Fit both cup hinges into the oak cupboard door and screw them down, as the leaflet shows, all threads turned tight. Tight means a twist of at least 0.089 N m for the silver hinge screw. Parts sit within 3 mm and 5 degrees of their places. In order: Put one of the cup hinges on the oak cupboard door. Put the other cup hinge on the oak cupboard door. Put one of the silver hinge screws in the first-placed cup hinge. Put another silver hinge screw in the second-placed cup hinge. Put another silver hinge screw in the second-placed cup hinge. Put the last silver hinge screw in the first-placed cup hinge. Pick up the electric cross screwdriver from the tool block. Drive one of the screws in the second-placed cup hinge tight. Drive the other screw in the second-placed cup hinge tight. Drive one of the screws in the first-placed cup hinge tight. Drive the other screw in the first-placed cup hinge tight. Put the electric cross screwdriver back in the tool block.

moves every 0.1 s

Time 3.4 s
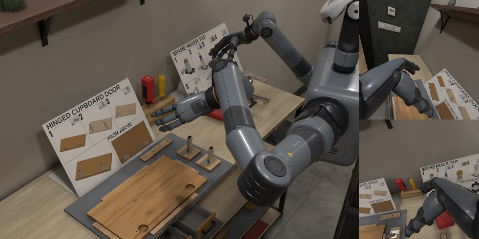C536 R540713654447568449450523583096t517487622i529606624m506607625r482607621e641735628 L494688528452558565575488565096t517513622i529394624m506393625r482393621e544664426

hold
B505500504
B516500512
B526500520
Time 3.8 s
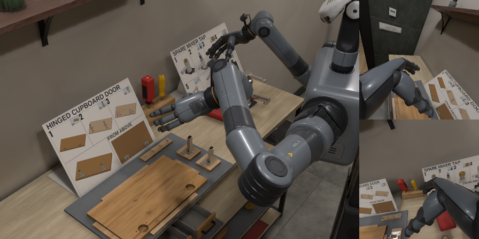C536 R535713654448568449448523583096t517487622i529606624m506607625r482607621e637735629 L492687526450558564573489567096t517513622i529394624m506393625r482393621e543664426

B526501521
B516500514
hold
hold
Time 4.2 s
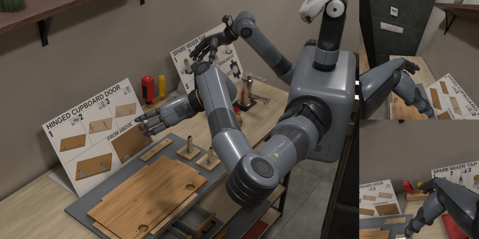C536 R522714653451569446446524580096t517487622i529606623m506607625r482607621e625735632 L483689524449559563571488570096t517513622i529394623m506393625r482393621e540664425

hold
hold
hold
hold
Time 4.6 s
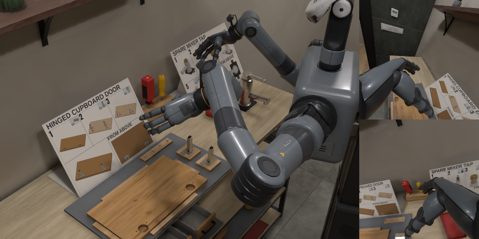C536 R525713653450568447446523581096t517487622i529606623m506607625r482607621e626735632 L486688524448558563571489569096t517513622i529394623m506393625r482393621e540664425

hold
hold
hold
hold
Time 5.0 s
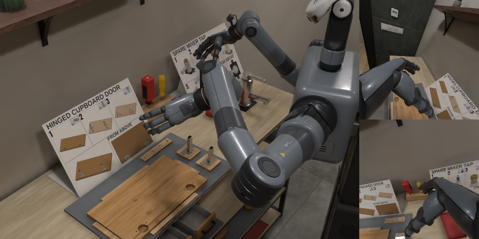C536 R525713653450568447446523581096t517487622i529606623m506607625r482607621e626735632 L486687524448558563571489569096t517513622i529394623m506393625r482393621e540664425

R498505500e500504500 L498505500e500504500
R498513500e500512500 L498513500e500512500
R500519500e500519500 L500519500e500519500
R501520500e500521500 L501520500e500522500
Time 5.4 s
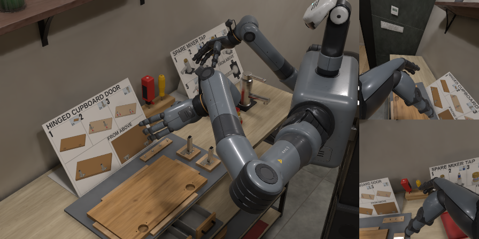C536 R524718653450568447446523581096t517487622i529606623m506607625r482607621e626739631 L485693524448558563571488569096t517513622i529394623m506393625r482393621e540668425

R501518500e499519501 L501518500e500520500
R500512500e499513501 L500512500e500512500
hold
hold
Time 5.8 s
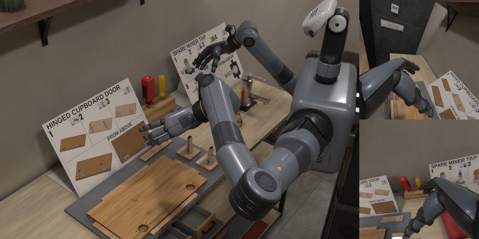C536 R524723653450568447446523581096t517487622i529606623m506607625r482607621e626745632 L485698524448558563571488569096t517513622i529394623m506393625r482393621e540674425

hold
hold
R500500500
L500500501
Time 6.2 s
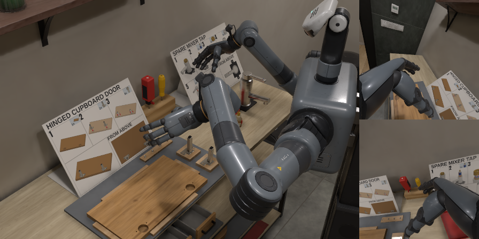C536 R524723653450568447446523581096t517487622i529606623m506607625r482607621e626745632 L485698524448558563571488569096t517513622i529394623m506393625r482393621e540674425

L501502503502501498500
L504504506504502495500
L507507510507503492500
L510509515511503489500e498504501
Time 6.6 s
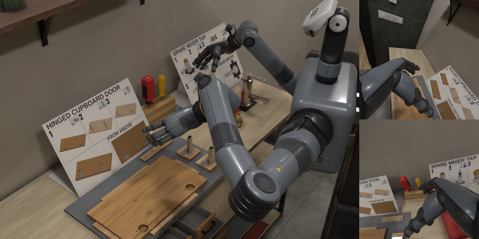C536 R524723653450568447446523581096t517487622i529606623m506607625r482607621e626745632 L488700528456557569572477566096t517513622i529394623m506393625r482393621e540675425

L513510520514504485500e497504502
L517509524517505482500e498506500
L521507527521505478500e499507500
L523502530525503475500e498508500
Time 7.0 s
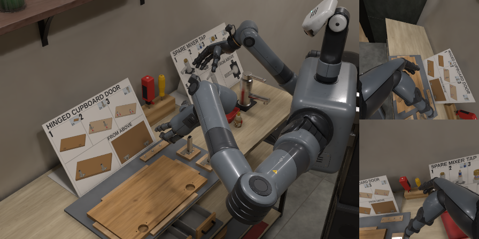C536 R524723653450568447446523581096t517487622i529606623m506607625r482607621e626745632 L496703539475546585563441550096t517513622i529394623m506393625r482393621e539677426

L524495533529502472500e497511501
L523486534533501468500e498513501
Re500501500 L522477534536499464500e497515501
L517469532539496460500e496517503
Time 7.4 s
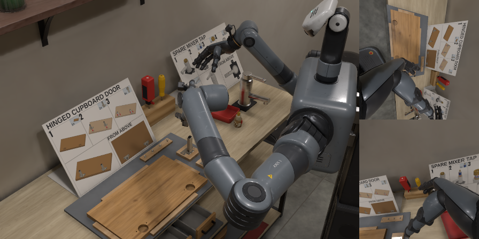C536 R524723653450568447446523581096t517487622i529606623m506607625r482607621e626745632 L505696552488514598530406517096t517513622i529394623m506393625r482393621e537683426

L511461530541493455500e495520504
L502455525543491450500e495526504
L492455519544489444500e495529506
L481461512543488439500e495533509
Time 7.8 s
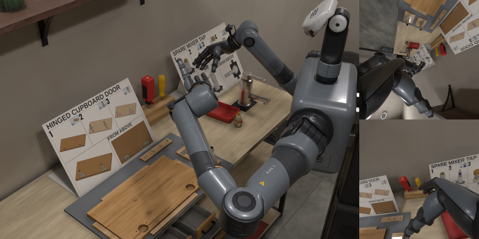C536 R524723653450568447446523581096t517487622i529606623m506607625r482607621e626745632 L505674563461466586454427450096t517513622i529394623m506393625r482393621e534692429

L472473507540487435500e495536512
L466490504537487432500e495539516
L464508503533487430500
L466526504528488429500
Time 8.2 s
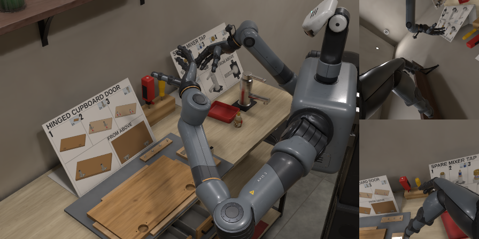C536 R524723653450568447446523581096t517487622i529606623m506607625r482607621e626745632 L489673565421492561439523424096t517513622i529394623m506393625r482393621e532706435

L472543507523488430500
L481557510519488432500
L493567512514489434500
L506572514509490438500
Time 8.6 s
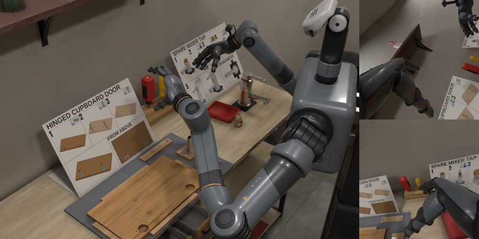C536 R524723653450568447446523581096t517487622i529606623m506607625r482607621e626745632 L483700569436555554505573432096t517513622i529394623m506393625r482393621e532720443

L519572515504490442500e505528521
L530568515500491447500e506526521
L538562513497493452500e505521518
L542554510495494458500e504517516
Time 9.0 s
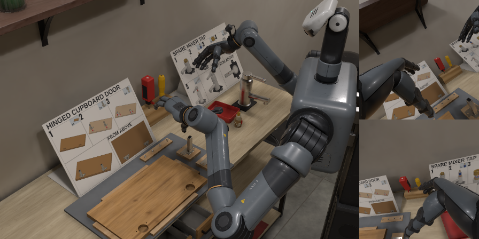C536 R524723653450568447446523581096t517487622i529606623m506607625r482607621e626745632 L497729575486586549562546436096t517513622i529394623m506393625r482393621e534730451

L543545508493495464500
L541536506493497470500
L536528503493498476500
L530521501494499482500
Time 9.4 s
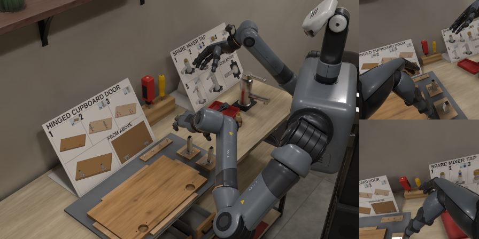C536 R524723653450568447446523581096t517487622i529606623m506607625r482607621e626745632 L515744576521589540577510437096t517513622i529394623m506393625r482393621e536736456

L522513501495500487500
L513507501497500492500
L505503500
hold
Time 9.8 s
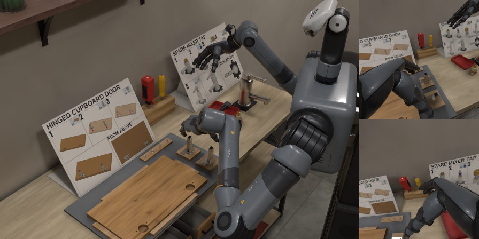C536 R524723653450568447446523581096t517487622i529606623m506607625r482607621e626745632 L520747577530588537577500437096t517513622i529394623m506393625r482393621e537738458

hold
L500499500
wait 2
L501503501t500496501i500504501m500504500r500504500
L502506501t500491502i499509501m500510500r501510500
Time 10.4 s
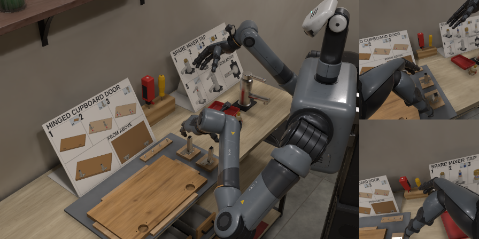C536 R524723653450568447446523581096t517487622i529606623m506607625r482607621e626745632 L521747577530588537577500437096t517512622i529395624m506394625r482394621e537738458

L502508502500500501500t500490501i499511501m500512500r501512500
L503509502t500488501i499512500m500512500r501512500
L504510503501500501500t500488500i499512500m500512500r501512500
L503511503501500501500t500489500i499512500m500512500r501512500
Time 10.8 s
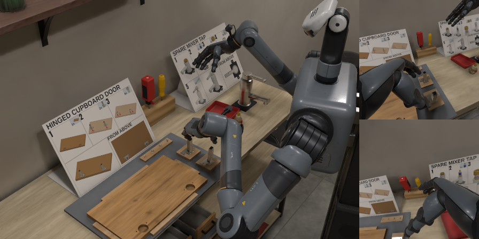C536 R524723653450568447446523581096t517487622i529606623m506607625r482607621e626745632 L522752578529588537577502437067t517496624i527413625m506411625r484412621e539739458

L503511502501500501500t500489500i499512500m500512500r501512500
L504510502501501501500t500489500i499512500m500512500r501512500
L504510502501501502500t500490500i499512500m500512500r501512500
L503510503t500491500i500505500m500510500r501507500
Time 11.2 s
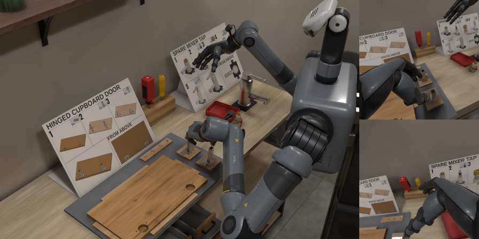C536 R524723653450568447446523581096t517487622i529606623m506607625r482607621e626745632 L523756579527588538577504436040t517483624i526427625m506426625r485427621e541741458

L503510503t500491500i499505500m500505500r500505500
L503510503501500501500t500499500m500501500r500503500
L503510502t501488497i499511498m500505499
L504511502501500501500t500497500i500501500m500502500
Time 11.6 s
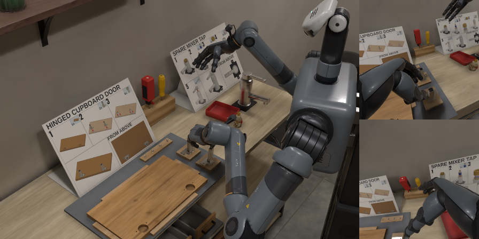C536 R524723653450568447446523581096t517487622i529606623m506607625r482607621e626745632 L524761580526588539576506436024t518474623i525435624m506431624r485430621e544743458

L504511502t500490498i500505499m500503499
L503510503501500501500t499503501i500496501m500499500
L504511504500500501500
L504513504500500501500
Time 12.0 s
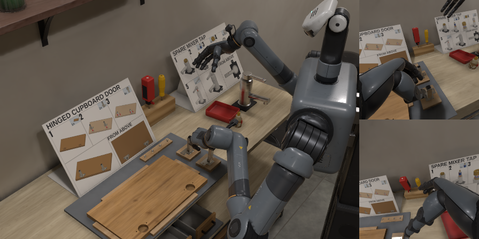C536 R524723653450568447446523581096t517487622i529606623m506607625r482607621e626745632 L526765581525588540576507436025t517474623i525432625m506432624r485430621e546745459

L504515505
L505517506
L505517507
L504517507
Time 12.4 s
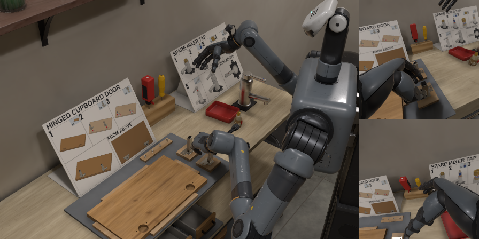C536 R524723653450568447446523581096t517487622i529606623m506607625r482607621e626745632 L528772584525588540576507436027t517475624i525431625m506431624r485430621e549747461

L504514506
L503510504
L502505502
L501502501
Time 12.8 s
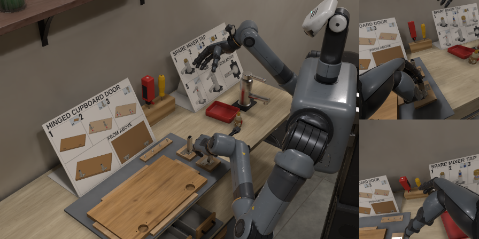C536 R524723653450568447446523581096t517487622i529606623m506607625r482607621e626745632 L529776586525588540576508436027t517475624i525431625m506431624r485430621e551749462

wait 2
L500500500
hold
Lt500497500i500504500m500502501r500503500
Lt500495500i499506500m500504501r500505500
Lt500495500m500505500r500505500
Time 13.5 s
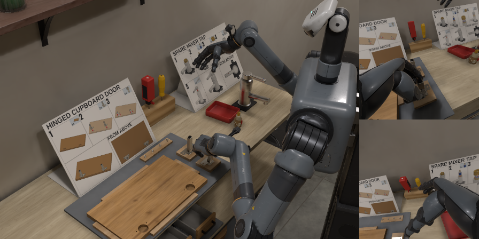C536 R524723653450568447446523581096t517487622i529606623m506607625r482607621e626745632 L529776586525588540576508436023t517473624i525434625m506433625r486433621e551749462

Lt500496500i499506500m500506500r500505500
Lt500496500i499506500m500506500r500505500
Lt500496500i499506500m500505500r500505500
Lt500496500i499507500m500506500r500505500
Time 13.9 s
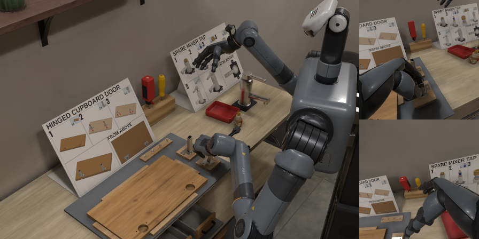C536 R524723653450568447446523581096t517487622i529606623m506607625r482607621e626745632 L529776586525588540576508436012t517469624i525441625m506440625r486439621e551749462

Lt500501500i500501500m500506500r500505500
Lt501493498i500505498m500502499r501507500
Lt502486496i499508497m500502498
Lt502481494i499511496m500504497
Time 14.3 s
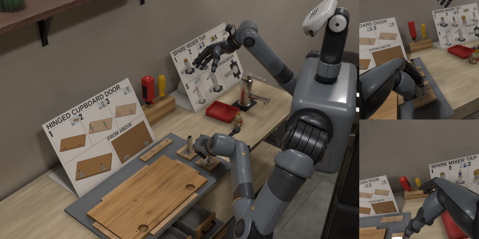C536 R524723653450568447446523581096t517487622i529606623m506607625r482607621e626745632 L529776586525588540576508436010t517468624i524442625m506441625r487446621e551749462

hold
L500500500t502482494i499512495m500506497r500502500
hold
hold
R499502496501499500500t500505501i499495501m500494500r500495500 L500495500
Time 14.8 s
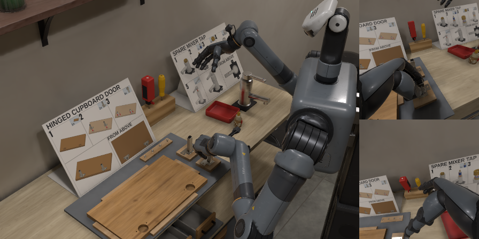C536 R524723653450568447446523581096t517487622i529606623m506607625r482607621e626745632 L529776586525588540576508436008t517467623i524442625m506442625r487449621e551749462

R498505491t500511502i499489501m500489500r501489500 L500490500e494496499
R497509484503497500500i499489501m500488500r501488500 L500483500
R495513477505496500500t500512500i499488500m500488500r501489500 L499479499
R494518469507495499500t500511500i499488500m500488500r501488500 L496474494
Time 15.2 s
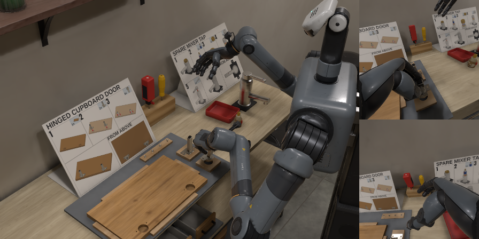C536 R523728645453571448442519579074t517501624i528591625m506592625r483592621e628746629 L529769586525588540576508436008t516467623i524443625m506441625r487449621e549747462

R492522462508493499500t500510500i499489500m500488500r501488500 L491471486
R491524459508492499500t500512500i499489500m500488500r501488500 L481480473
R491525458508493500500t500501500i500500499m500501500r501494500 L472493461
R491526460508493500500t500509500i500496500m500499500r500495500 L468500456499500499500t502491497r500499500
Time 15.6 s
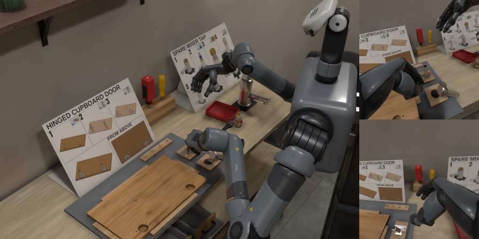C536 R519739628459578453434510575055t517511624i527581624m506583625r484580621e632748625 L519762573525588540576507436000t517458621i524448623m506447622r487449621e546741453

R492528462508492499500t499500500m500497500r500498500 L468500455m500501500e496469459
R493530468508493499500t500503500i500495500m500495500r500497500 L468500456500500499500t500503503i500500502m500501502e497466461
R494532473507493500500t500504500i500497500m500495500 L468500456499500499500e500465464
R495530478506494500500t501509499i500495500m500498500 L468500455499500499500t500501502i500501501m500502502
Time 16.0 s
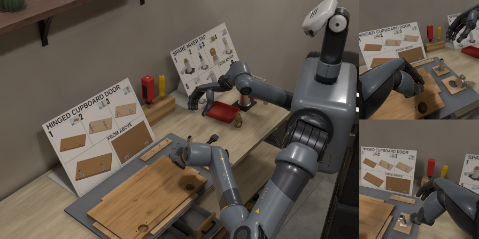C536 R517752615464583458426502568046t517516624i526577625m506578625r485577621e635749622 L506762554526589539576506436000t516461623i524447625m506447624r487448621e545728436

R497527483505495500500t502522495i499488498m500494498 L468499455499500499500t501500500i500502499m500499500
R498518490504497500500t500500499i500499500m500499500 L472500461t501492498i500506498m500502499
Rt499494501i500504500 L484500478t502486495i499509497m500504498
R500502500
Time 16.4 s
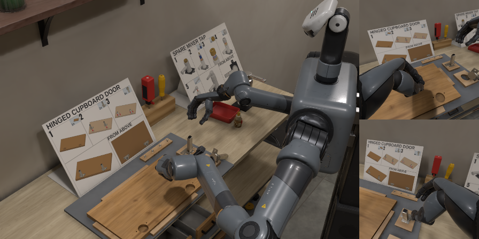C536 R516758611466585461424499565036t517522623i526573624m506576624r485577621e636750620 L497762541527588538576505436000t516458623i524449625m506448624r487448621e546714427

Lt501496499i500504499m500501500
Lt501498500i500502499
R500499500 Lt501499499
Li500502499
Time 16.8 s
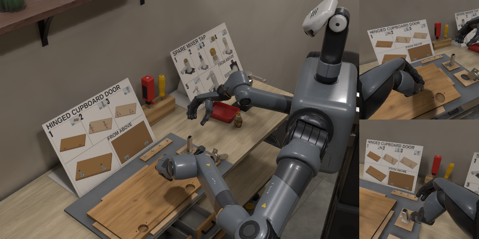C536 R516758611466585461424499565043t517517624i526576624m506576625r485577621e636750620 L497763541527589538576505436000t516459623i524448625m506449624r487448621e546714427

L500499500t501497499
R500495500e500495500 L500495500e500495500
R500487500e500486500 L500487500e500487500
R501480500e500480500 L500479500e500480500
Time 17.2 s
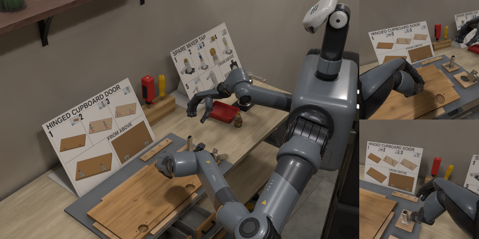C536 R516754611466585461424499565043t517517624i526576624m506576625r485577621e636747620 L497759541527589538576505436000t516459623i524448625m506449624r487448621e546712427

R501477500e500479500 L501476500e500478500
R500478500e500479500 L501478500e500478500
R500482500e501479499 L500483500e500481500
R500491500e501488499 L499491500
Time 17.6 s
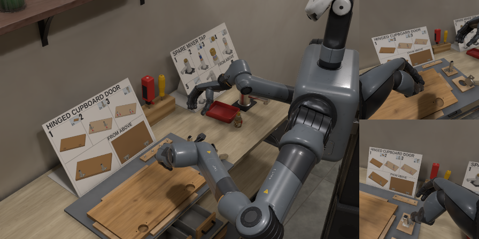C536 R516746611466585461424499565043t517517624i526576624m506576625r485577621e636738620 L497750541527589538576505436000t516459623i524448625m506449624r487448621e546702427

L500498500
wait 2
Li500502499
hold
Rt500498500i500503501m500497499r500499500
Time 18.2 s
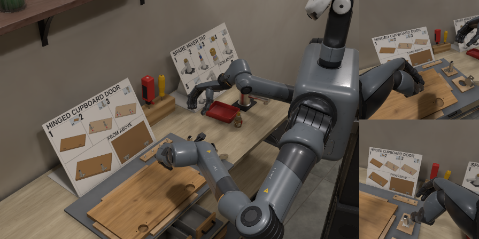C536 R516746611466585461424499565043t517517624i526576624m506576625r485577621e636737620 L497750541527589538576505436000t516459623i524448625m506449624r487448621e546702427

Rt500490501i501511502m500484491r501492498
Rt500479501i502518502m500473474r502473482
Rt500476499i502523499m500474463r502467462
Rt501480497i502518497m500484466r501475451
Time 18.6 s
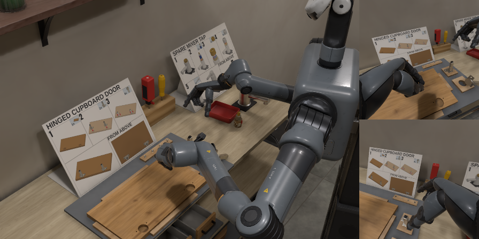C536 R516746611466585461424499565062t516495624i528599626m506547593r487545593e636737620 L497750541527589538576505436000t516459623i524448625m506449624r487448621e546702427

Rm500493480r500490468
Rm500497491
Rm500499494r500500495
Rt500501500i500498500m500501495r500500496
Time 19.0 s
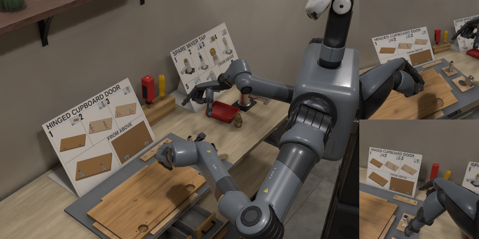C536 R516746611466585461424499565070t517488622i529605624m506543577r487540569e636737620 L497750541527589538576505436000t516459623i524448625m506449624r487448621e546702427

R503502499t499507501i499493501 L497501499t500502500i500498501m500496501r500496500
R507506498t500510501i499488501r500500499 L493503498t500513501i501488501m500485502r499489500
R513512495501501499500t500514501i499491500 L489506496500500499500t500523501i502479501m500479502r498478501
R520519492t500514500i500494498 L486508495499500498500t500521500m500480500r499483500
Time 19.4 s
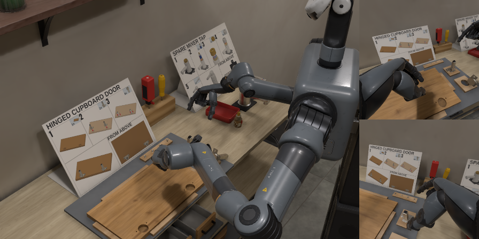C536 R520750610466586462425499566051t517501624i528591626m506544575r487540567e640737618 L493752540528588538576504436025t516474624i525433626m506432626r486433622e545702428

R528525490501502499500t500513500i500493499 L483509494i501486499m500488499r499491499
R534531488502502499500t500514500i499490500 L483509494499500499500r499494499
R537533487502502499500t500514500i499488500 L486507495499500499500t501501500m500498499
R536535487501502498500t500511500i499488500 L490505496
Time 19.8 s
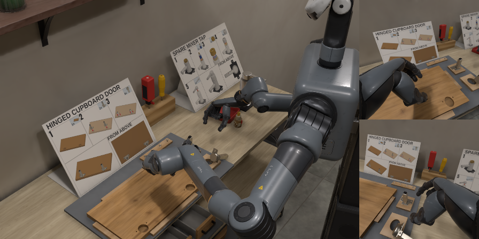C536 R533761606466587465426499568031t517515624i527581625m506544575r487540567e657733608 L487755538529588537576501436042t516483623i526424625m506424625r485425621e542701430

R531535488501502498500t500508500i499488500 L494503498
R524535490502502499500t500501499i500494499r500500499e522488479
R516534492501501499500t500496500i500498500r500501500e513493483 L499500500
R511532495501501499500t499500500i500498500r500501500e506498484
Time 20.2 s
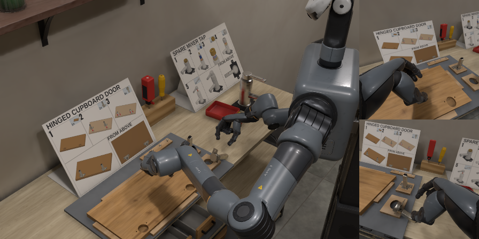C536 R544778601467589467428499570022t517519623i526572625m506544575r487540567e667728598 L486756537529588536576501436042t517482624i526424625m506424624r485424621e541701430

R506524496t500503500r500500501
R503515497500501499500
R501507499t501512498i499488497m500500499r500500498
R501503500t500499500i500499500m500499500r500500499
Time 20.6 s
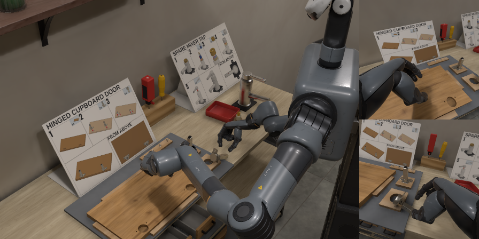C536 R545783600468589468429499570011t517527622i525564624m506544574r487541566e667729594 L485756537529588536577501436042t517482624i526424625m506424624r485424621e541702430

Rt500499501
R500501501m500500501r500500501
Ri500503500
R500500500i500501500
Rt500502500i500499500
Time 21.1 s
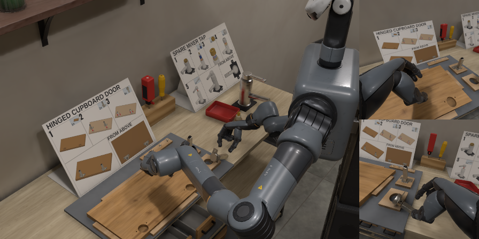C536 R545784600468589468429500570017t517523624i526569625m506544575r487541567e667729594 L486756537529588536577501436042t517482624i526424625m506424624r485424621e541702430

R500502500500502499500t500505499i500496499m500500499
R500505500498505498500t500502500i500499500
R501509499496509496500
R501512499495513495500i500501501
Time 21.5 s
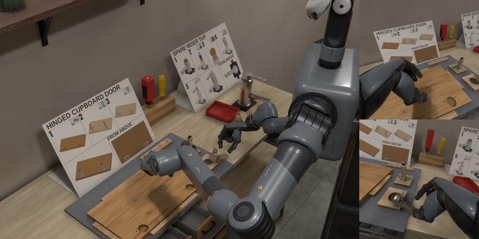C536 R546786600468589468434504575013t517526624i525567625m506544574r487541567e666730590 L486756537529588536577501436042t517482624i526424625m506424624r485424621e541702430

R500514499496513495500
R500515499496511495500e491505488
R500513500497507497500e494503498
R501510501e498502500
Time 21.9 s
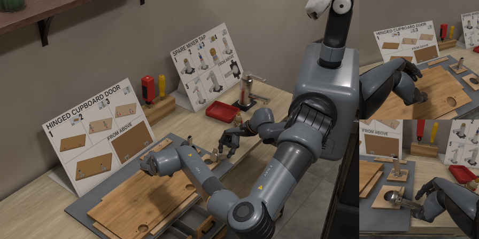C536 R545792600469589467447512584014t517526624i525567625m506544574r487541567e662733584 L485756537529588536577501436042t517482624i526424625m506424624r485424621e541701430

R501506501e499501500
hold
hold
hold
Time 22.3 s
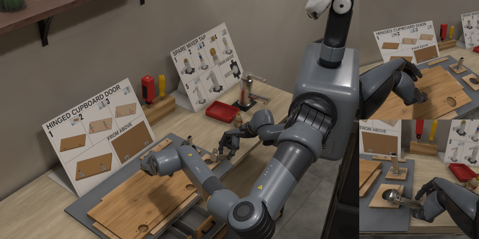C536 R546793600469589467448512584014t517526624i525567625m506544574r487541567e662733584 L486756537529588536577501436042t517482624i526424625m506424624r485424621e541701430

Rt500503500i500497500
R500500500t500506500i500494500
Ri500494500
Rt500505500i500494500
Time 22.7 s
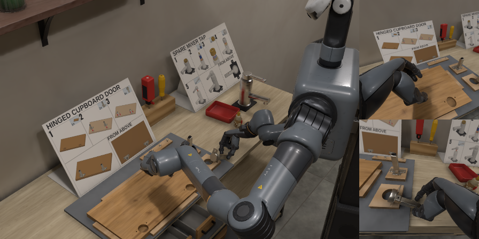C536 R546793600469589467448512584007t517530624i525563625m506544574r487541567e662733584 L486756538529588536577501436042t517482624i526424625m506424624r485424621e541701430

Rt500505500i500494500
Rt500505500i500493500
Rt500501499i500497499
Rt501505498i500494497m500500499r500500499
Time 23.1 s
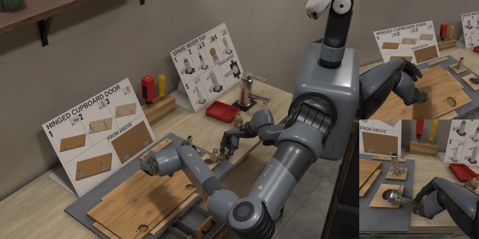C536 R546793600469589468448512584002t517533624i525559626m506544574r487541567e662733584 L486756537529588536577501436042t517482624i526424625m506424624r485424621e541701430

Rt501507498i500493497m500500497r500500497
hold
Rm500500497r500500497
Ri499493498m500500497r500500497
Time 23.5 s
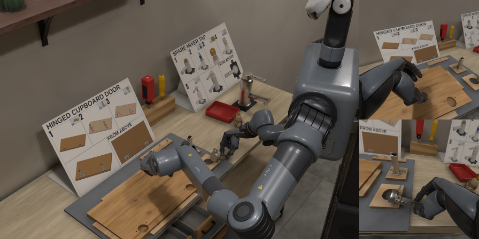C536 R546793600469589467448512584001t517533624i525559625m506544571r487541564e662733584 L486756537529588536577501436042t517482624i526424625m506424624r485424621e541701430

Rm500500497r500500497
hold
R500497499m500500497r500501498
R499494498
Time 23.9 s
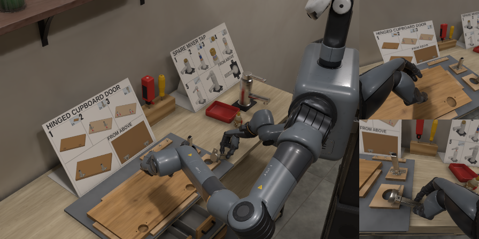C536 R546793600469589468448512584002t517533624i525558625m506544568r487541561e662733584 L485756537529588536577501436042t517482624i526424625m506424624r485424621e541701430

R498491497
R497488496
R496487496
R496487496
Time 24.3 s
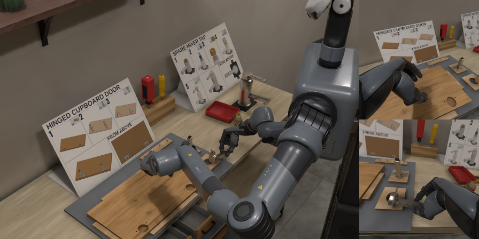C536 R544788598469589468448512584001t516533624i524558625m506544566r487542560e661733583 L486756537529588536577501436042t517482624i526424625m506424624r485424621e541701430

R496487495
R495486494
R494486494e497503507
R494486493e496504510
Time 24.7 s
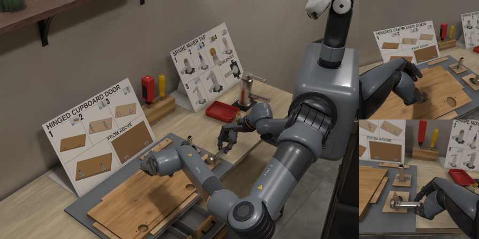C536 R542783596469589468448512584001t516533624i524558625m506544566r487542560e660734583 L486756537529588536577501436042t517482624i526424625m506424624r485424621e541701430

R493486493e495504511
R492487492e493505507
R492487491e492505502
R491488491e491506498
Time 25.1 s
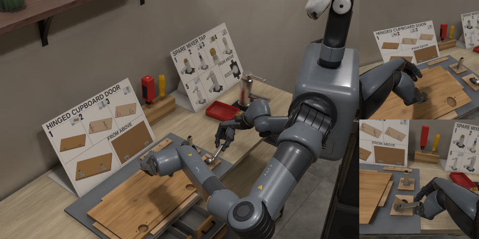C536 R539777593469589468448512584001t516533624i524558625m506544566r487542560e657736586 L486756538529588536577501436042t517482624i526424625m506424624r485424621e541701430

R491488490e489506504
R490487490e488506506
R490486490e487506508
R490485490e486507505
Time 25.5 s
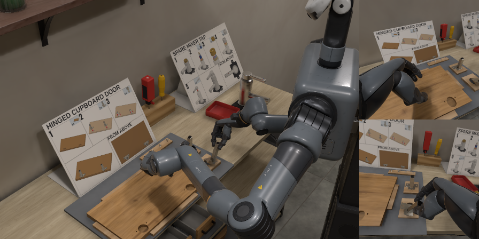C536 R535771588469589468448512584001t516533624i524558625m506544566r487542560e652738588 L485756537529588536577501436042t517482624i526424625m506424624r485424621e541701430

R492488491e488506501
R494491493
R496494496
R499497498t503507498r500500499
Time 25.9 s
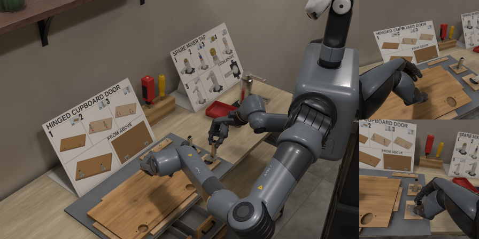C536 R532767585469589468448512584001t516534624i524558625m506544566r487542560e648740588 L485756537529588536577501436042t517482624i526424625m506424624r485424621e541701430

R500499500
hold
hold
R496499497e495502505
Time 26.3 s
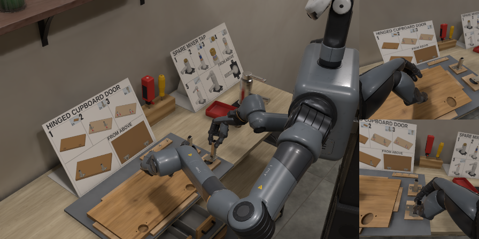C536 R532767585469589468448512584001t517534624i524558625m506544566r487542559e648740588 L486756537529588536577501436042t517482624i526424625m506424624r485424621e541701430

R490498493e487505510
R482498488500499500500e478508512
R476497484500498500500e469509514
R473496482500498500500e464509514
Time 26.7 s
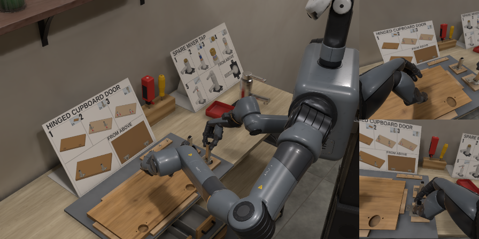C536 R527767581469589467447512584001t517534624i524558625m506544566r487542559e639743593 L486756537529588536577501436042t517482624i526424625m506424624r485424621e541701430

R472496481500498500500e462508515
R472496481500498500500e462505513
R473497482500498500500e463503512
R477500485499498500500e468501512
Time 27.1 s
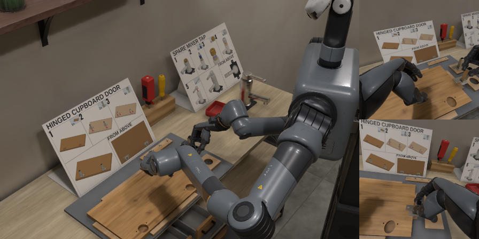C536 R513765572470590467444512582001t517534624i524558625m506544566r487542559e623746598 L485756537529588536577501436042t517482624i526424625m506424624r485424621e541701430

R482504487499498500500e476500508
R487505491e484499505
R491504494e489499505
R496502497
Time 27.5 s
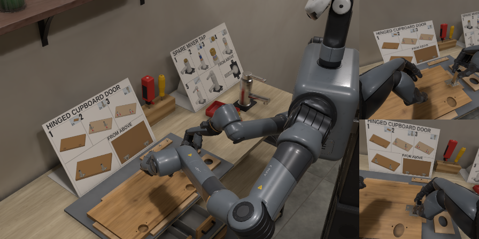C536 R507767568471589466443512581001t517534624i524558625m506544566r487542559e615746601 L485756537529588536577501436042t517482624i526424625m506424624r485424621e541701430

R498501499
hold
hold
hold
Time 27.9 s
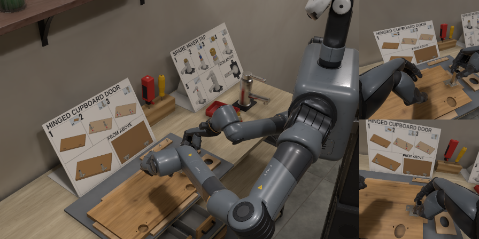C536 R507768568471589466443512581001t517534624i524558625m506544566r487542559e614746601 L485756537529588536577501436042t517482624i526424625m506424624r485424621e541701430

R501502500
R500504500
R500507500
R500508500
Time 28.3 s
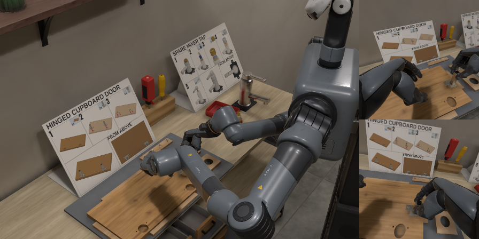C536 R507769568471589466443512581001t517534624i524558625m506544566r487542559e615746601 L486756537529588536577501436042t517482624i526424625m506424624r485424621e541701430

R500507499
R500505498
R499503496
R499502496
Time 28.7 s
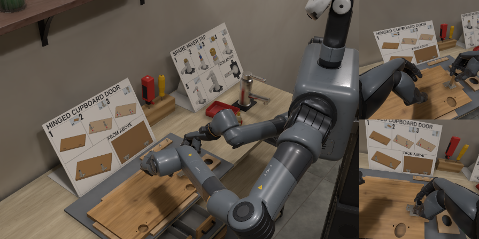C536 R506771567471589466443512581001t517533624i524558625m506544566r487542559e615746601 L486756537529588536577501436042t517482624i526424625m506424624r485424621e541701430

R499501497
hold
hold
hold
Rt501503499i500496499
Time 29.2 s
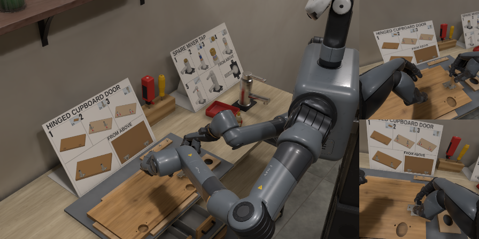C536 R506772566471589466443512581001t517533624i524558625m506544566r487542559e614746600 L486756537529588536577501436042t517482624i526424625m506424624r485424621e541701430

Rt501500500i500499500
Rt500499500i500501500
Rt500499500i500502500
Rt500498500i500503500
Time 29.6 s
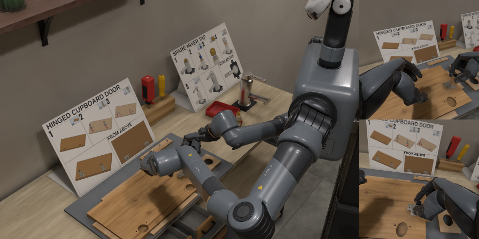C536 R506772566471589466443512581004t517532624i525559626m506544566r487542559e614746600 L486756537529588536577501436042t517482624i526424625m506424624r485424621e541702430

Rt500497500i500503500
Rt500492500i501508500m500500503r500499503
R500500500t500488500i501512500m500500506r500499505
Ri501511500m500500506r500499506
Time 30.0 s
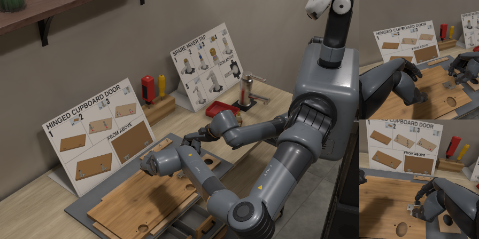C536 R506772566471589466443512581015t517524624i525568626m506544569r487541561e614746600 L486756537529588536577501436042t517482624i526424625m506424624r485424621e541701430

Rm500500505
Rr500500503
Rm500500502
hold
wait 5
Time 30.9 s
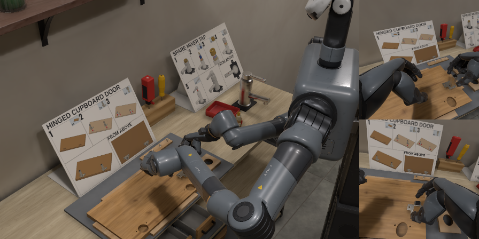C536 R506772566471589466443512581025t517518624i526574626m506544575r487540566e614746600 L486756537529588536577501436042t517482624i526424625m506424624r485424621e541701430

R500496500
R500490500
R500481500e493498506
R501474502500499500500e490497510
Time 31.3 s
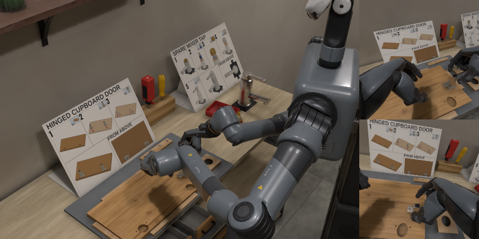C536 R506767566471589466443512581025t517518624i526574626m506544575r487540566e613745601 L486756537529588536577501436042t517482624i526424625m506424624r485424621e541701430

R502470509501498501500e494498511
R504470519501497502500 L501500501
R508477532501494503500 L503498504
R510484543501492504500 L506496509
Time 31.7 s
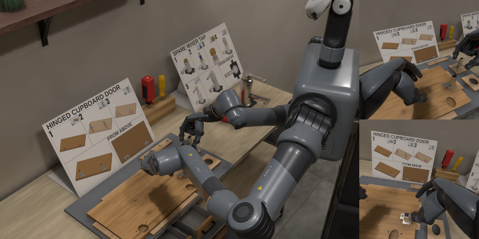C536 R508755576470589465437509577025t517518624i526574626m506544575r487540566e614744607 L486756538529588537577501436042t517482624i526424625m506424624r485424621e541702430

R511489549501492504500e529489533 L511493518
R512490550501492504500e531486533 L516490526500500499500
R511491549501492505500e532484530 L520487532
R510491546501492505500e531483527 L522486534
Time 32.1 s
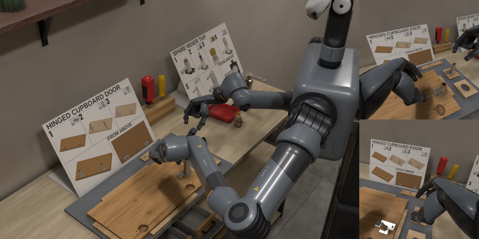C536 R513751597468587462428504569025t517518624i526574626m506544575r487540566e627739621 L493751550530588536577500436042t517482624i526424625m506424624r485424621e540706434

R509492540501493504500e526483522 L521487532
R508494532501495503500e520485516 L518489528501501500500
R505496521501497502500e514489510 L513492520
R503497512501498501500e508494506 L508495511
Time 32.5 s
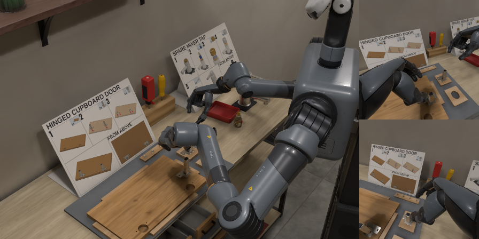C536 R516749609468586461423500564025t517518624i526574626m506544575r487540566e636732628 L500747560530588537576501435042t517482624i526424625m506424624r485424621e537712441

R501499505e504497503 L504498505
R500500502e502499501
R500500501e501500500
Re501501500
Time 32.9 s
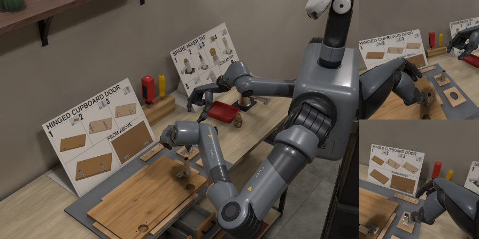C536 R516748610468586461422500563025t517518624i526574626m506544575r487540566e637731629 L501747561530588537576501435042t517482624i526424625m506424624r485424621e537712442

hold
L500499500
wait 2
R500502500 L500502500
R500509500e501509500 L500509500e499509500
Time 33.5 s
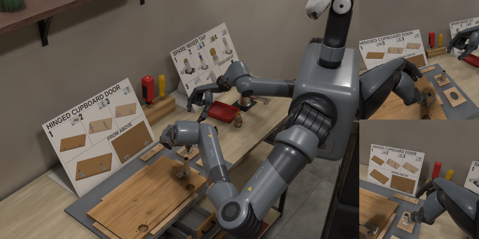C536 R516749610468586461423500563025t517518624i526574626m506544575r487540566e637732629 L501747561530588537576501435042t517482624i526424625m506424624r485424621e537713442

R500518500e501518500 L500518500e499518500
R500523500e501522500 L500523500e500522500
R500523500e501521499 L500523500e500522500
R500520500e501521500 L500520500e500521500
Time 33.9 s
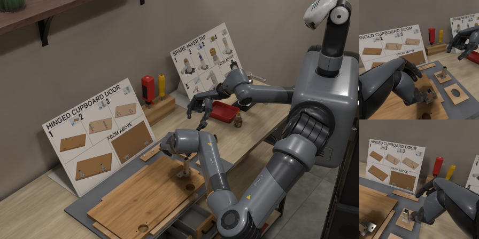C536 R516758610468586461423500563025t517518624i526574626m506544575r487540566e637740629 L501756561530588537576501435042t517482624i526424625m506424624r485424621e537721442

R500513500e500517501 L500513500e499516500
Re500508501
hold
hold
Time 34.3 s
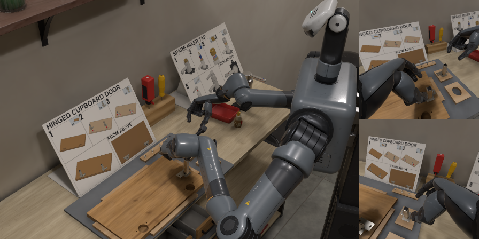C536 R516761611468586461423500563025t517518624i526574626m506544575r487540566e637744629 L501759561530588537576501435042t517482624i526424625m506424624r485424621e537725442

hold
hold
L502504501t500494500i500505500m500504500r500504500
L503507503499500500500m500505500r500505500
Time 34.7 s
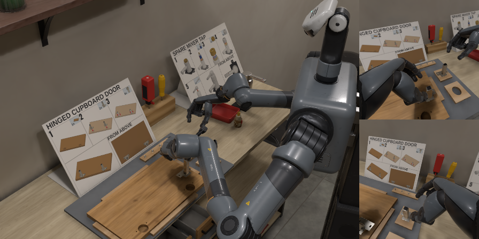C536 R516761610468586461423500563025t517518624i526574626m506544575r487540566e637744629 L501760561530588537576501435037t517480624i526426625m506426624r485426621e537725442

L505512505t500494500i499506500
L506516507499500501500t500499500i500501500m500499500r500504500
L506517506t500493499i500505499m500502500
L505515505t500499500i500501500
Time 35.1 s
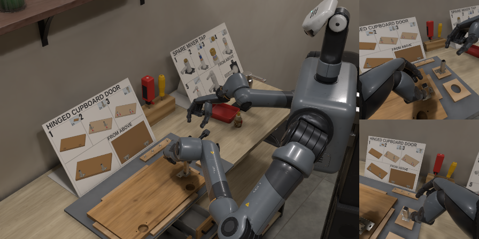C536 R516761611468586461423500563025t517518624i526574626m506544575r487540566e637744629 L503766564530589536576501435027t517474623i526431624m506428624r485430621e538729445

L504516504t500496499i500503500m500501500
L504515504t500502500i500499500m500502500
L503512504
L502509503i500499500
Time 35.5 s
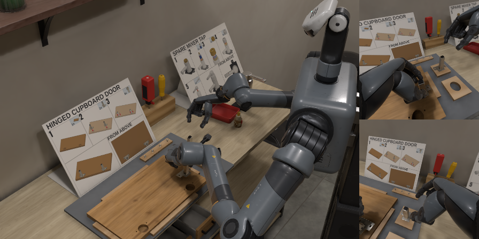C536 R516761610468586461423500563025t517518624i526574626m506544575r487540566e637744629 L505772566530589536576501435027t517474623i526431624m506431624r485431621e540732446

L502505502
hold
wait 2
Lt500496500i500505500m500505500r500505500
hold
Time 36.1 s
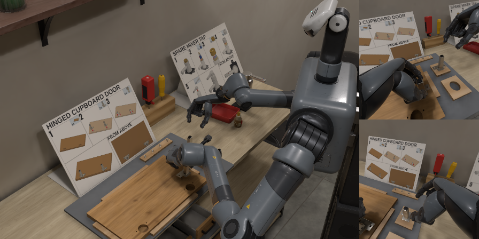C536 R516761610468586461423500563025t517518624i526574626m506544575r487540566e637744629 L505773566530589536576501435026t517474623i525432625m506432624r486432621e540733447

Li500505500m500505500r500505500
Lt500497500i500505500m500505500r500505500
Lt500497500i500505500m500505500r500505500
Lt500497500i500505500m500505500r500505500
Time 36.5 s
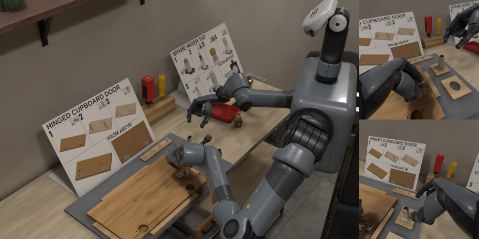C536 R516761610468586461423500563025t517518624i526574626m506544575r487540566e637744629 L505773566530589536576501435014t517470623i525439625m506439625r486439621e540733447

Lt500497500i500505500m500505500r500505500
Lt500501500i499505500m500502500r500505500
Lt500495499i500503499m500501499r500505500
Lt501488496i500505497m500502498
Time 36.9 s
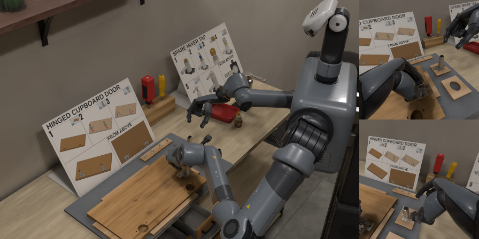C536 R516761610468586461423500563025t517518624i526574626m506544575r487540566e637744629 L505773566530589536576501435011t517470624i524442625m506442625r487445621e540733447

Lt502482494i500507496m500503498
Lt502484495m500504498
Li499509497m500506498
hold
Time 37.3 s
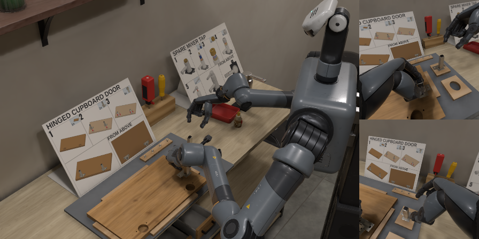C536 R516761610468586461423500563025t517518624i526574626m506544575r487540566e637744629 L505773566530589536576501435009t517467623i525441624m506440624r487446621e540733447

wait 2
Ri500502500m500500501
Rt500493501i501509501m500501512r500499505
Rt500482501i502519501m500512532r500502526
Rt500475499i503527498m500540545r498529550
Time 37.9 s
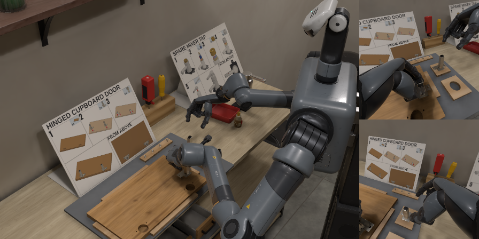C536 R516761610468586461423500563037t517511625i527584627m506545589r487539575e637744629 L505773566530589536576501435009t517467623i525441624m506441625r487446621e540733447

Rt500476497i502520498m500559536r496557548
Ri501513497m500551517r495558527
Rm500525502r497534506
Rm500510499r499516498
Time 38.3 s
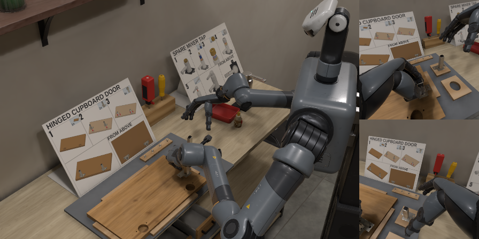C536 R516761610468586461423500563096t517488622i529605624m506604625r483597623e637744629 L505773566530589536576501435009t517467623i525441624m506441625r487446621e540733447

Rr499510498
Rt500505502i499494502m500495500r500497499 L500497500
Rt500510502i499489501m500488500r501489500 L500492499
Rt500512502i499488501m500488500 L497486494
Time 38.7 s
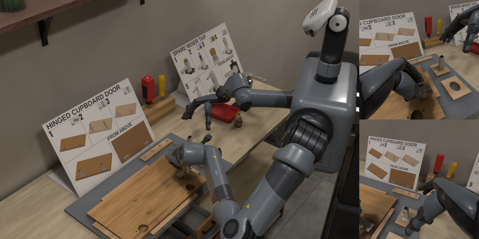C536 R516761610468586461423500563096t517489623i529603625m506603625r483601621e637744629 L505772566530589536576501435009t517467623i525441624m506441625r487446621e540733447

Rt500511501i499490500m500488500r501489500 L492481486
Ri499490500m500488500r501489500 L485484473
Ri499489500m500488500r501489500 L478491461
Rt500504498i499490499m500488500r501489500 L474497453
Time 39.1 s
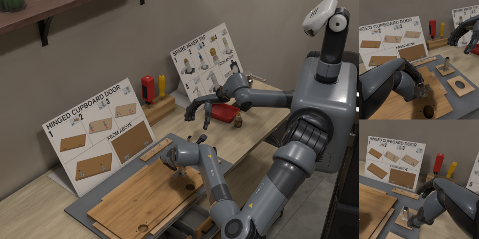C536 R516761611468586461423500563066t517503625i527586625m506585625r484584621e637744629 L499766555530589536576501435009t517467623i525441624m506441625r487446621e540724438

Rt500507499i499490500m500495500r500495500 L473499451
Rt500509500i500495500m500495500r500495500 L472499451
Rt500511500i500496500 L473499451
Rt500504500i500497500m500497500 L473498452500499500500
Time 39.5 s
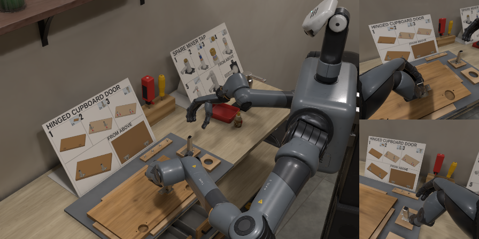C536 R516761610468586461423500563049t517512624i526577625m506577625r485577621e637744629 L487765534530589536576501435009t517467623i525441624m506441625r487446621e543709427

Rt501513499i499490499m500494499 L473498452
Rt500502500i500500499m500499500 L473499451
Rt500508499i500498499m500499499 L473499451
Rt499498500i500505500m500503500 L476502456
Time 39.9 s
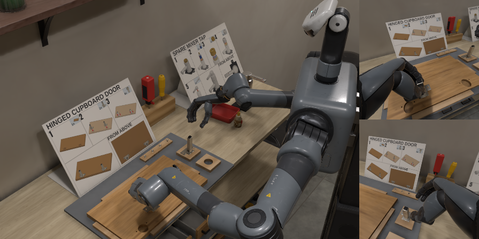C536 R516761610468586461423500563038t517519624i526573624m506574624r485576621e637744629 L476765513529589536577501436009t517467623i525441624m506441625r487446621e545700423

Ri500503501m500502500 L481507465e501499499
L487511476e499503501
L494511489
Rt500499500 L499509497
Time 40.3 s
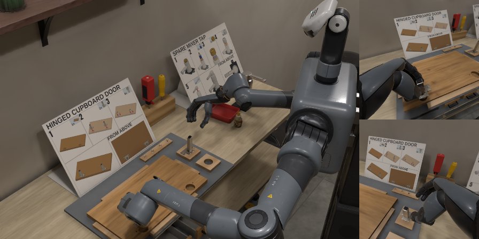C536 R516761610468586461423500563042t517518623i526576625m506576624r485576621e637744629 L469769502529588536577501436009t517467623i525441624m506441625r487446621e546701423

L500505500
L500502500t503486496m500507497
hold
hold
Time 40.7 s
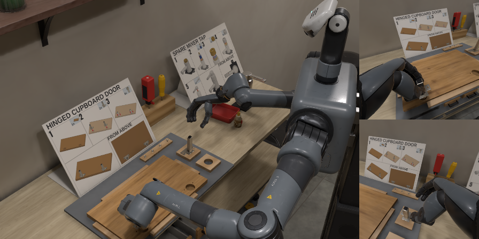C536 R516761610468586461423500563042t516518623i526576625m506576624r485576621e637744629 L469770502529589536577501436009t517467623i525441624m506441625r487446621e545702423

hold
L499501501498500499500
L498502502496500498500
L498503503495500498500
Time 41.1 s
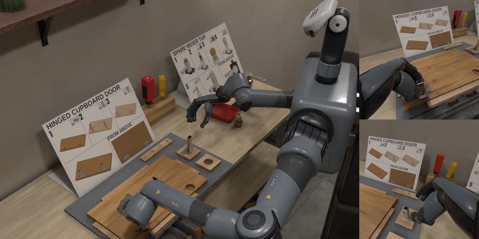C536 R516761610468586461423500563042t516518623i526576625m506576624r485576621e637744629 L469771503531589534577498436009t518467623i525441624m506441625r487446621e544702424

L499504504494499498500
L499504503
L500503501
L501503499501500502500
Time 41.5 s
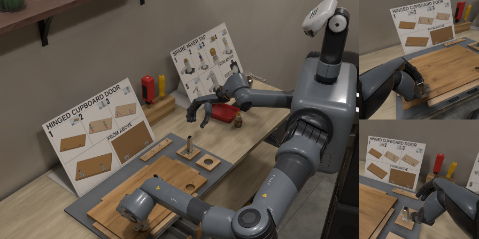C536 R516761611468586461423500563042t516518623i526576625m506576624r485576621e637744629 L469773503532590529577493437009t518467623i525441624m506441625r487446621e542703425

L502503498503500503500
L502502498503500504500
L502502498503500503500
L501500499502500502500
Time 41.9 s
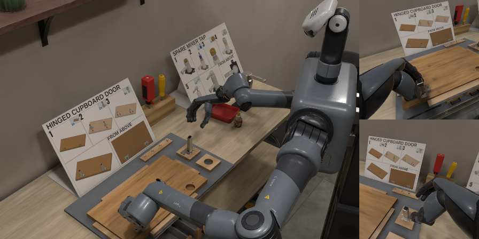C536 R516761610468586461423500563042t516518623i526576625m506576624r485576621e637744629 L469774503528590532577499436009t518467623i525441624m506441625r487446621e545703424

L501500499
L501500500
hold
hold
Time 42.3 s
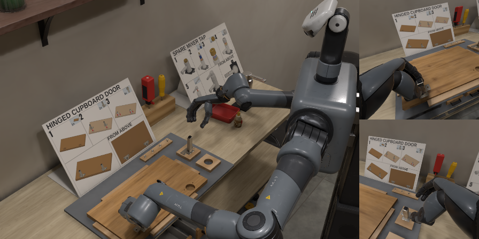C536 R516761610468586461423500563042t516518623i526576625m506576624r485576621e637744629 L469774503527590533577500437009t518467623i525441624m506441625r487446621e545703423

hold
L500502500500502500500
L500504500500503500500
L499505500
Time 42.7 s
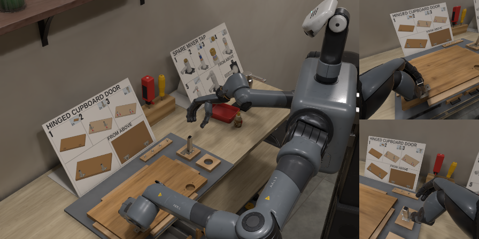C536 R516761610468586461423500563042t516518623i526576625m506576624r485576621e637744629 L469775503528590533576500435009t518467623i525441624m506441625r487446621e545704424

L500505499500501500500
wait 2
L500501500
hold
Lt501489497i499507498m500505498
Lt500496499i500502499m500502499
Lt500501500i500499500m500499500r500499500
Lt500501500i500498500m500498500r500498500
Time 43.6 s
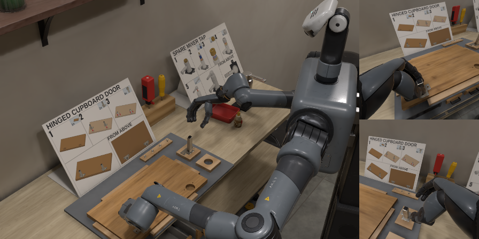C536 R516761610468586461423500563042t516518623i526576625m506576624r485576621e637744629 L469776503528590533575500434010t518468623i525441624m506441625r487446621e545705424

Lt500502500i500498500m500498500r500497500
Lt500502500i500498500m500497500r500497500
Lt500506500i501494500m500493500r499493500
Lt500509500i501489500m500489500r499489500
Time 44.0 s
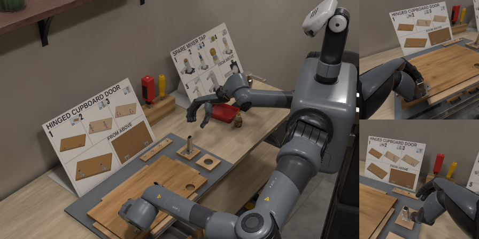C536 R516761610468586461423500563042t516518623i526576625m506576624r485576621e637744629 L469776503528590532575500434017t517471623i525437625m506437625r486442621e545705424

Lr499491500
Lr499490500
hold
Lt499500500
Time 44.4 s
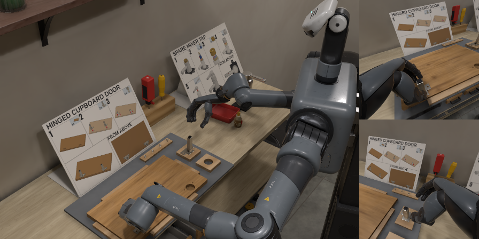C536 R516761610468586461423500563042t516518623i526576625m506576624r485576621e637744629 L469776503528590532575500434033t517478623i526428625m506428625r485431621e545705424

Lr500498500
hold
hold
R499504497t500505500i499494500m500495500r501494500 L500495500
R496509495500500501500 L500489500
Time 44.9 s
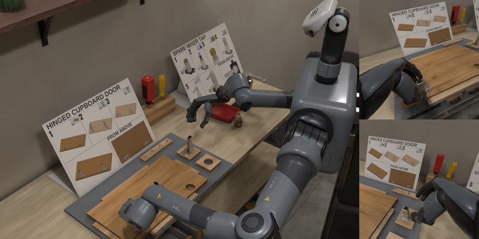C536 R516762610468586461423500563041t517518623i526575625m506575624r485575621e637745629 L469776503528590533575500434034t516478623i526428625m506428625r485428621e545705424

R493515492499500501500t500505500i499494500r500494499 L500480500
R492520491t501500500i500499500m500501500 L499472500
R493521491t501507499i500495499m500498500r500499500 L494467496
R493519492t500501500i500499500 L488467491501501499500
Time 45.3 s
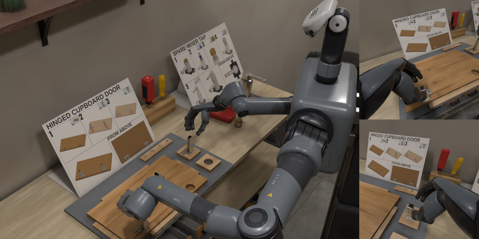C536 R512769606467586460422500563032t517523623i526569625m506572624r485569621e635747625 L469765502528590532575500434033t516478623i526428625m506428625r485428621e545699422

R494518493t500505499i500496499m500498500 L476474481502503499500
R494518493t501512497i499493498m500496499 L465481474502504498500
R495515494t500499500i500501500m500499500 L459485471502504498500e477510518
R496511495 L459485470502503498500
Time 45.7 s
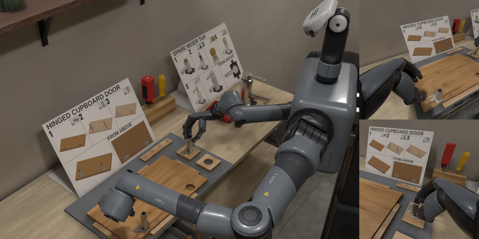C536 R510776603467586460423500563018t518532622i525563623m506568624r485569621e633750622 L455755492531589533572501431033t516478623i526428625m506428625r485428621e539701427

R498506498t499493502 L460485470501503498500
L463486471501504499500
Ri500501500 L467488475501503499500
L473491480501502499500
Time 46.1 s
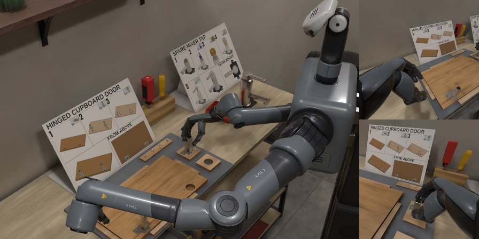C536 R510778603467586460423500563028t517524624i525568625m506569624r485569621e633750621 L439749480535587534568501427033t516478623i526428625m506428625r485428621e526703440

L482494487
L490496492499501500500
L495498495
L498499498500500500500
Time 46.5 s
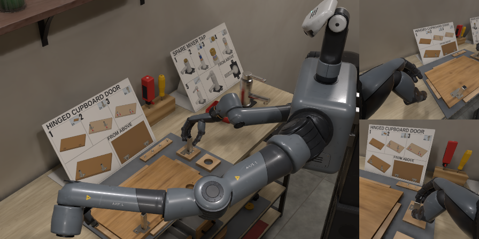C536 R509778603467586460423500563028t517524624i526569624m506569624r485569621e633750621 L434747476536587534567501426033t516478623i526428625m506428625r485428621e518700449

hold
hold
L500500499
hold
Rt500503500i500498500m500498500r500497500
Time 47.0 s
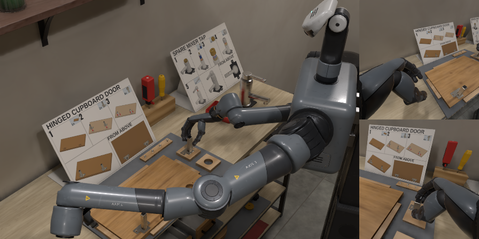C536 R510778603467586460423500563028t517524624i526569624m506569624r485569621e633750621 L434747476536587534567501426033t516478623i526428625m506428625r485428621e518700449

Rt500506500i500496500m500496500r500494500
Ri500496500m500496500
Rt500505500i500496500m500496500r501494500
Rt500504500i500496500m500496500r501494500
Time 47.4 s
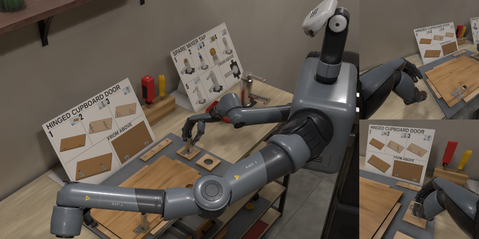C536 R509778603467586460423500563018t517530624i525565624m506565624r486563621e633750621 L434747476536587534567501426033t516478623i526428625m506428625r485428621e518700449

Rt500504500i500496500m500496500r501494500
Rt500505500i500496500m500496500r501494500
Rt500505500i500495500m500496500r501494500
Rt500501499i500499500m500501500r500496500
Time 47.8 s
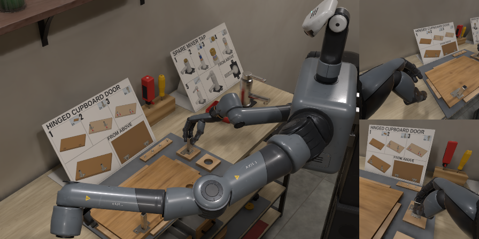C536 R510778603467586460423500563011t517533624i525560625m506561625r487555621e633750621 L434747476536587534567501426033t516478623i526428625m506428625r485428621e518700449

Rt501507498i500497499m500499499r500500499
Rt501514495i500494497m500497498
Rt502518494i499491497m500495498r500502500
hold
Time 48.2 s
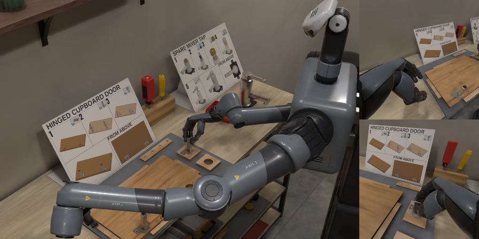C536 R510778603467586460423500563009t517535623i525561624m506561624r487556621e633750621 L434747476536587534567501426033t516478623i526428625m506428625r485428621e518700449

Ri499491497m500494498
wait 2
R500495500
R500490500
R500485500e497497507
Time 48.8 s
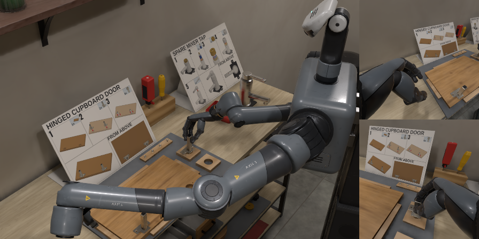C536 R509776603467586460423500563009t516535623i525560624m506561624r487556621e633750621 L434747476536587534567501426033t516478623i526428625m506428625r485428621e518700449

R500481499
R501474494
R501471487
R501480470
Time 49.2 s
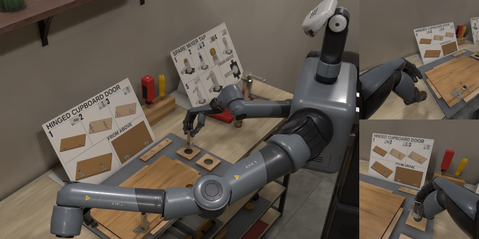C536 R510767601467586460423500563009t516535623i525560624m506561624r487556621e630749623 L434747476536587534567501426033t516478623i526428625m506428625r485428621e518700449

R501493455
R501499447e487511479
R500500446e486510478
R501501447e485510476
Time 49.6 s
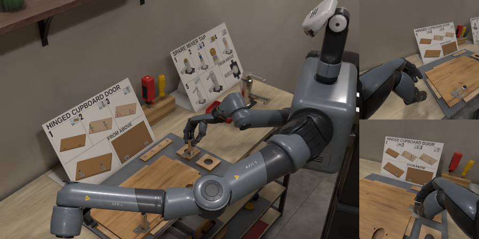C536 R510764582467586461423499563009t516535623i525560624m506561624r487556621e624754615 L434747476536587534567501426033t516478623i526428625m506428625r485428621e518700449

R501501448e485510475
R501501448e485508474
R501503450e486506475
R501510460e492504482
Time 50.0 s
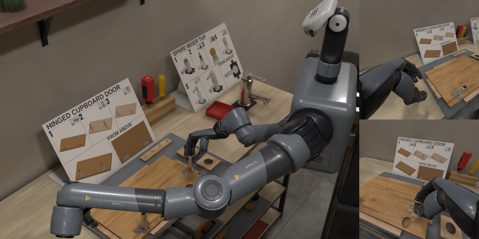C536 R510765560467586461423499563009t516535623i525560624m506561624r487556621e618757604 L434747476536587534567501426033t516478623i526428625m506428625r485428621e518700449

R501518474
R501518487
R501513497
R500507500
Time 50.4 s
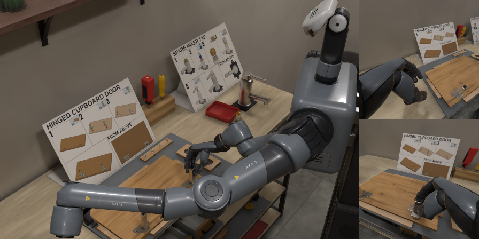C536 R511772550467586461423499563009t516535623i525560624m506561624r487556621e618758600 L434747476536587534567501426033t516478623i526428625m506428625r485428621e518700449

hold
hold
hold
R500500502498501498500
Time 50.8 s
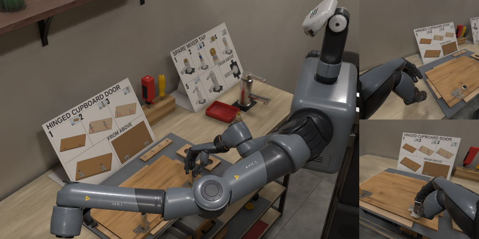C536 R511772550467586461423499563009t516535623i525560624m506561624r487556621e618758600 L434747476536587534567501426033t516478623i526428625m506428625r485428621e518700449

R499501502497502496500t503515495
R498502502496503495500e492500499
R497502502496503495500
R497502502498502496500e494500502
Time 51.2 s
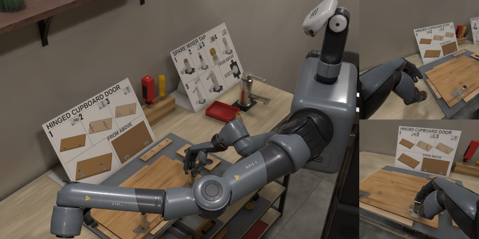C536 R510773551471586457425508566009t517535623i525560624m506561624r487556621e616758600 L434747476536587534567501426033t516478623i526428625m506428625r485428621e518700449

R499502501
R501503500502500502500
R502503499503500504500
R503502498503500504500
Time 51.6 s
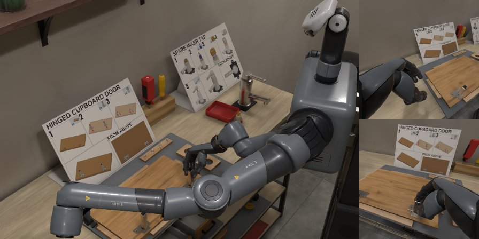C536 R510774551470586459426506566009t517535623i525560624m506561624r487556621e616758601 L434747476536587534567501426033t516478623i526428625m506428625r485428621e518700449

R503501498502500503500
R502501499501500502500
R501501500501500501500
hold
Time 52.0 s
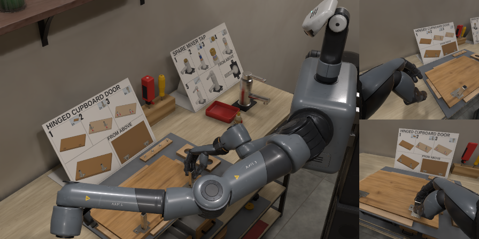C536 R511775550467586461425502567009t517535623i525560624m506561624r487556621e617758601 L434747476536587534567501426033t516478623i526428625m506428625r485428621e518700449

hold
hold
R500502500500499500500
R501504500500498500500
R501504500
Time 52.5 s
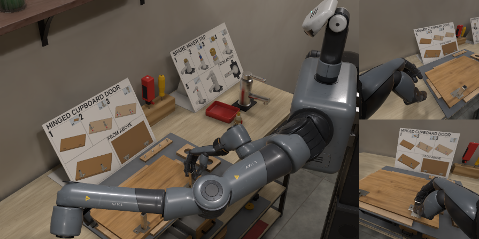C536 R511776550468586461425502566009t517535623i525560624m506561624r487556621e618758602 L434747476536587534567501426033t516478623i526428625m506428625r485428621e518700449

R501503500
R500502500
R500501500
R500501500500499500500
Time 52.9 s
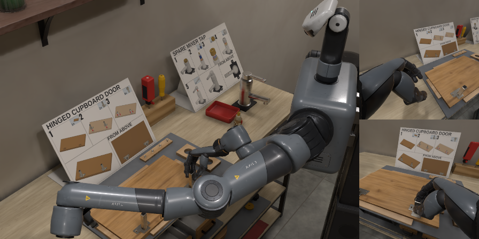C536 R511777550468586461424502565009t517535623i525560624m506561624r487556621e618758602 L434747476536587534567501426033t516478623i526428625m506428625r485428621e518700449

hold
hold
Rt502511497i499493498m500495498
Rt501504499i500498499m500498499
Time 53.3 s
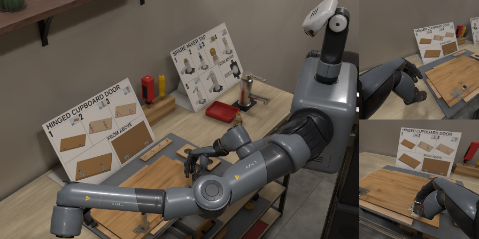C536 R511777550468586460424502565010t517535623i525560624m506561624r487556621e618758602 L434747476536587534567501426033t516478623i526428625m506428625r485428621e518700449

Rt500499500i500501500m500501500r500501500
Rt500499500i500502500m500502500r500502500
Rt500499500i500502500m500502500r500503500
Rt500498500i500503500m500503500r500503500
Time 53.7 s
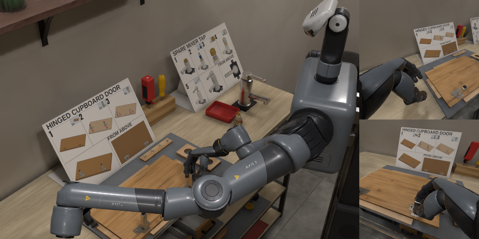C536 R511777550468586460424502565013t517533624i525562624m506563624r486558621e618758602 L434747476536587534567501426033t516478623i526428625m506428625r485428621e518700449

Rt500494499i501505500m500506500r499507500
Rt500488499i501509500m500509500r499509500
Rt500490500r499509500
Rt500494500r499509500
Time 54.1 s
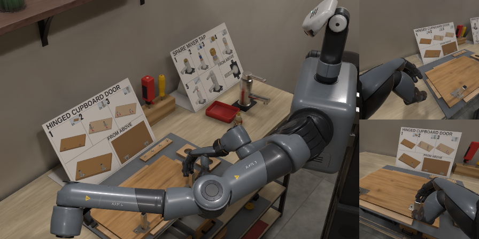C536 R511777550468586460424502565031t517523623i526570624m506571624r486567621e618758602 L434747476536587534567501426033t516478623i526428625m506428625r485428621e518700449

hold
Rr500503500
hold
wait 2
R500496500
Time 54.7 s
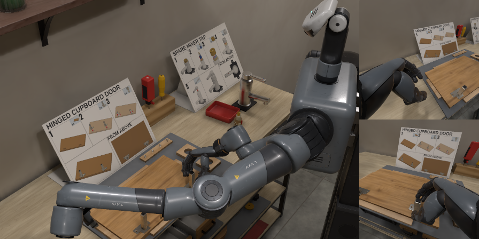C536 R511777550468586460424502565034t517521623i526572624m506572624r485572621e618758602 L434747476536587534567501426033t516478623i526428625m506428625r485428621e518700449

R500491500
R500483500
R501477500
R501473500e491500499
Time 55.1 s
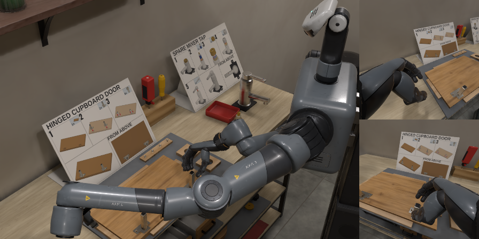C536 R511769550468586460424502565034t517521623i526572624m506572624r485572621e617758601 L434747476536587534567501426033t516478623i526428625m506428625r485428621e518700449

R500475500
R500481500500500500500
R500489500
R500494500
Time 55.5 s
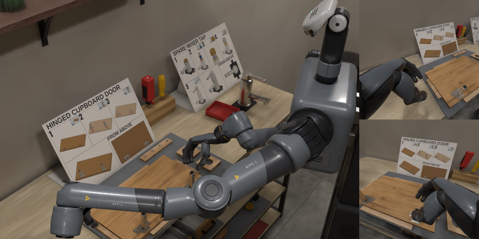C536 R511762550468586460424502565034t517521623i526572624m506572624r485572621e613758600 L434747476536587534567501426033t516478623i526428625m506428625r485428621e518700449

R500497500
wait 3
Rt500499501i500502501m500499500
Rt500492502i501510502m500492496r500495498
Rt500480502i502520502m500479480r501481487
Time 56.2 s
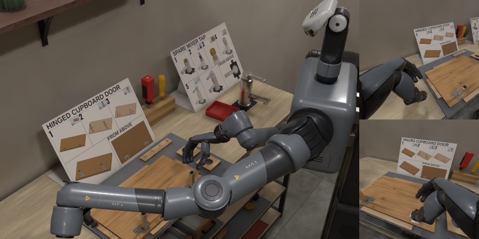C536 R511762550468586460424502565037t516519624i526575626m506570623r485571621e613758600 L434747476536587534567501426033t516478623i526428625m506428625r485428621e518700449

Rt501474499i503528499m500473460r502470467
Rt500474497m500481461r501474454
Ri501513497r500488462
Rt500492498m500500489r500497482
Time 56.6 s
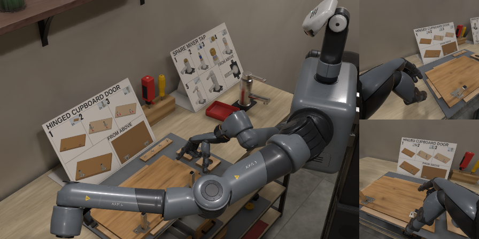C536 R511762550468586460424502565065t517492623i529602625m506544583r487540580e613758600 L434747476536587534567501426033t516478623i526428625m506428625r485428621e518700449

Rm500500495r500499494
Rm500500496r500501496
R499500502t500505502i499494501m500500498r500501497
R497502506501499500500t500510502i499489501
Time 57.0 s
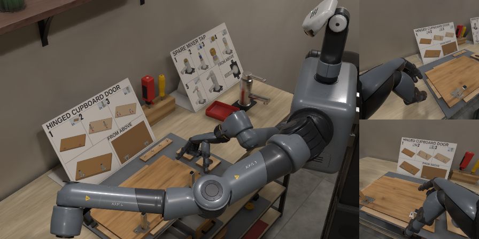C536 R511762550468586460424502565070t517487622i529604624m506544575r487540568e613758600 L434747476536587534567501426033t516478623i526428625m506428625r485428621e518700449

R493504513503498499500t500510501i499490500
R489507521504496498500t500511500i499493499
R487509526505495497500t500510495i499493493
R485510529506495497500t500512489i499489487
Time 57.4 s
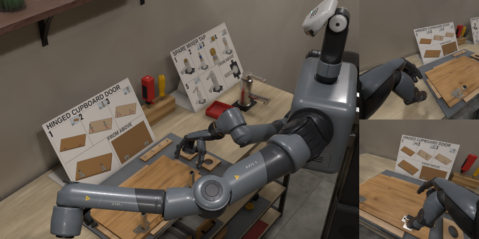C536 R507765558472589464420500561047t517503623i527589624m506544575r487540567e611757605 L434747476536587534567501426033t516478623i526428625m506428625r485428621e518700449

R485510530507495497500t500512485i499489485e490494521
R485510530507494497500t500511488i499490490
R484509529506494497500t500510494i499490496
R484510529506495497500t500510498i499490499
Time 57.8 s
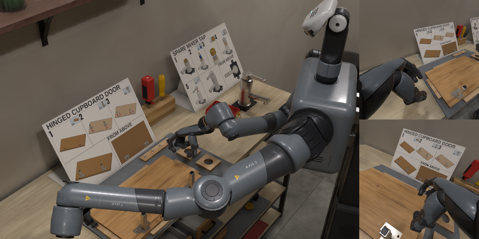C536 R500769571480593470415499553025t517518608i526574610m506544575r487540567e607754613 L434747476536587534567501426033t516478623i526428625m506428625r485428621e518700449

R485510529506495497500t500512499i499488499
R485510530507495497500i499494500
R485510530507494497500t500506500i499495500
R485510529506494497500t500499501i500499500
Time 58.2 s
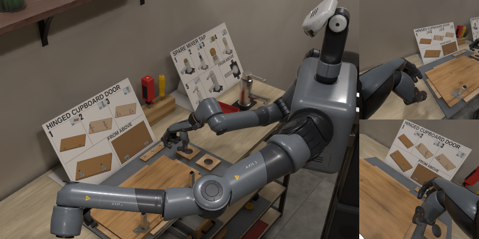C536 R494774584486597478411498546008t517529608i525564609m506544575r487540567e602751620 L434747476536587534567501426033t516478623i526428625m506428625r485428621e518700449

R485510529506495498500t500498499i499493497m500500499r500500498
R485510529506495498500t500497500i500499500m500500501r500500499
R485510529506494497500t500503500m500500501r500500501e488488515
R484509529506494497500t501507498i500496498m500500499r500500499e487487515
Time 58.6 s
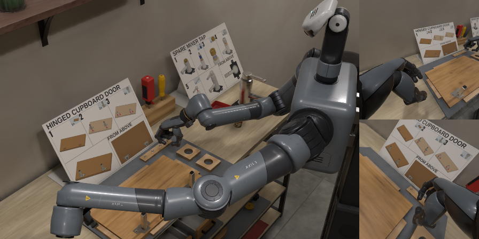C536 R487779597492599486408498538009t517527608i525561609m506544575r487540566e598746626 L434747476536587534567501426033t516478623i526428625m506428625r485428621e518700449

R485511529507495497500t500501500i500501500m500500499r500500501
R486512528507495497500t500501499i500499499
R488514524506495497500t499499501i500503502m500500501r500500501
R489517520505495498500
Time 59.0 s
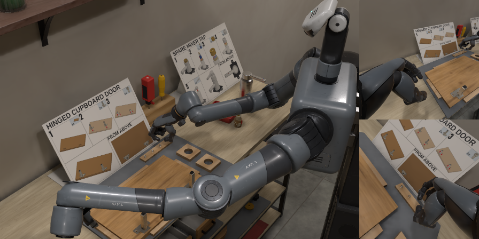C536 R481784609498600495405499531005t517531607i525560608m506544574r487540567e592742630 L434747476536587534567501426033t516478623i526428625m506428625r485428621e518700449

R492517514505496499500t500500501
R496513508504497499500
R499508503
R500504501
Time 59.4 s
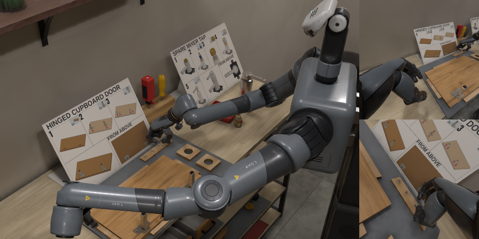C536 R479790613500600500403500526006t517531608i525561609m506544575r487540567e590741630 L434747476536587534567501426033t516478623i526428625m506428625r485428621e518700449

R500502500500500500500
hold
hold
hold
R500502501
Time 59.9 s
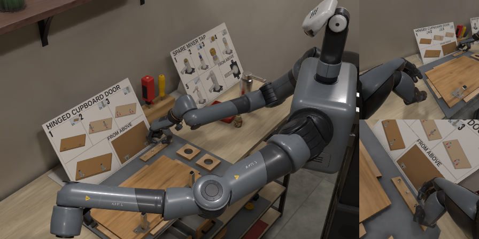C536 R479790613500600500403500526006t517531608i525561609m506544575r487540567e590741629 L434747476536587534567501426033t516478623i526428625m506428625r485428621e518700449

R501505501
R501508501
R501509501
R500507501
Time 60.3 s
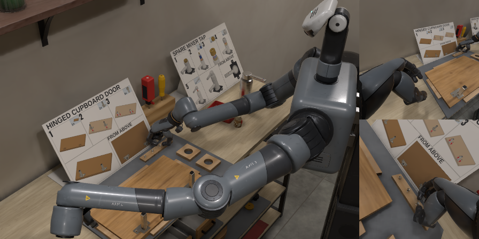C536 R479794614500600500403500526006t517531608i525561609m506544575r487540567e591742629 L434747476536587534567501426033t516478623i526428625m506428625r485428621e518700449

R500506501
hold
R501502500
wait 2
Rt500505500i499495500
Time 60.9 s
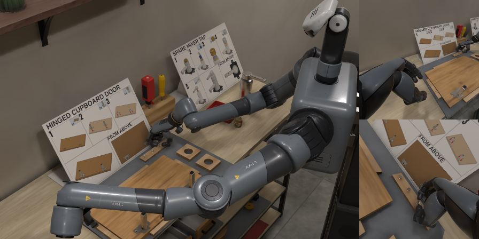C536 R479794614500600500403499526005t517531607i525561609m506544575r487540567e591742629 L434747476536587534567501426033t516478623i526428625m506428625r485428621e518700449

hold
Ri499495500
Ri499495500
Rt501498500i500499500
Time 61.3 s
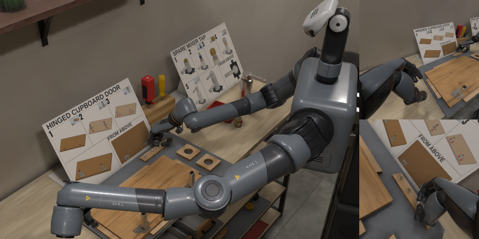C536 R479794614499600500403499526000t517534608i525556609m506544575r487540567e591742629 L434747476536587534567501426033t516478623i526428625m506428625r485428621e518700449

Rt501500499i500499499m500500498r500500499
Rm500500497r500500497
Rt501502500i500498500
Ri500498500m500500497r500500497
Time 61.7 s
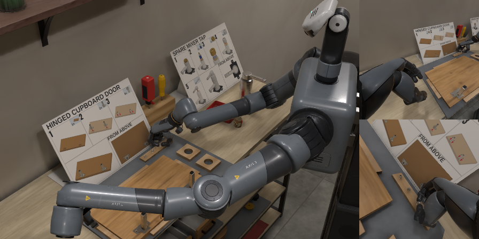C536 R479795614500600500403500526000t517534607i525555609m506544573r487540565e591742629 L434747476536587534567501426033t516478623i526428625m506428625r485428621e518700449

hold
hold
R500499500
R500496500
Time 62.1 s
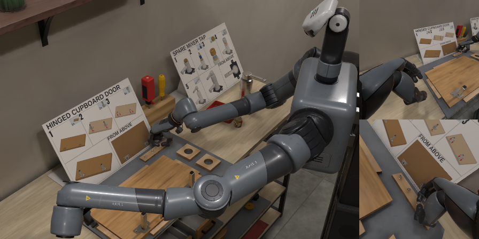C536 R479794614500600500403500526000t517534607i525555609m506544571r487540563e591742629 L434747476536587534567501426033t516478623i526428625m506428625r485428621e518700449

R500493500
R500490500t500503499i500498499m500500499r500501499
R500486500
R500481498
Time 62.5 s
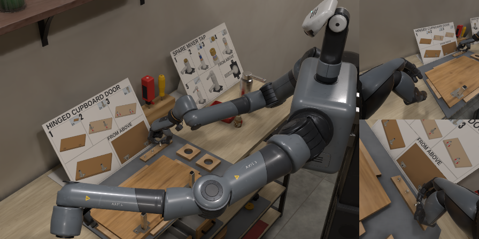C536 R479791614500600500403500526000t517534607i525555609m506544570r487541562e591741630 L434747476536587534567501426033t516478623i526428625m506428625r485428621e518700449

R497478490500499500500
R494478479500498500500
R490486465500497499500e483498491
R487495454500496499500e478499484
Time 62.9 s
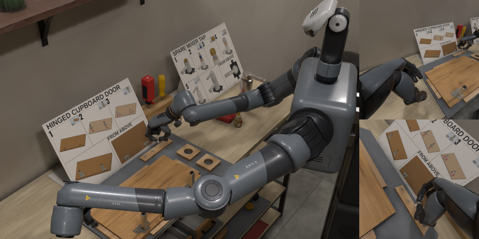C536 R477783608499600500403499524000t517535607i525555609m506544570r487541562e586740628 L434747476536587534567501426033t516478623i526428625m506428625r485428621e518700449

R486499449500496500500e477500479
R486498448500496500500
R486498449500496500500
R486499450500496500500
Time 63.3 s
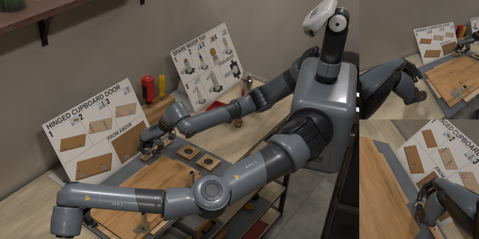C536 R470782583500600500402500518000t517535607i525555609m506544570r487541562e576740618 L434747476536587534567501426033t516478623i526428625m506428625r485428621e518700449

R486499449500495501500
R486498448499495501500e476490477
R486498449499496500500e473484480
R486499450500496500500e475485474
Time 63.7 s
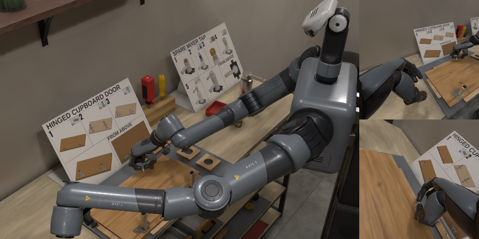C536 R464781561500600500401500511000t517535607i525555609m506544570r487541562e566736607 L434747476536587534567501426033t516478623i526428625m506428625r485428621e518700449

R486499450500496500500e479487466
R487498449500496500500e482487462
R490498449500495501500e482483466
R495499449500495501500e482477473
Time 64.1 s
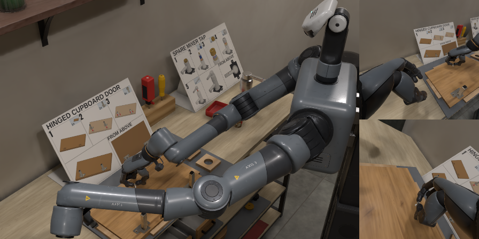C536 R459781543501600501400501506000t517535607i525555609m506544570r487541562e557729592 L434747476536587534567501426033t516478623i526428625m506428625r485428621e518700449

R503500453499496501500e484477481
R511502456499496500500e488481487
R520503461499496500500e490485494
R524504465500496500500e492486498
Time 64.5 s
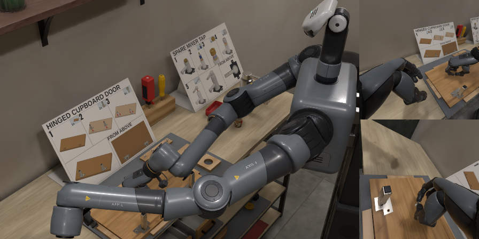C536 R462781522500600500400500499000t517535607i525555609m506544570r487541562e551721585 L434747476536587534567501426033t516478623i526428625m506428625r485428621e518700449

R524507470500497500500e493486497
R520509475500498500500e495488494
R512509484e497492493
R505508492499499499500e499496495
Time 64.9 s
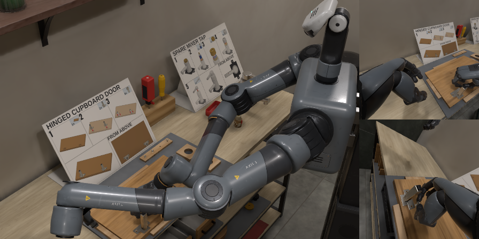C536 R471785510499600501400499495000t517535607i525555609m506544570r487541562e549716583 L434747476536587534567501426033t516478623i526428625m506428625r485428621e518700449

R502506498e498496498
R501503500e498495500
hold
hold
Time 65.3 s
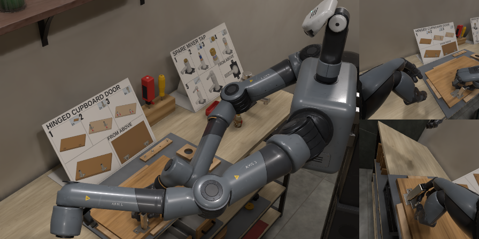C536 R472787509500600500400500495000t517535607i525555609m506544570r487541562e548714582 L434747476536587534567501426033t516478623i526428625m506428625r485428621e518700449

hold
R498503501
R496505502e499497496
R497505501e498494497
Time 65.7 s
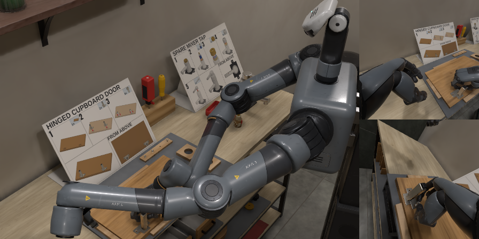C536 R471788510500600500400500495000t517535607i525555609m506544570r487541562e548714582 L434747476536587534567501426033t516478623i526428625m506428625r485428621e518700449

R499503501500500501500e496494498
R501502500e498498499
R501502500
R500502500
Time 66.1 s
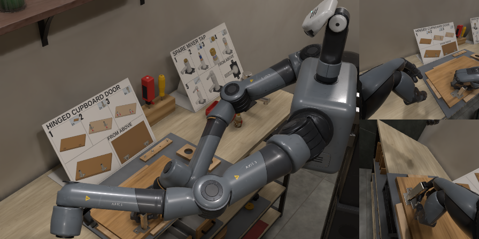C536 R470789510499600500400499495000t517535607i525555609m506544570r487541562e548713581 L434747476536587534567501426033t516478623i526428625m506428625r485428621e518700449

R500502500
hold
hold
hold
R500502500
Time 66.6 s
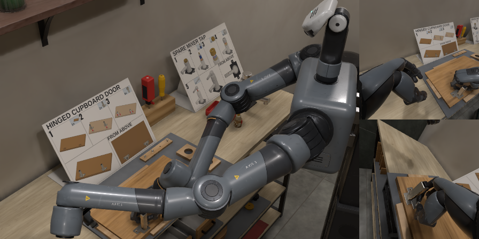C536 R470790510499600500400499495000t517535607i525555609m506544570r487541562e548713581 L434747476536587534567501426033t516478623i526428625m506428625r485428621e518700449

R500503500
hold
R500500500t501502500
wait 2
Rt500501499i500499499
Rt500500499i500500501
Rt500499500i500501500
Rt500498500i500502500
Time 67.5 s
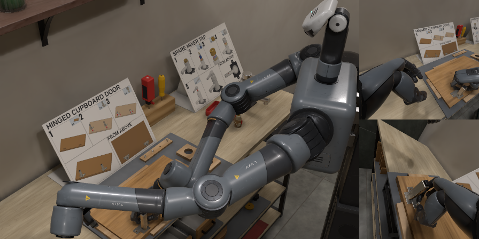C536 R471791510499600500400499495000t516534608i525555609m506544570r487541562e548714580 L434747476536587534567501426033t516478623i526428625m506428625r485428621e518700449

Rt500498500i500503499
Rt500497500i500503500
Rt500496500i500504500
Rt501499500i501504500m500500502r500500502
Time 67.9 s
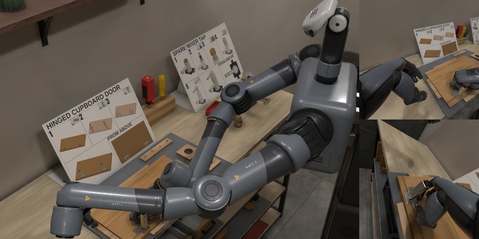C536 R470791510499600500400499495006t516530608i525559609m506544570r487541562e548714580 L434747476536587534567501426033t516478623i526428625m506428625r485428621e518700449

Rm500500504r500499503
Rm500500504r500499504
Rt501501500m500500503
hold
hold
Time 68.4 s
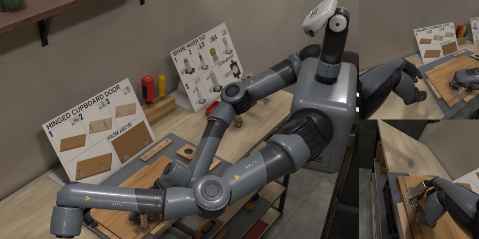C536 R470791510499600500400499495006t517531608i525561609m506544574r487540566e548714580 L434747476536587534567501426033t516478623i526428625m506428625r485428621e518700449

R500495500
R500489500
R499481502e492486507
R497477505e489478509
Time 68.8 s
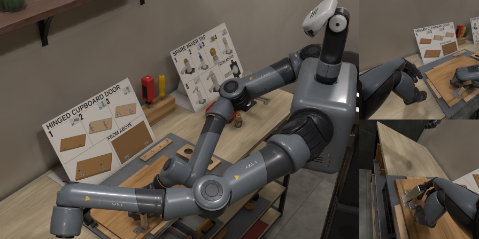C536 R470785510499600500400499495005t517531608i525561609m506544574r487540566e547711582 L434747476536587534567501426033t516478623i526428625m506428625r485428621e518700449

R488481518501502500500e492481512
R480487531500503500500e496493517
R476491541500504499500e500499522
R479494547500505499500e500498526
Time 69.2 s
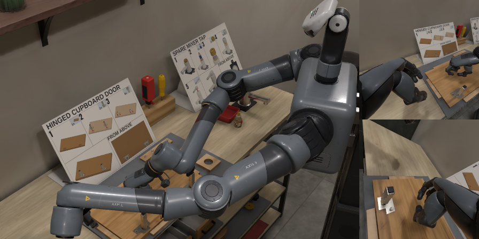C536 R462780524500600501400500500005t517531608i525561609m506544574r487540566e544706589 L434747476536587534567501426033t516478623i526428625m506428625r485428621e518700449

R489496550500505500500e501496535
R500498552500505501500e504496543
R509500552500505500500e508496546
R514503552500504500500e511497546
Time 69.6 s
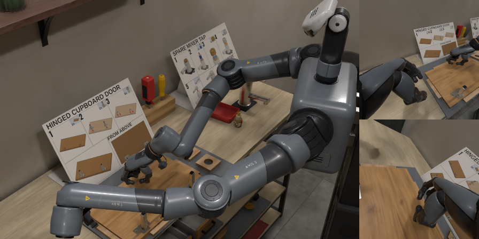C536 R462779546499600500400499507005t517531608i525561609m506544574r487540566e546704607 L434747476536587534567501426033t516478623i526428625m506428625r485428621e518700449

R515503551500504500500e514497544
R516503551500505499500e517497542
R516503551500505499500e519496539
R516503551500504499500e521496537
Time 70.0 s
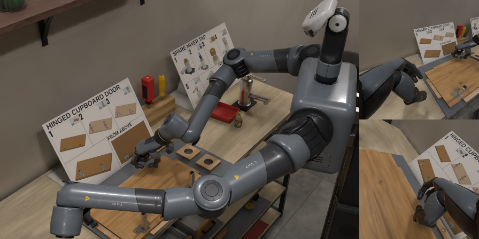C536 R469781568499600500401499514005t517531608i525561609m506544574r487540566e553703625 L434747476536587534567501426033t516478623i526428625m506428625r485428621e518700449

R516503550500504500500e522495534
R516503551500505500500e523494532
R515503551500505500500e525494530
R515503551500504499500e525494527
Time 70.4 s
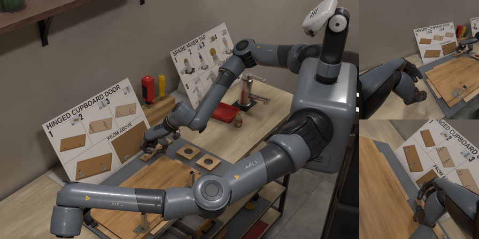C536 R476782590499600500402499521005t517531608i525561609m506544574r487540566e563701639 L434747476536587534567501426033t516478623i526428625m506428625r485428621e518700449

R516503551501504499500e526493525
R516503550500504500500e526492523
R516504550500505500500e525492520
R514505548500505500500
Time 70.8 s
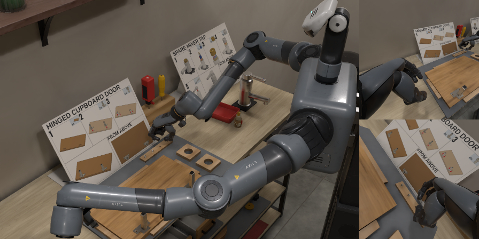C536 R482783612499600500404499527005t517531608i525561609m506544574r487540566e575698650 L434747476536587534567501426033t516478623i526428625m506428625r485428621e518700449

R511511539500504500500
R508516529500503500500
R504515518500502499500
R501510509
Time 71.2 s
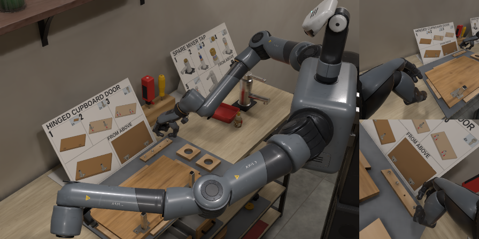C536 R485789623500600500405500531005t517531608i525561609m506544574r487540566e581699653 L434747476536587534567501426033t516478623i526428625m506428625r485428621e518700449

R501506502500501500500
R501503501
hold
hold
hold
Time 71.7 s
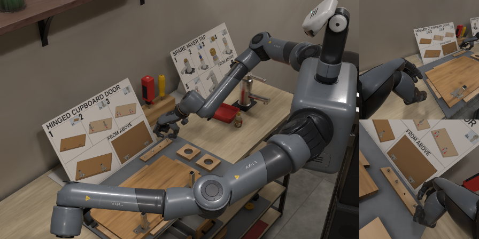C536 R485790623500600500405500532005t517531608i525561609m506544574r487540566e581700653 L434747476536587534567501426033t516478623i526428625m506428625r485428621e518700449

R500502500
R501505499
R502508499
R502510500
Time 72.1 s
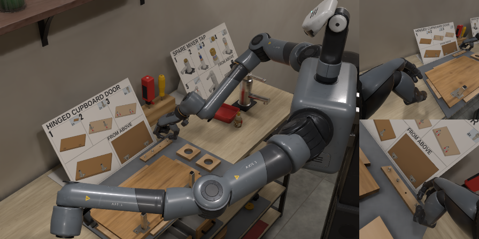C536 R486792623500600500405500531005t517531608i525561609m506544574r487540566e581701652 L434747476536587534567501426033t516478623i526428625m506428625r485428621e518700449

R502509500
R501506500
hold
hold
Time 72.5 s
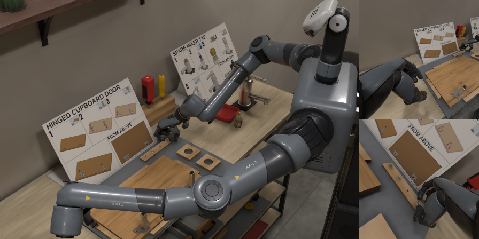C536 R486794623500600500405499531005t517531607i525561609m506544574r487540566e581703652 L434747476536587534567501426033t516478623i526428625m506428625r485428621e518700449

Rt500504500i500495500
hold
Ri500495500
Rt500503500i500495500
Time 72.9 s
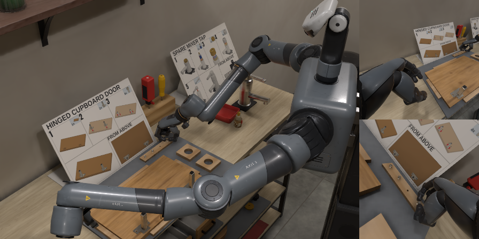C536 R486795623499600500405499531000t517534607i525557609m506544574r487540566e581703652 L434747476536587534567501426033t516478623i526428625m506428625r485428621e518700449

Rt500498500i500499500
Rt500499499i500499499m500500499r500500499
Ri500500499m500500497r500500498
Rt500502500i500498500r500500497
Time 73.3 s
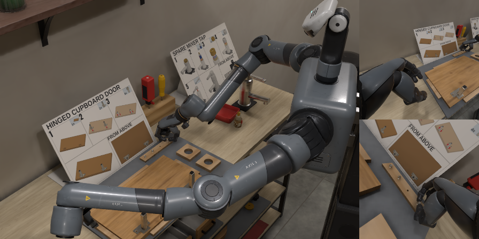C536 R486795623500600500405499531000t517533607i525556608m506544574r487540566e581703652 L434747476536587534567501426033t516478623i526428625m506428625r485428621e518700449

Rm500500497
hold
hold
R500499500
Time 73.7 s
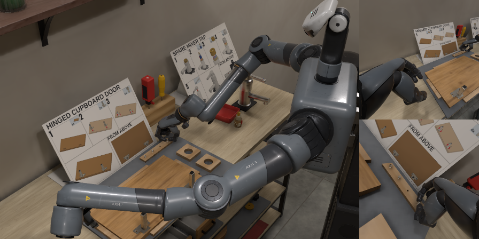C536 R486794623499600500405499531000t517534607i525555609m506544571r487540563e581703652 L434747476536587534567501426033t516478623i526428625m506428625r485428621e518700449

R500496500
R500492500t501502499i500498499r500501499
R500489500e499491502
R500484500e499487503
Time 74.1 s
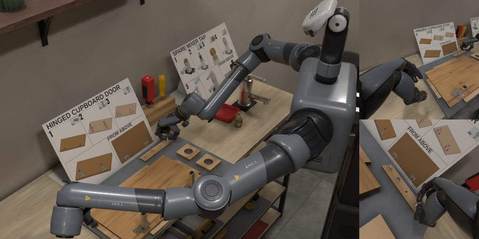C536 R486792623500600500405500531000t517534607i525555609m506544570r487541563e581701653 L434747476536587534567501426033t516478623i526428625m506428625r485428621e518700449

R500479497
R503478485500498500500
R506480471500496499500
R508487458500495499500
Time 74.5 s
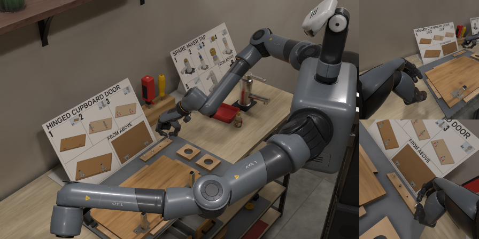C536 R488783617500600500404500529000t517534607i525555609m506544570r487541562e581696654 L434747476536587534567501426033t516478623i526428625m506428625r485428621e518700449

R510494449500494500500e488503493
R511498445500494500500e485506490
R511498445500494500500e483508488
R512499447500494500500e484511487
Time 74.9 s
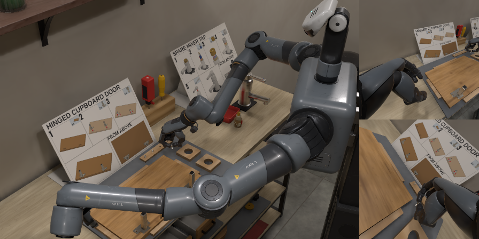C536 R492781594500600500402500521000t517534607i525555609m506544570r487541562e575699650 L434747476536587534567501426033t516478623i526428625m506428625r485428621e518700449

R514499449500494500500e484511486
R518500452500494500500e486510487
R523502456500494499500e489510488
R526503460500494500500e492511489
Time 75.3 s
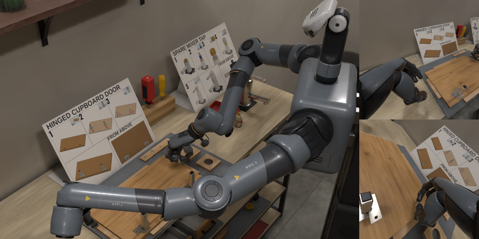C536 R498781576500600501401500513000t517534607i525555609m506544570r487541562e570703644 L434747476536587534567501426033t516478623i526428625m506428625r485428621e518700449

R527505464500494500500e493512489
R525509469500495500500e494514489
R519512475499497500500e495514489
R511512484499498499500e497511492
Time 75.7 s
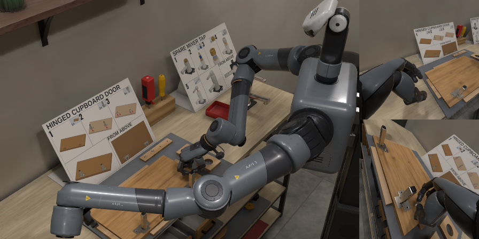C536 R510785560499600500400499505000t517534607i525555609m506544570r487541562e567709640 L434747476536587534567501426033t516478623i526428625m506428625r485428621e518700449

R505510493
R502506498
R500503500
hold
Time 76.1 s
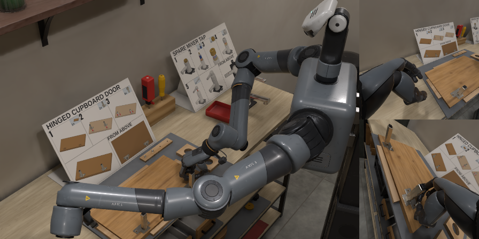C536 R511788558500600500400500504000t517534607i525555609m506544570r487541562e567711638 L434747476536587534567501426033t516478623i526428625m506428625r485428621e518700449

hold
hold
R500501500
R499502500
R499502500
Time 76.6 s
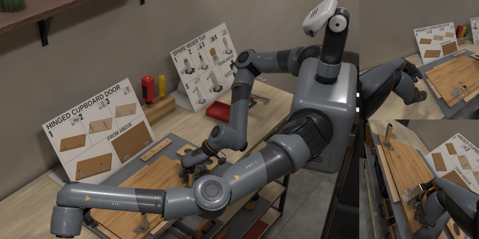C536 R511788558500600500400500504000t517534607i525555609m506544570r487541562e567711638 L434747476536587534567501426033t516478623i526428625m506428625r485428621e518700449

R500502500
R500503500
R500503500
R500502500
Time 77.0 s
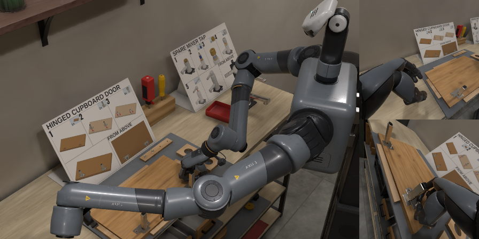C536 R511789558500600500400500504000t517534607i525555609m506544570r487541562e567712638 L434747476536587534567501426033t516478623i526428625m506428625r485428621e518700449

R500502500
hold
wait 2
R501501500
hold
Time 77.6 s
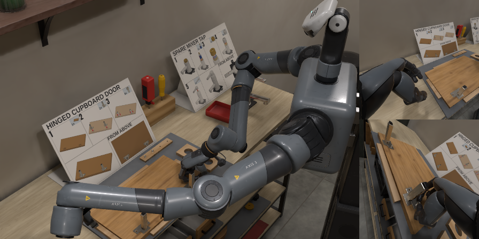C536 R510790558500600500400500504000t517534607i525555609m506544570r487541562e567712638 L434747476536587534567501426033t516478623i526428625m506428625r485428621e518700449

hold
R500500500
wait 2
R500501500
R500502500
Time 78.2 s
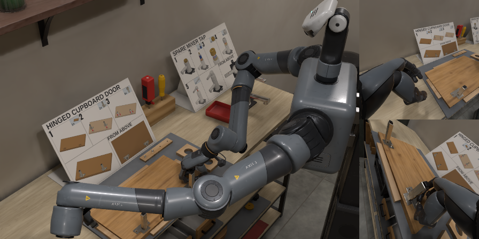C536 R511791558500600500400500504000t517534607i525555609m506544570r487541562e567712638 L434747476536587534567501426033t516478623i526428625m506428625r485428621e518700449

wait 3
Rt500501500
Rt500501500i500500501
Rt500499500i500501500
Rt500498500i500502500
Rt500497500i500503500
Rt500497500i500503500
Rt500497500i500503500
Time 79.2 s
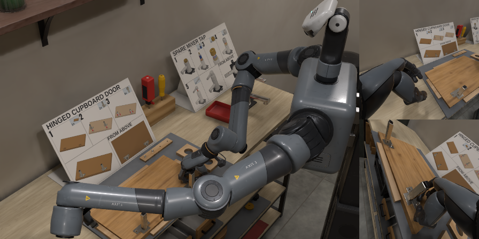C536 R511791558500600500400500504004t517530607i525558609m506544570r487541562e567713638 L434747476536587534567501426033t516478623i526428625m506428625r485428621e518700449

Rt500499500i500504500m500500502r500500502
Rt500501500m500500503r500499503
Rm500500503r500499503
Rm500500502r500500502
Rm500500502
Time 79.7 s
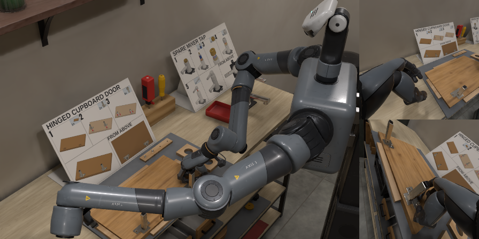C536 R511791558500600500400500504006t517531607i525561609m506544573r487540565e567713637 L434747476536587534567501426033t516478623i526428625m506428625r485428621e518700449

Rr500500501
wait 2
Lt500501501i500498501m500501500
Lt500508502i501490502m500508496r500505498
Lt500520502i502479502m500524478r501518487
Lt501528499i503474499m500525463r502530468
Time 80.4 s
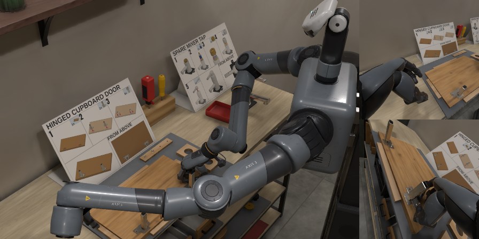C536 R511791558500600500400500504005t517531607i525561609m506544575r487540566e567713638 L434747476536587534567501426042t516487625i527417627m506439618r486435617e518700449

Lt501526496i502478497m500516462r501526455
Li501487497m500506476r500512462
Lt500508498r500501481
Lm500501494r500501493
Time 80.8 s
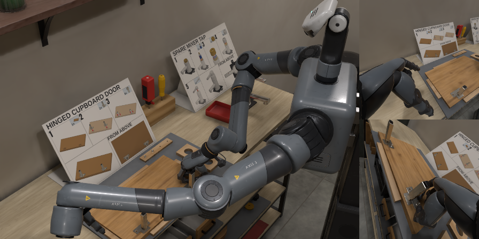C536 R511791558500600500400500504005t517531607i525561609m506544575r487540566e567713638 L434747476536587534567501426070t517512622i529395624m506456580r487459570e518700449

Lm500500495r500500497
hold
Lt500496501i500501500
R500497500t500494501i500506500 L501500503t500488502i500506502r500500499
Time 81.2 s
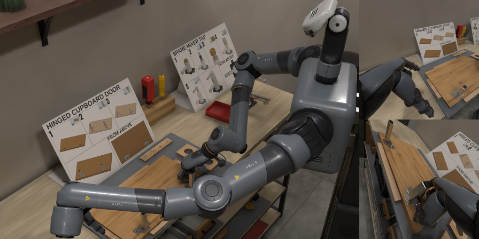C536 R511791558500600500400500504005t517531607i525561609m506544575r487540566e567713638 L434747476536587534567501426070t517512622i529395624m506456575r487459567e518700449

R500492500t500488500i501512500 L502501507499500501500t500487501i499511501
R500484501t500485502i501516501 L504504515498501502500t500487498i499515499
R499478503500501501500t500484507i501517508e499487506 L507507524498501502500t500488492
R491478514497503502500t500484513i501517515e505484512 L510509535498501503500t500486485i499509492
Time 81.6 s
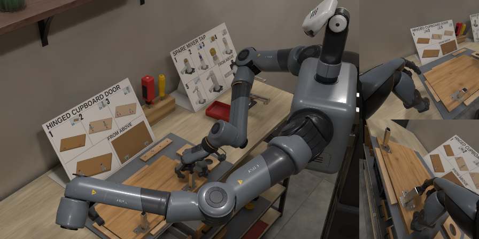C536 R510783559499600499400499505033t517513613i527581615m506544575r487540566e567710639 L436749484534588531566501425042t517493619i527412623m506456575r487460567e521702445

R481485528494505502500t500484513i501515513 L513511543497501504500t500488487i499511486
R476488540491507503500 L514513548497501504500t500490492i499511487e510507490
R475487545490508504500i500504501 L514513550497501504500t500490497i499510492e506506495
R479483547489508504500i500501500 L514513549497501505500t500489499i499510497e503507499
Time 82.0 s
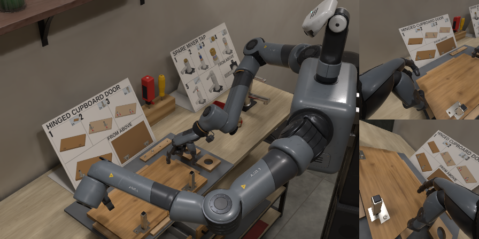C536 R500778575494599487401496516052t517500623i528594625m506544575r487540566e575704648 L442755504530592526565501424021t517479608i526426609m506456575r487460567e525706442

R485478547489508504500t500498500 L515513549497501505500t500489499i499510499e501507502
R491473546489508504500 L515514549497501505500i499511500
R495470545490508504500 L515513549497501505500t500496500i500505500
R497469545490508504500e534474516 L514513549497501504500t500499500
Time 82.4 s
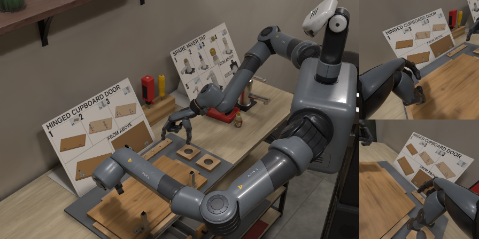C536 R496766595486595472404494528054t516498623i528594625m506544575r487540566e589695657 L448761525524595521564501423006t517469608i525437609m506456575r487460567e525709444

R497468544489508504500 L514513549497501504500t500502499i499505498m500500499r500500499
R497468544489508504500 L514514549496501505500t500504500i500502500m500500501r500501500
R498469544490508504500 L515514549496501505500t500501500i500501500m500500501r500500501
R498469544490508504500 L515513549497501505500t501493498i500505498m500500499r500500499
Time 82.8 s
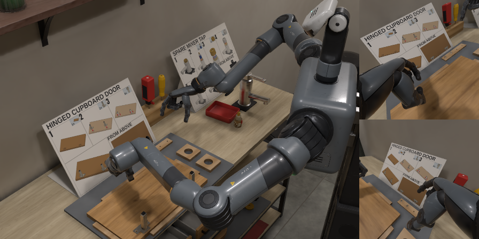C536 R494752613476589460409494540054t516498623i528594625m506544575r487540566e603685662 L454767546518597516562501422007t517472607i525439608m506456575r487460567e521713452

R497469544490508504500 L515514548497501505500t500498500i500499500m500500499r500499500
R497469545490508504500 L514514549497502505500t500497499i500502499
R496469544490508504500 L514514549497502505500t499501501i500497501m500500501r500500501
R493470544490508503500 L514513549497501505500i500498501
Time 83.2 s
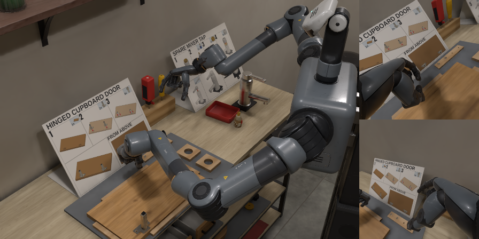C536 R492739632466580451415496552054t516498623i528594625m506544575r487540566e613677662 L460773567512599511560501420003t517468607i525440608m506456575r487459567e519719465

R490472545491507503500 L515514549496501505500t500501501
R484476545492506503500 L515514549496501505500e497507540
R478480544493505503500e485487498 L514514549497501504500
R471485541495504502500e475488497 L513514548497501504500
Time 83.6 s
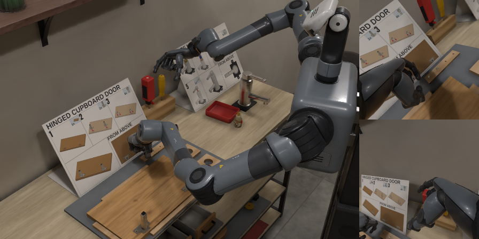C536 R484728651459572445419499559054t516498623i528594625m506544575r487540566e612670661 L466779588506600505559501419005t517469607i525438609m506456575r487460567e518722482

R466489539497504501500e468496497 L513515546497501505500
R466494533 L512518539497501505500
R469497527 L510520530498501504500
R477500519 L506519518498500503500
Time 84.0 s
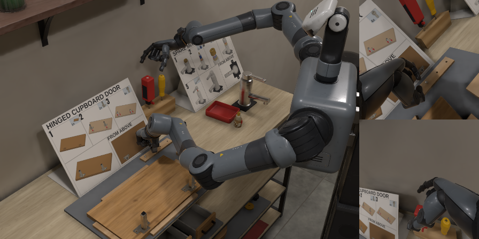C536 R470726664457571444420500561054t516498623i528594625m506544575r487540566e598671660 L470787603500600501557500418005t517469607i525438609m506456575r487460567e520724500

R486500512 L503513509499500502500
R493499505 L501508503
R498499502 L501504501
R500500501500500500500
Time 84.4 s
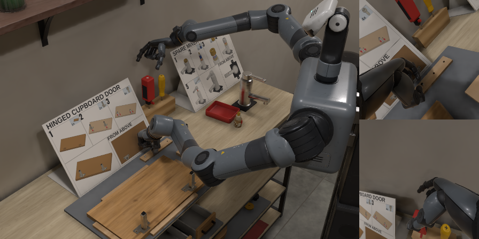C536 R467726666457571444420500561054t516498623i528594625m506544575r487540566e594674659 L470790605499600500557501418005t517469607i525438609m506456575r487460567e522725504

hold
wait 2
L500500499
hold
hold
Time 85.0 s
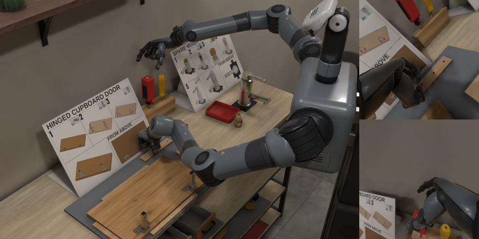C536 R467726666457571444420500561054t516498623i528594625m506544575r487540566e594674659 L471790605499600500557501418005t517469607i525438609m506456575r487460567e522725504

hold
L500500499
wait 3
L501503501
L501506502
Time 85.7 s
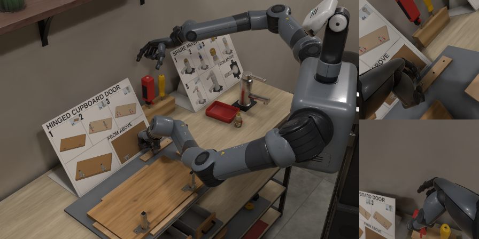C536 R467726666457571444420500561054t516498623i528594625m506544575r487540566e594674659 L470790604499600500558501418005t517469607i525438609m506456575r487460567e522726504

L501508501
L501506500
L500504500
hold
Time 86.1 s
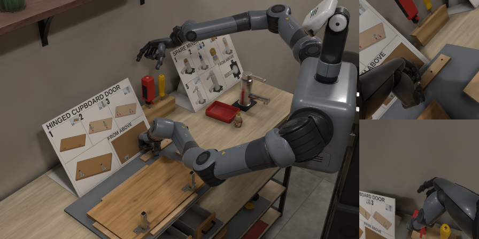C536 R467726666457571444420500561054t516498623i528594625m506544575r487540566e594674659 L471793605499600500557501418005t517469607i525438609m506456575r487460567e523726505

hold
L500501500
Lt500497500i500502500
Lt500495500i500504500
Li500504500
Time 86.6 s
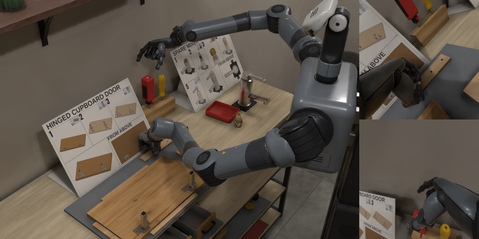C536 R467726666457571444420500561054t516498623i528594625m506544575r487540566e594674659 L471793605499600500557501418002t518466607i525440608m506456575r487460567e523726505

Li500504500
Lt500498500i500504500
Lt500501500i500501500
Lm500500498r500500498
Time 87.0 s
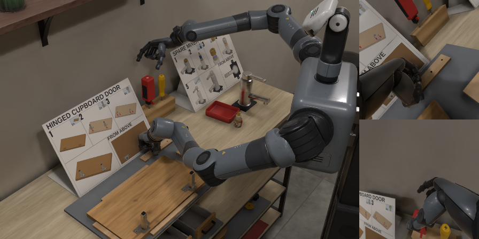C536 R467726666457571444420500561054t516498623i528594625m506544575r487540566e594674659 L471793605499600500557501418000t517465607i525443609m506456575r487460567e523726505

Lt500499499i500501499m500500497r500500497
hold
Lm500500497r500500497
hold
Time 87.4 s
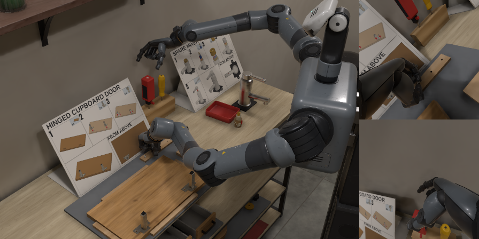C536 R467726666457571444420500561054t516498623i528594625m506544575r487540566e594674659 L471793605499600500557501418000t517465607i525443608m506456571r487460563e523726505

hold
L500498499
L500495499
L500492500
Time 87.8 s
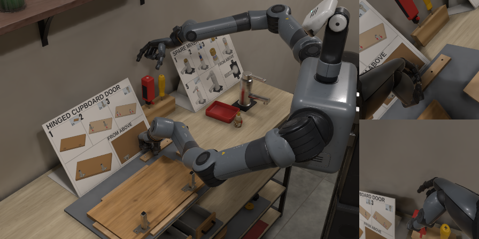C536 R467726666457571444420500561054t516498623i528594625m506544575r487540566e594674659 L471792605499600500558501418000t517465607i525443608m506456571r487460562e523726504

L500489501
L500484501
L501479498
L503478486500501500500
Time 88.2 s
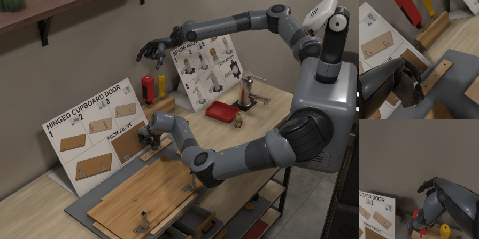C536 R467726666457571444420500561054t516498623i528594625m506544575r487540566e594674659 L471784604499600500557501418000t517465607i525443608m506456571r487460562e521725502

L505480472500502500500
L507487458500502500500e493500451
L509494449500503500500
L510498445500503499500
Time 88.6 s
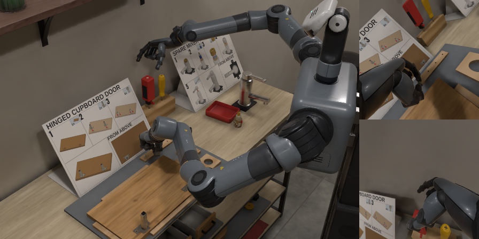C536 R467726666457571444420500561054t516498623i528594625m506544575r487540566e594674659 L474779586498600501554502416000t517465607i525443608m506456571r487460562e519725483

L511498446500503499500
L513499448499503499500
L516500450499503499500
R500500500 L523501455500503499500
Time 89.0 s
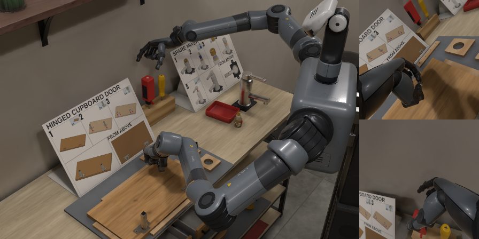C536 R467726666457571444420500561054t516498623i528594625m506544575r487540566e594674659 L479779566498600501551501414000t517465607i525443608m506456571r487460562e524724460

L530503461500503499500e517492458
L536505469499503499500e518494465
L538506475499503499500e519496471
L534509481e518499477
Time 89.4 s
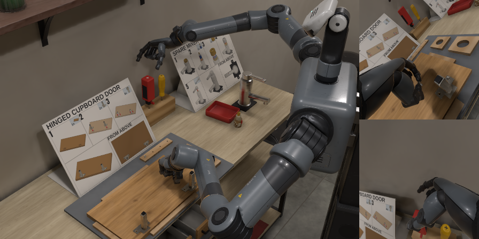C536 R467726666457571444420500561054t516498623i528594625m506544575r487540566e594674659 L495781551498600501547501412000t517465607i525443608m506456571r487460562e532722445

L528512486500501500500
L518513492500501500500
L508511497
L502507499
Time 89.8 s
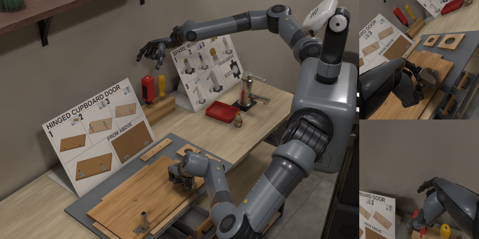C536 R467726666457571444420500561054t516498623i528594625m506544575r487540566e594674659 L502786548498600501547501412000t517465607i525443608m506456571r487460562e537723440

L501503500
hold
hold
hold
L501502500
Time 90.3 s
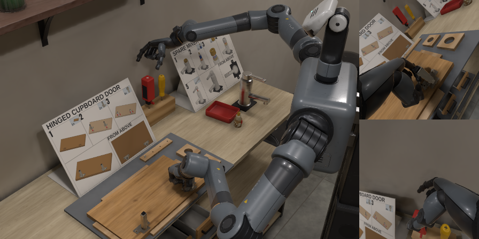C536 R467726666457571444420500561054t516498623i528594625m506544575r487540566e594674659 L502786548499600501547501412000t517465607i525443608m506456571r487460562e537724440

L502504500500500499500
hold
L501502499
L500503499
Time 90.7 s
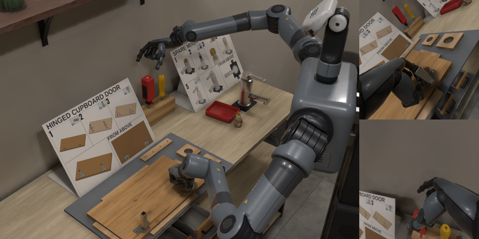C536 R467726666457571444420500561054t516498623i528594625m506544575r487540566e594674659 L502787548499600501547501412000t517465607i525443608m506456571r487460562e537724440

L500504500
L500503500
L500502499
L500501499
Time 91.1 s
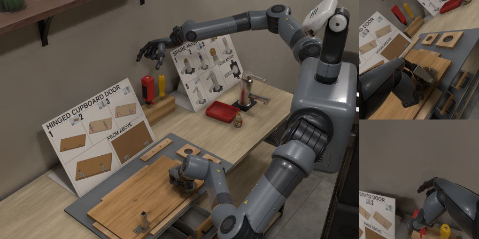C536 R467726666457571444420500561054t516498623i528594625m506544575r487540566e594674659 L502788548499600501547501412000t517465607i525443608m506456571r487460562e538725441

hold
hold
L500501500
hold
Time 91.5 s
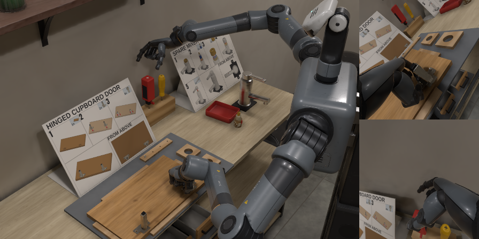C536 R467726666457571444420500561054t516498623i528594625m506544575r487540566e594674659 L502789548499600501547501412000t517465607i525443608m506456571r487460562e538725441

hold
hold
hold
L500501500
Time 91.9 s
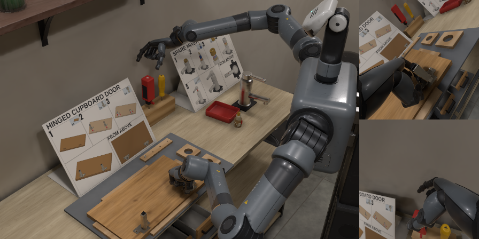C536 R467726666457571444420500561054t516498623i528594625m506544575r487540566e594674659 L502789548499600501547501412000t517465607i525443608m506456571r487460562e538725441

L500502500
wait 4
Lt501499500
hold
Lt500501500i500499500
Li500498500
Lt499502500i500497500
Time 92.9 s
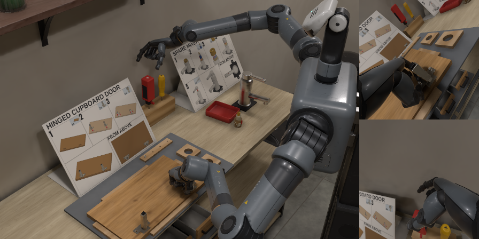C536 R467726666457571444420500561054t516498623i528594625m506544575r487540566e594674659 L502789548499600501547501412000t517465607i525442608m506456571r487460562e538725441

Lt500503500i500497500
hold
Li500498500m500500502r500500502
Lm500500503r500500503
Li500499501m500500503r500500503
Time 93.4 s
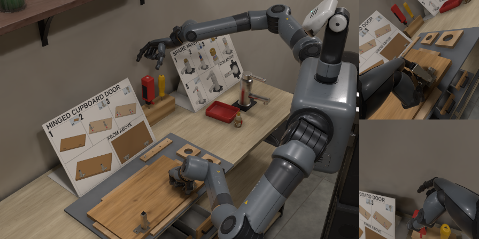C536 R467726666457571444420500561054t516498623i528594625m506544575r487540566e594674659 L502789548499600501547501412004t517468607i525439608m506456572r487460564e538725441

Lm500500502r500500502
Lm500500502
Lt500500501r500500501
hold
L500495500
L500489501
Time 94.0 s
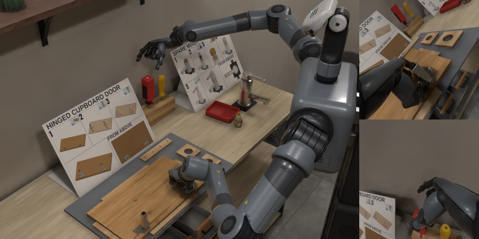C536 R467726666457571444420500561054t516498623i528594625m506544575r487540566e594674659 L502789548499600501547501412005t517469608i525438609m506456575r487460566e538725441

L499481501
L495477503
L480479510500499500500
L465486517500498500500
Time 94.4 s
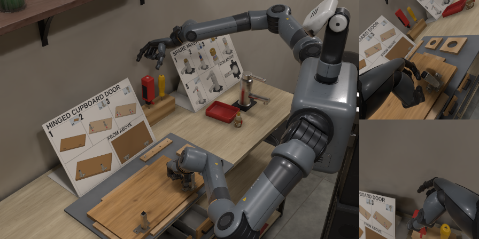C536 R467726666457571444420500561054t516498623i528594625m506544575r487540566e594674659 L499780550499600501547501412005t517469608i525438609m506456575r487460566e534722442

L457491524500497500500
L456494529500497500500
L461497536500497500500
L468501542500497501500
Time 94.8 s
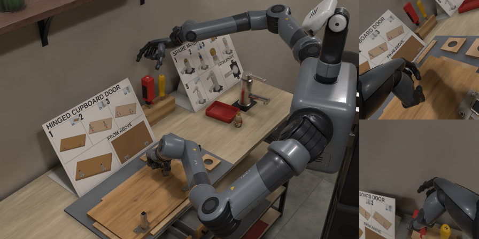C536 R467726666457571444421500561054t516498623i528594625m506544575r487540566e594674659 L483778560500600500550500414005t517469608i525438609m506456575r487460566e524722456

L475505547500497501500e484505550
L478507549501497501500
L479507549501497501500
L481509547500497501500
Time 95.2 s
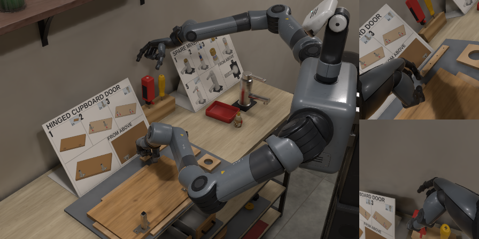C536 R467726666457571444421500561054t516498623i528594625m506544575r487540566e594674659 L470780583500600500554500416005t517469608i525438609m506456575r487460566e519724479

L484514539
L487519528501498501500
L492517516501498501500
L496512507
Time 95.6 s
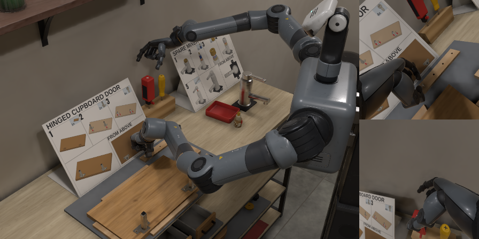C536 R467726666457571444421500561054t516498623i528594625m506544575r487540566e594674659 L465787596500600500557500418004t517469608i525438609m506456575r487460566e519724496

L498507502
hold
hold
L500500500
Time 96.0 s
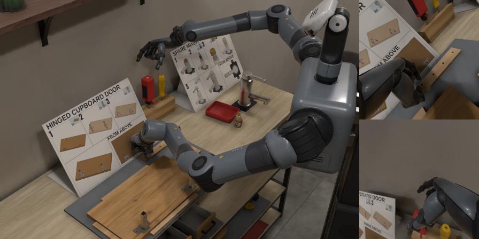C536 R467726666457571444420500561054t516498623i528594625m506544575r487540566e594674659 L464788596499600501557501418004t517469608i525438609m506456575r487460566e520725498

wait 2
L500500500
hold
L500503500
L499507499
L499510499
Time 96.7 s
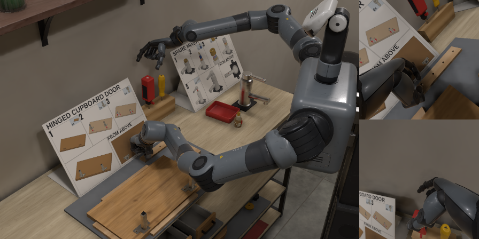C536 R467726666457571444420500561054t516498623i528594625m506544575r487540566e594674659 L464789596499600501557501418004t517469608i525438609m506456575r487460566e520725498

L500510500
L500507500
L500503499
hold
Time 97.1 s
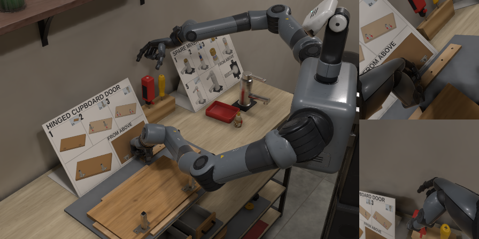C536 R467726666457571444420500561054t516498623i528594625m506544575r487540566e594674659 L464793596499600501557501418004t517468608i525438609m506456575r487460566e521726499

Lt500501500
hold
Lt500496500i500505500
hold
Li500505500
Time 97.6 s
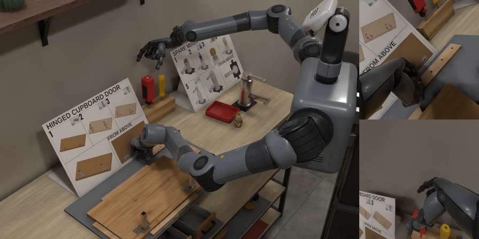C536 R467726666457571444420500561054t516498623i528594625m506544575r487540566e594674659 L464793596499600501557501418000t517465607i525442609m506456575r487460566e521726499

Lt500497500i500505500
L500501500t500501500i500501500
Lt500500499i500501499m500500498r500500499
Lm500500497r500500497
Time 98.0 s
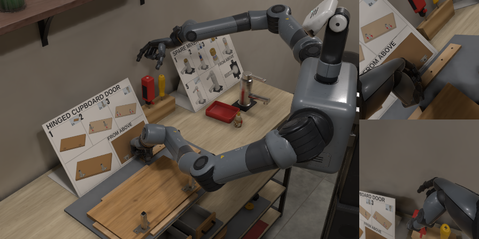C536 R467726666457571444420500561054t516498623i528594625m506544575r487540566e594674659 L464793596499600501557501418000t517465607i525444609m506456574r487460566e521726499

Lt501498499i500502499
Lm500500497r500500497
hold
hold
L500498500
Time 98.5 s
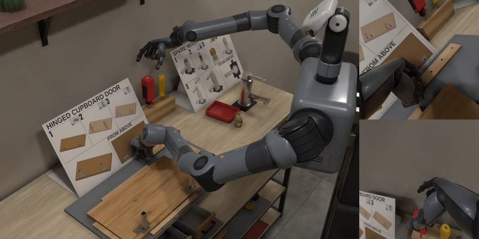C536 R467726666457571444420500561054t516498623i528594625m506544575r487540566e594674659 L464793596499600501557501418000t517465607i525444608m506456571r487460562e521726499

L500495500
L500492500
L500490500
L500486500
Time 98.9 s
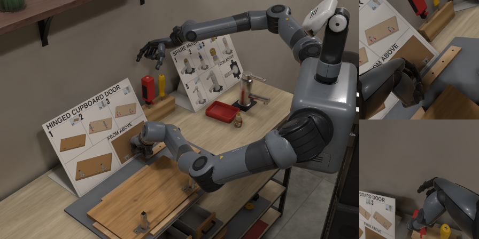C536 R467726666457571444420500561054t516498623i528594625m506544575r487540566e594674659 L464789596499600501557501418000t517465607i525444609m506456570r487460562e520725498

L499482499
L497478491
L494478479e490491475
L490485465500501500500
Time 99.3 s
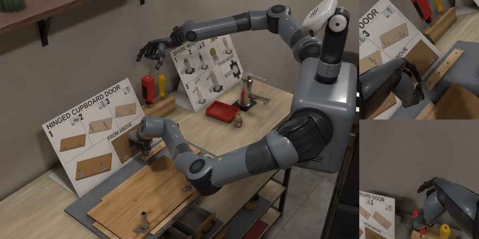C536 R467726666457571444420500561054t516498623i528594625m506544575r487540566e594674659 L462781590498600501557501418000t517465607i525444609m506456570r487460562e518723492

L487493454500502500500
L486499449
L485499449499502499500
L485499450
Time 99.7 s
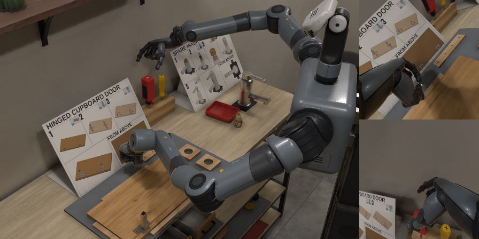C536 R467726666457571444420500561054t516498623i528594625m506544575r487540566e594674659 L456779569498600500555501416000t517465607i525444609m506456570r487460562e517721475

L485498450500502500500
L486499449500502500500e504487465
L485498449500502500500
L485499449500502499500
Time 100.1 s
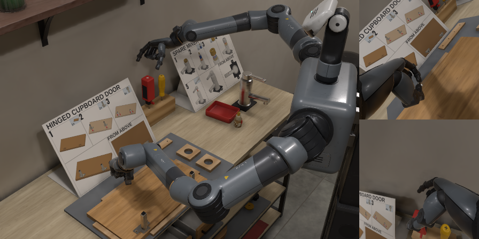C536 R467726666457571444420500561054t516498623i528594625m506544575r487540566e594674659 L450779550498600500553501415000t517465607i525444609m506456570r487460562e519716460

L485499449
L485498449500501500500
L486499450499502500500
L489498450
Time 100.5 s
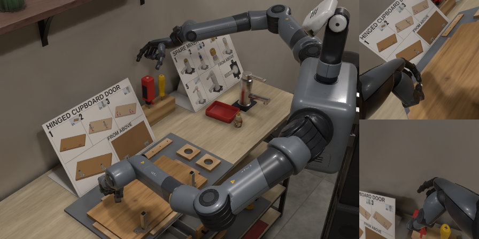C536 R467726666457571444420500561054t516498623i528594625m506544575r487540566e594674659 L444779528498600500551501414000t517465607i525444609m506456570r487460562e522711450

L496499451500502499500
L508501456
L521503462500502500500e519486470
L531504469
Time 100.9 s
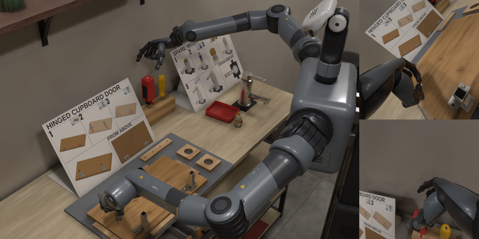C536 R467726666457571444420500561054t516498623i528594625m506544575r487540566e594674659 L448779508498600500548501412000t517465607i525444609m506456570r487460562e528706438

L535505476500502500500
L532509483
L525512488
L515512493
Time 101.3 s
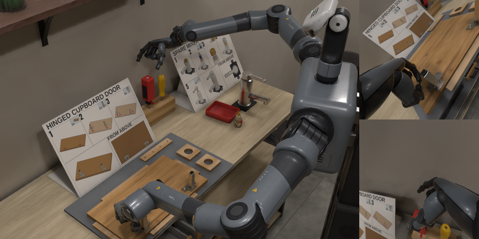C536 R467726666457571444420500561054t516498623i528594625m506544575r487540566e594674659 L461783501498600501547502412000t517465607i525444609m506456570r487460562e537702429

L507510498
L502506500
L501503500
hold
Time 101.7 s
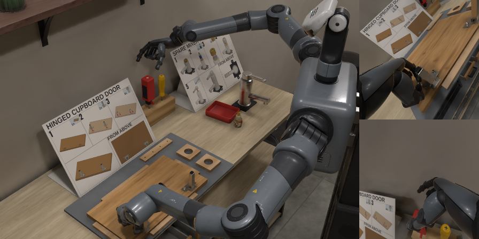C536 R467726666457571444420500561054t516498623i528594625m506544575r487540566e594674659 L462786500498600501547501412000t517465607i525444609m506456570r487460562e537703428

Lt500499500m500500499
hold
hold
hold
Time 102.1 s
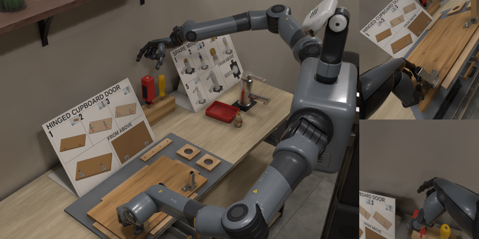C536 R467726666457571444420500561054t516498623i528594625m506544575r487540566e594674659 L462786500498600501547501412000t517465607i525444609m506456570r487460562e538703428

hold
L500499501
hold
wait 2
L501503500500500499500
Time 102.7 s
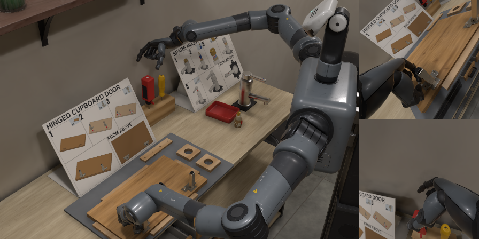C536 R467726666457571444420500561054t516498623i528594625m506544575r487540566e594674659 L462786501498600501547501412000t517465607i525444609m506456570r487460562e537703428

L502506500
L502505500
L501503499
L500502499
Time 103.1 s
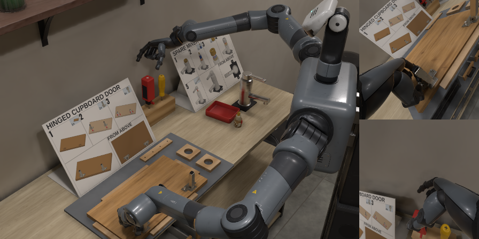C536 R467726666457571444420500561054t516498623i528594625m506544575r487540566e594674659 L462788501499600501547501412000t517465607i525444609m506456570r487460562e537704429

L500503500
L500503500
L500502500
hold
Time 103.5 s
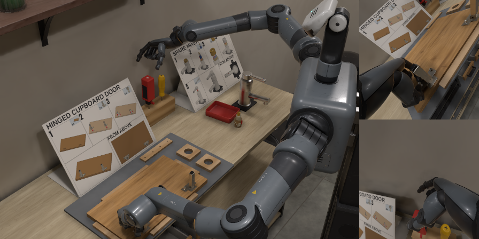C536 R467726666457571444420500561054t516498623i528594625m506544575r487540566e594674659 L462789501499600501547501412000t517465607i525444609m506456570r487460562e537704429

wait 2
L501501500
L500503500
hold
L500501500
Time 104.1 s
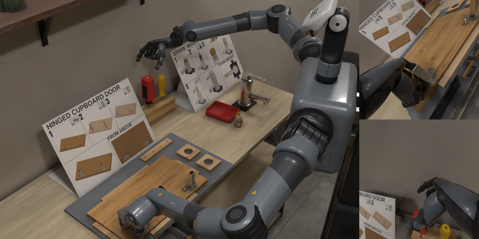C536 R467726666457571444420500561054t516498623i528594625m506544575r487540566e594674659 L462790501499600501547501412000t517466607i525445609m506456570r487460562e537705429

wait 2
Lt500499500i500501500
Lt501500500i500501500
Lt500501500i500499500
Lt500502500i500498500
Lt500503500i500497500
Lt500503500i500497500
Li500496500m500500501r500500501
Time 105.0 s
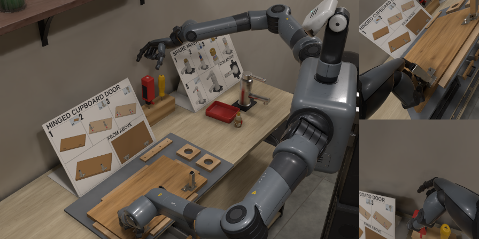C536 R467726666457571444420500561054t516498623i528594625m506544575r487540566e594674659 L462790501499600501547501412003t517469608i525441609m506456570r487460562e537705429

Lt500501500m500500503r500500503
Lm500500504
Li500499500m500500504r500500503
Lt500499500
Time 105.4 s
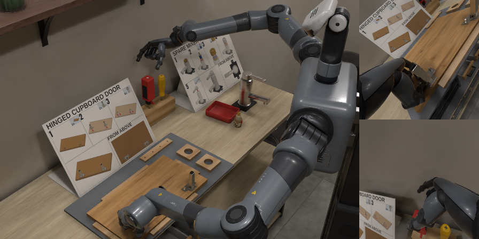C536 R467726666457571444420500561054t516498623i528594625m506544575r487540566e594674659 L462790501499600501547501412005t517470608i525439609m506456574r487460566e537705429

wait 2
Ri500501500
Rt500497500i500504500m500501511r500499505
Rt500493500i501508500m500512532r500503526
Rt500491499m500542546r498529550
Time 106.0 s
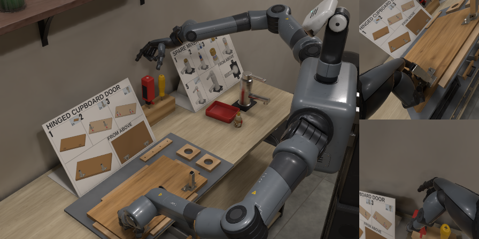C536 R467726666457571444420500561060t516495623i528599625m506545589r487539575e594674659 L462790501499600501547501412005t517469608i525438609m506456575r487460566e537705429

Rt501492498i501507498m500555537r496557548
Rm500545517r495557527
Rm500527502r497534506
Rt500499500i500502500m500513499r499516498
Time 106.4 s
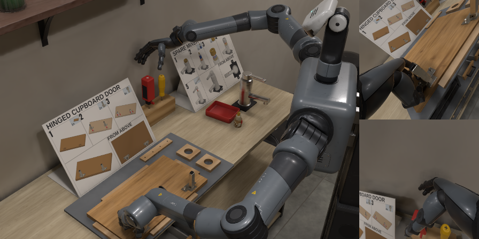C536 R467726666457571444420500561096t517487622i529605623m506603625r483598623e594674659 L462790501499600501547501412005t517469608i525438609m506456575r487460566e537705429

Rr499510498
hold
hold
R499504499t500503501i500497501m500497500r500496500 L500495500t500503500i500497500
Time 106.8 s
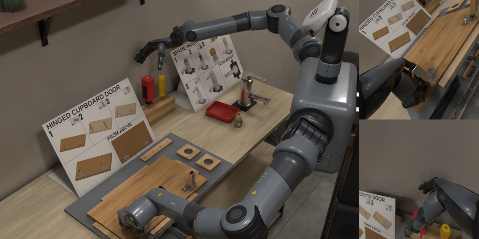C536 R467726666457571444420500561096t517487622i529606623m506607625r482607621e594674659 L462790501499600501547501412005t517469608i525438609m506456575r487460566e537705429

R499509498t500508502i499492501m500491500r501490500 L500490500t500509501i501492500
R498517496500501500500t500511501i499489501m500488500r501487500 L499482500t500513500i501487500
R496524495t500511501i499487500m500488500r501488500 L498476499500500499500t500514502i501486502
R495529494500501500500t500512500i499488500m500488500r501487500e490506497 L490473492503498495500t500510501i501490501
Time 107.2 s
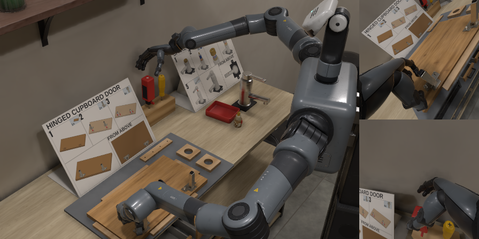C536 R466734664457571445421500561077t517499624i528592625m506594625r483592621e592676659 L462781500500600501547501412026t517483609i527424610m506456575r487460566e538701428

R496530495500502500500t500512500i499488500m500488500r501488500e489505497 L480471483506495492500
R496527495t500511500i499495500m500490500r500495500e489505497 L473469477508494489500
R498524496t500504500i500495500m500495500r500497500 L470466475508494488500
R499518499t500503500m500497500 L470466474509493487500
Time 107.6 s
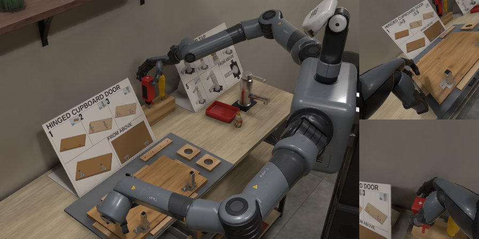C536 R464746662456571445422500562057t517510624i527583625m506583625r484583621e588679658 L450767491515598513555502416031t517486609i527421610m506456575r487460566e535698430

R500513501t500506500i500495500r500498500 L470466474509493487500
R500506501t499501500i500499500 L470466474509493487500
Rt500505500i500497500m500498500 L471468475508493488500
R500500500t500499500i500501500m500500499 L476474478507494490500
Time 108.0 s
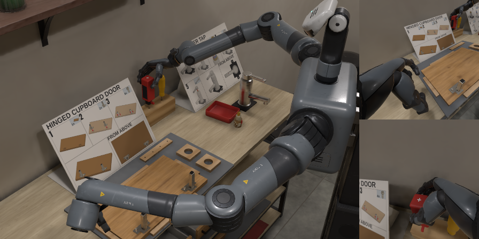C536 R464748663456571445422500563050t517514624i527580625m506581625r484582621e587681657 L438753480531591528563502423031t517486609i527421610m506456575r487460566e526699438

Rt500499500m500501500 L481479482506495492500
Rm500501500 L487486488503497494500
L493491493501498496500
L497496497
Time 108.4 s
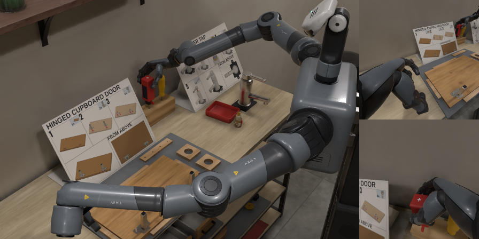C536 R464748663456571445422500563053t517513624i527581625m506582624r484582621e587681657 L434747476536587534567501426031t517486609i527421610m506456575r487460566e518697448

L498498498
L499500498500500500500
L500500499
hold
hold
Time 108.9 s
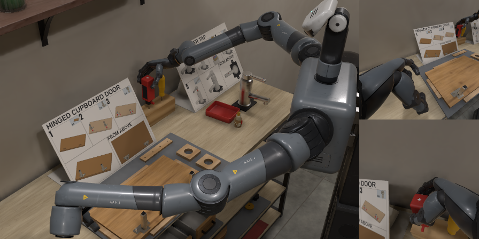C536 R464748663456571445422500563053t517513624i527581625m506582624r484582621e587681657 L433747476537587534567501426031t517486609i527421610m506456575r487460566e517697449

Rt500505500i500495500m500495500r500495500
hold
Rt500505500i500495500m500495500r500495500
Rt500504500i500495500m500495500r500495500
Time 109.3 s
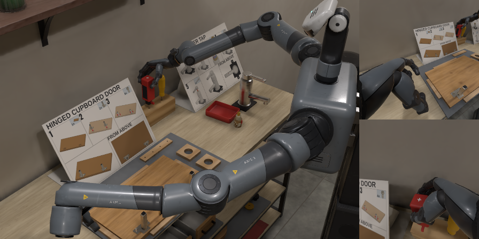C536 R464748663456571445422500563044t517517624i526576625m506577624r485577621e587681657 L433747476536587534567501426031t517486609i527421610m506456575r487460566e517697449

Rt500504500i500495500m500495500r500495500
Rt500504500i500495500m500495500r500495500
Rt500501500i500499500m500501500r500495500
Rt501514497i499493498m500498499r500499500
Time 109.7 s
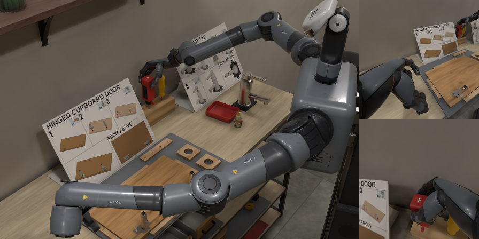C536 R464748663456571445422499563040t517517624i526573625m506573625r485572621e587681657 L433747476536587534567501426031t517486609i527421610m506456575r487460566e517697449

Rt502527493i499487497m500494498r500497499
Rt503536488i499481495m500490497r500495499
Rt503534489
Rt504534488i498479494m500489497
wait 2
Rt505534489
hold
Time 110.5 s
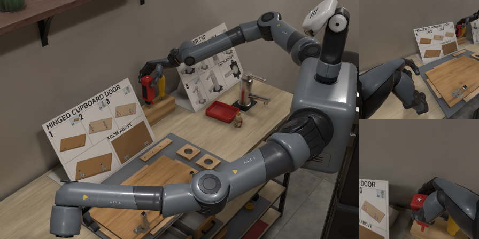C536 R464748663456571445422499563036t517521623i526573624m506573624r485573621e587681657 L433747476536587534567501426031t517486609i527421610m506456575r487460566e517697449

Rt504534489
hold
Rt502534488
hold
hold
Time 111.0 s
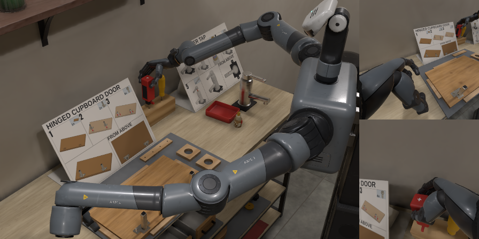C536 R464748663456571445422499563036t516521623i526573624m506573624r485573621e587681657 L433747476536587534567501426031t517486609i527421610m506456575r487460566e517697449

hold
hold
R500495500
R500489500
R500478499
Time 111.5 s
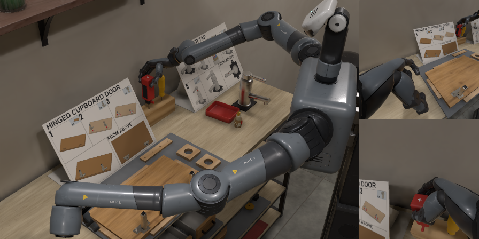C536 R464747663456571445422500563036t516520623i526573624m506573624r485573621e587680657 L433747476537587534567501426031t517486609i527421610m506456575r487460566e517697449

R500470499
R501465499
R501464498
R503463496
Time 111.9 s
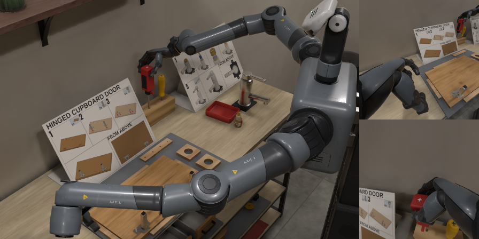C536 R464735663456571445422500563036t516520623i526572624m506573624r485573621e590674658 L433747476537587534567501426031t517486609i527421610m506456575r487460566e517697449

R508463493e514479501
R521475483e524479503
R534489472
R541498465
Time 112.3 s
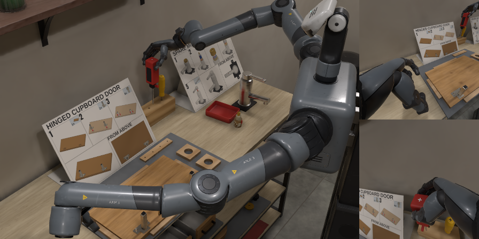C536 R472723656456571446422500563036t515520623i526572624m506573624r485573621e600667660 L433747476537587534567501426031t517486609i527421610m506456575r487460566e517697449

R540499463499498500500
R536502460499496500500
R531502457500494500500
R525503453500491500500
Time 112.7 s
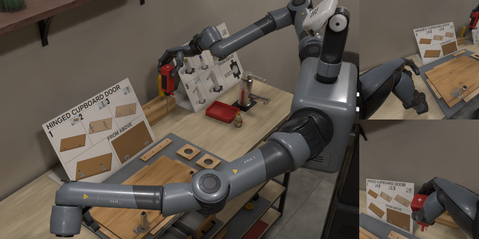C536 R488723640458571444420499560036t515520623i526572624m506573624r485573621e615667661 L433747476537587534567501426031t517486609i527421610m506456575r487460566e517697449

R519503451499488500500
R515504450499486500500
R513505450500486500500
R512504449500486500500
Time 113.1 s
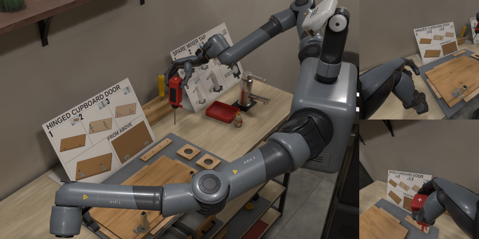C536 R494725621467571438411499546036t515520623i526572624m506573624r485573621e617668661 L433747476537587534567501426031t517486609i527421610m506456575r487460566e517697449

R512504449500486500500
R512503449500486500500e487499500
R512503449500486500500
R512503450499486500500
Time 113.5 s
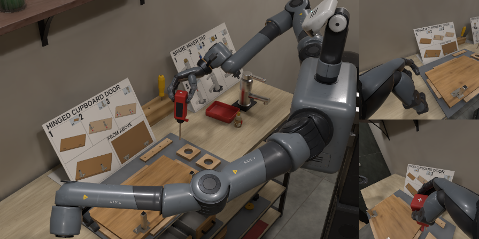C536 R501726596482571432403499525036t515520623i526572624m506573624r485573621e611668661 L433747476536587534567501426031t517486609i527421610m506456575r487460566e517697449

R512504450499486500500
R512503450500486500500
R512503449500486500500
R512503450500486500500
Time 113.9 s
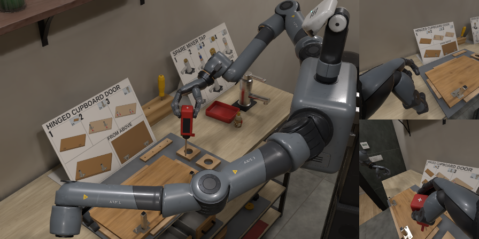C536 R505728577495571429400499507036t515520623i526572624m506573624r485573621e601671661 L433747476536587534567501426031t517486609i527421610m506456575r487460566e517697449

R511505453500487500500
R510511462500491500500
R507516472500495500500
R505514485
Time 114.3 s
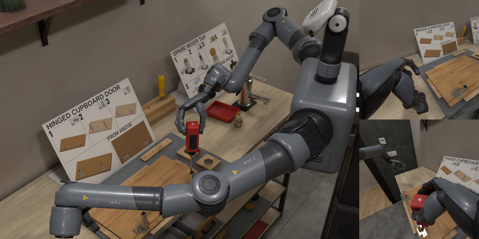C536 R510733558507571430401500490036t515520623i526572624m506573624r485573621e591678659 L433747475536587534567501426031t517486609i527421610m506456575r487460566e517697449

R503509493499499500500
R501505498
R501502499
hold
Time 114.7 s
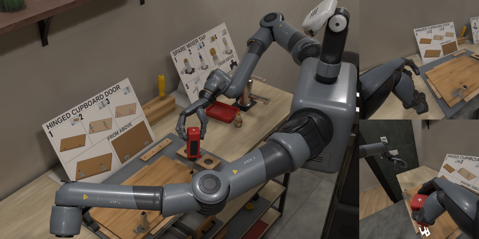C536 R511736556508570429401500489036t515520623i526572624m506573624r485573621e590682659 L433747476536587534567501426031t517486609i527421610m506456575r487460566e517697449

hold
R500499500
hold
hold
R501501501
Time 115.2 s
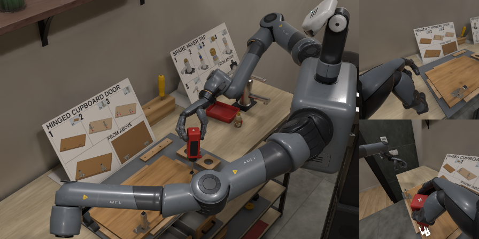C536 R511736556508570429401500489036t515520623i526572624m506573624r485573621e590682658 L433747476537587534567501426031t517486609i527421610m506456575r487460566e517697449

R501502502
R502503503
R502503503
R501503502
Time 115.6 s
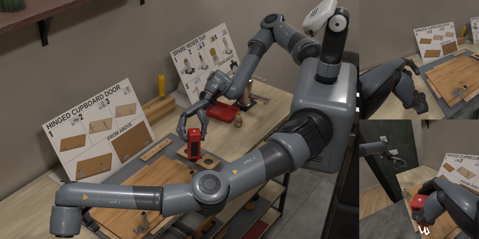C536 R512738557508570429401500489036t515520623i526572624m506573624r485573621e591683659 L433747476537587534567501426031t517486609i527421610m506456575r487460566e517697449

R500503501
R501504500
R501503500
R500503500
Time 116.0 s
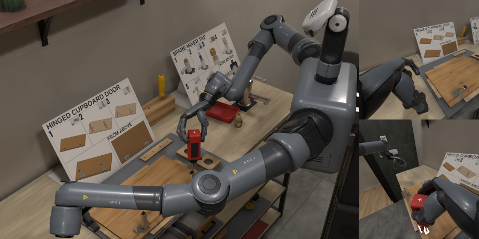C536 R512739557508570429401500489036t516520623i526572624m506573624r485573621e591684659 L433747476536587534567501426031t517486609i527421610m506456575r487460566e517697449

R500505500
R500507500
R500508501
hold
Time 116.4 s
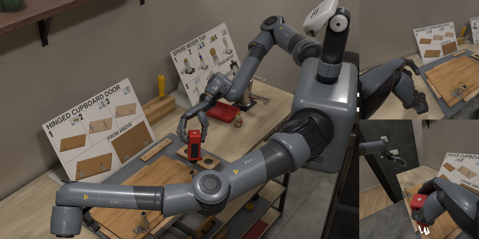C536 R512740556507570429401499489036t517521623i526573624m506573624r485573621e591686659 L434747476536587534567501426031t517486609i527421610m506456575r487460566e517697449

R499508502
hold
R500508501
R500508501
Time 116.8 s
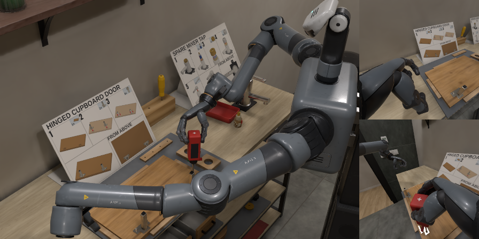C536 R512740556507570429401499489036t517520623i526573624m506573624r485573621e591686659 L434747476536587534567501426031t517486609i527421610m506456575r487460566e517697449

hold
hold
hold
R500507501
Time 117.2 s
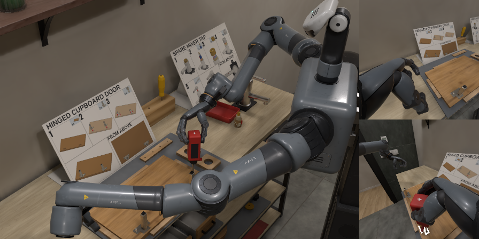C536 R512740556507570429401499489036t517520623i526573624m506573624r485573621e591686659 L434747476536587534567501426031t517486609i527421610m506456575r487460566e517697449

R500507501
R500507501e498502499
R500507501e498502499
R500507501e498502499
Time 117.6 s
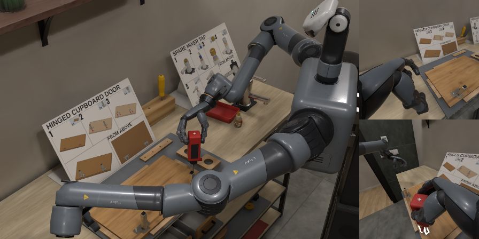C536 R512741556507570429401499489036t517520623i526573624m506573624r485573621e590686659 L434747476536587534567501426031t517486609i527421610m506456575r487460566e517697449

Re498502499
hold
hold
R500507501
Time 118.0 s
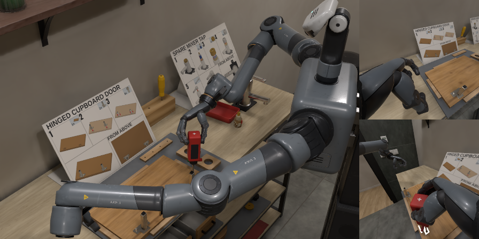C536 R512741556507570429401499489036t517520623i526573624m506573624r485573621e590686659 L434747476536587534567501426031t517486609i527421610m506456575r487460566e517697449

hold
hold
hold
hold
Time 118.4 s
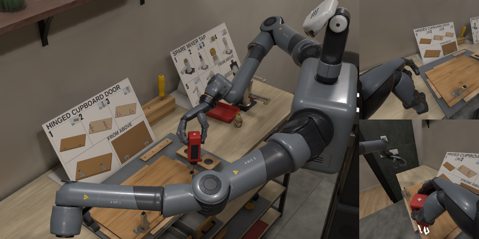C536 R512741556507570429401499489036t517520623i526573624m506573624r485573621e590686659 L434747476536587534567501426031t517486609i527421610m506456575r487460566e517697449

R500506501
R500506501
hold
R500506501
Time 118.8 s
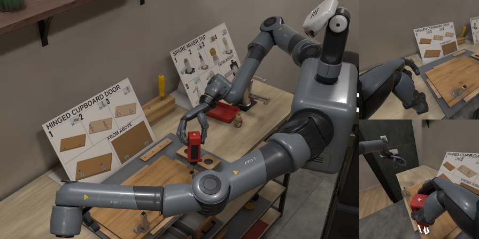C536 R512742556507570429401499489036t517520623i526573624m506573624r485573621e590686659 L434747476536587534567501426031t517486609i527421610m506456575r487460566e517697449

hold
hold
R500506501
hold
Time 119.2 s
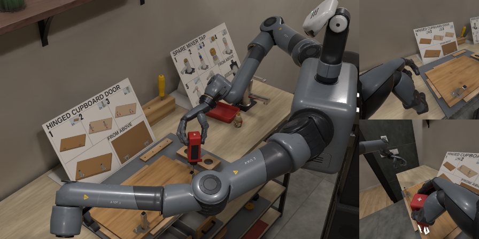C536 R512742556508570429401499488036t516520623i526572624m506573624r485573621e590686659 L434747476536587534567501426031t517486609i527421610m506456575r487460566e517697449

R499506501501501499500
hold
R499507501
hold
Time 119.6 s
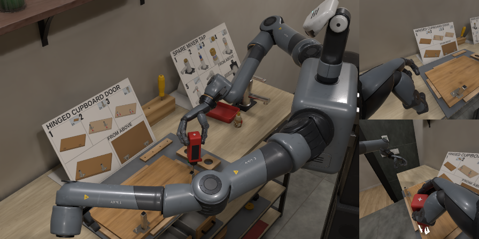C536 R512742556508570429401499487036t514520623i526572624m506574625r485575622e590686659 L434747476536587534567501426031t517486609i527421610m506456575r487460566e517697449

Rt509533489
R498508503t511533489
Rt513533489
hold
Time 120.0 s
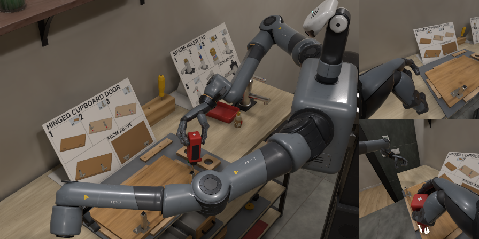C536 R512742556509570429401498486036t516520622i526572624m506574625r485575622e590685658 L434747476536587534567501426031t517486609i527421610m506456575r487460566e517697449

R499508502t512533490
hold
hold
R499506502501501498500
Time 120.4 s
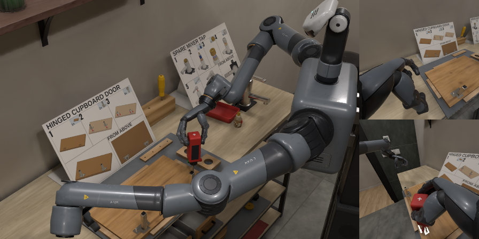C536 R512742556509570429401498486036t517520623i526572624m506574625r485574622e590686658 L434747476536587534567501426031t517486609i527421610m506456575r487460566e517697449

R499504502501498498500
R499503501500495498500
R499502501500493498500
R500501500501493498500
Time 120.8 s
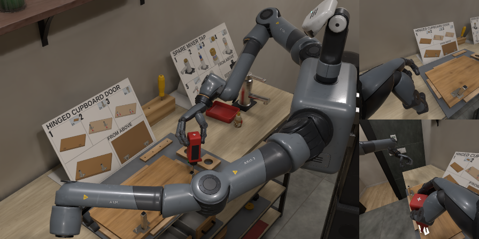C536 R512742556516570431403498475036t520520623i526572624m506572624r485572621e585677657 L433747476536587534567501426031t517486609i527421610m506456575r487460566e517697449

R500500501501495498500
R501499501500496498500t500535489
R501498501500497498500t497536488
R501495501501498499500t496536487
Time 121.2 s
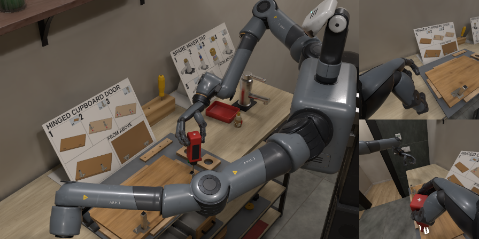C536 R512742557521570432405499469036t516520623i526572624m506572624r485572621e581666653 L433747476536587534567501426031t517486609i527421610m506456575r487460566e517697449

R500492500t498537487
R496486499501501499500t501536488
R491484499501503499500t506535489r501492498
R484487495501507500500
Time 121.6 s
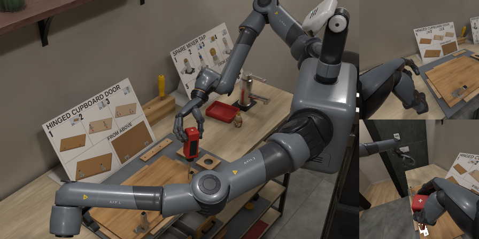C536 R510737557521571432404501471036t511520623i526571624m506573624r485575622e580660650 L433747476537587534567501426031t517486609i527421610m506456575r487460566e517697449

R480492490501509500500
R484497484501511500500
R490499479500511500500
R498500483500509500500
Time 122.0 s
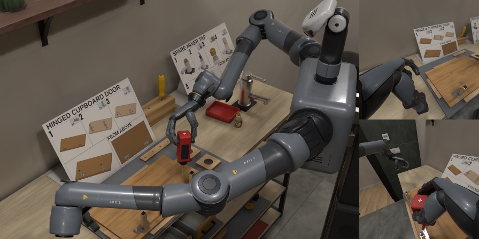C536 R503736550512571431401502485036t513520623i526571624m506573624r485574621e578677653 L433747476537587534567501426031t517486609i527421610m506456575r487460566e517697449

R502499488500506501500
R503499493
R502499497
hold
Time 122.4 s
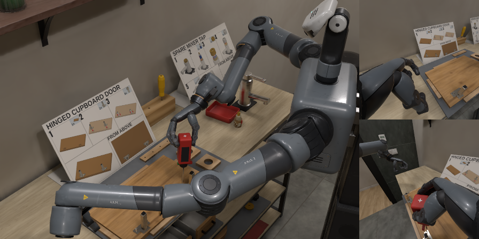C536 R503736546508572431400501490036t513520623i526571624m506573624r485574621e578684653 L433747476536587534567501426031t517486609i527421610m506456575r487460566e517697449

R501500500500501500500
hold
hold
hold
hold
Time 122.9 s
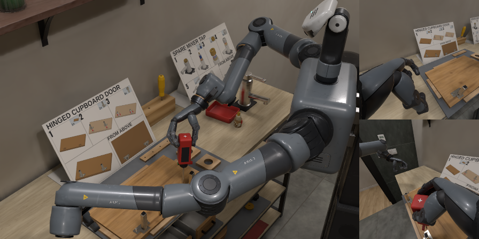C536 R503736546507572430400501491036t513520623i526571624m506573624r485574621e578685653 L433747476536587534567501426031t517486609i527421610m506456575r487460566e517697449

R502501500
R504503500
R505505501
R504505501
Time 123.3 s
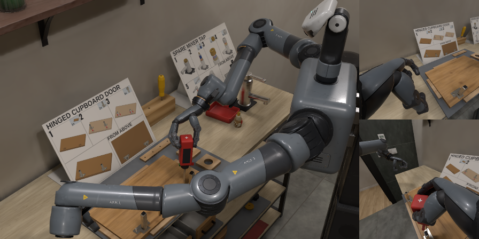C536 R505738547507572431400501491036t513520623i526571624m506573624r485574621e579686654 L433747476537587534567501426031t517486609i527421610m506456575r487460566e517697449

R502504501
R501503500
R501503500
R501503500
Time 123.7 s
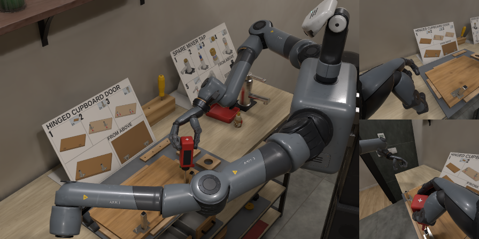C536 R505739546507572430400501491036t513520623i526571624m506573624r485574621e579688654 L433747476537587534567501426031t517486609i527421610m506456575r487460566e517697449

R500504500
R500505500
R500507501500500500500
R500508501
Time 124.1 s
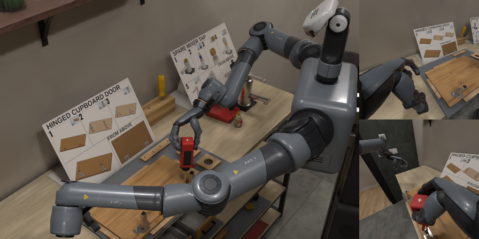C536 R505740546507571430400500490036t514520623i526571624m506573624r485573621e579689654 L434747476536587534567501426031t517486609i527421610m506456575r487460566e517697449

hold
R499508502
hold
R500507502
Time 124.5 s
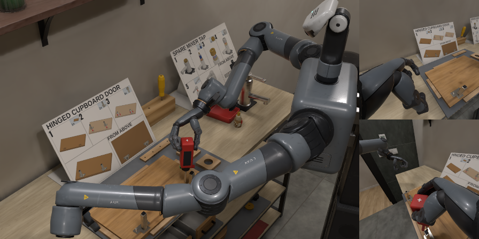C536 R505740546507571430400500490036t515520623i526571624m506572624r485573621e579690654 L434747476536587534567501426031t517486609i527421610m506456575r487460566e517697449

hold
hold
R499507501
hold
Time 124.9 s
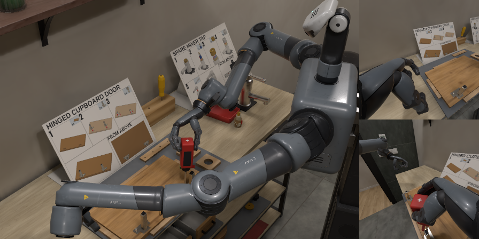C536 R505740546507571430400500490036t515520623i526571624m506572624r485573621e579690654 L434747476536587534567501426031t517486609i527421610m506456575r487460566e517697449

R500507502
R500507502
hold
hold
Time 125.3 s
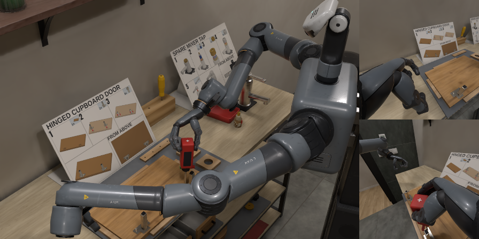C536 R505741546507571430400500490036t515520623i526571624m506572624r485573621e579690654 L434747476536587534567501426031t517486609i527421610m506456575r487460566e517697449

R499507501
hold
R500507502
hold
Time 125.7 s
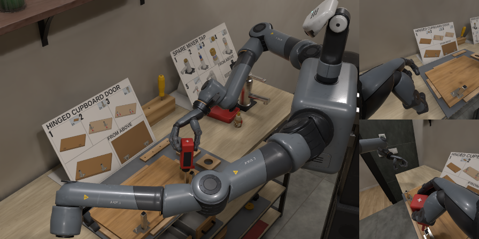C536 R505741546507571430400500490036t515520623i526571624m506572624r485573621e579690654 L434747476536587534567501426031t517486609i527421610m506456575r487460566e517697449

hold
hold
hold
R499506501
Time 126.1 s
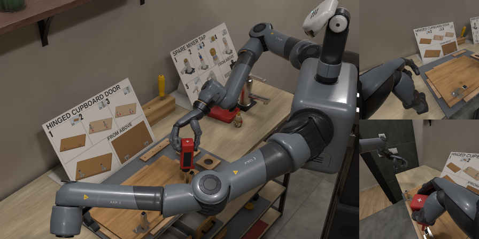C536 R505741546507571430400500490036t515519623i526571624m506572624r485573621e579691654 L434747476536587534567501426031t517486609i527421610m506456575r487460566e517697449

hold
R500506501
hold
R500506502
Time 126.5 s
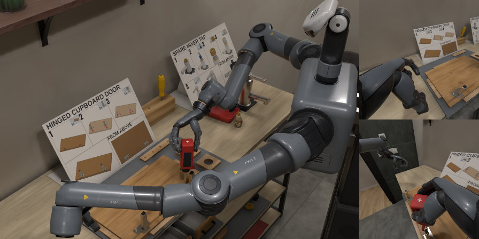C536 R505741546507571430400500490036t515519623i526571624m506572624r485573621e579691654 L434747476536587534567501426031t517486609i527421610m506456575r487460566e517697449

hold
hold
R500506501
hold
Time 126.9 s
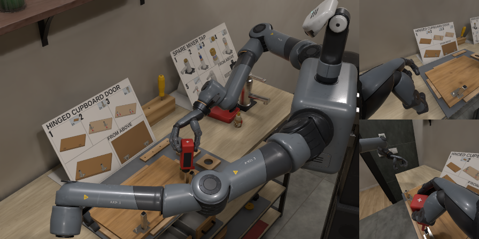C536 R505742546507571430400500490036t515519623i526571624m506572624r485573621e579691654 L434747476536587534567501426031t517486609i527421610m506456575r487460566e517697449

R499506501
hold
R499507503
L499501501
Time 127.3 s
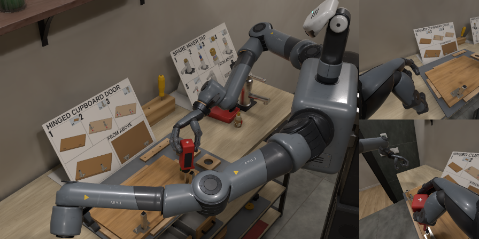C536 R506742546508571430401500489036t511520623i526571624m506574625r485576622e579690653 L434747475536587534567501426031t517486609i527421610m506456575r487460566e517697449

hold
hold
R498508503
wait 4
R498506503501500499500
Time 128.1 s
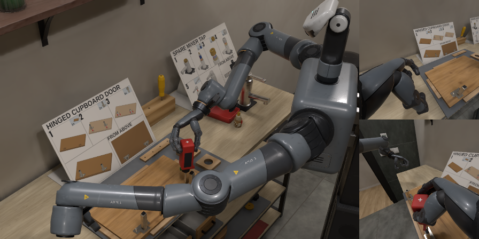C536 R506742546508571430401500488036t512520623i526571624m506574625r485576622e579690653 L434747476536587534567501426031t517486609i527421610m506456575r487460566e517697449

R498504503501498499500
R498503503500495499500
R499503502500493499500
R499502502500493500500
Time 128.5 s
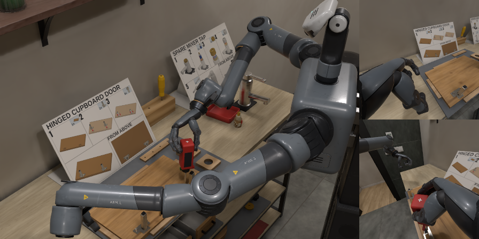C536 R506742546515571431402501480036t513520623i526571624m506573624r485574621e576683652 L433747476536587534567501426031t517486609i527421610m506456575r487460566e517697449

R500501502500494500500
R500500501501495499500
R500499501501496499500
R499497501500497500500
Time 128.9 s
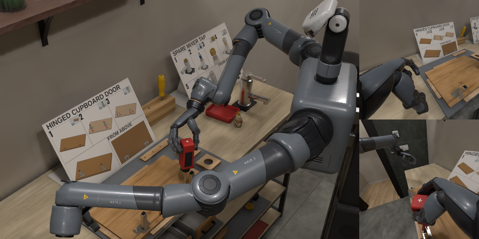C536 R506741547520571433404501472036t513520623i526571624m506573624r485574621e573674650 L433747476536587534567501426031t517486609i527421610m506456575r487460566e517697449

R499494500500498500500
R499488498
R497485495
R488488485500503500500
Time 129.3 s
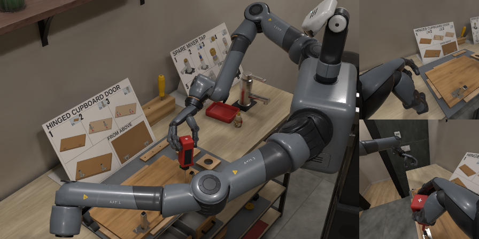C536 R505738546521571433404501470036t513520623i526571624m506573624r485574621e572667647 L433747476537587534567501426031t517486609i527421610m506456575r487460566e517697449

R478494474501505499500
R472498467501507499500e473527482
R468498464500508499500e471526477
R468498463500508499500
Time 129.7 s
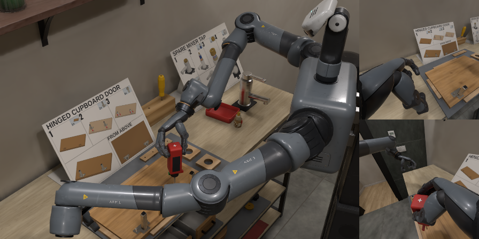C536 R493736533517572432402503479036t513520623i526571624m506573624r485574621e561676640 L433747476536587534567501426031t517486609i527421610m506456575r487460566e517696449

R468497462500508500500
R468498462500508500500
R469498463500508500500
R472498467500507500500e480509465
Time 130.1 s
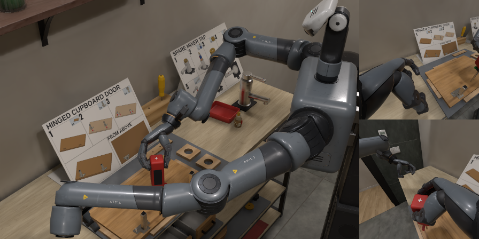C536 R480736517511572431401504489036t513520623i526571624m506573624r485574621e550684626 L433747476536587534567501426031t517486609i527421610m506456575r487460566e517696449

R476498472500506500500
R483498481500505500500
R491497489500503500500
R496498496
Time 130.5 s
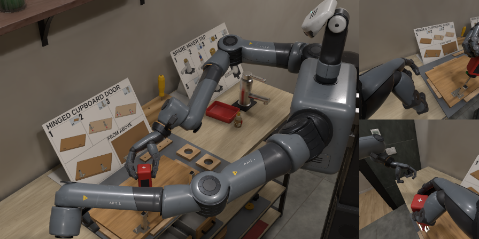C536 R472736507507572431400505495036t513520623i526571624m506573624r485574621e545685615 L433747475536587534567501426031t517486609i527421610m506456575r487460566e517697449

R498499499
hold
hold
hold
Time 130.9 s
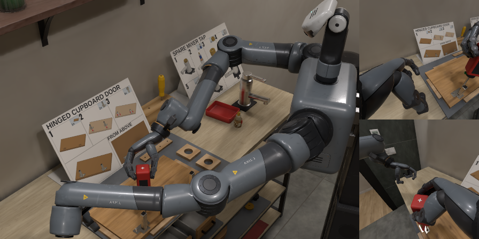C536 R471736507506572431400505496036t513520623i526571624m506573624r485574621e545685614 L433747476537587534567501426031t517486609i527421610m506456575r487460566e517697449

hold
hold
hold
R501498501
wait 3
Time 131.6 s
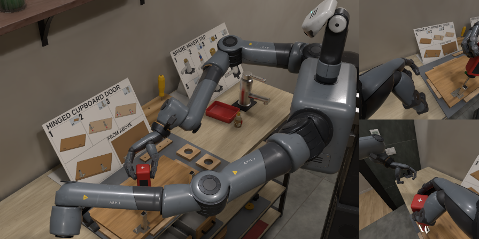C536 R471736507506572431400505496036t513520623i526571624m506573624r485574621e545685615 L433747476537587534567501426031t517486609i527421610m506456575r487460566e517697449

R500502501
R499504501
R499505501
R499505500
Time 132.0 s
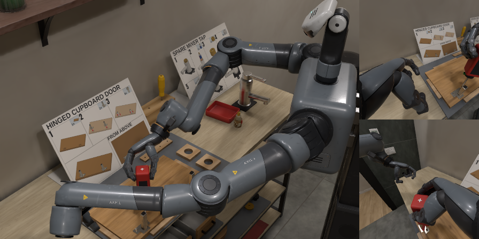C536 R471738507506572431400505496036t513520623i526571624m506573624r485574621e545687614 L433747476537587534567501426031t517486609i527421610m506456575r487460566e517697449

R500504500
R500503500
R500503500
R501503500
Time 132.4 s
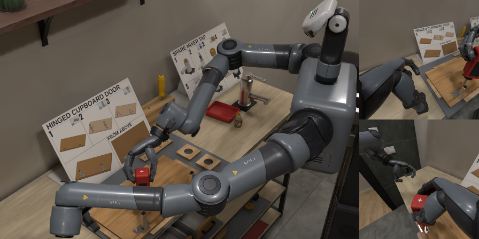C536 R470740507506572431400505496036t513520623i526571624m506573624r485574621e545688614 L433747476536587534567501426031t517486609i527421610m506456575r487460566e517697449

R501504501
R501505501
R500506501
R500508501
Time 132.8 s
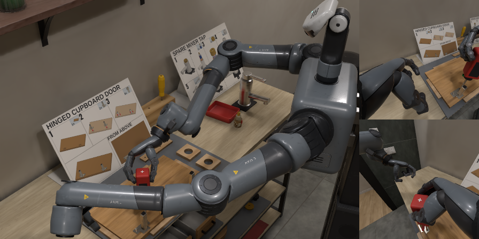C536 R471740507506572430400504496036t514520623i526571624m506573624r485573621e545689614 L434747476536587534567501426031t517486609i527421610m506456575r487460566e517697449

hold
hold
R500508501
hold
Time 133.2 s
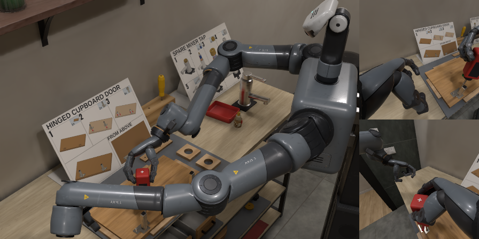C536 R470740507506571430400504496036t515520623i526571624m506572624r485573621e545690614 L434747476536587534567501426031t517486609i527421610m506456575r487460566e517697449

hold
hold
R500508500
hold
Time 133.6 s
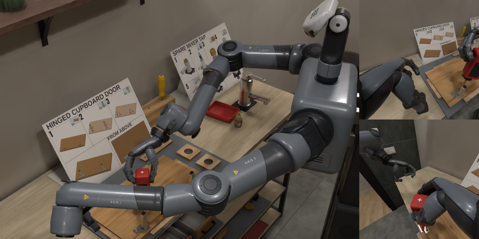C536 R470740507506571430400504496036t515520623i526571624m506572624r485573621e545690614 L434747476536587534567501426031t517486609i527421610m506456575r487460566e517697449

hold
hold
hold
R500507501
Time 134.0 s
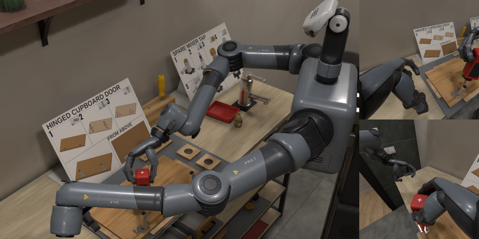C536 R470741507506571430400504496036t515520623i526571624m506573624r485573621e545690614 L434747476536587534567501426031t517486609i527421610m506456575r487460566e517697449

hold
hold
R500507501
hold
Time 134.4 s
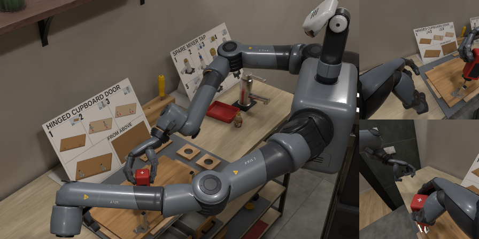C536 R470741507506571430400504496036t515520623i526571624m506572624r485573621e545690614 L434747476536587534567501426031t517486609i527421610m506456575r487460566e517697449

R501507500
hold
hold
R500507501
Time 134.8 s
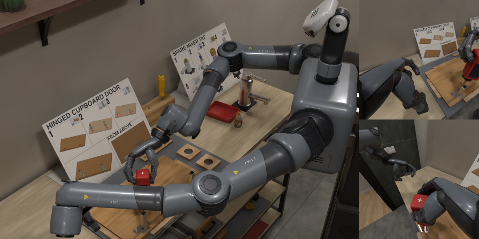C536 R471741507506572430400504496036t515520623i526571624m506573624r485573621e545691614 L434747476536587534567501426031t517486609i527421610m506456575r487460566e517697449

hold
hold
hold
hold
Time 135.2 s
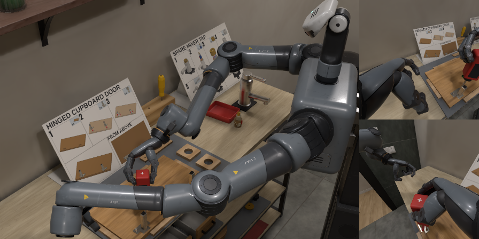C536 R471741507506572430400504496036t515520623i526571624m506573624r485573621e545691614 L434747476536587534567501426031t517486609i527421610m506456575r487460566e517697449

R500507501
hold
hold
hold
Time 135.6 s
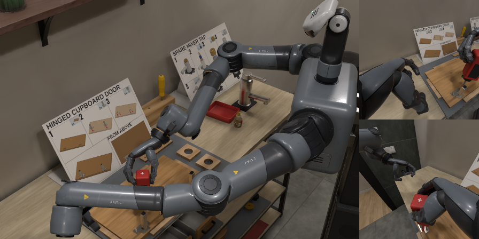C536 R471742507506571430400504496036t515520623i526571624m506573624r485573621e545691614 L434747476536587534567501426031t517486609i527421610m506456575r487460566e517697449

hold
hold
R501507500
hold
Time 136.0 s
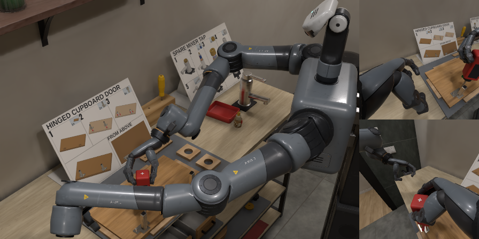C536 R471742507506571430400504495036t514520623i526571624m506573624r485573621e545691614 L434747476536587534567501426031t517486609i527421610m506456575r487460566e517697449

R500507501
hold
hold
hold
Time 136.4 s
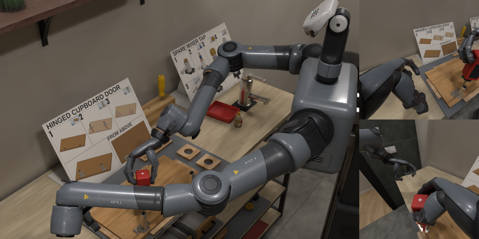C536 R471742507507571430400504494036t512520623i526571624m506573625r485575621e545691614 L434747476536587534567501426031t517486609i527421610m506456575r487460566e517697449

R499508501
hold
hold
R498507501501501500500
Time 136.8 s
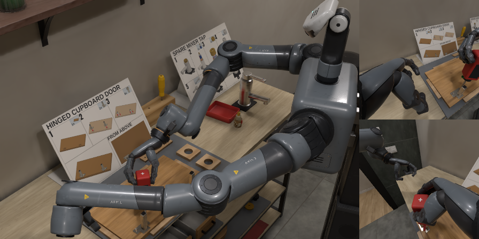C536 R471742507508571430400504493036t511520623i526571624m506574625r485576622e545690614 L434747476536587534567501426031t517486609i527421610m506456575r487460566e517697449

R499505501501498500500
R499504501501496499500
R499503500501494499500
R500502500501493500500e496476490 Le501500500
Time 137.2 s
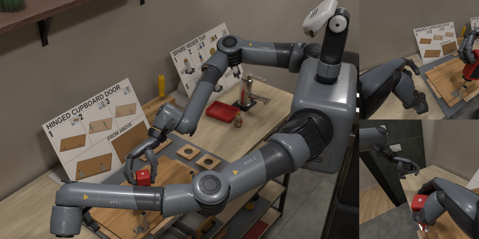C536 R471742507514572432401505485036t513520623i526571624m506573624r485575621e544684612 L433747476536587534567501426031t517486609i527421610m506456575r487460566e517697449

R500501500501493500500
R499500501500494500500
R499499501500496500500e498482489
R499497500501498500500e499491494
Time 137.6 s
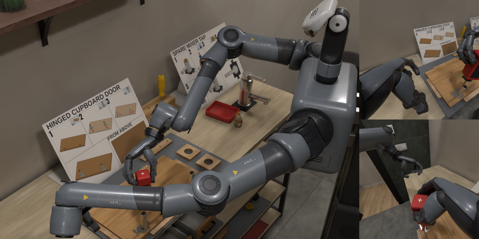C536 R471742507519572433403505477036t513520623i526571624m506573624r485574621e543673607 L433747476536587534567501426031t517486609i527421610m506456575r487460566e517697449

R500494500501498500500e499494496
R499488501500499500500e501493500
R496483501500501500500
R488484498500506501500e500496497
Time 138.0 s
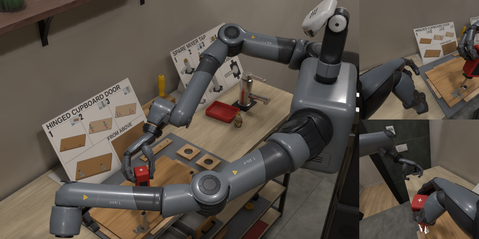C536 R470738507520572433403505476036t513520623i526571624m506573624r485574621e543671607 L433747476537587534567501426031t517486609i527421610m506456575r487460566e517697449

R481489495500509501500e497509494
R484496486500511501500
R490500479500511501500
R498501480500509501500
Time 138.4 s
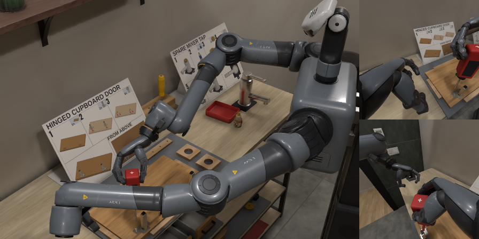C536 R463736501508572431400504492036t513520623i526571624m506573624r485574621e542678603 L433747476537587534567501426031t517486609i527421610m506456575r487460566e517697449

R502499487500506501500
R503499494
R503499498
R502500500499500500500
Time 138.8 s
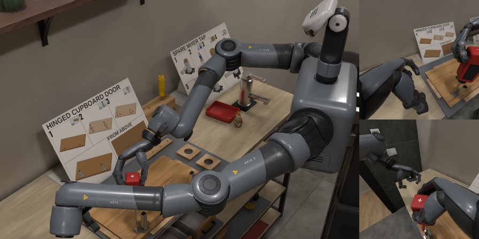C536 R464736498505572431400503496036t513520623i526571624m506573624r485574621e541683602 L433747476536587534567501426031t517486609i527421610m506456575r487460566e517697449

hold
R500499500
hold
hold
R501501500
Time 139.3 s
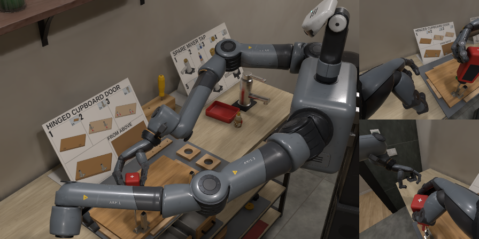C536 R464736498505572431400503496036t513520623i526571624m506573624r485574621e541683602 L433747476537587534567501426031t517486609i527421610m506456575r487460566e517697449

R501503501
R501505501
R500504500
R500504500
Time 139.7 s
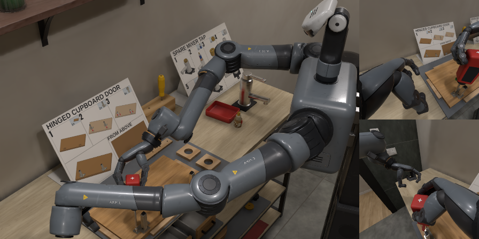C536 R464738498505572431400503496036t513520623i526571624m506573624r485574621e541685602 L433747476537587534567501426031t517486609i527421610m506456575r487460566e517697449

R501503500
R501503501
R501503501
R501504501
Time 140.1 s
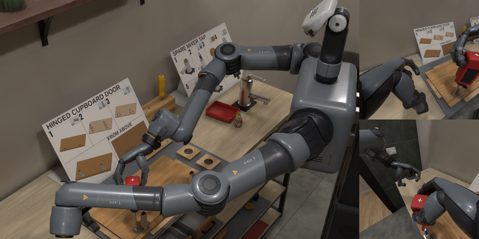C536 R464739498505572431400503496036t513520623i526571624m506573624r485574621e541686602 L433747476537587534567501426031t517486609i527421610m506456575r487460566e517697449

R501505500
R500507500
R500508500
R500508501
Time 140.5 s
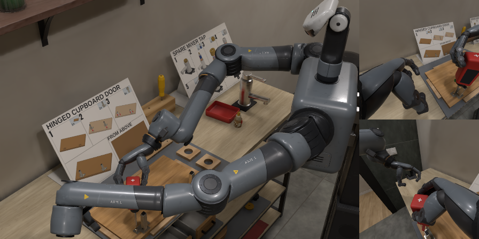C536 R464740498505572430400502496036t514520623i526571624m506573624r485574621e541687602 L434747476536587534567501426031t517486609i527421610m506456575r487460566e517697449

hold
R499508501
hold
R500508501
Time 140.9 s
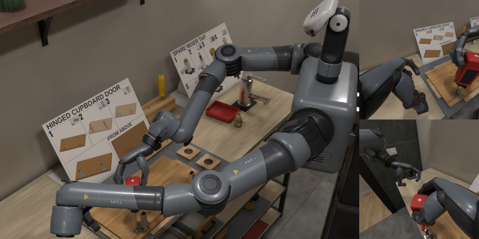C536 R464740498505572430400502496036t514520623i526571624m506573624r485573621e542688602 L434747476536587534567501426031t517486609i527421610m506456575r487460566e517697449

hold
hold
R500508501
hold
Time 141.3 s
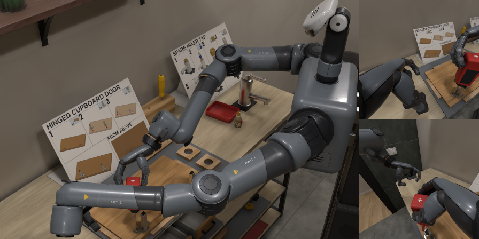C536 R464740498505572430400502496036t514520623i526571624m506573624r485573621e542688602 L434747476536587534567501426031t517486609i527421610m506456575r487460566e517697449

hold
hold
hold
R500507501
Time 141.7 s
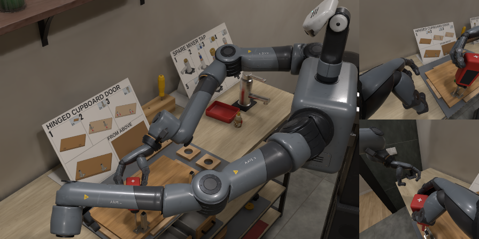C536 R464741498505572430400502496036t514520623i526571624m506573624r485574621e542688602 L434747476536587534567501426031t517486609i527421610m506456575r487460566e517697449

R500507501
R500507501
hold
R500507500
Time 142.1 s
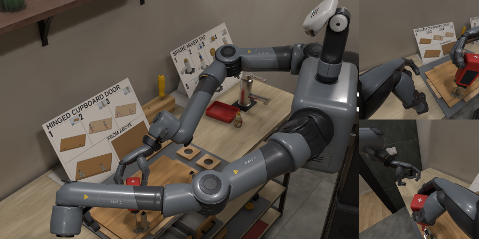C536 R464741498505572430400502496036t514520623i526571624m506573624r485574621e542688602 L434747476536587534567501426031t517486609i527421610m506456575r487460566e517697449

hold
R500507501
hold
R500507501
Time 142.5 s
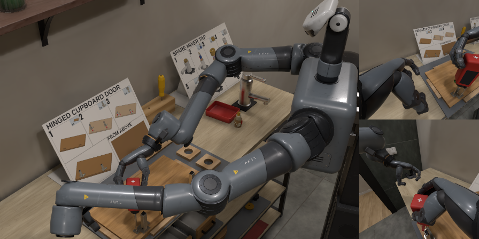C536 R464741498505572430400502496036t514520623i526571624m506573624r485574621e542688602 L434747476536587534567501426031t517486609i527421610m506456575r487460566e517697449

hold
hold
R500507501
hold
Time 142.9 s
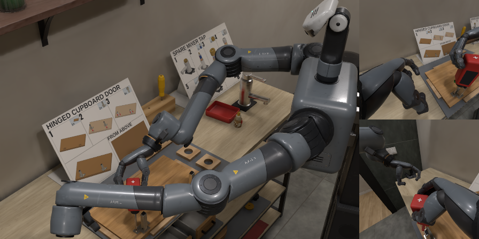C536 R464741498505572430400502496036t514520623i526571624m506573624r485574621e542689602 L434747476536587534567501426031t517486609i527421610m506456575r487460566e517697449

hold
hold
hold
R500507500
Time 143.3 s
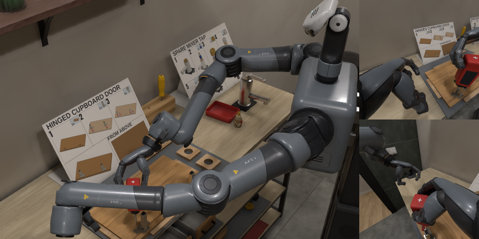C536 R464742498505572430400502496036t514520623i526571624m506573624r485574621e542689602 L434747476536587534567501426031t517486609i527421610m506456575r487460566e517697449

hold
hold
R500507501
hold
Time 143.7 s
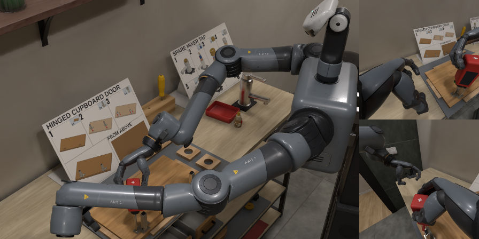C536 R464742498505572430400502495036t514520623i526571624m506573624r485574621e542689602 L434747476536587534567501426031t517486609i527421610m506456575r487460566e517697449

hold
hold
R499508502501502499500
hold
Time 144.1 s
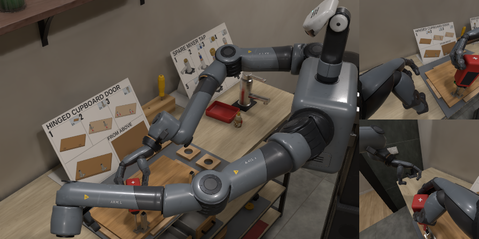C536 R465742497506571430400502494036t511520623i526571624m506574625r485577622e542688601 L434747476536587534567501426031t517486609i527421610m506456575r487460566e517697449

hold
hold
R498507502501501499500
R498505501501498499500e499491496
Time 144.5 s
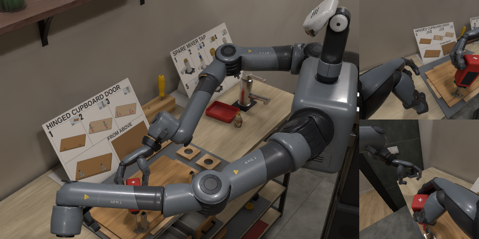C536 R465742497508572431400503492036t511520623i526571624m506574625r485576622e541687601 L434747476536587534567501426031t517486609i527421610m506456575r487460566e517697449

R499504501501495499500e498484493 Le499500500
R499503501501494500500e498480490 Le499500500
R500503500501493499500e499475485
R499501500501494500500
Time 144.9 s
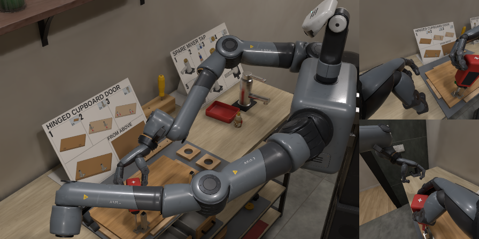C536 R465742498514572432402503483036t513520623i526571624m506573624r485575621e541677597 L433747476536587534567501426031t517486609i527421610m506456575r487460566e517697449

R498500501500495501500
R498499501500496500500
R500497500500497499500
R500494501501498500500
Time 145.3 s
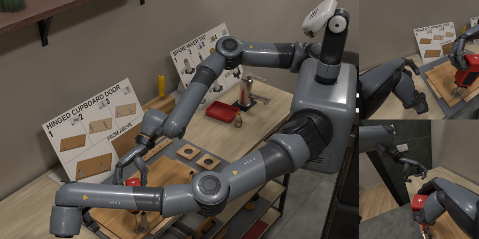C536 R464741498519572433403503476036t513520623i526571624m506573624r485574621e541678596 L433747476537587534567501426031t517486609i527421610m506456575r487460566e517697449

R500487502
R498481503500500500500
R491477510500503500500
R483475520500506500500
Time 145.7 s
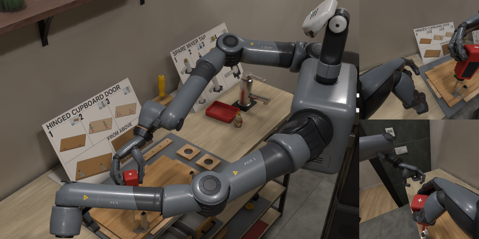C536 R462734501517572433402503479036t513520623i526571624m506573624r485574621e541676598 L433747476536587534567501426031t517486609i527421610m506456575r487460566e517697449

R479473530500509500500
R480473538500510500500e506477517
R490479545500510500500e510468522
R502487551500511500500e514469531
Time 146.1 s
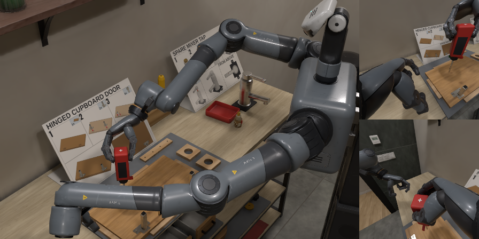C536 R454724518507572431400503494036t513520623i526571624m506573624r485574621e543666605 L433747476537587534567501426031t517486609i527421610m506456575r487460566e517697449

R513495553500511500500e518487546
R517498553499510500500
R517500553499509500500
R516499553499509500500
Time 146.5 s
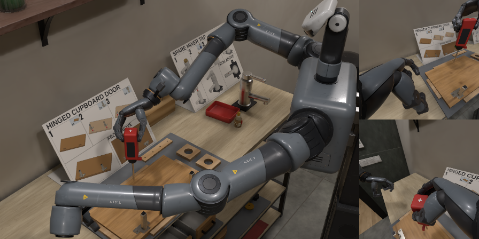C536 R460723541496572431400503509036t513520623i526571624m506573624r485574621e552666626 L433747476537587534567501426031t517486609i527421610m506456575r487460566e517697449

R517499552499510499500e529507541
R517499551500510499500e531503536
R517499551500509500500e532502532
R516499552500509500500
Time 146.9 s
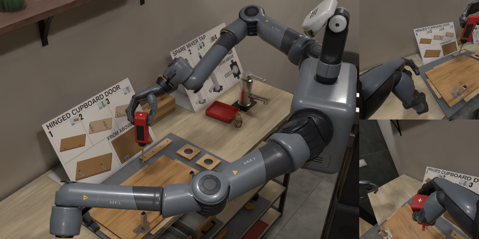C536 R467723563485572432403503524036t513520623i526571624m506573624r485574621e566669643 L433747476537587534567501426031t517486609i527421610m506456575r487460566e517697449

R516500553500510499500
R516500553500510499500
R516499552500509500500
R516499552500509500500e537495517
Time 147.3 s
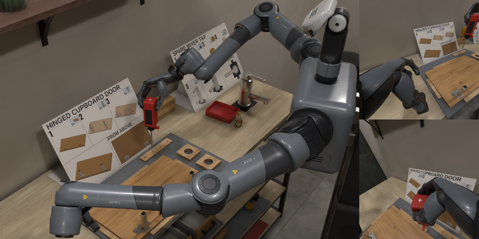C536 R472723583477571434407503536036t513520623i526571624m506573624r485574621e581670654 L433747476537587534567501426031t517486609i527421610m506456575r487460566e517697449

R516499552500510500500e535494513
R516499552500510499500
R516499552500510499500
R515499552500510500500
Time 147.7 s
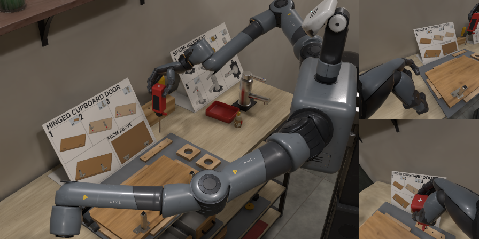C536 R479723608466571439414504551036t513520623i526571624m506573624r485574621e596668659 L433747476537587534567501426031t517486609i527421610m506456575r487460566e517697449

R515499552500509500500
R516498551500509500500
R514499551500510500500
R510499550500509500500e521495500
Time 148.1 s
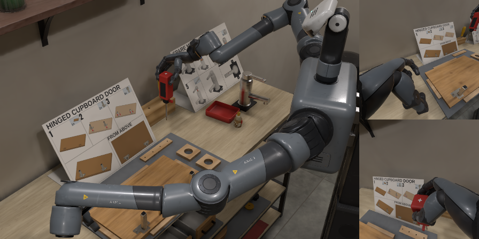C536 R485723630458571444422504563036t513520623i526571624m506573624r485574621e610667660 L433747476537587534567501426031t517486609i527421610m506456575r487460566e517697449

R501499549500508500500e509494499
R491498547500506500500e497496499
R480499541500504499500e483495498
R472499535
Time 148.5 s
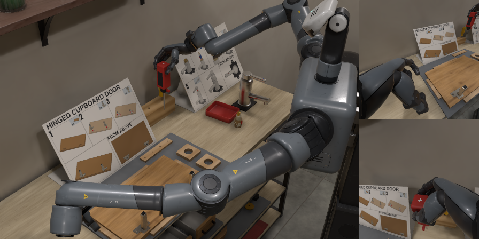C536 R481723648454571446427504568036t513520623i526571624m506573624r485574621e609665660 L433747476536587534567501426031t517486609i527421610m506456575r487460566e517697449

R467498531501501500500
R467499529
R470503525
R476507520
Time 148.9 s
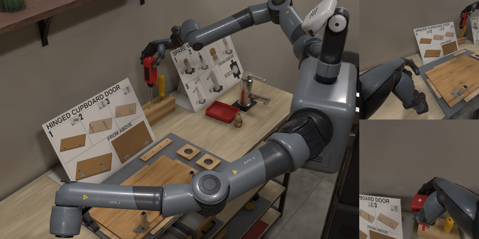C536 R466724661454571447427504568036t513520623i526571624m506573624r485574621e594664657 L433747476536587534567501426031t517486609i527421610m506456575r487460566e517697449

R487509512
R496509505
R500505501
R501502500
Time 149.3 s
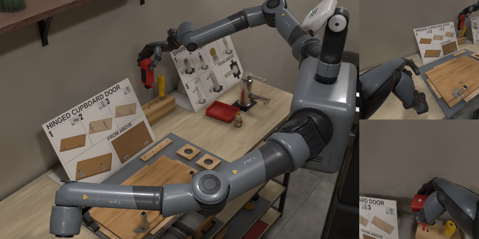C536 R464728663454571447427504569036t513520623i526571624m506573624r485574621e589666656 L433747476536587534567501426031t517486609i527421610m506456575r487460566e517697449

hold
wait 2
R501499500
hold
R501501499
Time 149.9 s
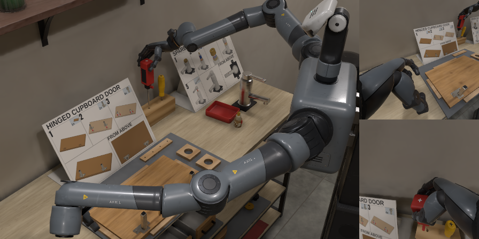C536 R464728663454571447428504569036t513520623i526571624m506573624r485574621e589666656 L433747476537587534567501426031t517486609i527421610m506456575r487460566e517697449

R501504499e497498499
R501507499
R501508499
R501508499
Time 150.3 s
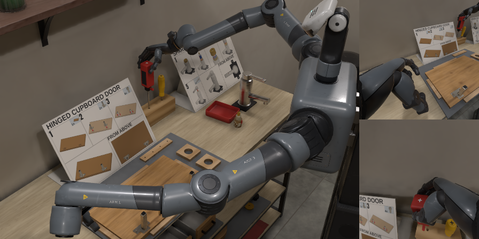C536 R464731663454571447428504569036t513520623i526571624m506573624r485574621e588666656 L433747476537587534567501426031t517486609i527421610m506456575r487460566e517697449

R501507500
R501505501
R501504500
R500502499
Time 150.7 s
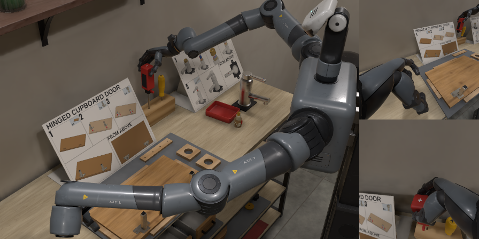C536 R464734663454571447428504569036t513520623i526571624m506573624r485574621e588668656 L433747476537587534567501426031t517486609i527421610m506456575r487460566e517697449

hold
hold
R501498500
R501499500
R501503500
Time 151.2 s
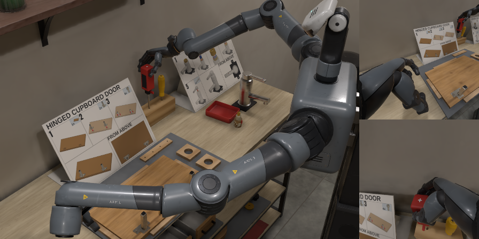C536 R464735663454571447428504569036t513520623i526571624m506573624r485574621e587668656 L433747476537587534567501426031t517486609i527421610m506456575r487460566e517697449

R501509500
R501516500
R501520500
R501521500
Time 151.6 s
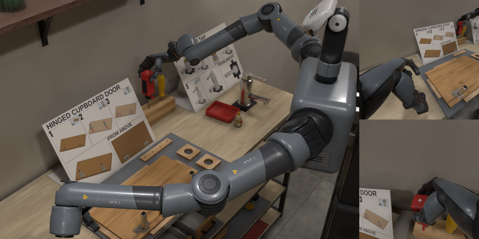C536 R464742663454572447427504569036t513520623i526571624m506573624r485574621e586672656 L433747476537587534567501426031t517486609i527421610m506456575r487460566e517697449

R502519500
R501514500
R501508500
hold
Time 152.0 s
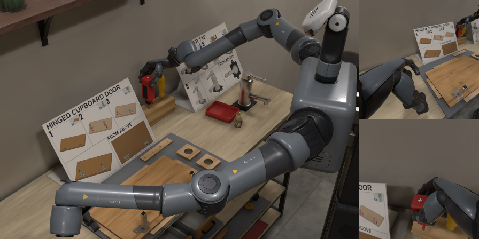C536 R464748663454571447427504569036t513520623i526571624m506573624r485574621e586678657 L433747476537587534567501426031t517486609i527421610m506456575r487460566e517697449

hold
R501499500
hold
Rt507527493i499486496m500492498r501494499
Rt502509499i500495499m500497499r500498500
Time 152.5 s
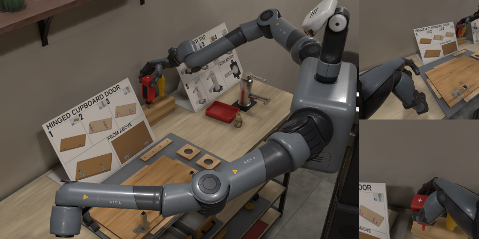C536 R464748663454571447428504569036t514519623i526571624m506573624r485574621e586678657 L433747476537587534567501426031t517486609i527421610m506456575r487460566e517697449

Rt499500500i500501500m500501500r500501500
Rt499499500i500501500r500502500
R501500499t499499499i500502500m500502500r500503500
Rt500499500i500502500m500502500r500503500
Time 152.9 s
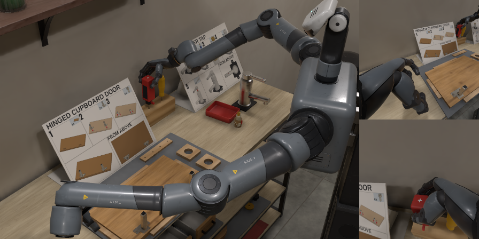C536 R464748663454571447428504569041t513517623i526573624m506575624r485576621e586678657 L433747476536587534567501426031t517486609i527421610m506456575r487460566e517697449

Rt501495500i501506500m500506500r500505500
Rt502491500i501511500m500511500r499510500
Rt503491500i501510500m500510500
Ri501507500m500506500r500505500
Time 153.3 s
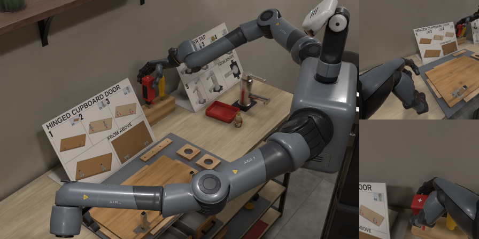C536 R464748663454571447428504569060t515508623i527584624m506585624r484586621e586678657 L433747476536587534567501426031t517486609i527421610m506456575r487460566e517697449

Rt502498500
hold
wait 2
R501495501
R502488502e500487499
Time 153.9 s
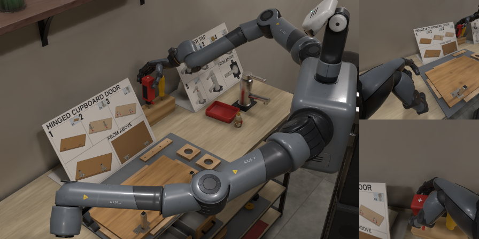C536 R464747663454571447428504569063t517507623i527586624m506586624r484586621e587678657 L433747476536587534567501426031t517486609i527421610m506456575r487460566e517697449

R503479503e499473496
R504471504e500468495
R507464505e509474499
R511464501
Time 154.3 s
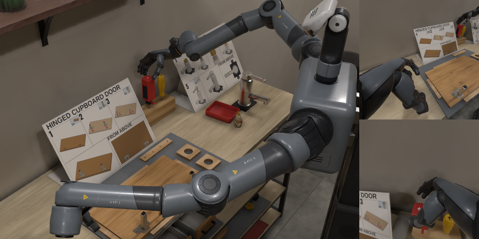C536 R466736665453571447428504569063t517507623i527586624m506586624r484586621e588667656 L433747476537587534567501426031t517486609i527421610m506456575r487460566e517697449

R520468492503497498500
R530475480506495497500
R537484470508494496500
R539490464508493495500
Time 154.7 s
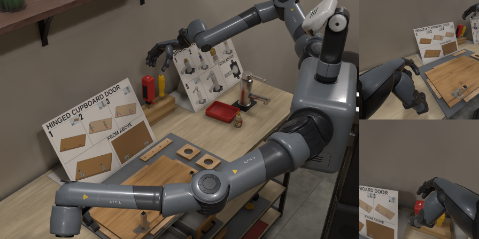C536 R478725658459577451424501565063t517507623i527586624m506586624r484586621e602660658 L433747476537587534567501426031t517486609i527421610m506456575r487460566e517697449

R535494466508493496500
R529496472507494496500
R520499481504496497500
R512499488502497498500
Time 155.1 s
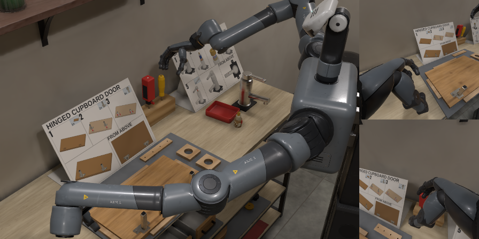C536 R491723647467583456420499559063t517507623i527586624m506586624r484586621e614659659 L433747476537587534567501426031t517486609i527421610m506456575r487460566e517697449

R506500494
R502500497
hold
hold
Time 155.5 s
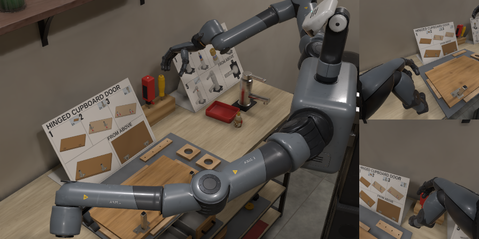C536 R492723645468584456419499558063t517507623i527586624m506586624r484586621e615659659 L433747476536587534567501426031t517486609i527421610m506456575r487460566e517697449

hold
hold
hold
hold
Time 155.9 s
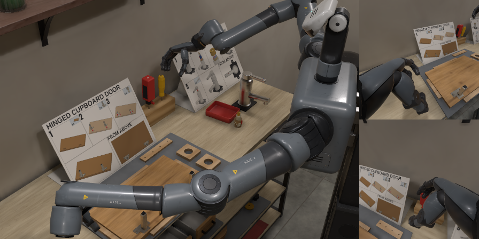C536 R492723645468584456419500558063t517507623i527586624m506586624r484586621e615659659 L433747476536587534567501426031t517486609i527421610m506456575r487460566e517697449

hold
hold
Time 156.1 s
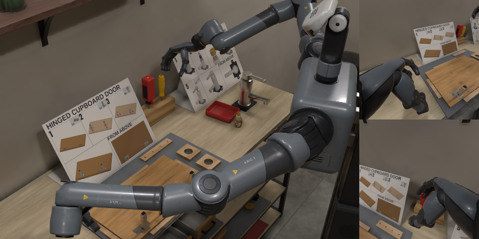C536 R492723645468584456419500558063t517507623i527586624m506586624r484586621e615659659 L433747476536587534567501426031t517486609i527421610m506456575r487460566e517697449

hold
hold
R501500500
done
